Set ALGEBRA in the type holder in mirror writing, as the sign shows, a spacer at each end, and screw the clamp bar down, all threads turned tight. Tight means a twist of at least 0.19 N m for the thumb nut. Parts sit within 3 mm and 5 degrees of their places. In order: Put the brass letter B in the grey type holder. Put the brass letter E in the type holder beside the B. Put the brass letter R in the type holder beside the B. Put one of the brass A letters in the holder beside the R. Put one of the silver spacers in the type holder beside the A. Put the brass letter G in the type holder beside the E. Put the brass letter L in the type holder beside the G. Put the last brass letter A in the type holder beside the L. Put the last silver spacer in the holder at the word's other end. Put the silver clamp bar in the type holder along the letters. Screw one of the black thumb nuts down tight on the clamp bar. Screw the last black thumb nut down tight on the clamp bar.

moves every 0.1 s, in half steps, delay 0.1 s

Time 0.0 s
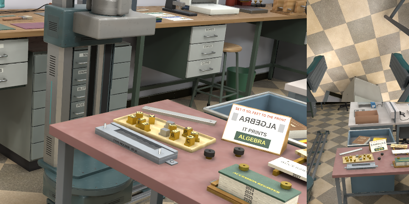C517 R370559653500600499598499478096e381508675

hold
B500497503
B500489511
B500477523
B499465535
B498455546
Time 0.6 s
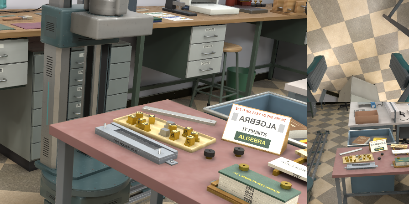C517 R374559643500600499599500484096e384508666

B497447555
B495440563
B491435568
B488434571
B485435572
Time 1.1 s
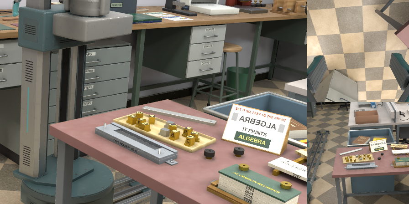C517 R394559611500600499600500506096e398508635

B482438571
B480442568
B479449563
B480457556
B482465547
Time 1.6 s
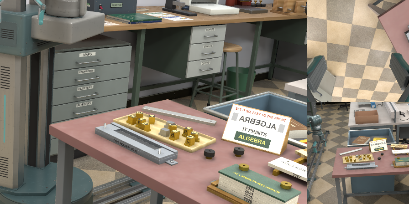C517 R415560590501600500596500527096e413508616

B485474537
B489482526
B494491513
hold
hold
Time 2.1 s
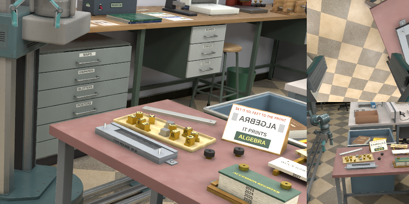C517 R425559584501600500593499537096e422508609

hold
hold
hold
hold
hold
R526510504497496497460
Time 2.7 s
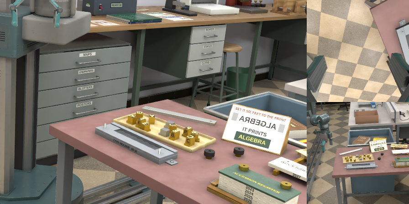C517 R425559584501600500593499537096e422508609

R553520510494492495460
R587532517490488493460
R606540521487486491460
R618544521485484489460
R623546523485484489460
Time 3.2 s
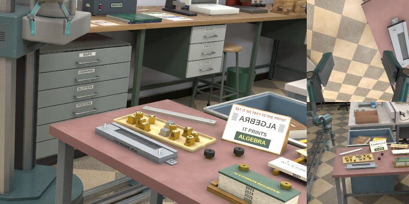C517 R439565587505600494590498543063e434514615

R623546523485482489500
R623546523483482489500
R623546523483482489500
R623544523483484489500
R623544523484484491500
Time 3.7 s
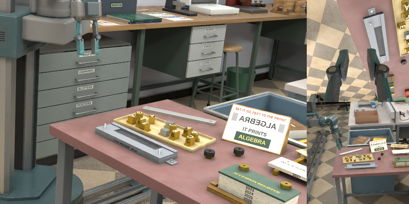C517 R465574592513598484584497554030e452524625

R621546524484484491500
R621544524484484491500
R620544523481484491500
R616542522483484492500
R609540521483486492500
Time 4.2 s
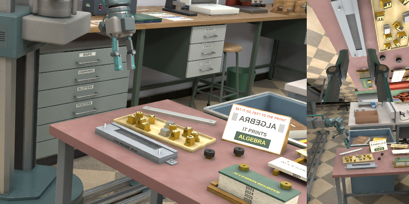C517 R488583596521595475578499563030e466532633

R590534517487488494500
R571526514488490495500
R541516508
hold
hold
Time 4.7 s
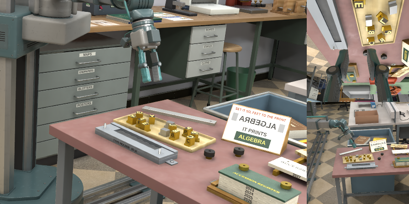C517 R507590600527591468572503569030e479539639

R500500500
hold
hold
R513520495501496499500
R528542490501492499500
R546572482501488499500
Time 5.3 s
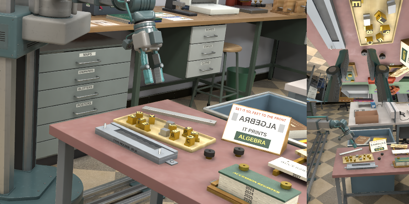C517 R509592599528591469571502571030e480542638

R557590479501484499500
R561596477503482497500
R560592479503484497500
R550578484503486497500
R539560487501490499500
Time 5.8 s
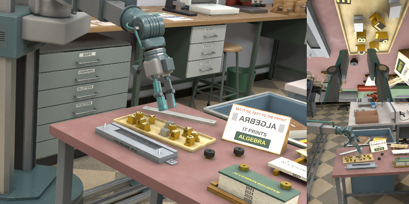C517 R521611595533591474562500578030e489558631

R522538493
hold
R501504499500498500500
R500500500
hold
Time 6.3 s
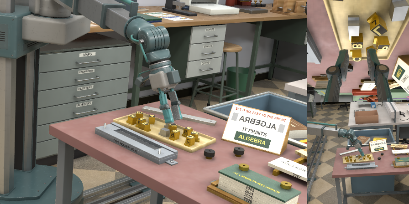C517 R524616594534591475560500580030e491562629

hold
R504516496
R509530490
R515542487
R516542488
R514534491
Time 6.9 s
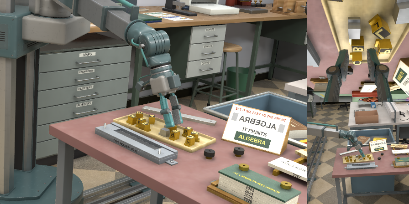C517 R525620592534591475560500580030e492565627

R508524494
R504514496
hold
hold
hold
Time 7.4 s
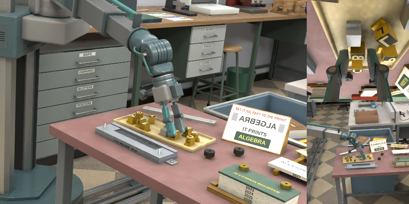C517 R527625591534591475560500580030e494570626

R500500500500500500470
hold
hold
hold
hold
hold
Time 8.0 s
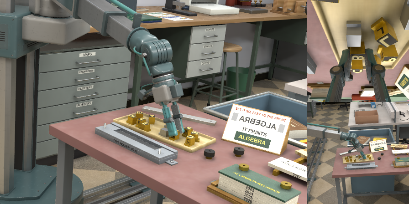C517 R527625591534591475560500580021e494570626

R500486500
R500462500
R484442494500504500500
R454440479500506500500
R422454464500510500500
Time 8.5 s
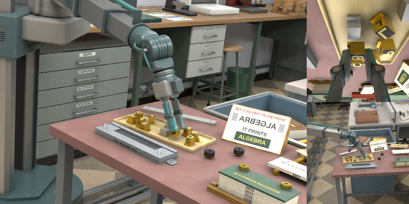C517 R526620591534591475560500580021e494565626

R397476452500512500500
R393494451500512500500
R394502452500512500500
R410504459500510500500
R429504468
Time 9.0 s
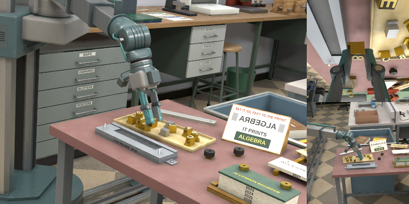C517 R505615581532591472567499575021e475561619

R454502479499504501500
R474502490
R490500496
hold
hold
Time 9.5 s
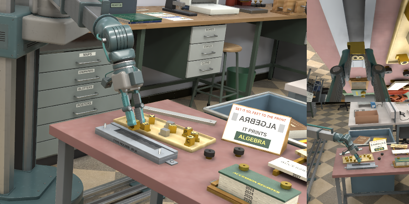C517 R497615578531591471569500573021e470561617

hold
R500510500
R500518500501502499500
R500526500
R500524500
R500518500
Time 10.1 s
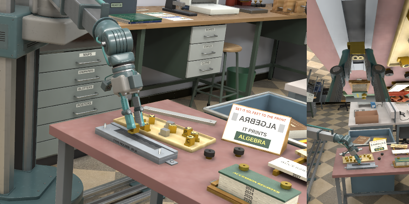C517 R497619578531591471569499572021e470564617

R501512501
hold
R503504503
hold
R501504501
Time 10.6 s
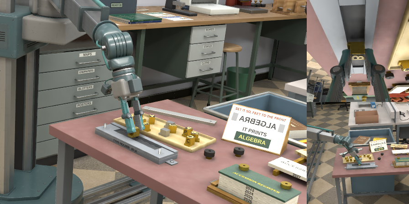C517 R498620578531591471569499572021e470566617

R500506500
R500510500
R500510500
R500508500
hold
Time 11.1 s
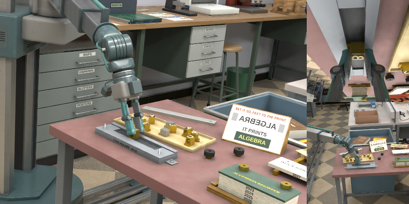C517 R498622578531591471569499572021e470567617

R500502500
hold
hold
R500500500500500500510
hold
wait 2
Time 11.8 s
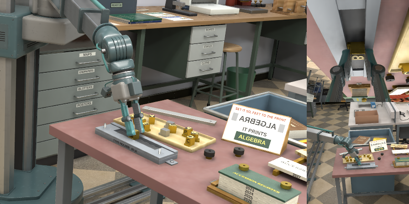C517 R498622578531591471569499572023e470568617

hold
hold
R500488500
R499470501501500501500
R502454513507500507500
R507452531516502518500
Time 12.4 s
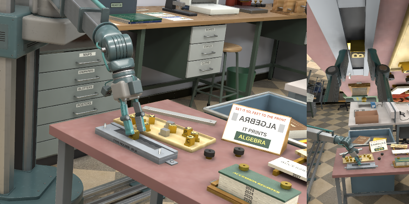C517 R498621578531591471569499572031e470566617

R515462552524502524500
R520484570528502528500
R522500580528504528500
R524508584528504528500
R522510577525504526500
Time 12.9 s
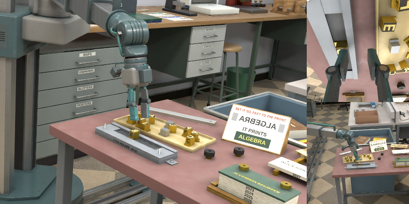C517 R501615590514598487571499571031e483557620

R519508566522502523500
R512506549515502516500
hold
R503502511504500504500
hold
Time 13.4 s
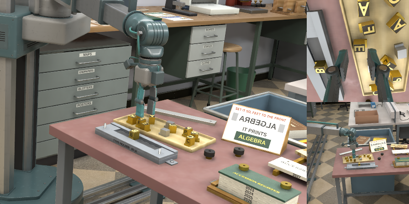C517 R504616601501600499572500570031e491557623

hold
R500500500
R500502500
R500516500
R500534500
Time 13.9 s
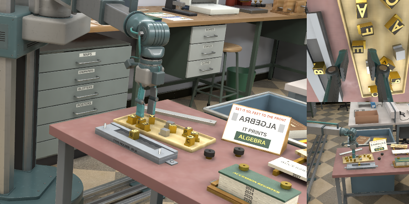C517 R504617601500600500572500570031e491558623

R500544500
R500546500
R500536500
R500526500
R500514500
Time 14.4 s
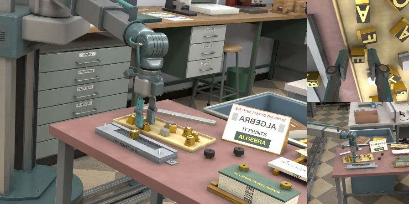C517 R504625601500600500572500570031e491565623

hold
hold
hold
R500500500500500500469
hold
hold
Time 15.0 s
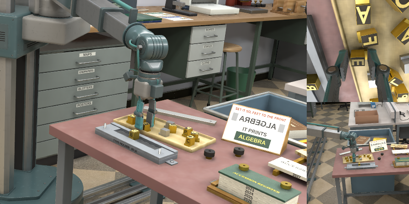C517 R504626601500600500572500570028e491566622

hold
hold
hold
R500496500
R500474500500498500500
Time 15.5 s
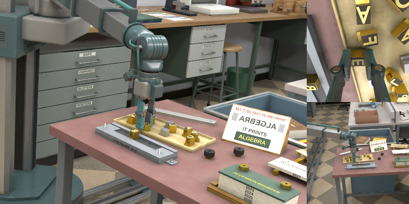C517 R504626601500600500572500570021e491566622

R500452500500494500500
R500448500500482500500
R499462499500468500500
R498478496500456500500
R500484494500452500500
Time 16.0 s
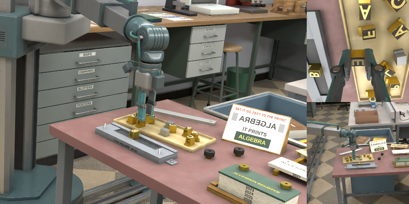C517 R504618601500600500563500578021e491559622

R500486492500450500500
R499488489500450500500
R499490486500450500500
R499492486500452500500
R498494485500452500500
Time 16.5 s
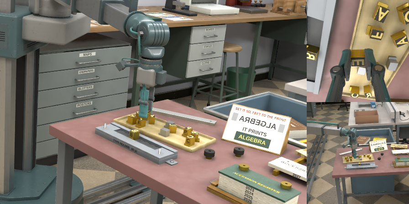C517 R504615599500600500531500595021e491557620

R498498485500452500500
R498498485500450500500
R499500483500450500500
R499500483500452500500
R499500483500452500500
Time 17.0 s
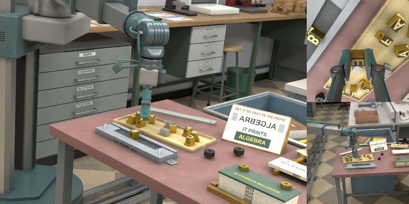C517 R504615596500600500499500600021e491556618

R498500485500452500500
R498500485500450500500
R499500483500450500500
R499500483500450500500
R499500483500452500500
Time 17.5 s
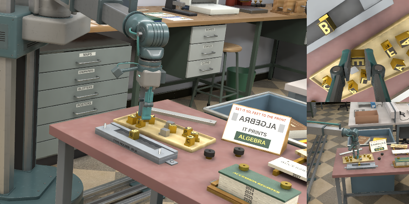C517 R503615592500600500461500592021e491557613

R498500485500452500500
R499500483500452500500
R499502483500450500500
R499502483500450500500
R498502485500452500500
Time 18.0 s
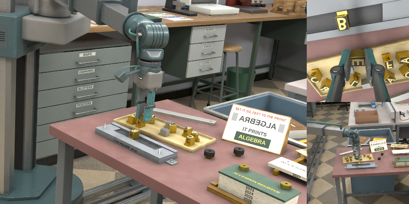C517 R503615589500600500431500572021e491557610

R498500485500452500500
R498500485500452500500
R499500483500450500500
R499500483500450500500
R499500483500450500500
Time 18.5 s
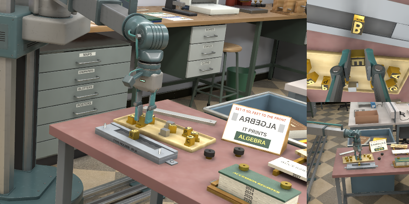C517 R503616586500600500412500547021e491557608

R499500483500452500500
R498500485500452500500
R498500485500452500500
R498500485500452500500
R499500483500450500500
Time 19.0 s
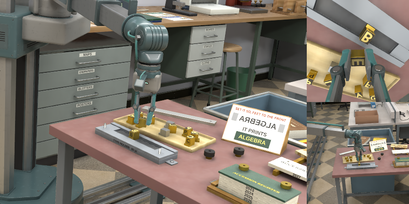C517 R502616582500600500400500509021e491557604

R499500483500450500500
R499500483500450500500
R499500483500452500500
R501500484500452500500
R501502484500452500500
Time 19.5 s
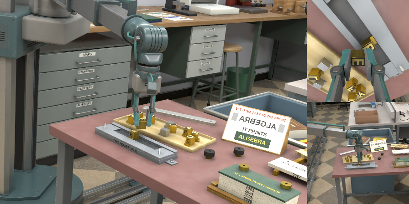C517 R502616579500600500404500474021e491557600

R498502485500450500500
R498500485500450500500
R498500485500452500500
R499500483500452500500
R499500483500454500500
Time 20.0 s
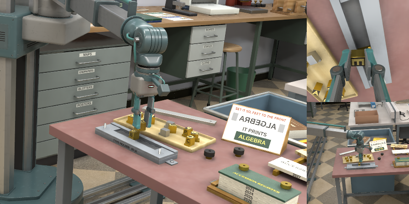C517 R502616576500600500417500444021e491558598

R498500487500466500500
hold
hold
hold
hold
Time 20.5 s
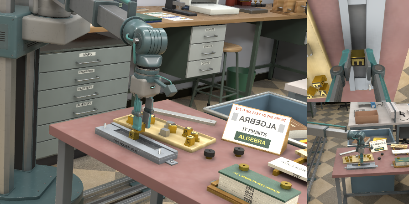C517 R502616573500600500431500427021e491558596

R500510500
R500520500499500499500
R499526501
R499524501
R499516501
R500512500
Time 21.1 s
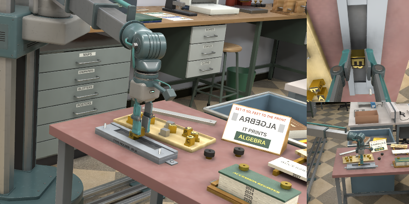C517 R502620574500600499431500427021e490561596

R501506501
R503504503
R503502503
R501504501
R499506501
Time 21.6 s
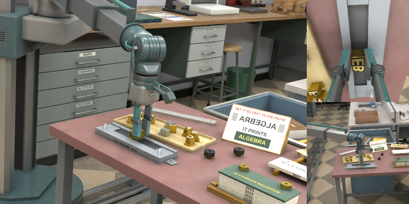C517 R502622574500600499431500427021e490563596

R497508503
R496508502
R497508500
hold
R500504500
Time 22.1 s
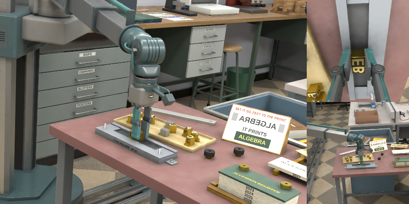C517 R501623574500600499431500427021e490564596

hold
hold
hold
R500500500500500500510
R500500500500500500508
hold
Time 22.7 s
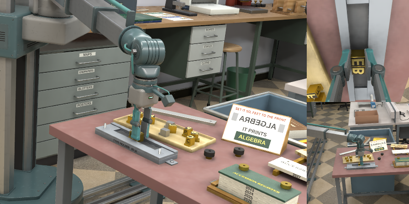C517 R501623574500600499431500427022e490564596

hold
R500496500
R500478500500504500500
R503456503500510500500
R517446508503522500500
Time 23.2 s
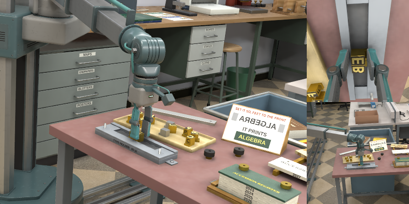C517 R501622574500600499430500428029e490564596

R535452515503534500500
R552472520503540500500
R565488524501544501500
R571498527501544501500
R572502528503544500500
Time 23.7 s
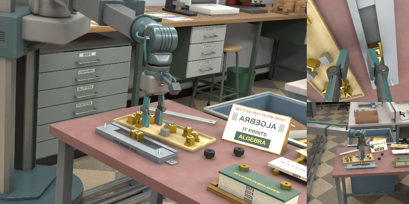C517 R512614578500600501413500451029e499556599

R572504528503544500500
R572504528503544500500
R572504528501544501500
R572504528501544501500
R571504527501544501500
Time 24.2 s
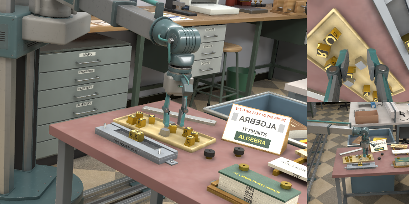C517 R527615584500600502402500481029e513557603

R571504527503544500500
R566504525503540500500
R558502523503536500500
R538502515
R520500508500512500500
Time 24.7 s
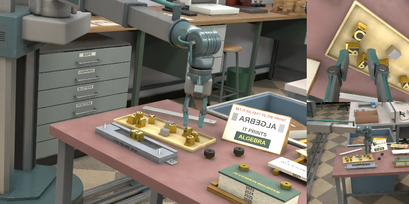C517 R540616589500600504400500509029e525558606

hold
hold
hold
R499516501
R499534501
R499546501503498500500
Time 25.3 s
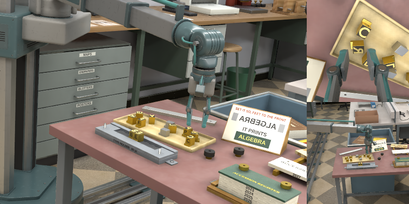C517 R541617589500600504400500510029e525559607

R499546501
R499536501
R499526501
hold
hold
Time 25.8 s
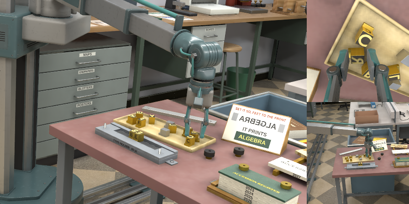C517 R540625590500600505400500509029e525566607

hold
hold
R500500500500500500471
hold
hold
hold
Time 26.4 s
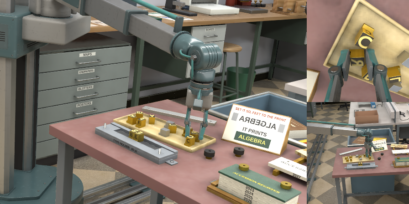C517 R540625590500600505400500509021e525566607

hold
hold
R500486500
R500462500500502500500
R499444499499512501500
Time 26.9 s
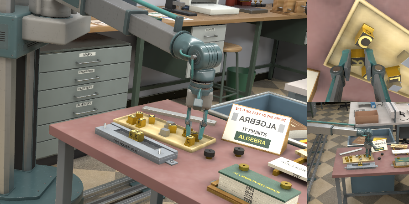C517 R540624590500600505400500509021e525564607

R493444499499526501500
R486458498499538501500
R476474497499546501500
R470484494499548501500
R466492496497548500500
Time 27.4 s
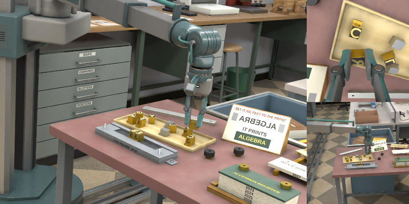C517 R537615589500600504406499534021e522557607

R464496495497548500500
R463500493500548500500
R463500493500548500500
R463500493500546500500
R463500496499546501500
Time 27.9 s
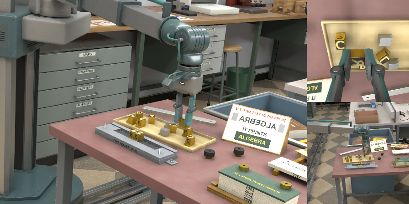C517 R529615588502600503423499564021e514557607

R462500495499548501500
R462502495499548501500
R463502493500548500500
R463500493500546500500
R464500495500548500500
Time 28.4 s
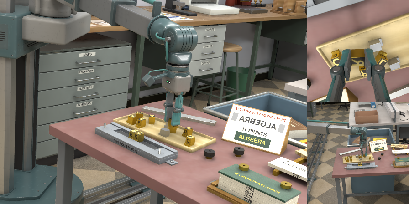C517 R522615587502600502447499585021e508557607

R463500493497548500500
R462500495497548500500
R462500495499546499500
R462500495500546500500
R464500495500548500500
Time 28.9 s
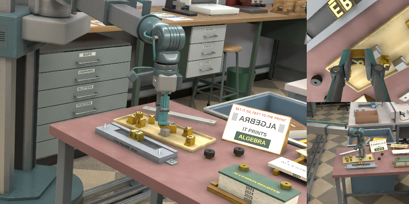C517 R514615585503600500482500598021e499557607

R463500493500548500500
R463500493500548500500
R462502495499548499500
R464502495499548499500
R464502495499548499500
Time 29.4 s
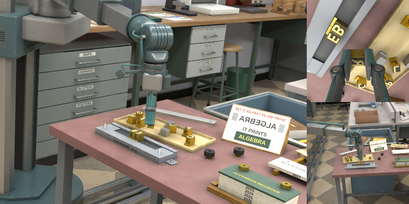C517 R506615584503600499518501598021e492557607

R463500493500546500500
R462500495500546500500
R462500495501546499500
R464500495500548497500
R463500493500548497500
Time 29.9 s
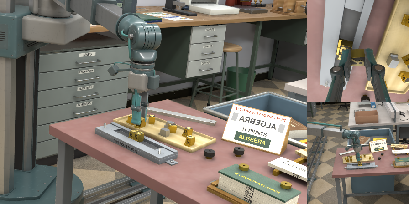C517 R498616583503600498550500587021e485557606

R463500493499546499500
R469500496500536500500
R483500498500522500500
hold
hold
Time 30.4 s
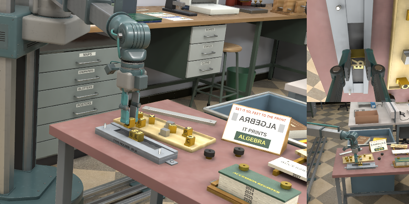C517 R493616582503600497568500573021e480557606

hold
R497510500
R497520500
R497528500
R500526500
R500518500
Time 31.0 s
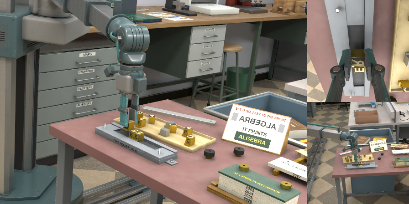C517 R492619582503600497569500573021e480561606

R503510500
R501506501
R503504503
R501504501
R501504501
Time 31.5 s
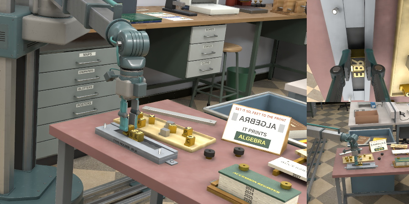C517 R493621582503600497569500573021e480562606

R501506499
R503508497
R503510497
R501508499
hold
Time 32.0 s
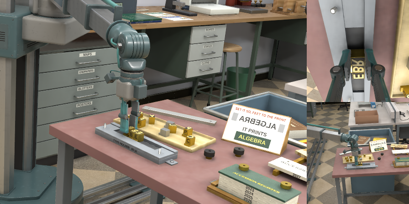C517 R493623582503600497569500573021e480564606

hold
hold
R500500500500500500510
hold
hold
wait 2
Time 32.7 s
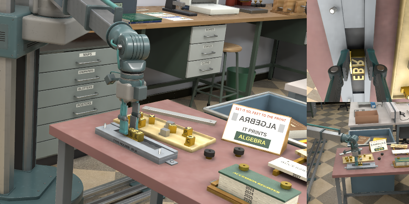C517 R493623582503600497569500573030e480564606

hold
R500488500500498500500
R500464500500494503500
R505448513500484503500
R516448533500470506500
R527464557500460506500
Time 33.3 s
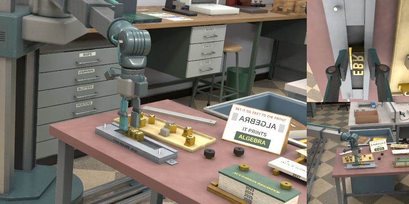C517 R493617583502600497565501576031e482558608

R534484572500454508500
R538498578502454507500
R539502579503454508500
R539504579503454508500
R540504580503452508500
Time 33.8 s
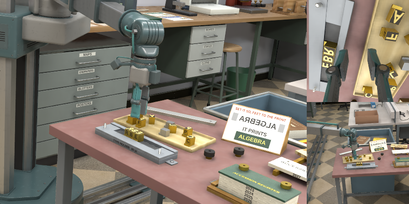C517 R501615598498600498537503593031e490556622

R539506582505454507500
R539506582505454507500
R536504576505456507500
R534504569503460506500
R526502551504470504500
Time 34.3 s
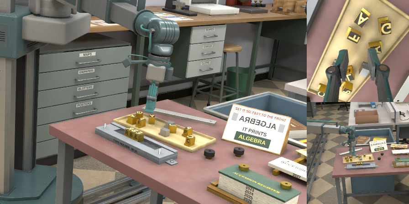C517 R509615614493600499504501600031e499557636

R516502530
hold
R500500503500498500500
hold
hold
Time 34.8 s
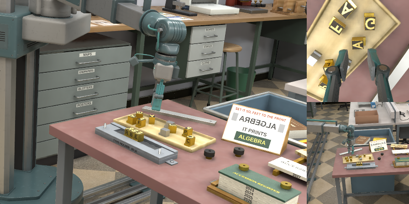C517 R511616620491600499494500600031e501557640

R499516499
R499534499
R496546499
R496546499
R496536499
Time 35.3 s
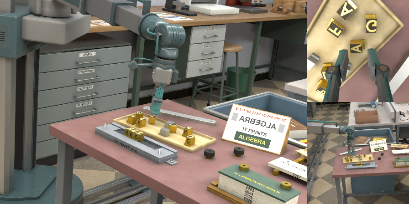C517 R511620620491600499493500600031e501561640

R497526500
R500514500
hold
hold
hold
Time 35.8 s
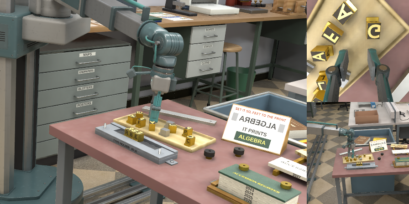C517 R511625619491600499493500600031e500566640

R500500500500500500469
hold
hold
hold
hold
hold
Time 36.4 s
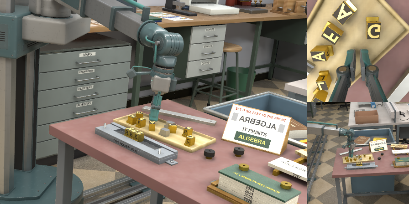C517 R511625619491600499493500600000e500566640

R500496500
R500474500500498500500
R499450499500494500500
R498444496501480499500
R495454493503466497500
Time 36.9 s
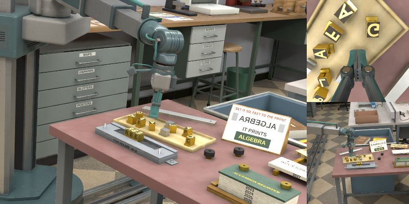C517 R511620619491600499491500600000e500560640

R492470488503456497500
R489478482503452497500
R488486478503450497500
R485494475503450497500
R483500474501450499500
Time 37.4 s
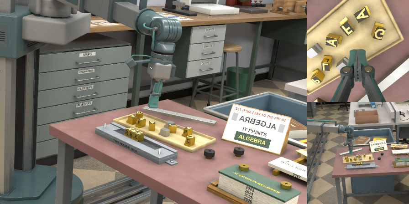C517 R509615616494600499460499592000e497556637

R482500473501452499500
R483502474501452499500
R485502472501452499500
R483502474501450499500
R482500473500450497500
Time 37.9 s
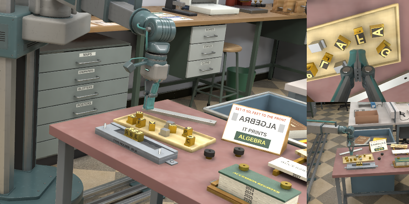C517 R505615611496600498431499572000e493556632

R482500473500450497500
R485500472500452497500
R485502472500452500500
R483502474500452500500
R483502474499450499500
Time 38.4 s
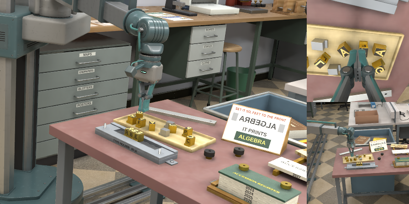C517 R502615605498600497411500546000e490556628

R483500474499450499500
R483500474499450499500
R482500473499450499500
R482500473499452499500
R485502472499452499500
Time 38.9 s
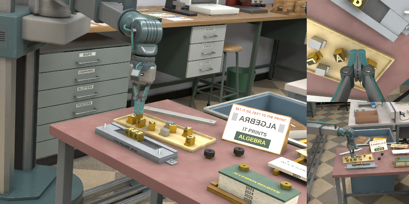C517 R498615599501600496400501508000e485557623

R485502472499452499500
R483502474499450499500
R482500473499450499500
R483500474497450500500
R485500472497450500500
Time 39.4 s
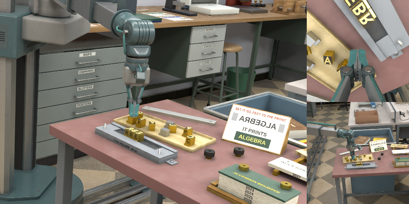C517 R494615594503600496404502473000e481557618

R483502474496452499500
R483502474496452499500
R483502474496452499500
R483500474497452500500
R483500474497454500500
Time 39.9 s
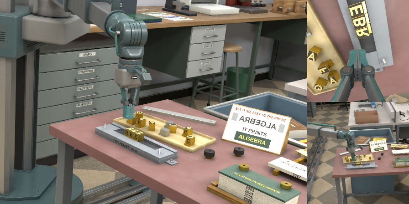C517 R491616588505600494419501441000e477557613

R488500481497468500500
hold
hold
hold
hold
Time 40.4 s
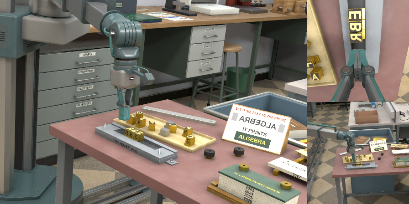C517 R489616585506600494431500427000e475557611

R515500513500486503531
R528500526502472507500
R543500536502458510500
R544500538501454511500
R546500539501454511500
R546500539503454511500
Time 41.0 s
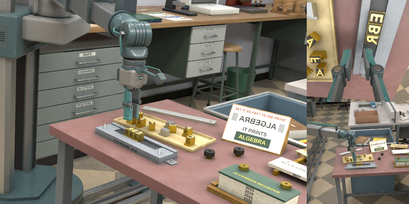C517 R496616591502600496450497414031e484557616

R547502540505454510500
R546502539505454510500
R546502539505454510500
R546500539505454510500
R546500539505454510500
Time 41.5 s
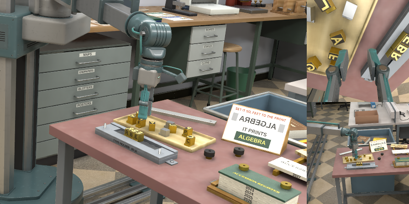C517 R505616599496600498481497402031e496557622

R541500535506458508500
R530500527506470505500
hold
hold
R500500500500500500500
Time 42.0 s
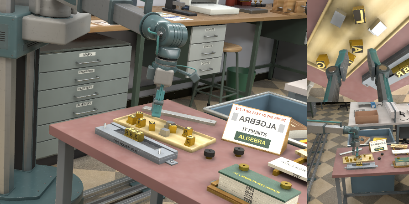C517 R512616605491600500504500400031e502557625

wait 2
R499516499
R497534500
R497546500
R497546500
R497536500
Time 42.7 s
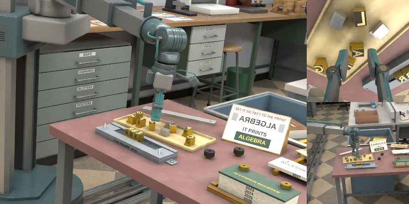C517 R512621605491600500504500400031e502563625

R497526500
hold
hold
hold
R500500500500498500469
hold
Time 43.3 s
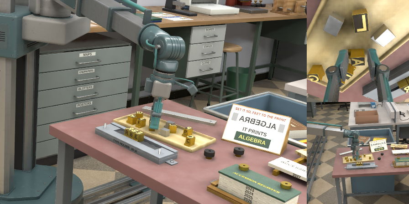C517 R511625605491600500504500400031e502566625

hold
hold
hold
hold
R500496500
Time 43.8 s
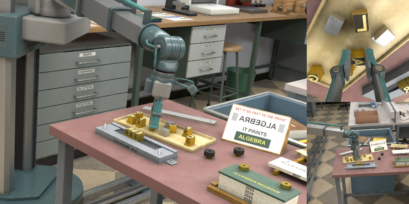C517 R511625605491600500505500400021e502566625

R500476500500502500500
R500452500499506499500
R499448499499520499500
R497460497496534499500
R496476496496544499500
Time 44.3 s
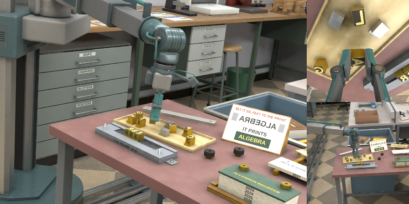C517 R511619605492600499499499400021e501561625

R494482495494548497500
R490484493496548496500
R490488491496548496500
R487492488496548496500
R487496488497548497500
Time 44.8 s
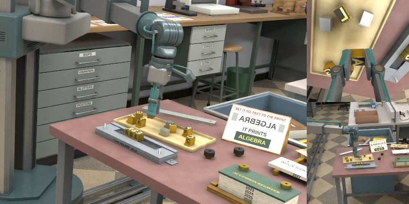C517 R509615603494600498462496408021e499557624

R485498487497548497500
R485498487497548497500
R485500487496548496500
R484500488496548496500
R484500488496548496500
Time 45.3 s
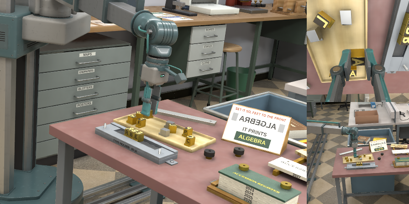C517 R506615600496600498432495427021e495556622

R485500487498548496500
R485500487498548496500
R487500488498548496500
R487500488498548496500
R487502488498550496500
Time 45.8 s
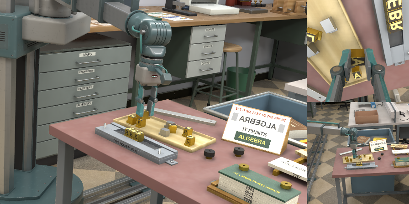C517 R503615597498600497411497455021e491556620

R485502487498550496500
R485502487498554496500
R490500491498578496500
R496500496498606496500
R499500499498628496500
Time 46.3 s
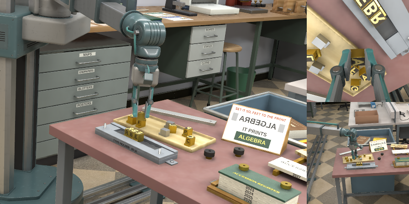C517 R501615595499600497400499503021e488557618

R500498500498638496500
R500498500498640496500
R500498500498636496500
R496500496500612494500
R490500493500584494500
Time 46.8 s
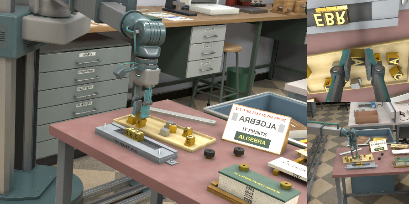C517 R500615595499600497439502579021e488557619

R485502489500562494500
R484500488498552496500
R485500487498548496500
R485500487498548496500
R485500487500548494500
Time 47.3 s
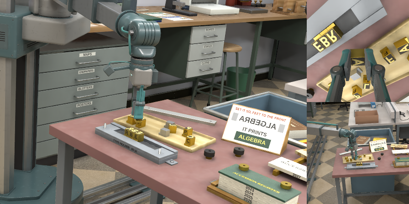C517 R498615593501600496480504598021e485557617

R485502487501548496500
R485502487501548496500
R487502488501548496500
R487500488500548494500
R485500487500548494500
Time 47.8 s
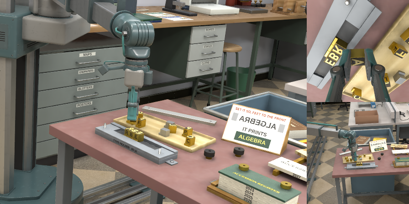C517 R495616590503600496515504599021e482557615

R484500488500548494500
R484500488501548496500
R485500487501548496500
R485500487501548496500
R485500487501548496500
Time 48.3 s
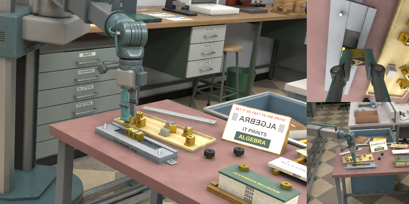C517 R491616587505600495552502586021e477557612

R487500488503546494500
R490500491501532496500
hold
hold
R500500500500502500500
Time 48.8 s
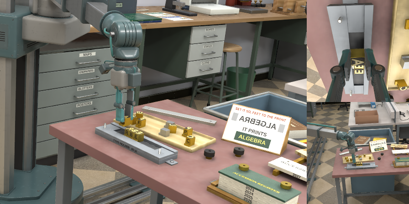C517 R489616585507600494569500573021e475557611

hold
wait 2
R499510501
R499518501
R499524501
R500522500
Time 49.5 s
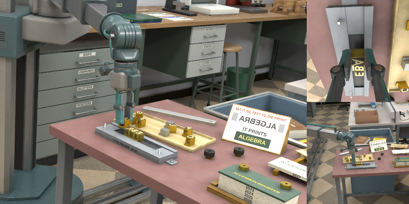C517 R489618585506600494569500572021e475560611

R500518500
R500512500
R501508501
R503504503
R503504503
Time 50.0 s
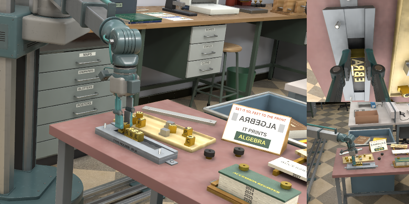C517 R489621585507600494569500572021e475562611

R501504501
R503506500
R503508497
R503510497
R501508499
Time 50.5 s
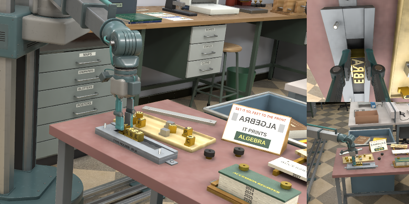C517 R490622585506600494569500572021e475563611

R500506500
hold
hold
hold
R500500500500500500510
hold
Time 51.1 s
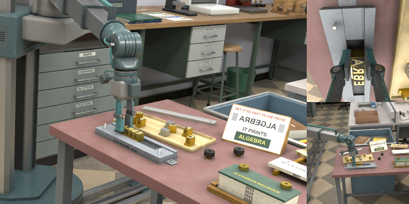C517 R490623585506600494569500572021e475564611

hold
hold
R500496500500498500500
R500478500499494501500
R500460500497486503500
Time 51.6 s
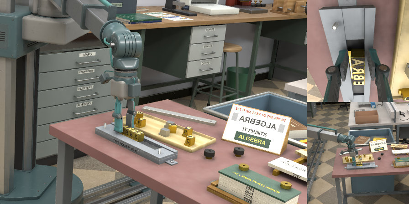C517 R490622585506600494568500573031e476563611

R504452501496474504500
R510458504496462507500
R520470508495454509500
R527482511496452510500
R535492515496452510500
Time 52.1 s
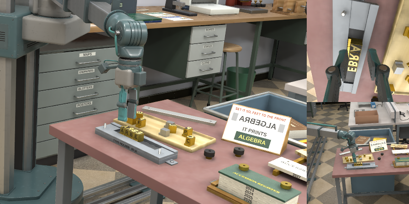C517 R492614586503600492547505588031e479556613

R538498515496452510500
R538500515496452510500
R538502515496450510500
R538502515498450511500
R536502514498452511500
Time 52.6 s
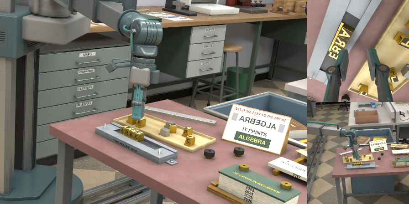C517 R499614589499600490516510598031e487556616

R538502515498452511500
R538502515498452511500
R536504514498452511500
R538504515499452513500
R536502514501452511500
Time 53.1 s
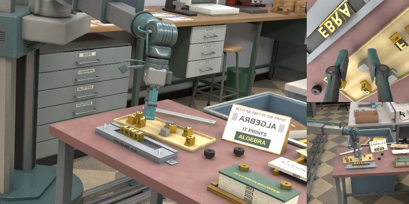C517 R508615593494599487477511597031e498557621

R538502515502452513500
R538502515502452513500
R538502515501452514500
R536502514502452513500
R538502515502452513500
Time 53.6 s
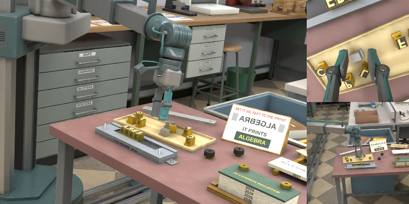C517 R516615596490598485444506583031e507558624

R536502514502452513500
R536504514502454513500
R526502510502468510500
hold
hold
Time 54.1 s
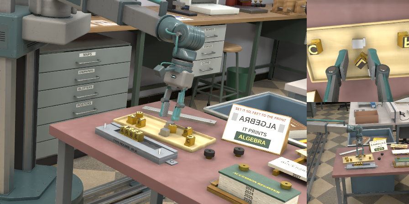C517 R522616598486598483423500564031e514558627

hold
R499516499
R496532496
R493546493
R494544492
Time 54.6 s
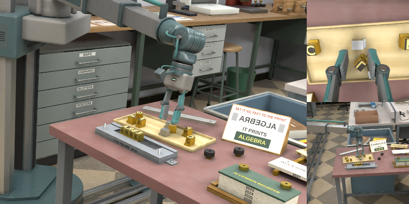C517 R522619598486598483423500564031e514560627

R495536493
R496526496
hold
hold
R500500500
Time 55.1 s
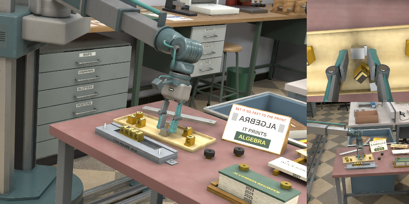C517 R521625597486598483423500564031e513567626

hold
hold
R500500500501498499469
hold
hold
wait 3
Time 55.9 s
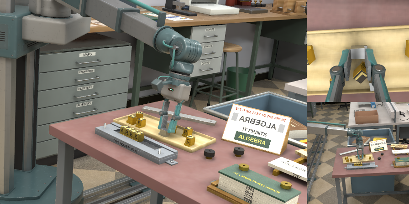C517 R521625597487598484422500563021e513566626

hold
hold
R500486500
R500462500
R497444500500490500500
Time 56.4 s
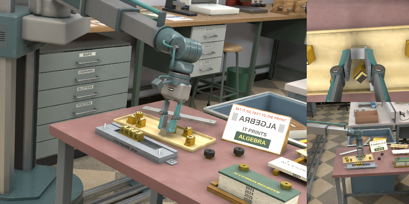C517 R521623597487598484422500563021e513565626

R491444498503476500500
R481458497504462498500
R474472493504456498500
R466484493504454498500
R463494493504454498500
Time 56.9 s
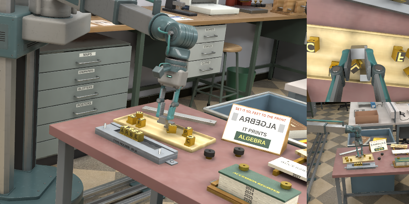C517 R518615596491598483411500546021e509558625

R460500491504454498500
R460502490504454498500
R460500490503452500500
R459500492501452499500
R459500492501454499500
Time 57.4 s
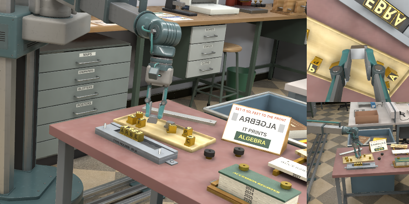C517 R509614594497599484401500513021e498557624

R459502492501454499500
R460502491500454500500
R460502490499452499500
R459500492499454499500
R459500492497454497500
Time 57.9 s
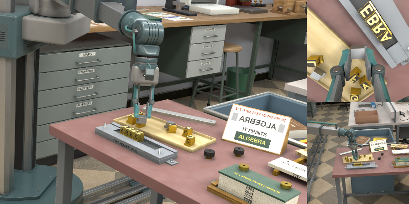C517 R501615592504599485402501479021e487557623

R459500492497454497500
R460502491496452499500
R460502491496452499500
R460502491496454499500
R459500492496454499500
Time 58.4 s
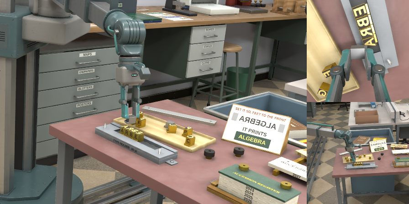C517 R491615590511598485417501445021e474558621

R461500492494456497500
R467500494496464499500
R480500495
hold
hold
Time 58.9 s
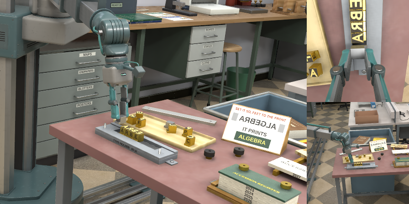C517 R486615589516598486431500428021e467558620

hold
R500510500499500499500
R501520499
R501526499
R501524499
R500518500
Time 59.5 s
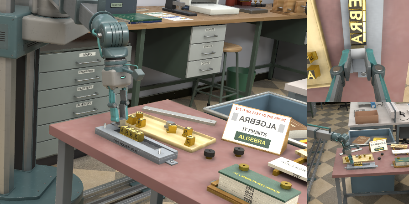C517 R486618589516598485431500427021e466560620

R500512500
R501508501
R503504503
hold
R501502501
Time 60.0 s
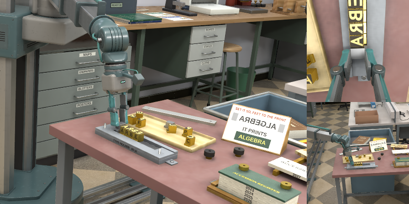C517 R486621589516598485431500427021e467563620

R500506500
R500510500
R500510500
R500508500
hold
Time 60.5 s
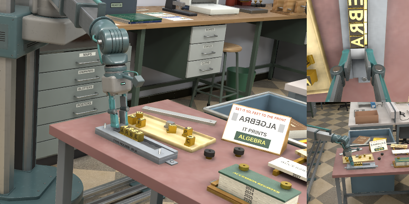C517 R486622589516598485431500427021e467564620

hold
hold
R500500500500500500510
R500500500500500500509
hold
hold
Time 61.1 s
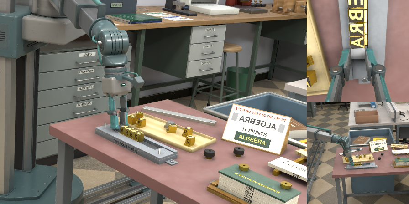C517 R486623589516598485431500427030e467564620

R500496500
R500474500500504500500
R502452504497512500500
R508446524494524500500
R516458547492536500500
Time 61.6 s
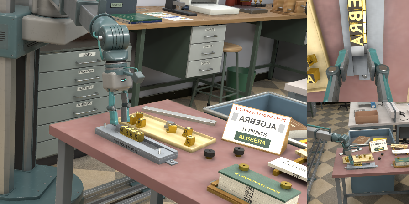C517 R486618589515597484429500430030e467561621

R523478567492544500500
R528492577490546499500
R529502581489546498500
R528504582487546496500
R529506584488546495500
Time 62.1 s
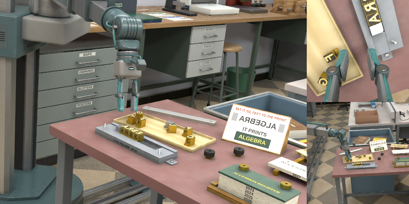C517 R492614605508596472409496459030e474558643

R528504582487546494500
R529506581487546494500
R529506581485546492500
R526506575487542491500
R523504567488536492500
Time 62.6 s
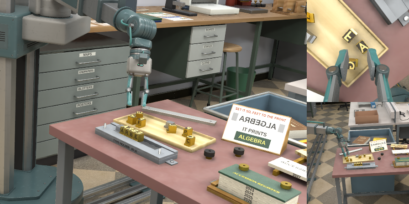C517 R498616622502592461400498491030e481561664

R515502543
R508500521497512497500
hold
hold
hold
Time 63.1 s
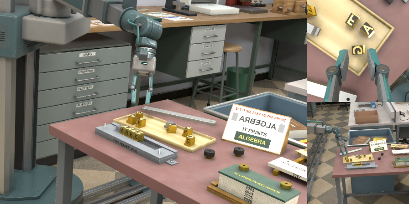C517 R499616628500591458400500501030e484561671

R501516493500496500500
R501532487500494500500
R501544482500494500500
R501542482
R501532484500498500500
R499524489
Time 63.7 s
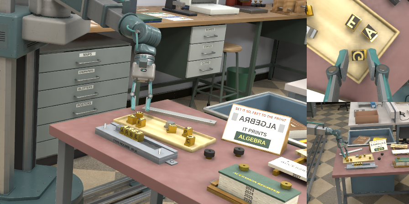C517 R500622625501591458400500498030e483567668

hold
R500506497
hold
hold
R500500500500500500470
hold
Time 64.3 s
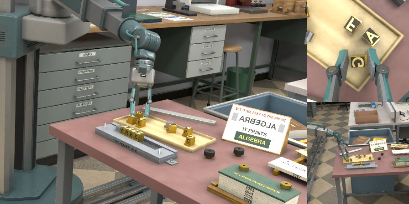C517 R500625624501591458400500498030e483569667

hold
hold
hold
hold
R500484500500498500500
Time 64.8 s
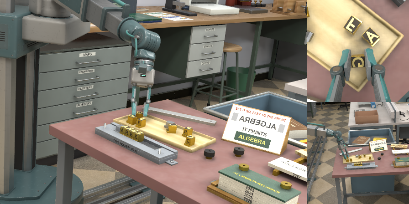C517 R500625624501591458400500498021e483569667

R501456499500496500500
R502438480501488501500
R505440450504474501500
R509458416504460501500
R511480391504452501500
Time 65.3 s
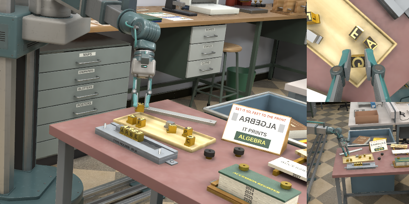C517 R500615617506591460401500486021e482560660

R513494382503450500500
R512502381501450499500
R510502379500450500500
R510502379499450499500
R512502381497452497500
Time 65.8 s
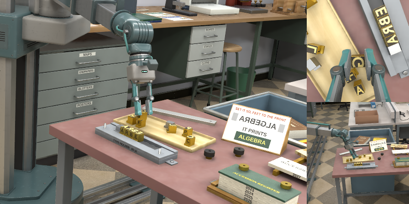C517 R503615592519592466413500451021e479560633

R510502385497454497500
R509502398494458497500
R508500418496466499500
R506500443496476499500
R503500470
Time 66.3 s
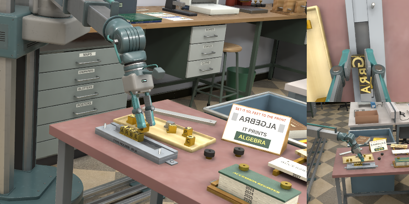C517 R505615572530591471430500429021e477561611

hold
hold
hold
R500510500
R499520501
R499526501
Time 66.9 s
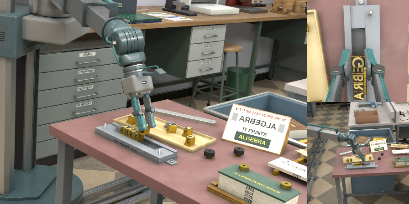C517 R505616570531591471431500427021e477562610

R499524501
R500518500
R500512500
R501508501
R503504503
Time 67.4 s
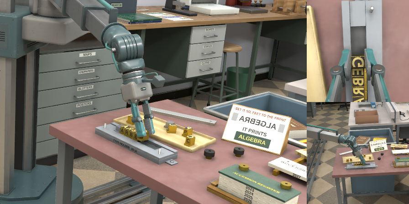C517 R505620571531591471431500427021e477566610

R503504503
R500502503
R496506504501500499500
R492508506
R492510506
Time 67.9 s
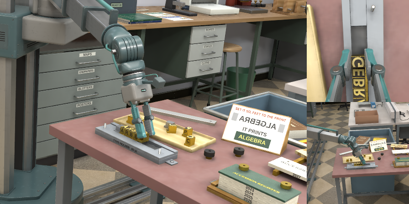C517 R505621571531591471431500427021e477566610

R494508503
hold
R500502500
hold
hold
R500500500500500500510
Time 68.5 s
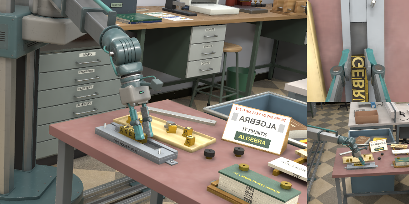C517 R504622572531591471431500427021e476568611

R500500500500500500507
hold
hold
R500486500500504500500
R500462503500508500500
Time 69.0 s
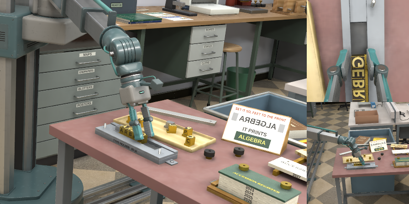C517 R504622572531591471431500427028e476568611

R509446517501518501500
R525450544503528503500
R540468569503538503500
R551490584503544503500
R554500590501548501500
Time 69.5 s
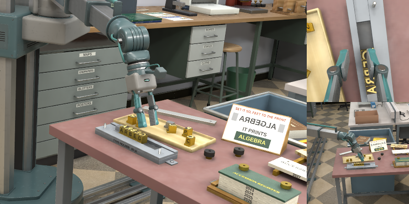C517 R508614579525591468420501440028e484560621

R555506591500548500500
R555508594497546500500
R554508592497546500500
R549508586497542500500
R543506572499536499500
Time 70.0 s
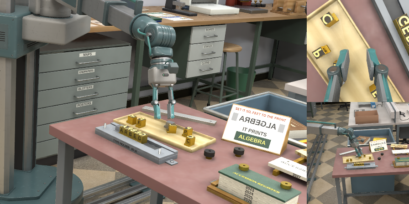C517 R518615596513591461405500467028e496561639

R531504552499526499500
R517502529
R506502511
hold
hold
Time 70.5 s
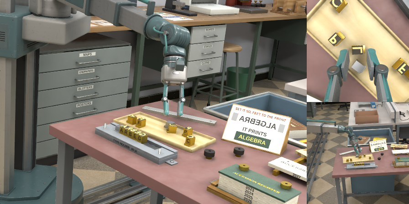C517 R524616607506591458401500485028e504562649

hold
R502514491
R504530484
R505542480
R505542480
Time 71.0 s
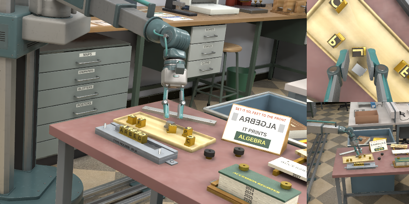C517 R525620605507591458401500485028e505565647

R502532486
R501522490
R500512494
hold
hold
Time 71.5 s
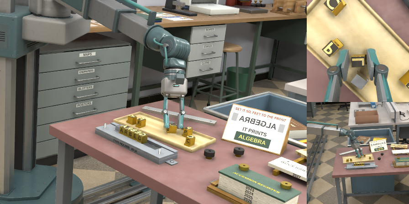C517 R525625603507591458401500485028e505569645

hold
R500500500500500500472
hold
hold
hold
hold
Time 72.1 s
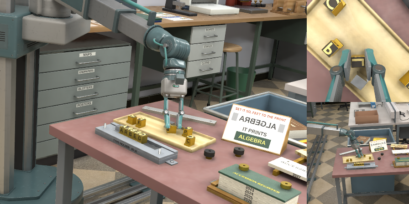C517 R525625603507591458401500485021e505569645

hold
R500496500
R500472500
R498446496500496500500
R489436474501482501500
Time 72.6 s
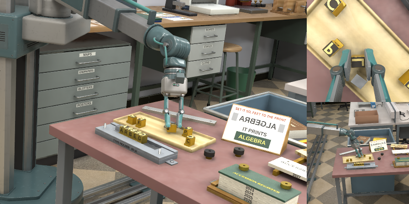C517 R525623603507591458401500485021e505569645

R474446449503466500500
R461468421503456500500
R455488410503450500500
R452498405500450500500
R452502405500450500500
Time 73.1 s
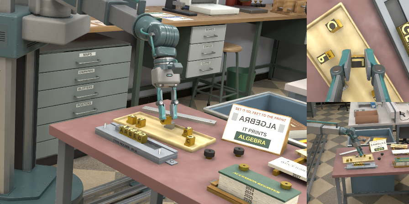C517 R518614588518592464410500456021e494560629

R452502405499452499500
R453502409497454497500
R458502421496460499500
R467502438496468499500
R480502463497480500500
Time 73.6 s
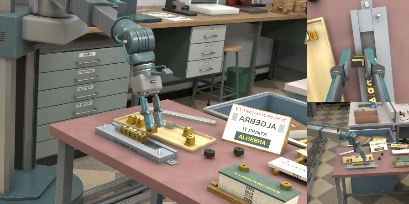C517 R509615570529591470428500431021e481561610

hold
R498500496
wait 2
R500510500
R497520500
R497526500
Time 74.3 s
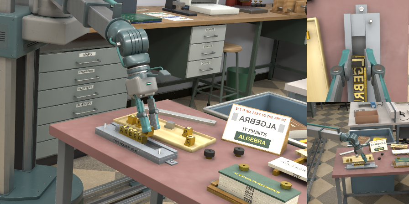C517 R508616568531591471431500428021e479562607

R497524500
R499518501
R501512501
R501508501
R503504503
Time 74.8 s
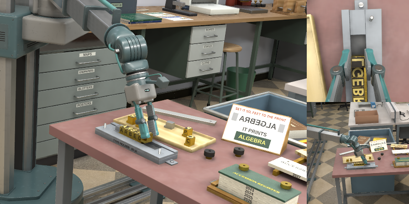C517 R507620568531591471431500428021e479566607

hold
R500502503
R499506501
R497510503
R496510502
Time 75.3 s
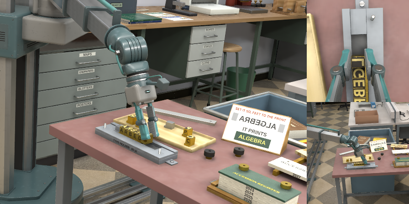C517 R508621568531591471431500428021e479566607

R497508500
hold
hold
hold
R500500500500500500510
R500500500500500500504
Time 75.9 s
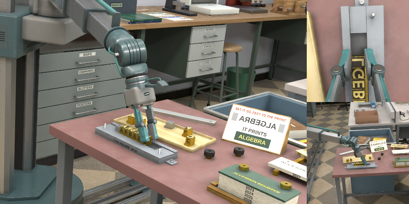C517 R507622568531591471431500428021e479568607

hold
hold
R500496500
R499478501504504498500
R500460503507512498500
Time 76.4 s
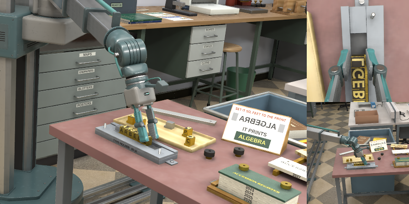C517 R507622568531591471431500428025e479567607

R496450510513524498500
R494456519518534498500
R487472532521540498500
R485484540521544498500
R484494545521544498500
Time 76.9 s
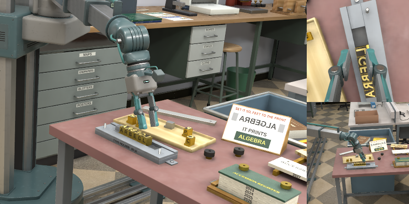C517 R505614573526593475416509446025e480559609

R484500547520546499500
R484504547520546499500
R482504549520546499500
R481504548520546502500
R481504548518546501500
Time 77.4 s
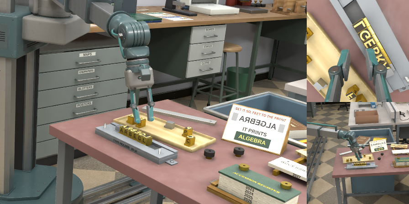C517 R502614583520596481404516479025e479557616

R484504547517546502500
R482504549517546502500
R481504548516546504500
R481504548516546504500
R484504547514546505500
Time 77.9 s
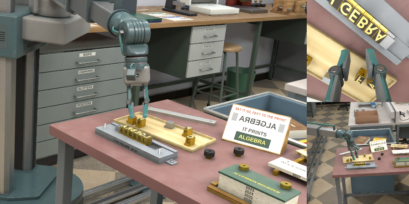C517 R498615593513598488402514514025e479557622

R484504547514546505500
R484504547514548505500
R481504548513548506500
R481502548513548506500
R481502548512546508500
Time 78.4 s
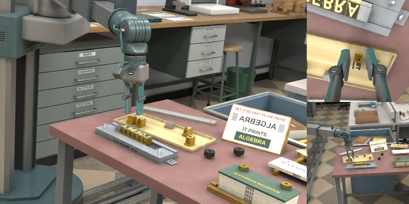C517 R494616603506600494412508547025e479557628

R482502546512546508500
R484504545509544508500
R489502533506532505500
hold
hold
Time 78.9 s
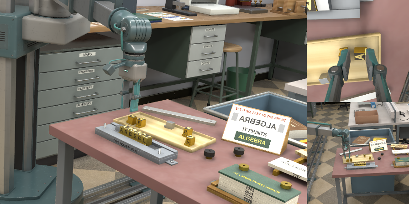C517 R491616611500600499428501570025e479557633

R500500500
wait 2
R500512500501498501500
R500526500
R500536500
R500538500
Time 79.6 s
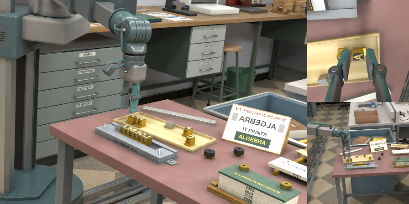C517 R491618611500600500428500569025e479560633

R501534501
R501528501
R504522504
R503514506
R505510507
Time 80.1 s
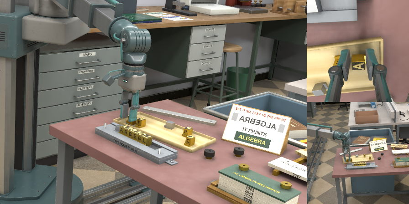C517 R492625611500600500428500569025e479565633

hold
R503502503501500499500
hold
hold
hold
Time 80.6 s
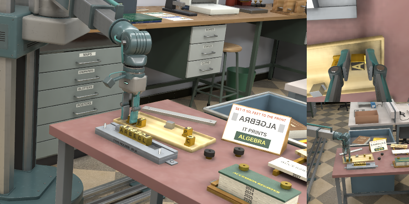C517 R492626612500600501428500569025e480566633

R500500500500500500475
hold
hold
hold
hold
hold
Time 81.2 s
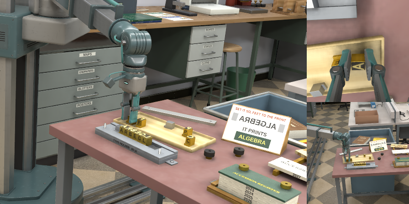C517 R492626612500600501428500569021e480566633

R500486500
R500460500500496500500
R503440494500488500500
R506438484500472500500
R513456468500460500500
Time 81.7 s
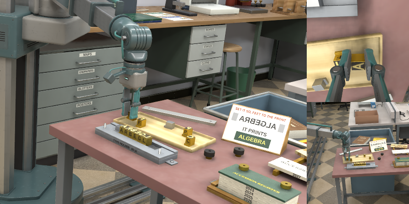C517 R492619612500600501425500567021e480559633

R519476455500452500500
R523490448500452500500
R523498445500452500500
R523502445500452500500
R523502445500450500500
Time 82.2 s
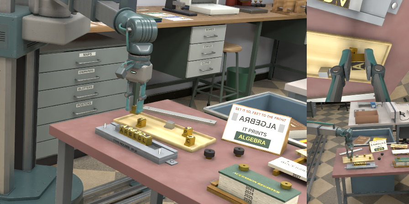C517 R496615602500600501408500538021e484556622

R523502445500450500500
R523502445500450500500
R522502444500452500500
R522500444499452499500
R522500444499452499500
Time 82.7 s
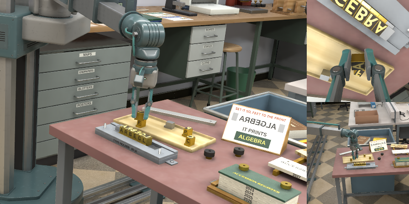C517 R501615591500600501400500503021e490557611

R523500445499450499500
R524502444500450500500
R524502444499450501500
R524502444499450501500
R523500445500452500500
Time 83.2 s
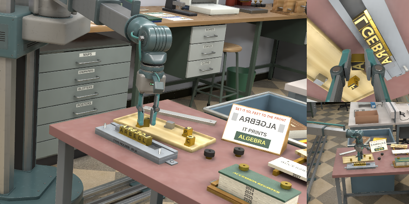C517 R506616579500600500406500467021e495557600

R523500445500452500500
R522500444500452500500
R522500447500452500500
R520500448500454500500
R517500461500464500500
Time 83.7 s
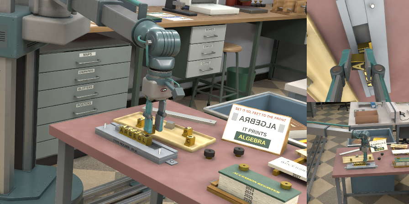C517 R511616567499600500423500436021e500558588

R510500477
R505500491
hold
hold
R500510500
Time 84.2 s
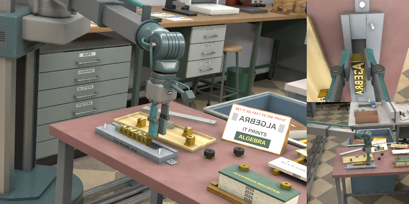C517 R513616563499600500431500427021e501558585

R499520499
R499526499
R499526499
R499520501
R500512503
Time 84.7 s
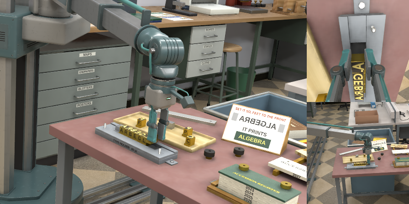C517 R512620563499600500431500427021e501562585

R503506503
R503504503
hold
R501504501
R499504501
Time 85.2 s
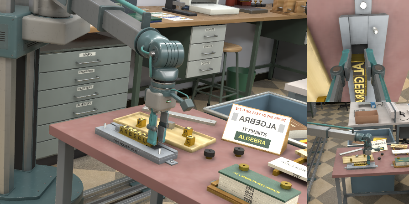C517 R513622564499600500431500427021e501563585

R497508503
R494510503
R496508502500500497500
hold
R500502500
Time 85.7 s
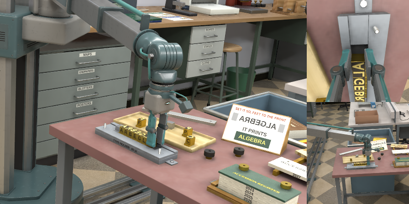C517 R512623564500600500431500427021e500564586

hold
hold
R500500500500500500510
hold
hold
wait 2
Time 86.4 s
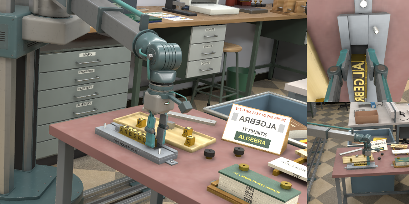C517 R512623564501600500431500427031e500564586

hold
R500488500499502501500
R500468500499508501500
R503450508497518503500
R505448521494530503500
R509460538492538503500
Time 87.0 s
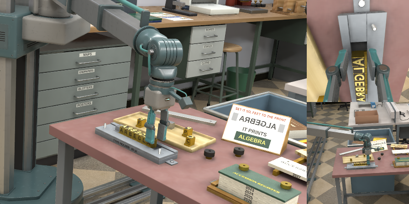C517 R512619564500600499428499430031e500561586

R511480550490544505500
R514492559490546505500
R517500562490546502500
R516502563490544502500
R514502562489544501500
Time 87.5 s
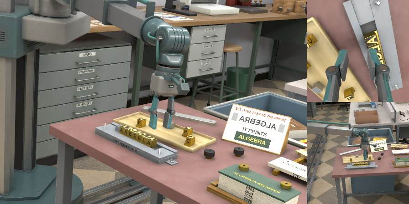C517 R515614575496600493409493458031e505556602

R516502563489544501500
R517502562489546501500
R516502563489546501500
R517502562487546499500
R514504562487544499500
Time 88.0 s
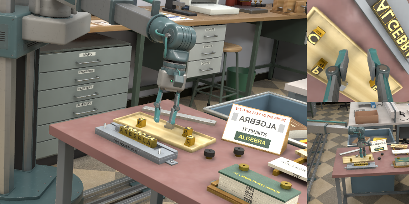C517 R518615588492599486401490490031e509557618

R516504563487544496500
R514504562487544496500
R516502563487544496500
R516502563486544498500
R517502562486544495500
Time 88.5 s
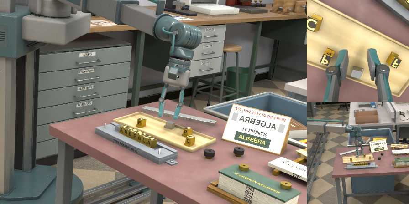C517 R521615601488597480403493523031e513558634

R515502560486544495500
R515502557486542495500
R512500546490532496500
R507500528494520497500
hold
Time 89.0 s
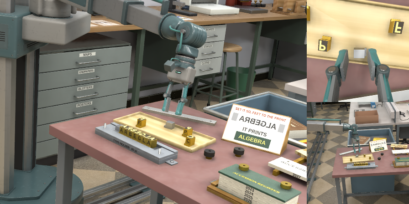C517 R525616613485595475414499550031e516559646

hold
R500500500
hold
R500502500
R498516496
R495532490
R494542489
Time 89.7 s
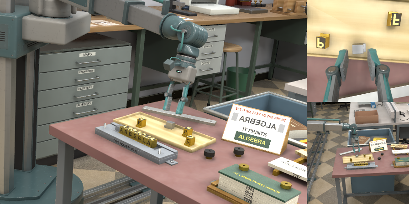C517 R525617614484595475415500552031e516561646

R492544488
R494536492
R495524493
R498512496
hold
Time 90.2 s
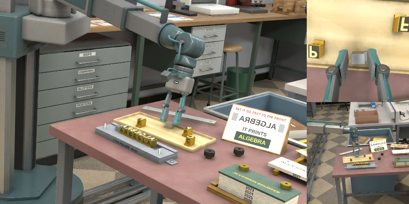C517 R523624612484595475415500552031e515567644

R500502500
hold
hold
R500500500500500500469
hold
hold
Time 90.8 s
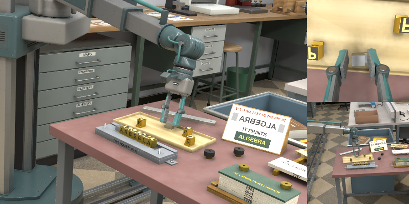C517 R523625612484595475415500552027e515567644

hold
hold
hold
R500486500500498500500
R500460500
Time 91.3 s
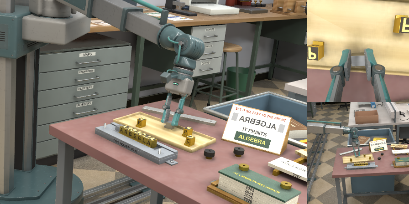C517 R523625611484595475415500552021e515567644

R500442494500488500500
R496438483503476500500
R493454466506462500500
R491474451507456498500
R489490441507454498500
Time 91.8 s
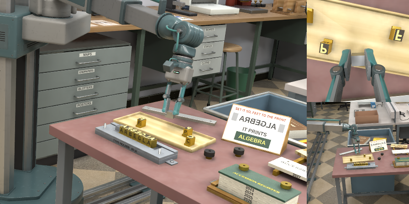C517 R523615608488596475408499539021e513559642

R490498437504452498500
R489502435504452498500
R487502437504452498500
R487502437501454499500
R489500438501454499500
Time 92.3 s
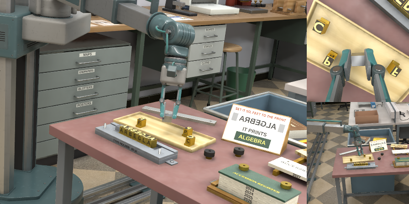C517 R520614595498597476400499505021e507558630

R489500438500452497500
R487500437500452497500
R487502437499452499500
R487502437499454499500
R489502438496454499500
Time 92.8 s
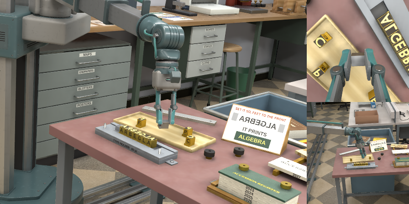C517 R517615581509597477405501468021e499558615

R489500438497454497500
R489500438494452497500
R487500437494452497500
R489500438494454497500
R489500444494458497500
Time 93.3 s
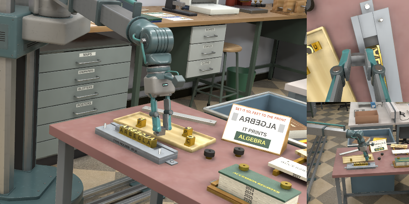C517 R515615567518596478422501438021e493559602

R491500457494468497500
R496500475
hold
hold
hold
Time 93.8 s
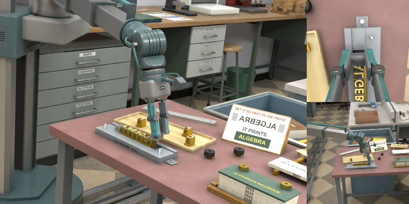C517 R514615562522595479431500427021e490559596

R499510501
R497520503501500501500
R497526503
R497524500
R497518500
R500512500
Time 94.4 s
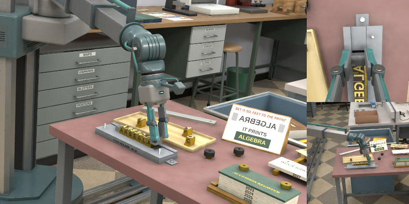C517 R514619562522595480431500427021e490563596

R501508501
R503504503
hold
R501502501
R500506500
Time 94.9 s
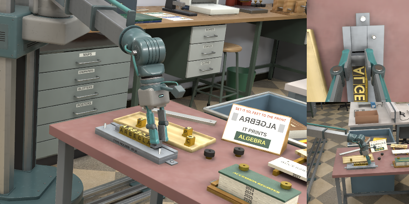C517 R514621562522595479431500427021e490564596

R500510500
R500510500
R500508500
hold
hold
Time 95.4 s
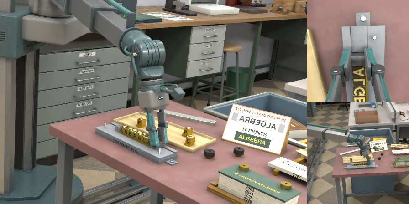C517 R514622562522595479431500427021e490566596

hold
R500500500500500500520
hold
hold
hold
hold
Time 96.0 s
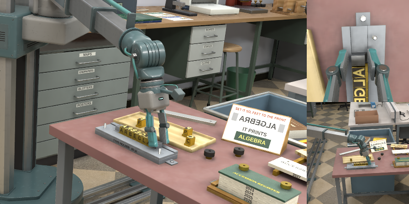C517 R514623562522595479431500427037e490566596

hold
R499496501
R499474501
R498452509500496503500
R498446541503492506500
R496458578505488510500
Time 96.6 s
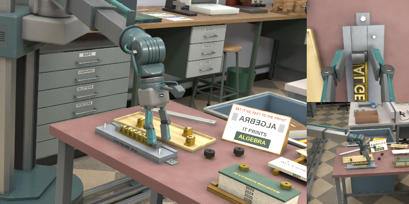C517 R514618563521596480432500427041e490560597

R494478611506486511500
R493494623505484513500
R493504629506484511500
R492508631506484511500
R493508629506484511500
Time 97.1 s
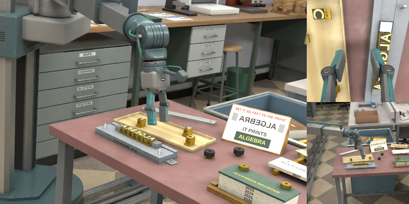C517 R512614583516598485439497421041e491557614

R492506631506484511500
R493506629506484511500
R492506631508484510500
R493508629508482510500
R492508628509482511500
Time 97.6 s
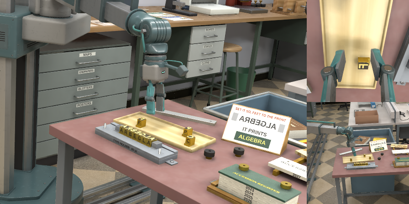C517 R511616613509599491450497413041e491558641

R493506629509484511500
R492506628509484511500
R493506623508484510500
R492506612506486508500
R494504595507488507500
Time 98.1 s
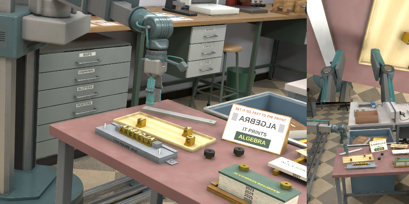C517 R509617640502600497461498408041e492558663

R495504574506492505500
R498502544
R500502521
hold
hold
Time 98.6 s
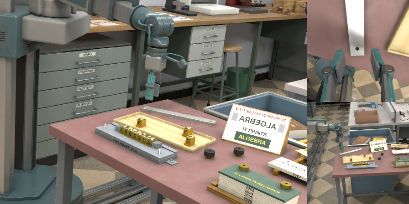C517 R509618652499600500465500406041e492559671

hold
R500518500501498499500
R500538500
R500552500
R500554500
R500544500
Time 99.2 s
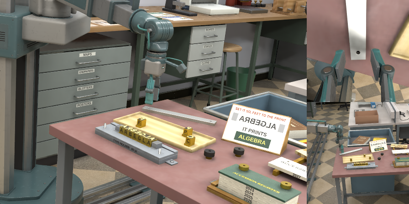C517 R509623652500600500466500406041e492563670

R500532500
hold
hold
R500502500
hold
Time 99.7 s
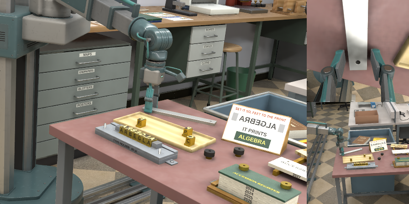C517 R509629652500600500466500406041e492568670

hold
R500500500500500500460
hold
hold
hold
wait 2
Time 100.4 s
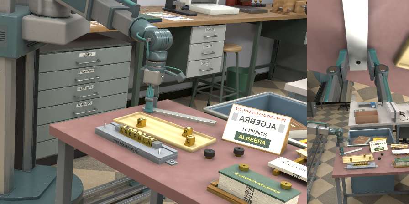C517 R509629652500600500466500406029e492568670

R500486500
R500460500
R497436489499502499500
R486422471499508499500
R472432442499514499500
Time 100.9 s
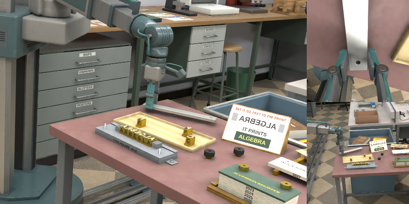C517 R509624652500600501466500406029e492564670

R459458414500518500500
R450484395500520500500
R447500386500520500500
R445504385499520499500
R444504384499520499500
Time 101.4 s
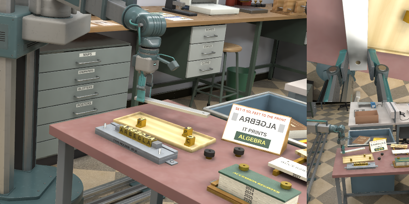C517 R500616635499600501455500411029e486557655

R444502384499520499500
R444502384499520499500
R445502385499520499500
R445504385499520499500
R447504389499520499500
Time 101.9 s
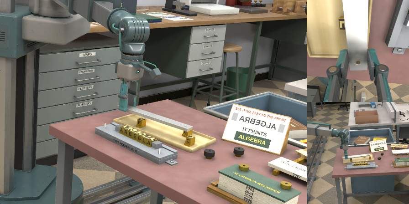C517 R489617611500600501442501418029e477558632

R452504399499518499500
R459502414497514500500
R469500433497510500500
R478498456497508500500
R489498476
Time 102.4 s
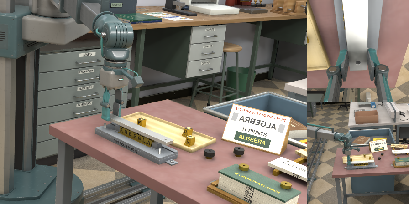C517 R479618589500600501432500426029e469559611

hold
hold
hold
R499504501
R499510501498498496500
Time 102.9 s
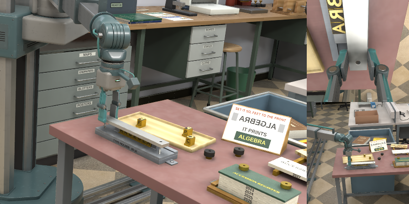C517 R478618587500600500431500427029e468559610

R499512501
R500510500
R501506501499500499500
R501504501
R501504501
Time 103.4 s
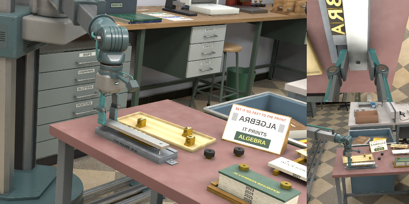C517 R478620587501600500432501427029e467561611

R500504500
R500506500
R500508500
hold
hold
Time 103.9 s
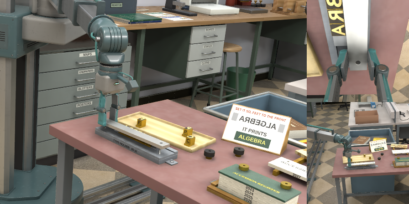C517 R478621587503600499432501427029e467562611

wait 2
R500498500
R500494500
R500492500
R500492500
hold
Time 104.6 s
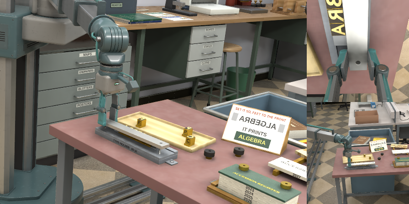C517 R478620588501600500432500427029e468561611

R500494500
hold
hold
hold
R499500499
R499502499499502501500
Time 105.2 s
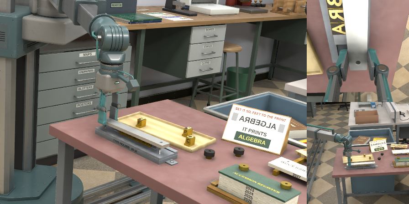C517 R478619588501600500432500427029e468560611

hold
R500504500
R501504501499500499500
R501504501
R500504500
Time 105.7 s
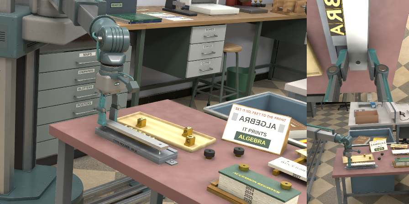C517 R478620587500600500431500428029e468561611

R500504500
hold
hold
hold
R500504500
R500510500
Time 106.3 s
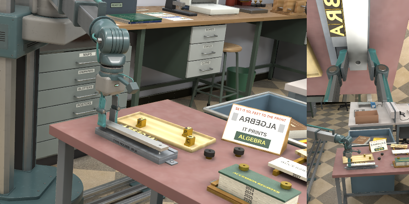C517 R478621587500600499431500427029e468562611

R500514500
R500514500
R500510500
R500508500
hold
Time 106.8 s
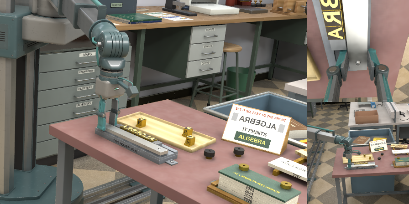C517 R478624587500600500431500427029e468564611

hold
R500502500500500500510
hold
hold
hold
hold
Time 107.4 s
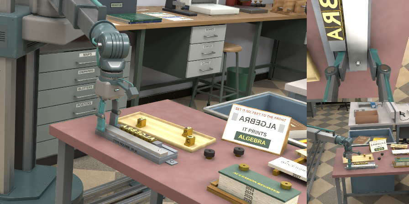C517 R478624587500600500431500427039e468565610

hold
R500496500
R501474499500494500500
R504450498500488500500
R522442493500474500500
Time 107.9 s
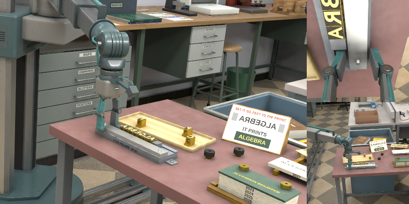C517 R478621587500600500433500426039e468562610

R543452488500462500500
R564472480500454500500
R574488475500452500500
R578498474500450500500
R579502472500450500500
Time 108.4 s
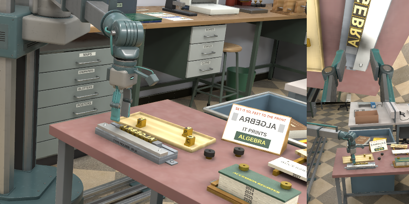C517 R490615584500600500459500409039e479556606

R579502472500450500500
R579502472500450500500
R581502474500450500500
R581502474500450500500
R581502474499450499500
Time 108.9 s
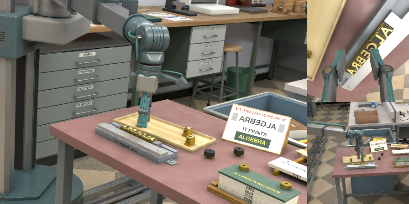C517 R507615578500600500494500400039e495557600

R580502475499450499500
R578502474500452500500
R580502475500452500500
R579502472500452500500
R581502474501450499500
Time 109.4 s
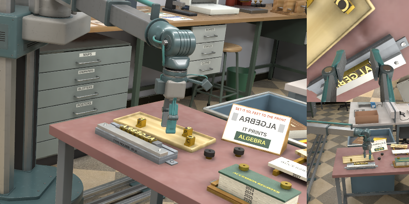C517 R523616572500600500530500405039e510557594

R581502474501450499500
R580502475500450500500
R578502474500450500500
R578502474500452500500
R573502477500456500500
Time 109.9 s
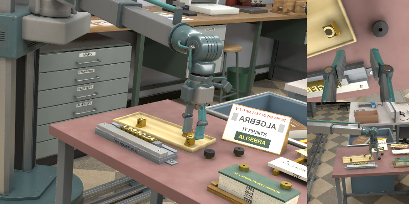C517 R540616567500600500562500422039e526558587

R563502479499462499500
R545500487499472499500
hold
hold
hold
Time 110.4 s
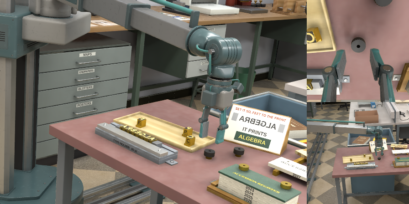C517 R549616564500600500576500435039e534558584

R500500500
hold
R501508499
R501524499
R501542499
R500554500
R500552500501500501500
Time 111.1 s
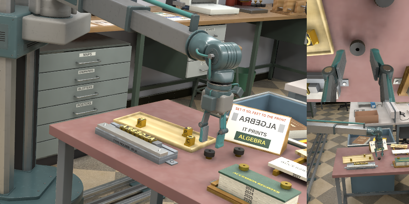C517 R549622564500600500576499435039e534563584

R499542499
R499526499
R500514500
hold
hold
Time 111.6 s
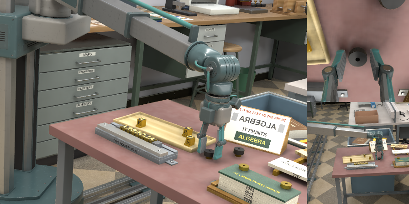C517 R549627564500600500576500435039e535568584

hold
R500500500500500500461
hold
hold
hold
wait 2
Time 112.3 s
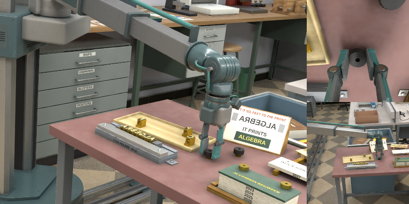C517 R549627564500600500576500435026e535568584

hold
hold
hold
R500482500500496500500
R500460500500488500500
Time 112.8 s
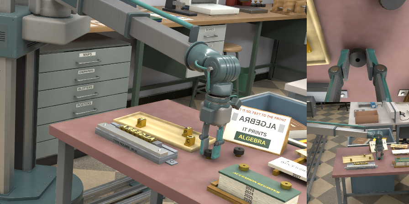C517 R549627564500600500576500435025e535568584

R496440499500476500500
R491432498500464500500
R476444491500458500500
R457462485500454500500
R441482479500454500500
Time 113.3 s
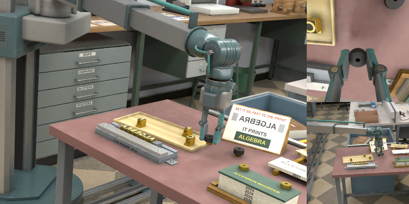C517 R546616563500600500589500455025e532557583

R432494476500454500500
R431500475500454500500
R430502476500454500500
R431502475500454500500
R430502476500454500500
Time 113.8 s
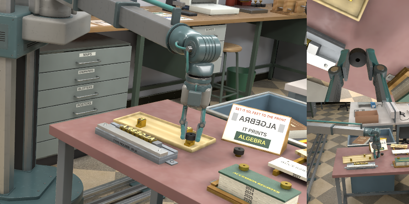C517 R532615558500600500599500487025e518557579

R431502475500454500500
R432504476500454500500
R437502477500458500500
R444502481499462501500
R461502486499474501500
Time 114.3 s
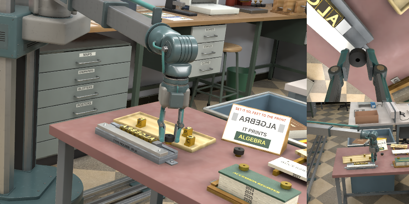C517 R519616553500600500599500516025e508557575

R480502492
R494500497
hold
hold
R500506500501500499500
R500512500
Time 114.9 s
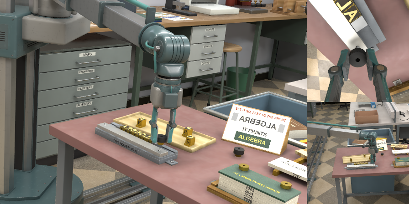C517 R515616552500600500597500525025e504557574

R500516500
R500514500
R500512500
R500510500
R500508500
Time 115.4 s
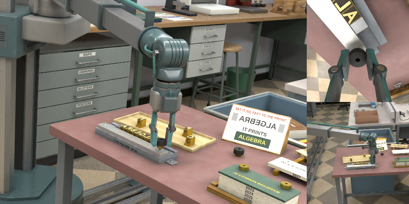C517 R515618552500600500597500525025e503560574

R500508500
hold
hold
R500504500499546499500
R500504500500592500500
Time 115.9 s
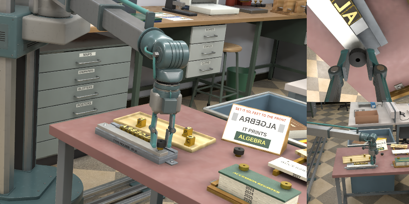C517 R515619552500600500597500524025e504561574

R500504500500630500500
R500504500500642500500
R500504500500644500500
R500504500500644500500
R500504500500644500500
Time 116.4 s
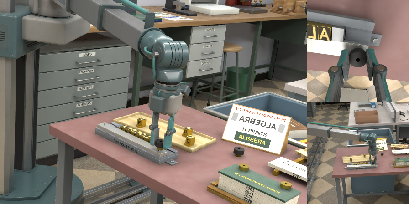C517 R515619552500600500572500431025e503561574

R500504500500646500500
R500502500500646500500
R500502500500646500500
R500502500500646500500
R500502500500644500500
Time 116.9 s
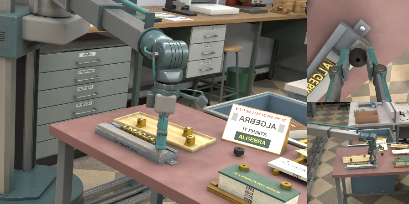C517 R515619552500600500487500401025e503561574

R500502500500644500500
R500502500500644500500
R500502500500644500500
R500502500500644500500
R500502500500644500500
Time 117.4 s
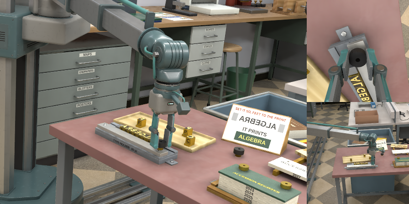C517 R515619552500600500408500461025e504561574

R500502500500644500500
R500502500500644500500
R500500500500644500500
R500500500500644500500
R500500500500644500500
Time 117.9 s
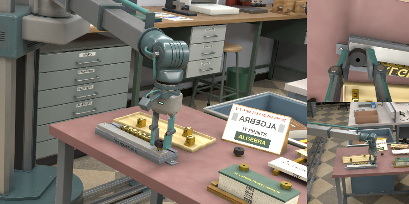C517 R515619552500600500427500568025e504561574

R500500500500644500500
R500500500501644499500
R500500500501644499500
R500500500501644499500
R500500500501644499500
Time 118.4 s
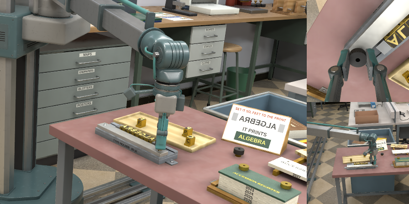C517 R515619552500600500521500598025e504561574

R500500500501636499500
R500500500501598499500
hold
R500500500501518499500
hold
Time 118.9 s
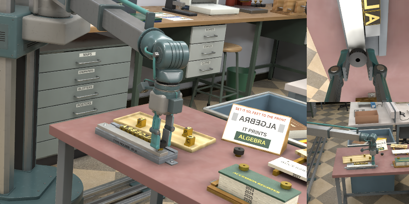C517 R515619552500600500575500566025e504561574

hold
hold
R500500500500496500510
R500500500500484500509
R500500500501446499500
R500500500501404499500
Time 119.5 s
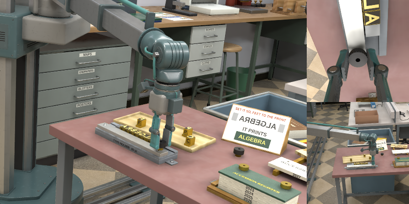C517 R515619552500600500572500569035e504561574

R500500500500374500500
R500500500500362500500
R500500500500358500500
R500500500500356500500
R500500500500356500500
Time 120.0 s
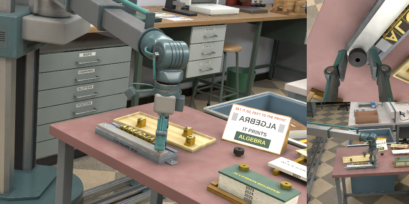C517 R515619552500600500491500600034e504561574

R500500500500358500500
R500500500500358500500
R500500500500358500500
R500500500500356500500
R500500500500356500500
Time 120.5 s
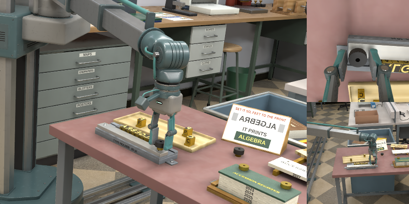C517 R515619552500600500410500543034e504561574

R500500500500356500500
R500500500500358500500
R500500500500358500500
R500500500500358500500
R500500500500356500500
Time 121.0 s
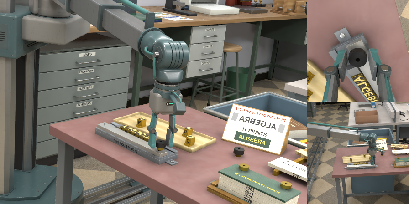C517 R515619552500600500412500453034e504561574

R500500500500356500500
R500500500500356500500
R500500500500358500500
R500500500500358500500
R500500500500358500500
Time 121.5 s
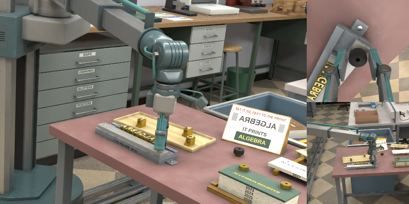C517 R515619552500600500495500400034e503561574

R500500500500356500500
R500500500500356500500
R500500500500356500500
R500500500500358500500
R500500500500358500500
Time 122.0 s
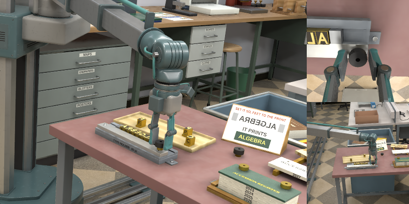C517 R515619552500600500589500454034e503561574

R500500500500366500500
R500500500500402500500
hold
hold
hold
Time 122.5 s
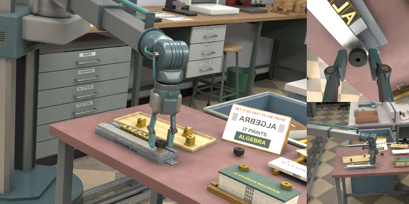C517 R515619552500600500597500525034e504561574

hold
R500500500500504500465
R500500500500516500500
R500500500500554500500
R500500500500596500500
R500500500500626500500
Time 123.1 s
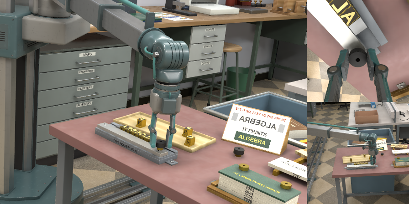C517 R515619552500600500600500509027e504561574

R500500500500638500500
R500500500500642500500
R500500500499644501500
R500500500499644501500
R500500500499644501500
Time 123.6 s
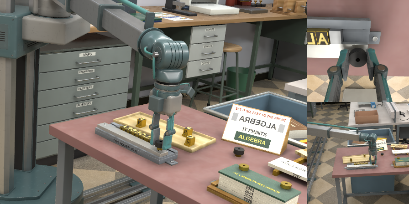C517 R515619552500600500562500422027e504561574

R500500500500642500500
R500500500500642500500
R500500500500642500500
R500500500501644501500
R500500500501644501500
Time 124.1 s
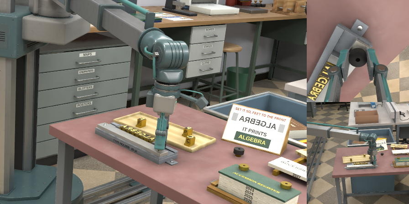C517 R515619552500600500465500406027e504561574

R500500500501644501500
R500500500500642500500
R500500500500642500500
R500500500500642500500
R500500500501644501500
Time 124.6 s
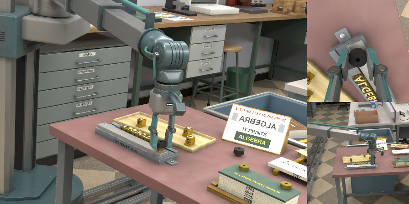C517 R515619552500600500402500482027e504561574

R500500500501644501500
R500500500500644500500
R500498500500642500500
R500498500500642500500
R500498500500642500500
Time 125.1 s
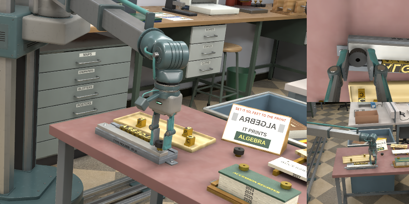C517 R515619552500600500435500576027e503561574

R500498500500644500500
R500498500500644500500
R500498500500644500500
R500498500500642500500
R500498500500636500500
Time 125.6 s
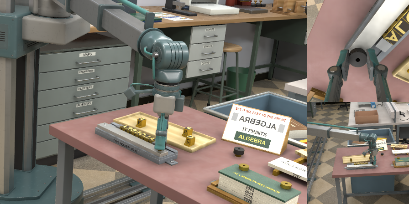C517 R515619552500600500532500595027e503561574

R500498500500598500500
hold
hold
hold
hold
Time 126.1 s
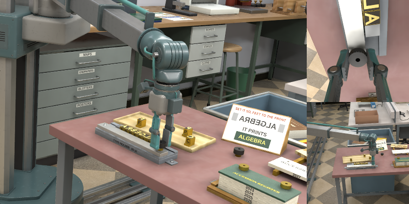C517 R515619552500600500575500566027e503561574

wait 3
R500496500
hold
hold
R500496500500496500510
R500496500500484500507
R500496500500446500500
R500498500500404500500
R500502500500374500500
R500502500500362500500
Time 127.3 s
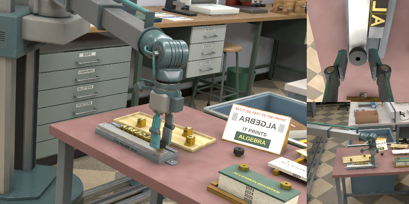C517 R515619552500600500557500582034e503560574

R500500500500358500500
R500500500500358500500
R500500500501356501500
R500500500501356501500
R500500500500356500500
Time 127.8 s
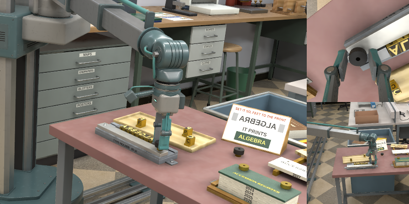C517 R515619552500600500451500587034e504560574

R500500500500358500500
R500500500500358500500
R500500500500358500500
R500500500500356500500
R500500500500356500500
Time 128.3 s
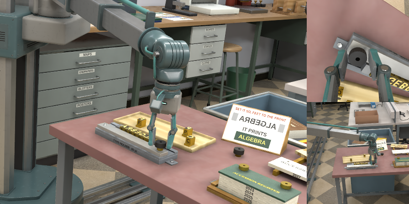C517 R515619552500600500400500503034e504560574

R500500500500356500500
R500500500500358500500
R500500500500358500500
R500500500500358500500
R500500500500358500500
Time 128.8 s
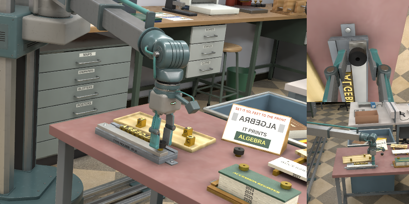C517 R515619552500600500447500415034e504560574

R500500500500356500500
R500500500500356500500
R500500500500356500500
R500500500500358500500
R500500500500358500500
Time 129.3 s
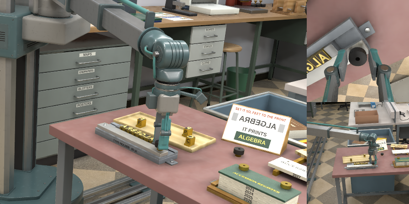C517 R515619552500600500546500411034e504560574

R500500500500358500500
R500500500500356500500
R500500500500356500500
R500500500500364500500
R500500500500404500500
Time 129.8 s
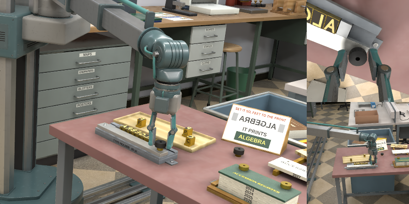C517 R515619552500600500599500483034e503560574

R500500500500448500500
hold
hold
hold
hold
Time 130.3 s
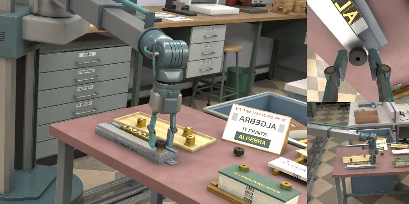C517 R515619552500600500597500526034e503560574

hold
hold
R500502500
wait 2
R500500500500504500466
R500500500500516500500
R500500500500554500500
R500502500500596500500
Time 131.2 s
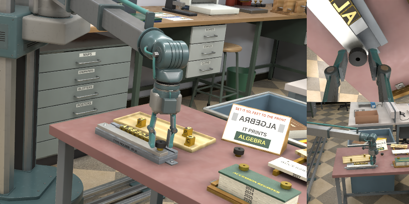C517 R515619552500600500598500521031e503561574

R500502500500626500500
R500502500500638500500
R500502500500642500500
R500502500500644500500
R500502500500644500500
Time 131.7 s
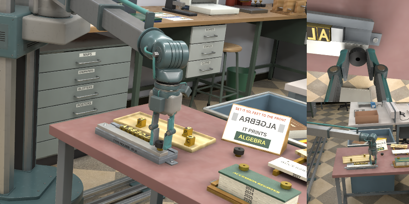C517 R515619552500600500577500436027e503561574

R500502500500644500500
R500502500500642500500
R500502500500642500500
R500502500500642500500
R500502500500644500500
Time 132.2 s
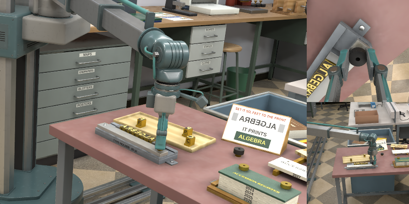C517 R515619552500600500475500403027e504561574

R500502500500644500500
R500502500500644500500
R500502500500644500500
R500502500500644500500
R500504500500642500500
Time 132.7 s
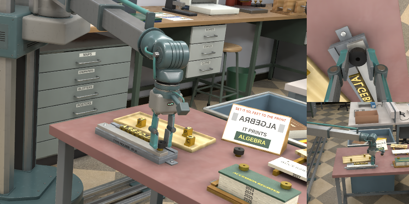C517 R515619552500600500407500463027e504561574

R500504500500642500500
R500504500500642500500
R500504500500644500500
R500504500500644500500
R500504500500644500500
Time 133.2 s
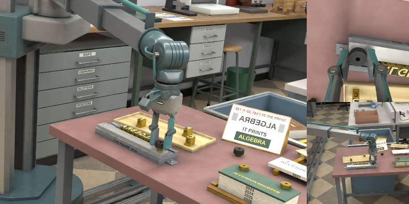C517 R515619552500600500427500569027e504561574

R500504500500644500500
R500504500500642500500
R500504500500642500500
R500504500500642500500
R500504500500644500500
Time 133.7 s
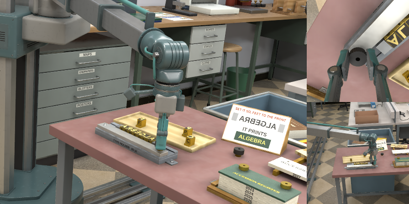C517 R515619552500600500522500598027e504561574

R500504500500636500500
R500504500500598500500
hold
R500504500500518500500
hold
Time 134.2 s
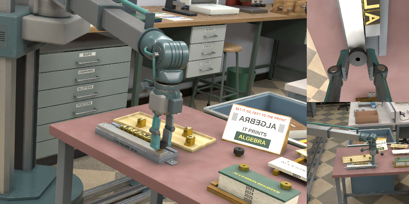C517 R515619552500600500576500566027e504561574

hold
hold
R500504500500494500510
R500504500500484500507
R500504500500444500500
R500504500500404500500
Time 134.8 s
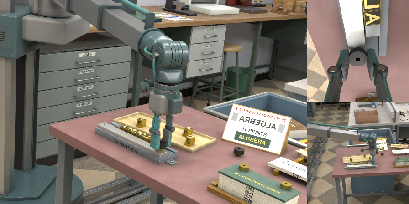C517 R515620552500600500573500569031e504561574

R500500500500372500500
R500500500500360500500
R500500500500358500500
R500500500500358500500
R500500500500358500500
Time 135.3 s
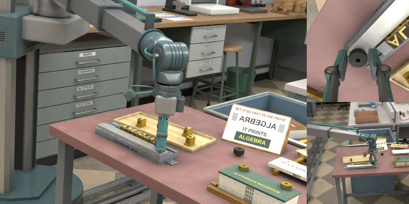C517 R515620552500600500490500600034e504561574

R500500500500356500500
R500500500500356500500
R500500500500356500500
R500500500500358500500
R500500500500358500500
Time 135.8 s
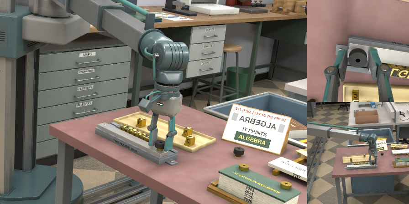C517 R515620552500600500406500533034e504561574

R500500500501358501500
R500500500501356501500
R500500500500356500500
R500500500500356500500
R500500500500358500500
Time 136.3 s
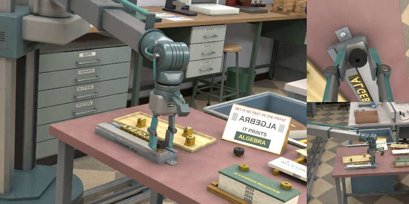C517 R515620552500600500423500436034e504561574

R500500500500358500500
R500500500500358500500
R500500500500358500500
R500500500500356500500
R500500500500356500500
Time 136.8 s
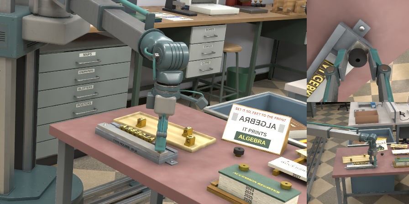C517 R515620552500600500505500400034e504561574

R500500500500356500500
R500500500500358500500
R500500500500358500500
R500500500500358500500
R500500500500356500500
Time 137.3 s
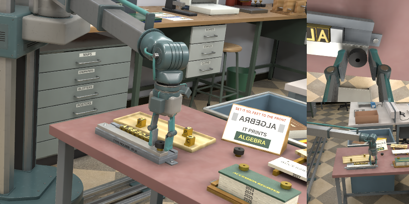C517 R515620552500600500589500454034e504561574

R500500500500364500500
R500500500500402500500
hold
hold
hold
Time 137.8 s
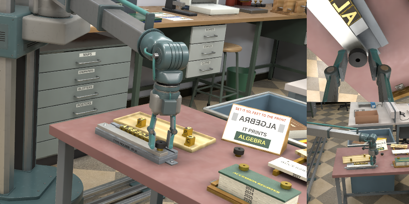C517 R515620552500600500597500525034e503561574

hold
R500500500500504500466
R500500500500516500500
R500500500500554500500
R500500500500596500500
R500500500500626500500
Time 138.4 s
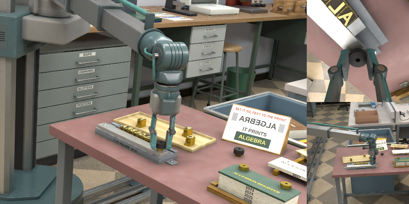C517 R515620552500600500600500509026e503561574

R500500500500638500500
R500500500500642500500
R500500500500644500500
R500500500500644500500
R500500500500642500500
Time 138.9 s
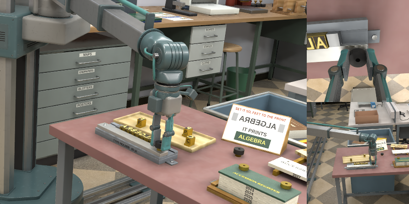C517 R515620552500600500553500415025e504561574

R500500500500642500500
R500500500500642500500
R500500500500644500500
R500500500500644500500
R500500500500644500500
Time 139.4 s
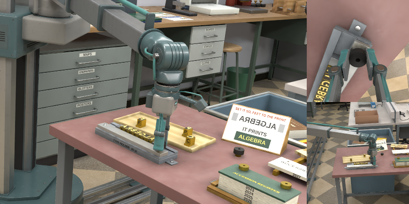C517 R515620552500600500455500411025e504561574

R500500500500642500500
R500500500500642500500
R500500500500642500500
R500498500500644500500
R500498500500644500500
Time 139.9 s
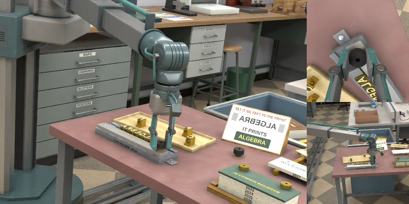C517 R515620552500600500400500493025e504561574

R500498500500644500500
R500498500500642500500
R500498500500642500500
R500498500500644500500
R500498500500644500500
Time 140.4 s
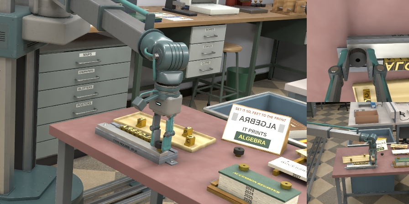C517 R515620552500600500443500582025e504561574

R500498500500644500500
R500498500500642500500
R500498500500642500500
R500498500500642500500
R500498500500636500500
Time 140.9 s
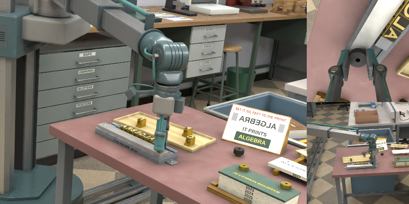C517 R515620552500600500541500591025e503561574

R500498500500598500500
R500498500500554500500
hold
hold
hold
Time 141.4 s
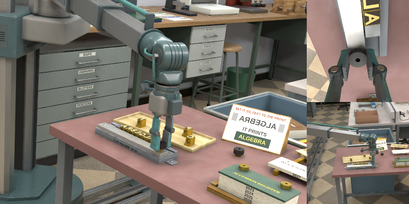C517 R515620552500600500576500565025e503562574

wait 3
R500496500
hold
hold
R500496500500494500510
R500496500500484500509
R500496500500446500500
R499500501500404500500
R500502500500374500500
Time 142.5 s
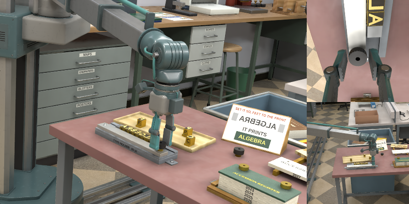C517 R515620552500600500557500582034e503561574

R499500501500362500500
R500500500500358500500
R500500500500356500500
R500500500500356500500
R500500500500356500500
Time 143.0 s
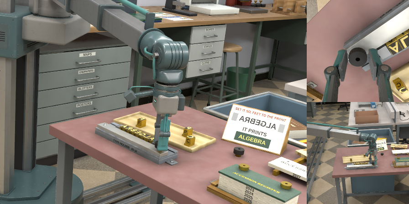C517 R515620552500600500460500592034e504561574

R500500500500358500500
R500500500500358500500
R500500500500358500500
R500500500500356500500
R500500500500356500500
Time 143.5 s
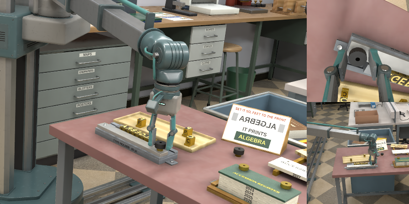C517 R515620552500600500401500513034e504561574

R500500500500356500500
R500500500500358500500
R500500500500358500500
R500500500500358500500
R500500500500358500500
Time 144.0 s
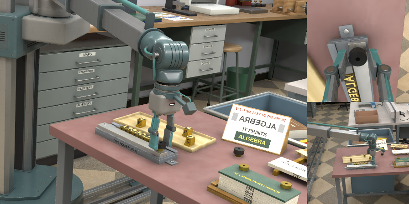C517 R515620552500600500438500421034e504561574

R500500500500356500500
R500500500500356500500
R500500500500356500500
R500500500500358500500
R500500500500358500500
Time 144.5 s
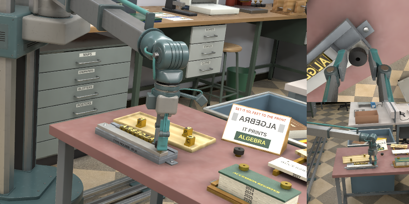C517 R515620552500600500536500407034e504561574

R500500500500358500500
R500500500500356500500
R500500500500356500500
R500500500499356499500
R500500500500366500500
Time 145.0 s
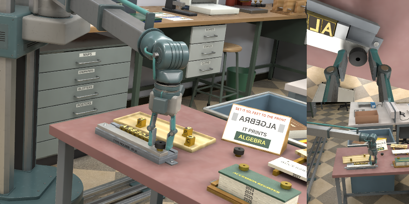C517 R515620552500600500596500473034e504561574

R500500500500404500500
R500500500500448500500
hold
hold
hold
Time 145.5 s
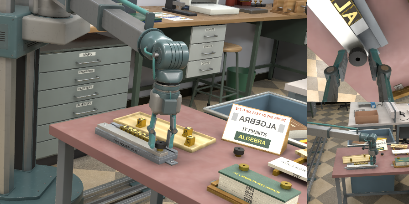C517 R515620552500600500597500526034e503561574

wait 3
R500502500
hold
hold
R500502500500504500465
R500500500500516500500
R500500500500554500500
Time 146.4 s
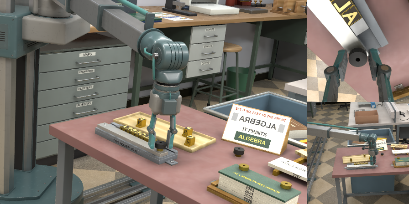C517 R515620552500600500597500523031e503561574

R500500500500596500500
R500500500500626500500
R500500500500638500500
R500500500501642499500
R500500500501644499500
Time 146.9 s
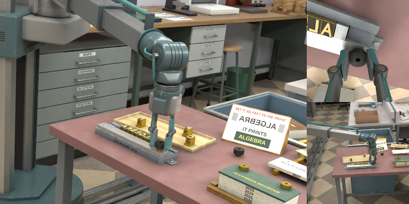C517 R515620552500600500589500453027e503561574

R500500500501644499500
R500500500501644499500
R500500500500642500500
R500500500500642500500
R500500500500642500500
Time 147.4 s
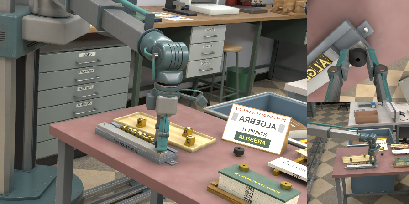C517 R515620552500600500495500400027e503561574

R500500500500644500500
R500500500501644499500
R500500500501644499500
R500500500501642499500
R500500500501642499500
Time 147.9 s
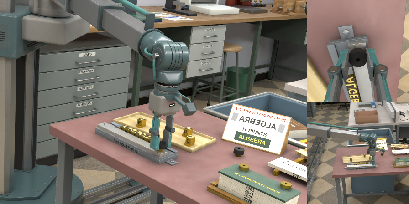C517 R515620552500600500411500454027e504561574

R500500500501642499500
R500500500500644500500
R500500500500644500500
R500500500500644500500
R500500500500642500500
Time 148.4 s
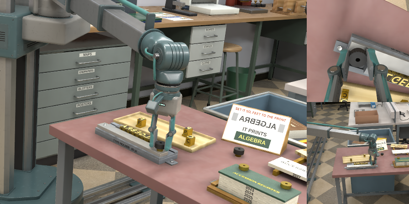C517 R515620552500600500410500543027e504561574

R500500500500642500500
R500500500500642500500
R500500500500644500500
R500500500500644500500
R500500500500644500500
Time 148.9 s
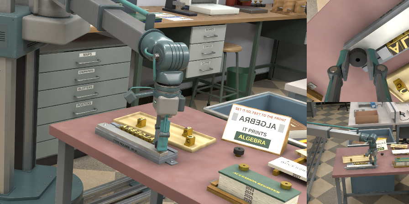C517 R515620552500600500501500600027e504562574

R500500500500644500500
R500502500500636500500
R500500500500598500500
hold
hold
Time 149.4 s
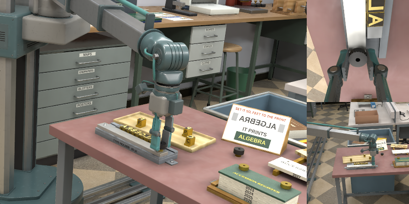C517 R515620552500600501574500568027e504562574

hold
hold
R500500500500500500510
R500500500500490500507
R500500500500456500500
R500500500500418500500
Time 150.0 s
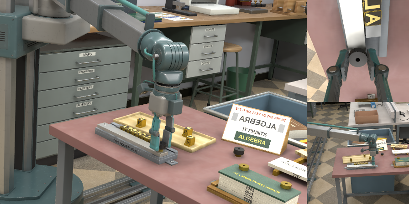C517 R515620552500600500570500571034e504562574

R500500500500390500500
R500500500500380500500
R500500500500378500500
R500500500500376500500
R500500500500376500500
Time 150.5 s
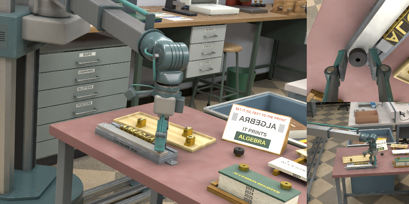C517 R515620552500600500494500600034e504562574

R500500500500376500500
R500500500500376500500
R500500500500382500500
R500500500500416500500
hold
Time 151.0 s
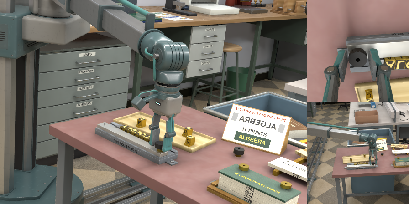C517 R515620552500600500425500566034e504562574

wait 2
R500500500500500500500
hold
R500500500500502500466
R500500500500504500500
R500500500500520500500
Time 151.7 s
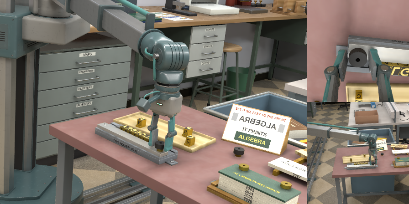C517 R515620552500600500418500557030e504562574

R500500500500546500500
R500500500500570500500
R500500500501584499500
R500502500501572499500
R500500500499548499500
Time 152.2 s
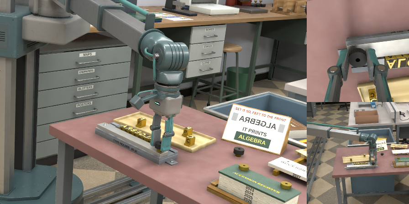C517 R515620552500600500444500583028e504562574

hold
hold
R500500500500504500500
hold
hold
R500502500500546500500
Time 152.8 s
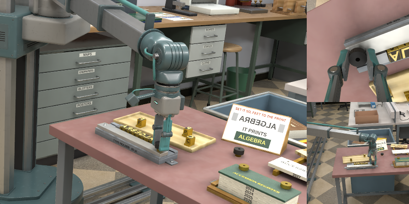C517 R515620552500600500457500590026e504562574

R499502499500586500500
R500500500500584500500
R500500500500552500500
hold
hold
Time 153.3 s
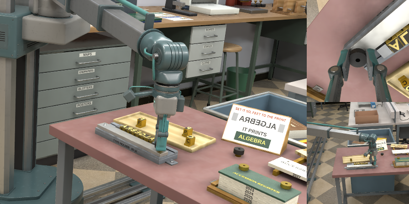C517 R515620552500600500494500600025e503562574

hold
hold
R500500500500506500514
hold
hold
hold
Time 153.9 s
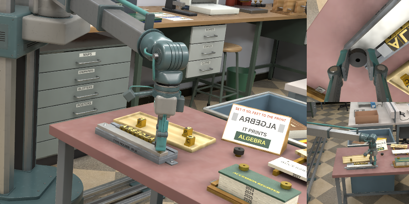C517 R515620552500600500496500600036e503562574

hold
hold
R500500500500476500500
R500500500500436500500
R500500500500398500500
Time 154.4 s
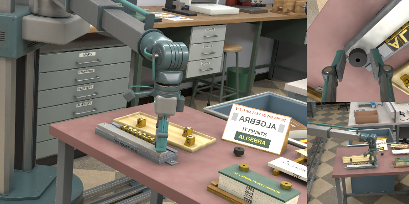C517 R515620552500600500491500600039e503562574

R500500500500376500500
R500500500500368500500
R500500500500366500500
R500502500500366500500
R500500500500368500500
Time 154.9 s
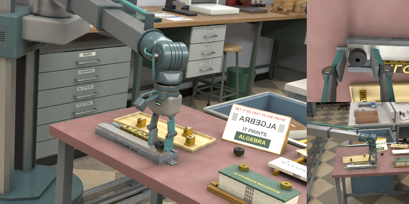C517 R515620552500600500412500547039e503562574

R500500500500368500500
R500500500500368500500
R501488501500386500500
R501466501500420500500
R514452505500450500500
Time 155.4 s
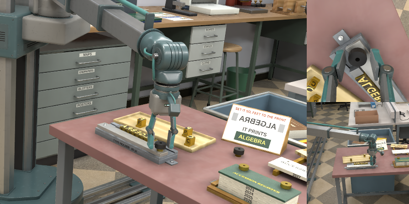C517 R515619552500600500407500464039e503560574

R535454513500460500500
R556472522500458500500
R569488525500456500500
R574500529500454500500
R575506528500454500500
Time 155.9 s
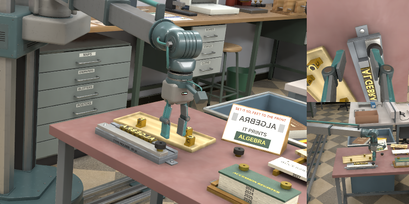C517 R524613555500600500420500440039e510555576

R576508529500454500500
R575506528500456500500
R576506529500456500500
R576506529500454500500
R576506529500454500500
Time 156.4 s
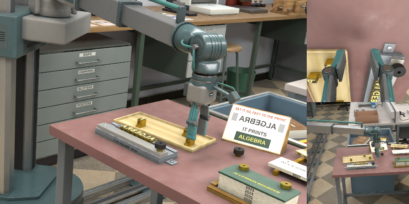C517 R540614561500600500444500417039e525556581

R576506529500454500500
R575506528500454500500
R576506529500454500500
R575506528500454500500
R576506529500454500500
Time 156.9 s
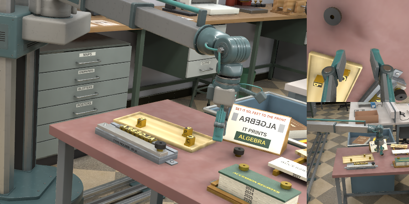C517 R558615568500600500478500402039e542557588

R572506528500456500500
R566506525500462500500
R550504519500470500500
R529502510
hold
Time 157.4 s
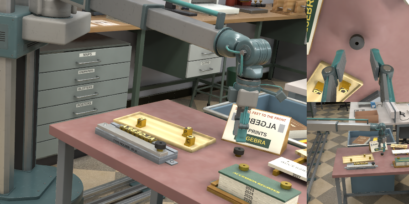C517 R570616573499600500504500400039e554558591

hold
hold
R500518500
R500536500
R500552500501500499500
R500554500
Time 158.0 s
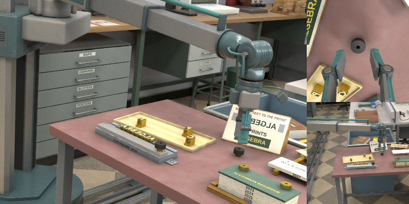C517 R570620573499600500505500400039e554562592

R500546500
R500532500
hold
hold
R500502500
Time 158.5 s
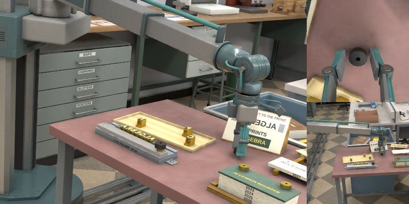C517 R570627573500600501505501400039e554568591

hold
hold
R500500500499500499460
hold
hold
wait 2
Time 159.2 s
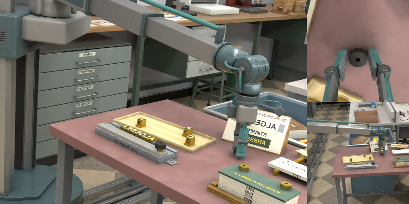C517 R570627573501600500505500400028e554568592

hold
hold
hold
R500486500500496500500
R500460500500490500500
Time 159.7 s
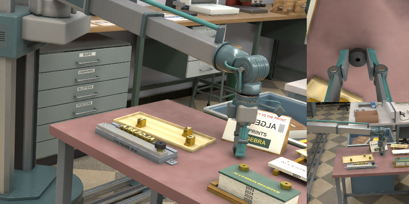C517 R570627573501600500505500400027e554568592

R490436502500478500500
R475424504500466500500
R449436508500458500500
R426464513501454501500
R409486517500452500500
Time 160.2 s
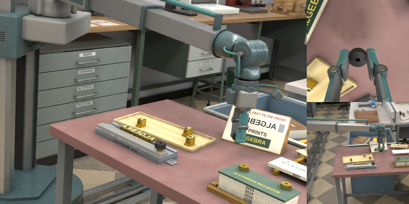C517 R567616573501600500522500402027e550558592

R400498517500452500500
R397500517500450500500
R397500517499452501500
R396502516500452503500
R397502517501452501500
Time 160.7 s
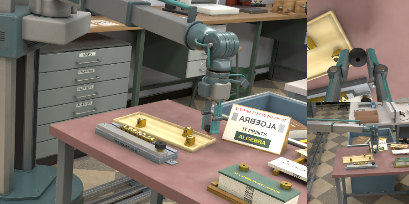C517 R545615577501600500557500418027e527556598

R397502517501452501500
R397500517500452500500
R399500519500452500500
R397500517500450500500
R399502519500450500500
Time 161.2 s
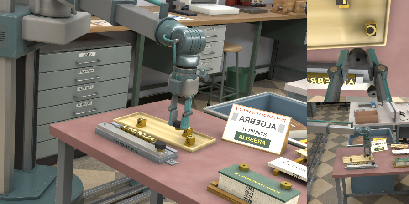C517 R523615581500600500582500442027e507557602

R397502517500452500500
R399502519500452500500
R397500517500452500500
R397502517499452501500
R397502517499452501500
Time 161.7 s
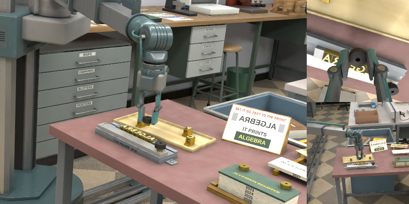C517 R504615584500600501596500471027e491557606

R400502517501452501500
R400500517501452501500
R410500515501456501500
R424500512500464500500
R448500509500476500500
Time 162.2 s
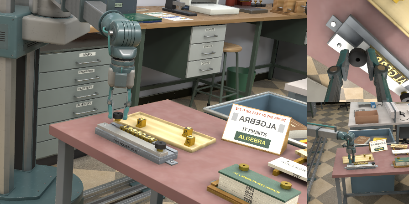C517 R481615588500600501600500508027e470557611

hold
hold
hold
R500502500
hold
hold
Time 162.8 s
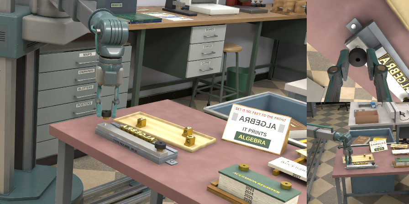C517 R476615589500600501599500516027e467557612

hold
R500506500499498499500
R501512499
R501516499
R500514500
R500510500
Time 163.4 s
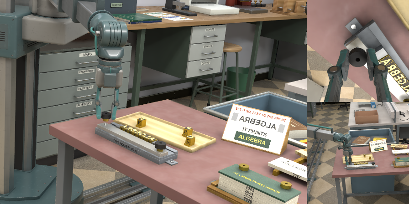C517 R476617589500600500599500517027e466558612

R500508500
R500506500
R500506500
R500504500
hold
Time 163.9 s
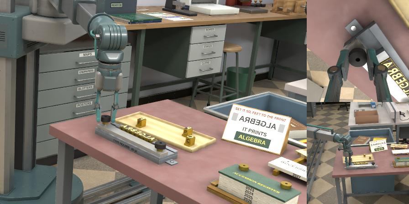C517 R476619589500600500599500517027e466560612

hold
R500502500500546500500
R500502500500592500500
R500502500500630500500
R500502500500642500500
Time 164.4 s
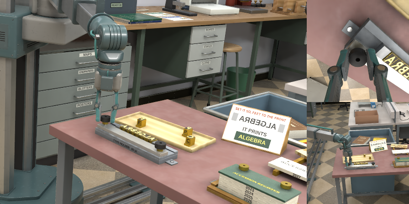C517 R476619589500600500597500477027e466560612

R500502500500644500500
R500502500500644500500
R500502500500644500500
R501502499500644500500
R501502499500644500500
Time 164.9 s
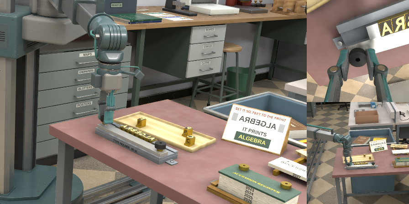C517 R476619589500600500530500405027e466560612

R501502499500644500500
R501502499500644500500
R501502499500644500500
R501502499500644500500
R501502499500644500500
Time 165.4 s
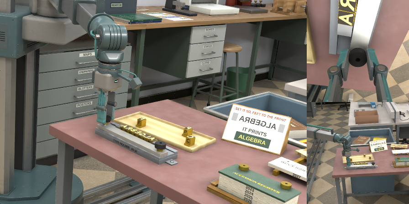C517 R476619589500600500433500426027e466560612

R501502499500644500500
R501502499500644500500
R501502499500644500500
R501502499500644500500
R501502499500644500500
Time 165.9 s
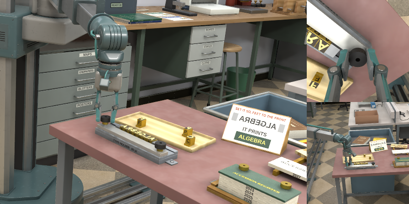C517 R476619589500600500402500521027e467560612

R501500499500644500500
R501500499500644500500
R500500497500644500500
R499500499500644500500
R500500500500644500500
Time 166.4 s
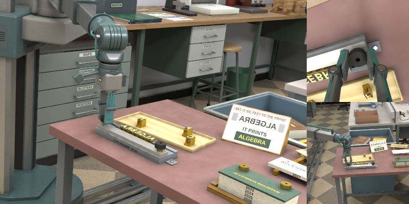C517 R476619589500600500459500591027e467560612

R500500500500644500500
R500500500500644500500
R500500500500644500500
R500500500500636500500
R500500500500598500500
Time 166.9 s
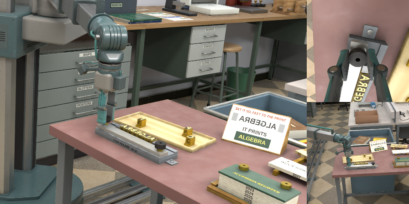C517 R476619589500600500565500576027e466560612

R500500500500554500500
hold
hold
hold
hold
R500500500500496500510
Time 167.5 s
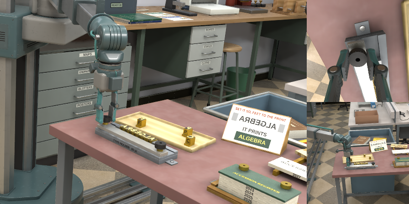C517 R476619589500600500581500558027e466560612

R500500500500484500507
R500500500500446500500
R500500500500404500500
R500500500500374500500
R500500500500360500500
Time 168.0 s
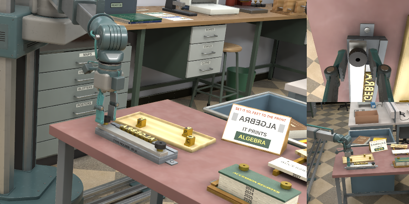C517 R476619589500600500548500587034e466560612

R500500500500358500500
R500500500500356500500
R500500500500358500500
R500500500500358500500
R500500500500358500500
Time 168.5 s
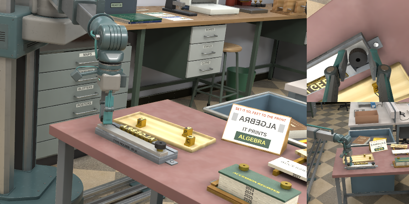C517 R476619589500600500450500587034e467560612

R500500500500356500500
R500500500500356500500
R500500500500356500500
R500500500500358500500
R500500500500358500500
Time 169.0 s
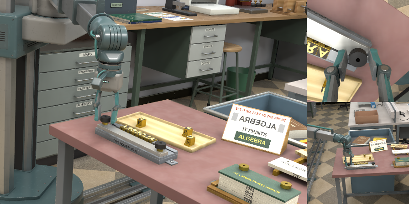C517 R476619589500600500401500511034e466560612

R500500500500358500500
R500500500501356501500
R500500500501356501500
R500500500500356500500
R500500500500358500500
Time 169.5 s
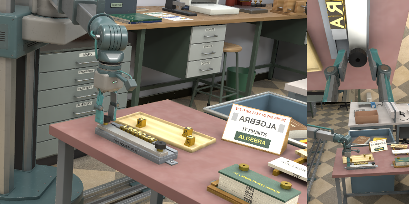C517 R476619589500600500448500415034e467560612

R500500500500358500500
R500500500500358500500
R500500500500356500500
R500500500500356500500
R500500500500356500500
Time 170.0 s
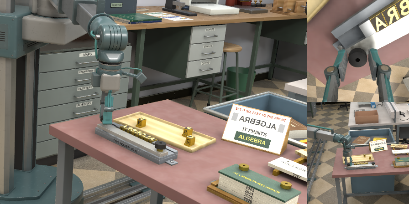C517 R476619589500600500547500412034e467560612

R500500500500358500500
R500500500500358500500
R500500500500358500500
R500500500500364500500
R500500500500402500500
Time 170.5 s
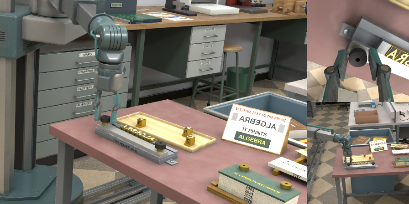C517 R476619589500600500600500494034e467560612

hold
hold
hold
hold
R500500500500504500466
R500500500500516500500
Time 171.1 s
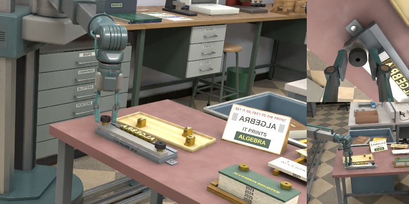C517 R476619589500600500599500516034e467560612

R500500500500554500500
R500500500500596500500
R500500500500626500500
R500500500500638500500
R500500500499642499500
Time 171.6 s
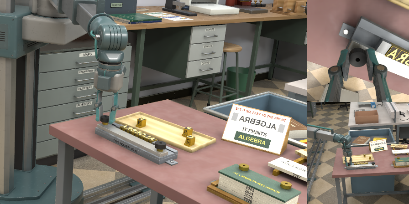C517 R476619589500600500589500455025e467560612

R500500500499644499500
R501500499500644500500
R501500499500644500500
R501500499499642499500
R501500499499642499500
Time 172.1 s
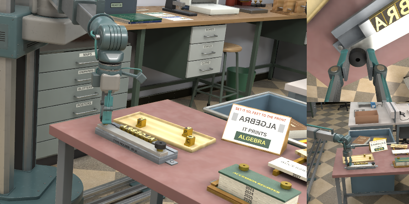C517 R476619589500600500506500400025e467560612

R501500499500642500500
R501500499500644500500
R501500499500644500500
R501500499499644501500
R501500499499642501500
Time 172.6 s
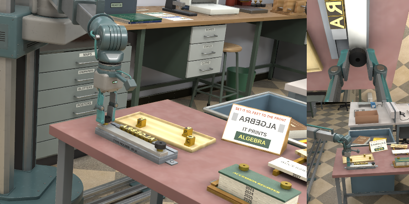C517 R476619589500600500424500435025e466560612

R501500499499642501500
R501500499500642500500
R501500499500644500500
R501500499500644500500
R501500499500644500500
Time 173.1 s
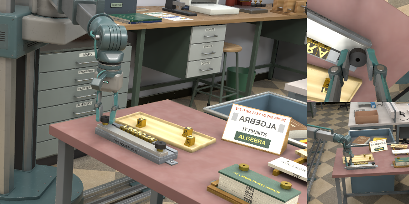C517 R476619589500600500409500542025e466560612

R501500499500642500500
R501500499500642500500
R501500499500642500500
R500498500500644500500
R500498500500644500500
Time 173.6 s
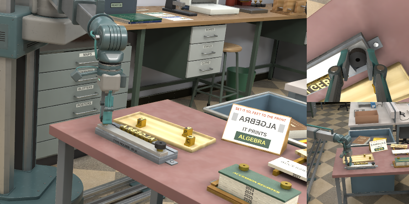C517 R476619589500600500489500599025e466560612

R500498500500644500500
R500498500500642500500
R500498500500636500500
R500498500500598500500
hold
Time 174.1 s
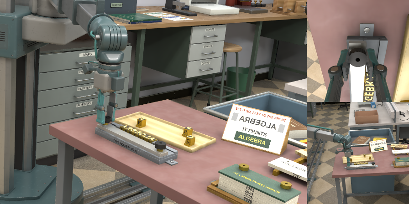C517 R476620589500600500576500565025e466560612

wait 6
R500496500
hold
hold
R500496500500496500510
R500496500500484500509
R500496500500446500500
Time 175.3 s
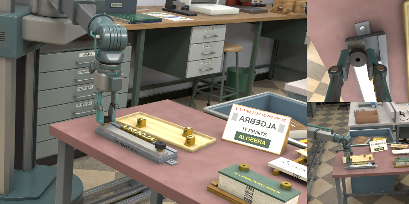C517 R476620589500600500580500560025e466560612

R500498500500406500500
R500500500500374500500
R500502500500362500500
R500500500500358500500
R500500500500356500500
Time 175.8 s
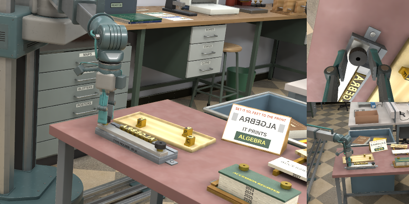C517 R476619589500600500510500600034e466560612

R500500500500356500500
R500500500500356500500
R500500500500358500500
R500500500500358500500
R500500500500358500500
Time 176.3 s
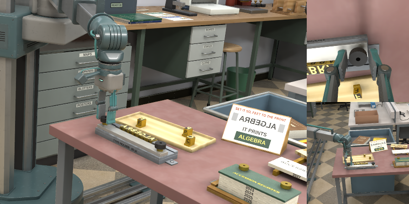C517 R476619589500600500419500559034e466560612

R500500500500356500500
R500500500500356500500
R500500500500356500500
R500500500500358500500
R500500500500358500500
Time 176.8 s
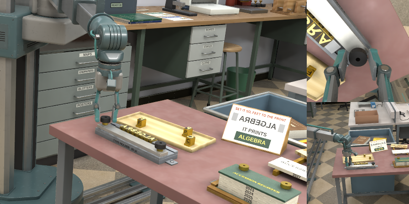C517 R476619589500600500408500461034e466560612

R500500500499358501500
R500500500499356501500
R500500500500356500500
R500500500500358500500
R500500500500358500500
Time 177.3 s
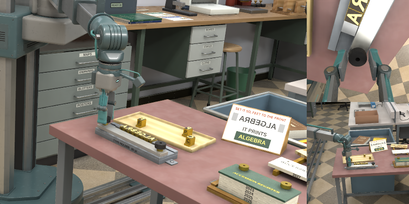C517 R476619589500600500487500401034e466560612

R500500500500358500500
R500500500500356500500
R500500500500356500500
R500500500500356500500
R500500500500358500500
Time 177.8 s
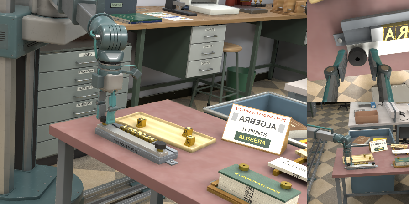C517 R476619589500600500578500438034e466560612

R500500500500358500500
R500500500500366500500
R500500500500402500500
hold
hold
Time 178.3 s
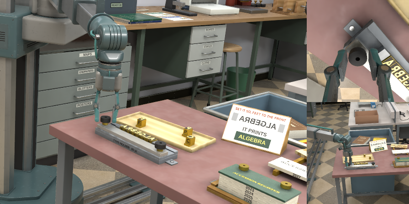C517 R476619589500600500599500513034e466560612

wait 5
R500502500
hold
hold
hold
R500500500500504500465
R500500500500516500500
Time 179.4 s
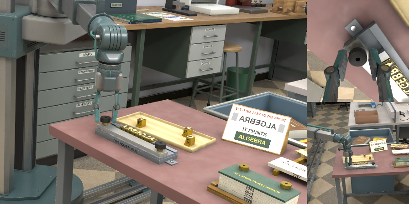C517 R476619589500600500599500516034e466560612

R500500500500554500500
R500500500500594500500
R500500500500626500500
R500500500500638500500
R500500500500642500500
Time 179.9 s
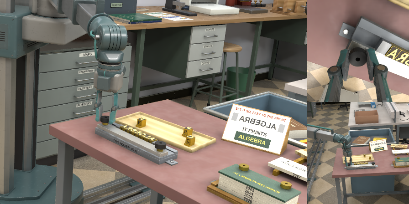C517 R476619589500600500589500454026e466560612

R500500500500644500500
R500500500500644500500
R501500499500644500500
R501500499500642500500
R501500499500642500500
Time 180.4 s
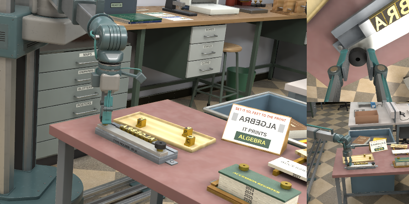C517 R476619589500600500516500401026e466560612

R501500499500642500500
R501500499500644500500
R501500499500644500500
R501500499500644500500
R501500499500642500500
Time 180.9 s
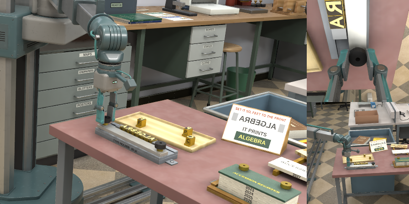C517 R476619589500600500424500435026e466560612

R501500499500642500500
R501500499500642500500
R501500499500644500500
R500500497500644500500
R500500497500644500500
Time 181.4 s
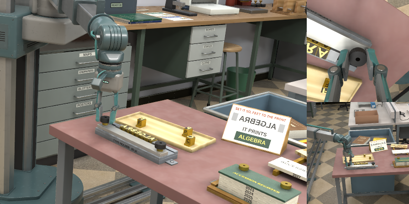C517 R476620589500600500405500532026e467561612

R500500497500642500500
R500500497500642500500
R500500497500644500500
R499500499500644500500
R499500499500644500500
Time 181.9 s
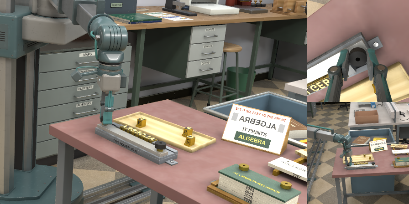C517 R476620589500600500479500598026e467561612

R499500499500642500500
R500500500500642500500
R500500500500636500500
R500500500500598500500
hold
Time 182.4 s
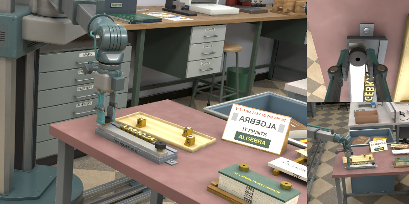C517 R476620589500600500572500569026e466561612

R500500500500518500500
hold
hold
hold
R500500500500496500510
R500500500500484500508
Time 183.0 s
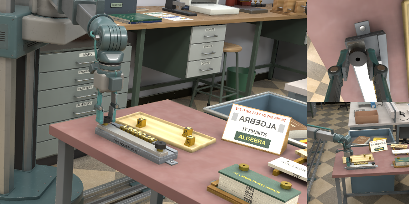C517 R476620589500600500581500558026e466561612

R500500500500446500500
R500500500500404500500
R500500500500372500500
R500500500500360500500
R500500500500358500500
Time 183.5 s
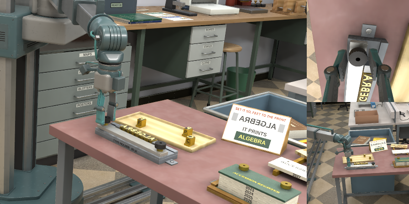C517 R476620589500600500548500588034e466561612

R500500500500358500500
R500500500500358500500
R500500500500358500500
R500500500500356500500
R500500500500356500500
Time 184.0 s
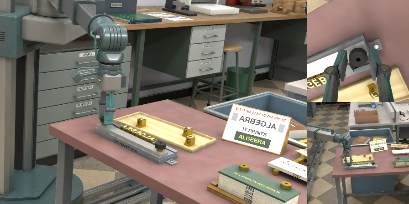C517 R476620589500600500441500581034e467561612

R500500500500356500500
R500500500500358500500
R500500500500358500500
R500500500500358500500
R500500500500356500500
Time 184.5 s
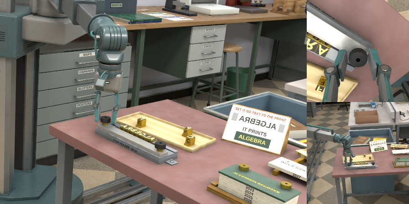C517 R476620589500600500400500501034e467561612

R500500500500356500500
R500500500500356500500
R500500500500358500500
R500500500500358500500
R500500500500358500500
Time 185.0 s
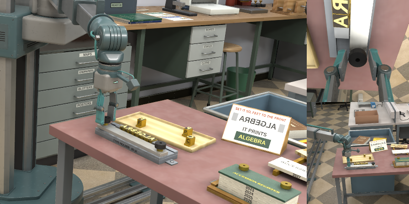C517 R476620589500600500457500410034e466561612

R500500500500356500500
R500500500500356500500
R500500500500356500500
R500500500500358500500
R500500500500358500500
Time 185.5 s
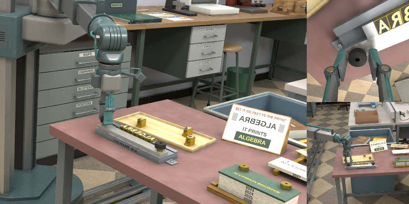C517 R476620589500600500556500417034e466561612

R500500500500358500500
R500500500500358500500
R500500500500364500500
R500500500500402500500
hold
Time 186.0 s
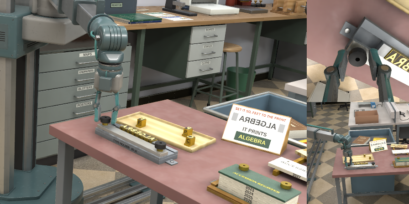C517 R476620589500600500600500494034e467561612

R500500500499482499500
hold
hold
hold
R500500500500506500465
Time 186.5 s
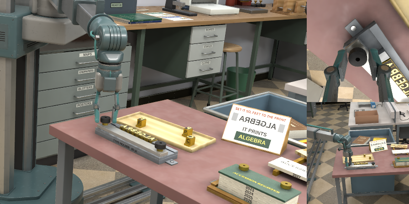C517 R476620589500600500598500517034e466561612

R500500500500516500500
R500500500500554500500
R500500500500596500500
R500500500500628500500
R500500500500640500500
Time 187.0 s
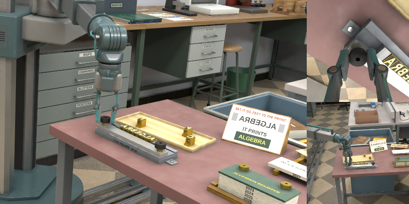C517 R476620589500600499599500483028e466561612

R500500500501642499500
R500500500501642499500
R501500499501642499500
R501500499501644499500
R501500499501644499500
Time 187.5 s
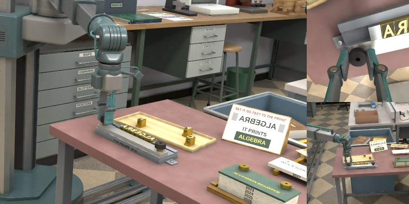C517 R476620589500600500537500407027e466561612

R501502499500644500500
R501502499500642500500
R501502499500642500500
R501502499500642500500
R501502499500644500500
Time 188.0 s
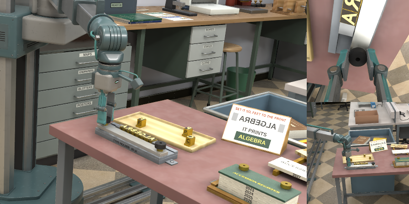C517 R476620589500600500447500415027e466561612

R501502499499644499500
R501502499499644499500
R501502499499644499500
R501502499499644499500
R500502497499642499500
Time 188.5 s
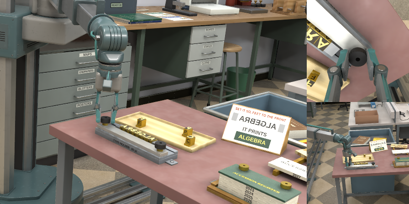C517 R476620589500600500401500513027e467561612

R500502497499642499500
R500502497500642500500
R500502497500644500500
R500502497499644499500
R499502499500644500500
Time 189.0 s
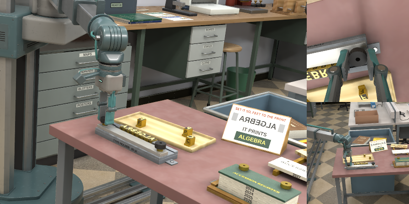C517 R476620589500600500460500592027e467561612

R499502499500644500500
R499502499500644500500
R500502500500642500500
R500502500499636501500
R500502500499598501500
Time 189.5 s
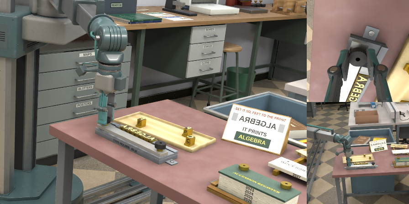C517 R476620589500600500558500581027e466561612

hold
hold
hold
hold
R500502500500496500510
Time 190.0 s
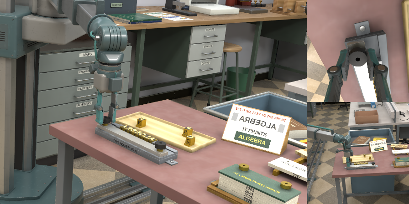C517 R476620589500600500581500558027e466561612

R500502500500484500507
R500502500499446501500
R500500500499404501500
R500498500499372501500
R500500500500360500500
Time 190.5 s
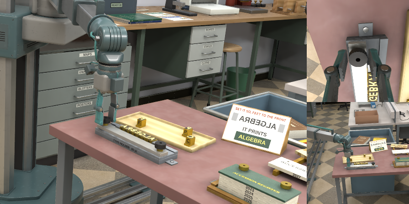C517 R476620589500600500557500582034e467561612

R500500500500358500500
R500500500500358500500
R500500500500358500500
R500500500500356500500
R500500500500356500500
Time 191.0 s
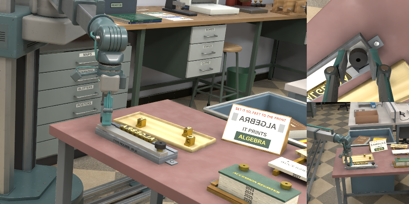C517 R476620589500600500460500592034e467561612

R500500500500356500500
R500500500500358500500
R500500500500358500500
R500500500500358500500
R500500500500356500500
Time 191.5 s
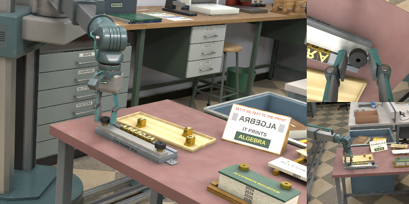C517 R476620589500600500401500512034e466561612

R500500500500356500500
R500500500500356500500
R500500500500358500500
R500500500499358501500
R500500500499358501500
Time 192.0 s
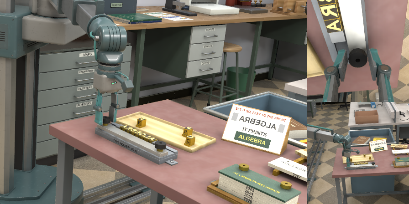C517 R476620589501600500439501421034e466561612

R500500500499356501500
R500500500500356500500
R500500500500356500500
R500500500500358500500
R500500500500358500500
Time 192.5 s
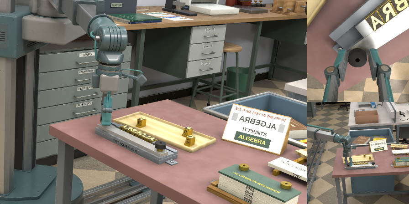C517 R476620589500600500527500404034e466561612

R500500500500358500500
R500500500500356500500
R500500500500356500500
R500500500500364500500
R500500500500404500500
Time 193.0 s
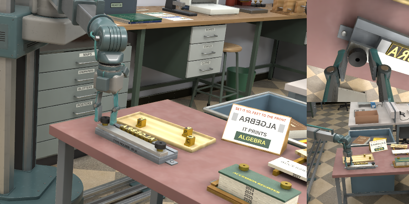C517 R476620589500600500597500474034e466561612

R500500500500448500500
hold
hold
hold
hold
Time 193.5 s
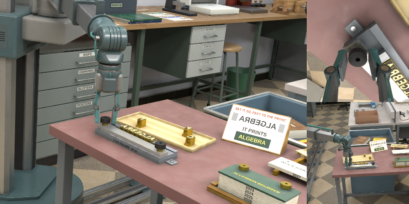C517 R476620589500600500599500517034e466561612

R500500500500504500466
R500500500500516500500
R500500500500554500500
R500500500500596500500
R500500500500628500500
R500500500500640500500
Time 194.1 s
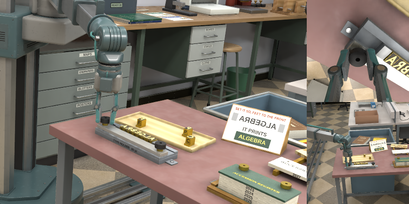C517 R476620589500600500596500473026e466561612

R500500500500642500500
R500500500500642500500
R500500500500642500500
R501500499500644500500
R501500499500644500500
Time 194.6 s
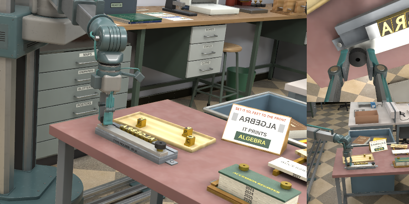C517 R476620589500600500526500404026e466561612

R501500499500644500500
R501500499500642500500
R501500499500642500500
R501500499500642500500
R501500499500644500500
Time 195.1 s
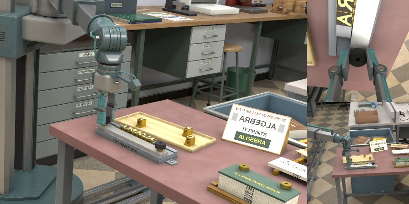C517 R476620589500600500431500428026e466561612

R501500499500644500500
R501498499500644500500
R501498499500642500500
R501498499500642500500
R500498497500642500500
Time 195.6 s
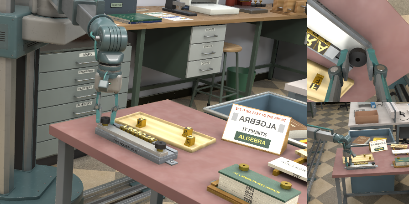C517 R476620589500600500401500513026e466561612

R500498497500644500500
R500498497500644500500
R500498497500644500500
R500498497500642500500
R499498499500642500500
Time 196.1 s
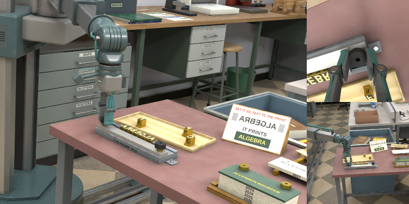C517 R476620589500600500460500592026e467561612

R499498499500644500500
R499498499500644500500
R500498500500644500500
R500498500500636500500
R500498500500598500500
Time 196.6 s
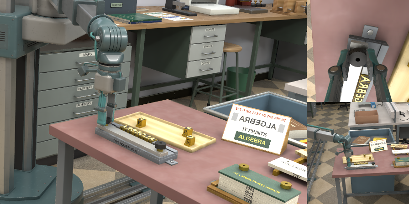C517 R476620589500600500566500575026e466561612

hold
hold
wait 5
R500496500
hold
hold
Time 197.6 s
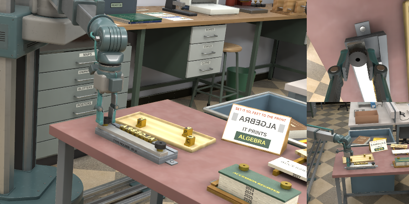C517 R476620589500600500581500559026e466561612

R500496500500498500510
R500496500500488500508
R500496500500450500500
R500496500500410500500
R500500500500380500500
R500502500500370500500
R500500500500366500500
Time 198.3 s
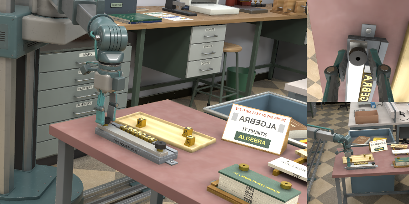C517 R476620589500600500542500591034e467561612

R500500500500366500500
R500500500500366500500
R500500500500366500500
R500500500500364500500
R500500500500364500500
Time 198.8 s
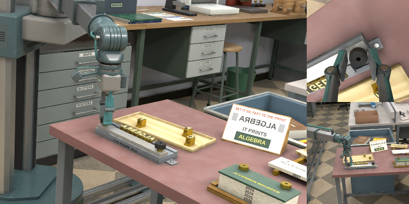C517 R476620589500600500449500586034e467561612

R500500500500364500500
R500500500500366500500
R500500500500366500500
R500500500500366500500
R500500500500366500500
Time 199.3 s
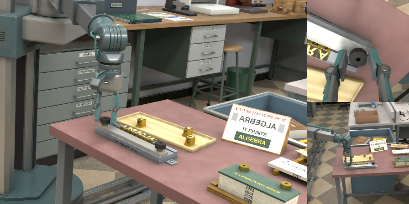C517 R476620589500600500401500516034e466561612

R500500500500372500500
R500500500500408500500
hold
hold
hold
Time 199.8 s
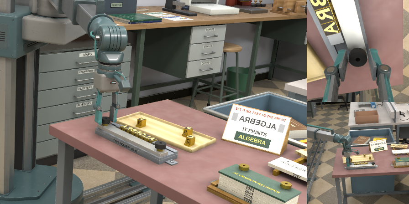C517 R476620589500600500419500441034e466561612

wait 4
R500502500
hold
hold
hold
R500500500500504500466
R500500500500514500500
R500500500501550501500
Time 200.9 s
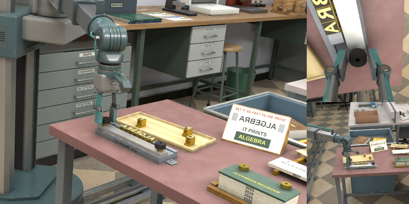C517 R476620589500600500419500442034e466561612

R500500500501590501500
R500500500500620500500
R500500500500632500500
R499500501500636500500
R500500500500636500500
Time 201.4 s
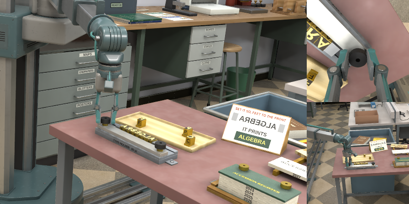C517 R476620589500600500400500497027e466561612

R500500500500636500500
R501500501500630500500
R501500501500596500500
R501500501500556500500
hold
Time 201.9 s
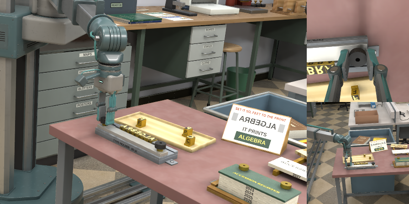C517 R476620589500600500438500578027e467561612

hold
hold
R500500500500506500533
hold
hold
hold
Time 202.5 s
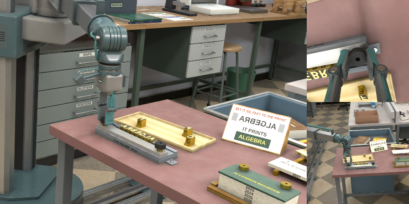C517 R476620589500600500442500582031e466561612

hold
hold
R500496500
R500474500494496497500
R499448501488492495500
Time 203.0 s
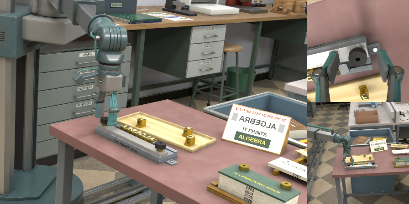C517 R476620589500600500443500582060e466560612

R496422510476486491500
R491410522467482489500
R487408532463480488500
R485408538460480488500
R485418535464482489500
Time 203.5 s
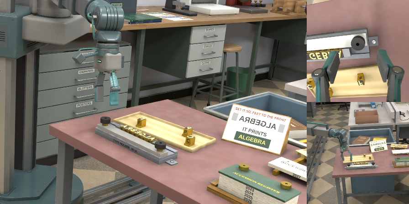C517 R475603592508598482435519574060e460546628

R486432530469484493500
R491456519480490495500
hold
hold
hold
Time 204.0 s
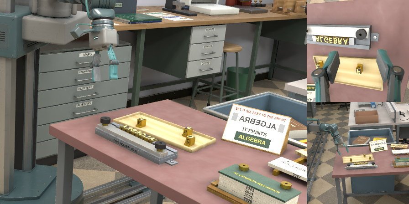C517 R472592597515593466430534563060e455541640

hold
hold
hold
hold
hold
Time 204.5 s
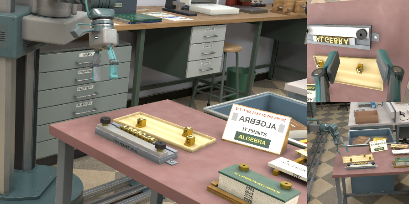C517 R473592597515593466431534563060e455541640

hold
hold
hold
hold
hold
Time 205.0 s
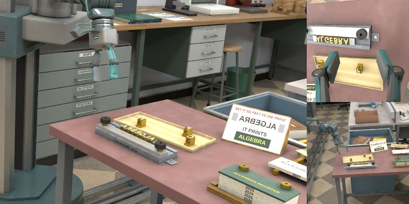C517 R472592597515593466431534563060e455541640

done
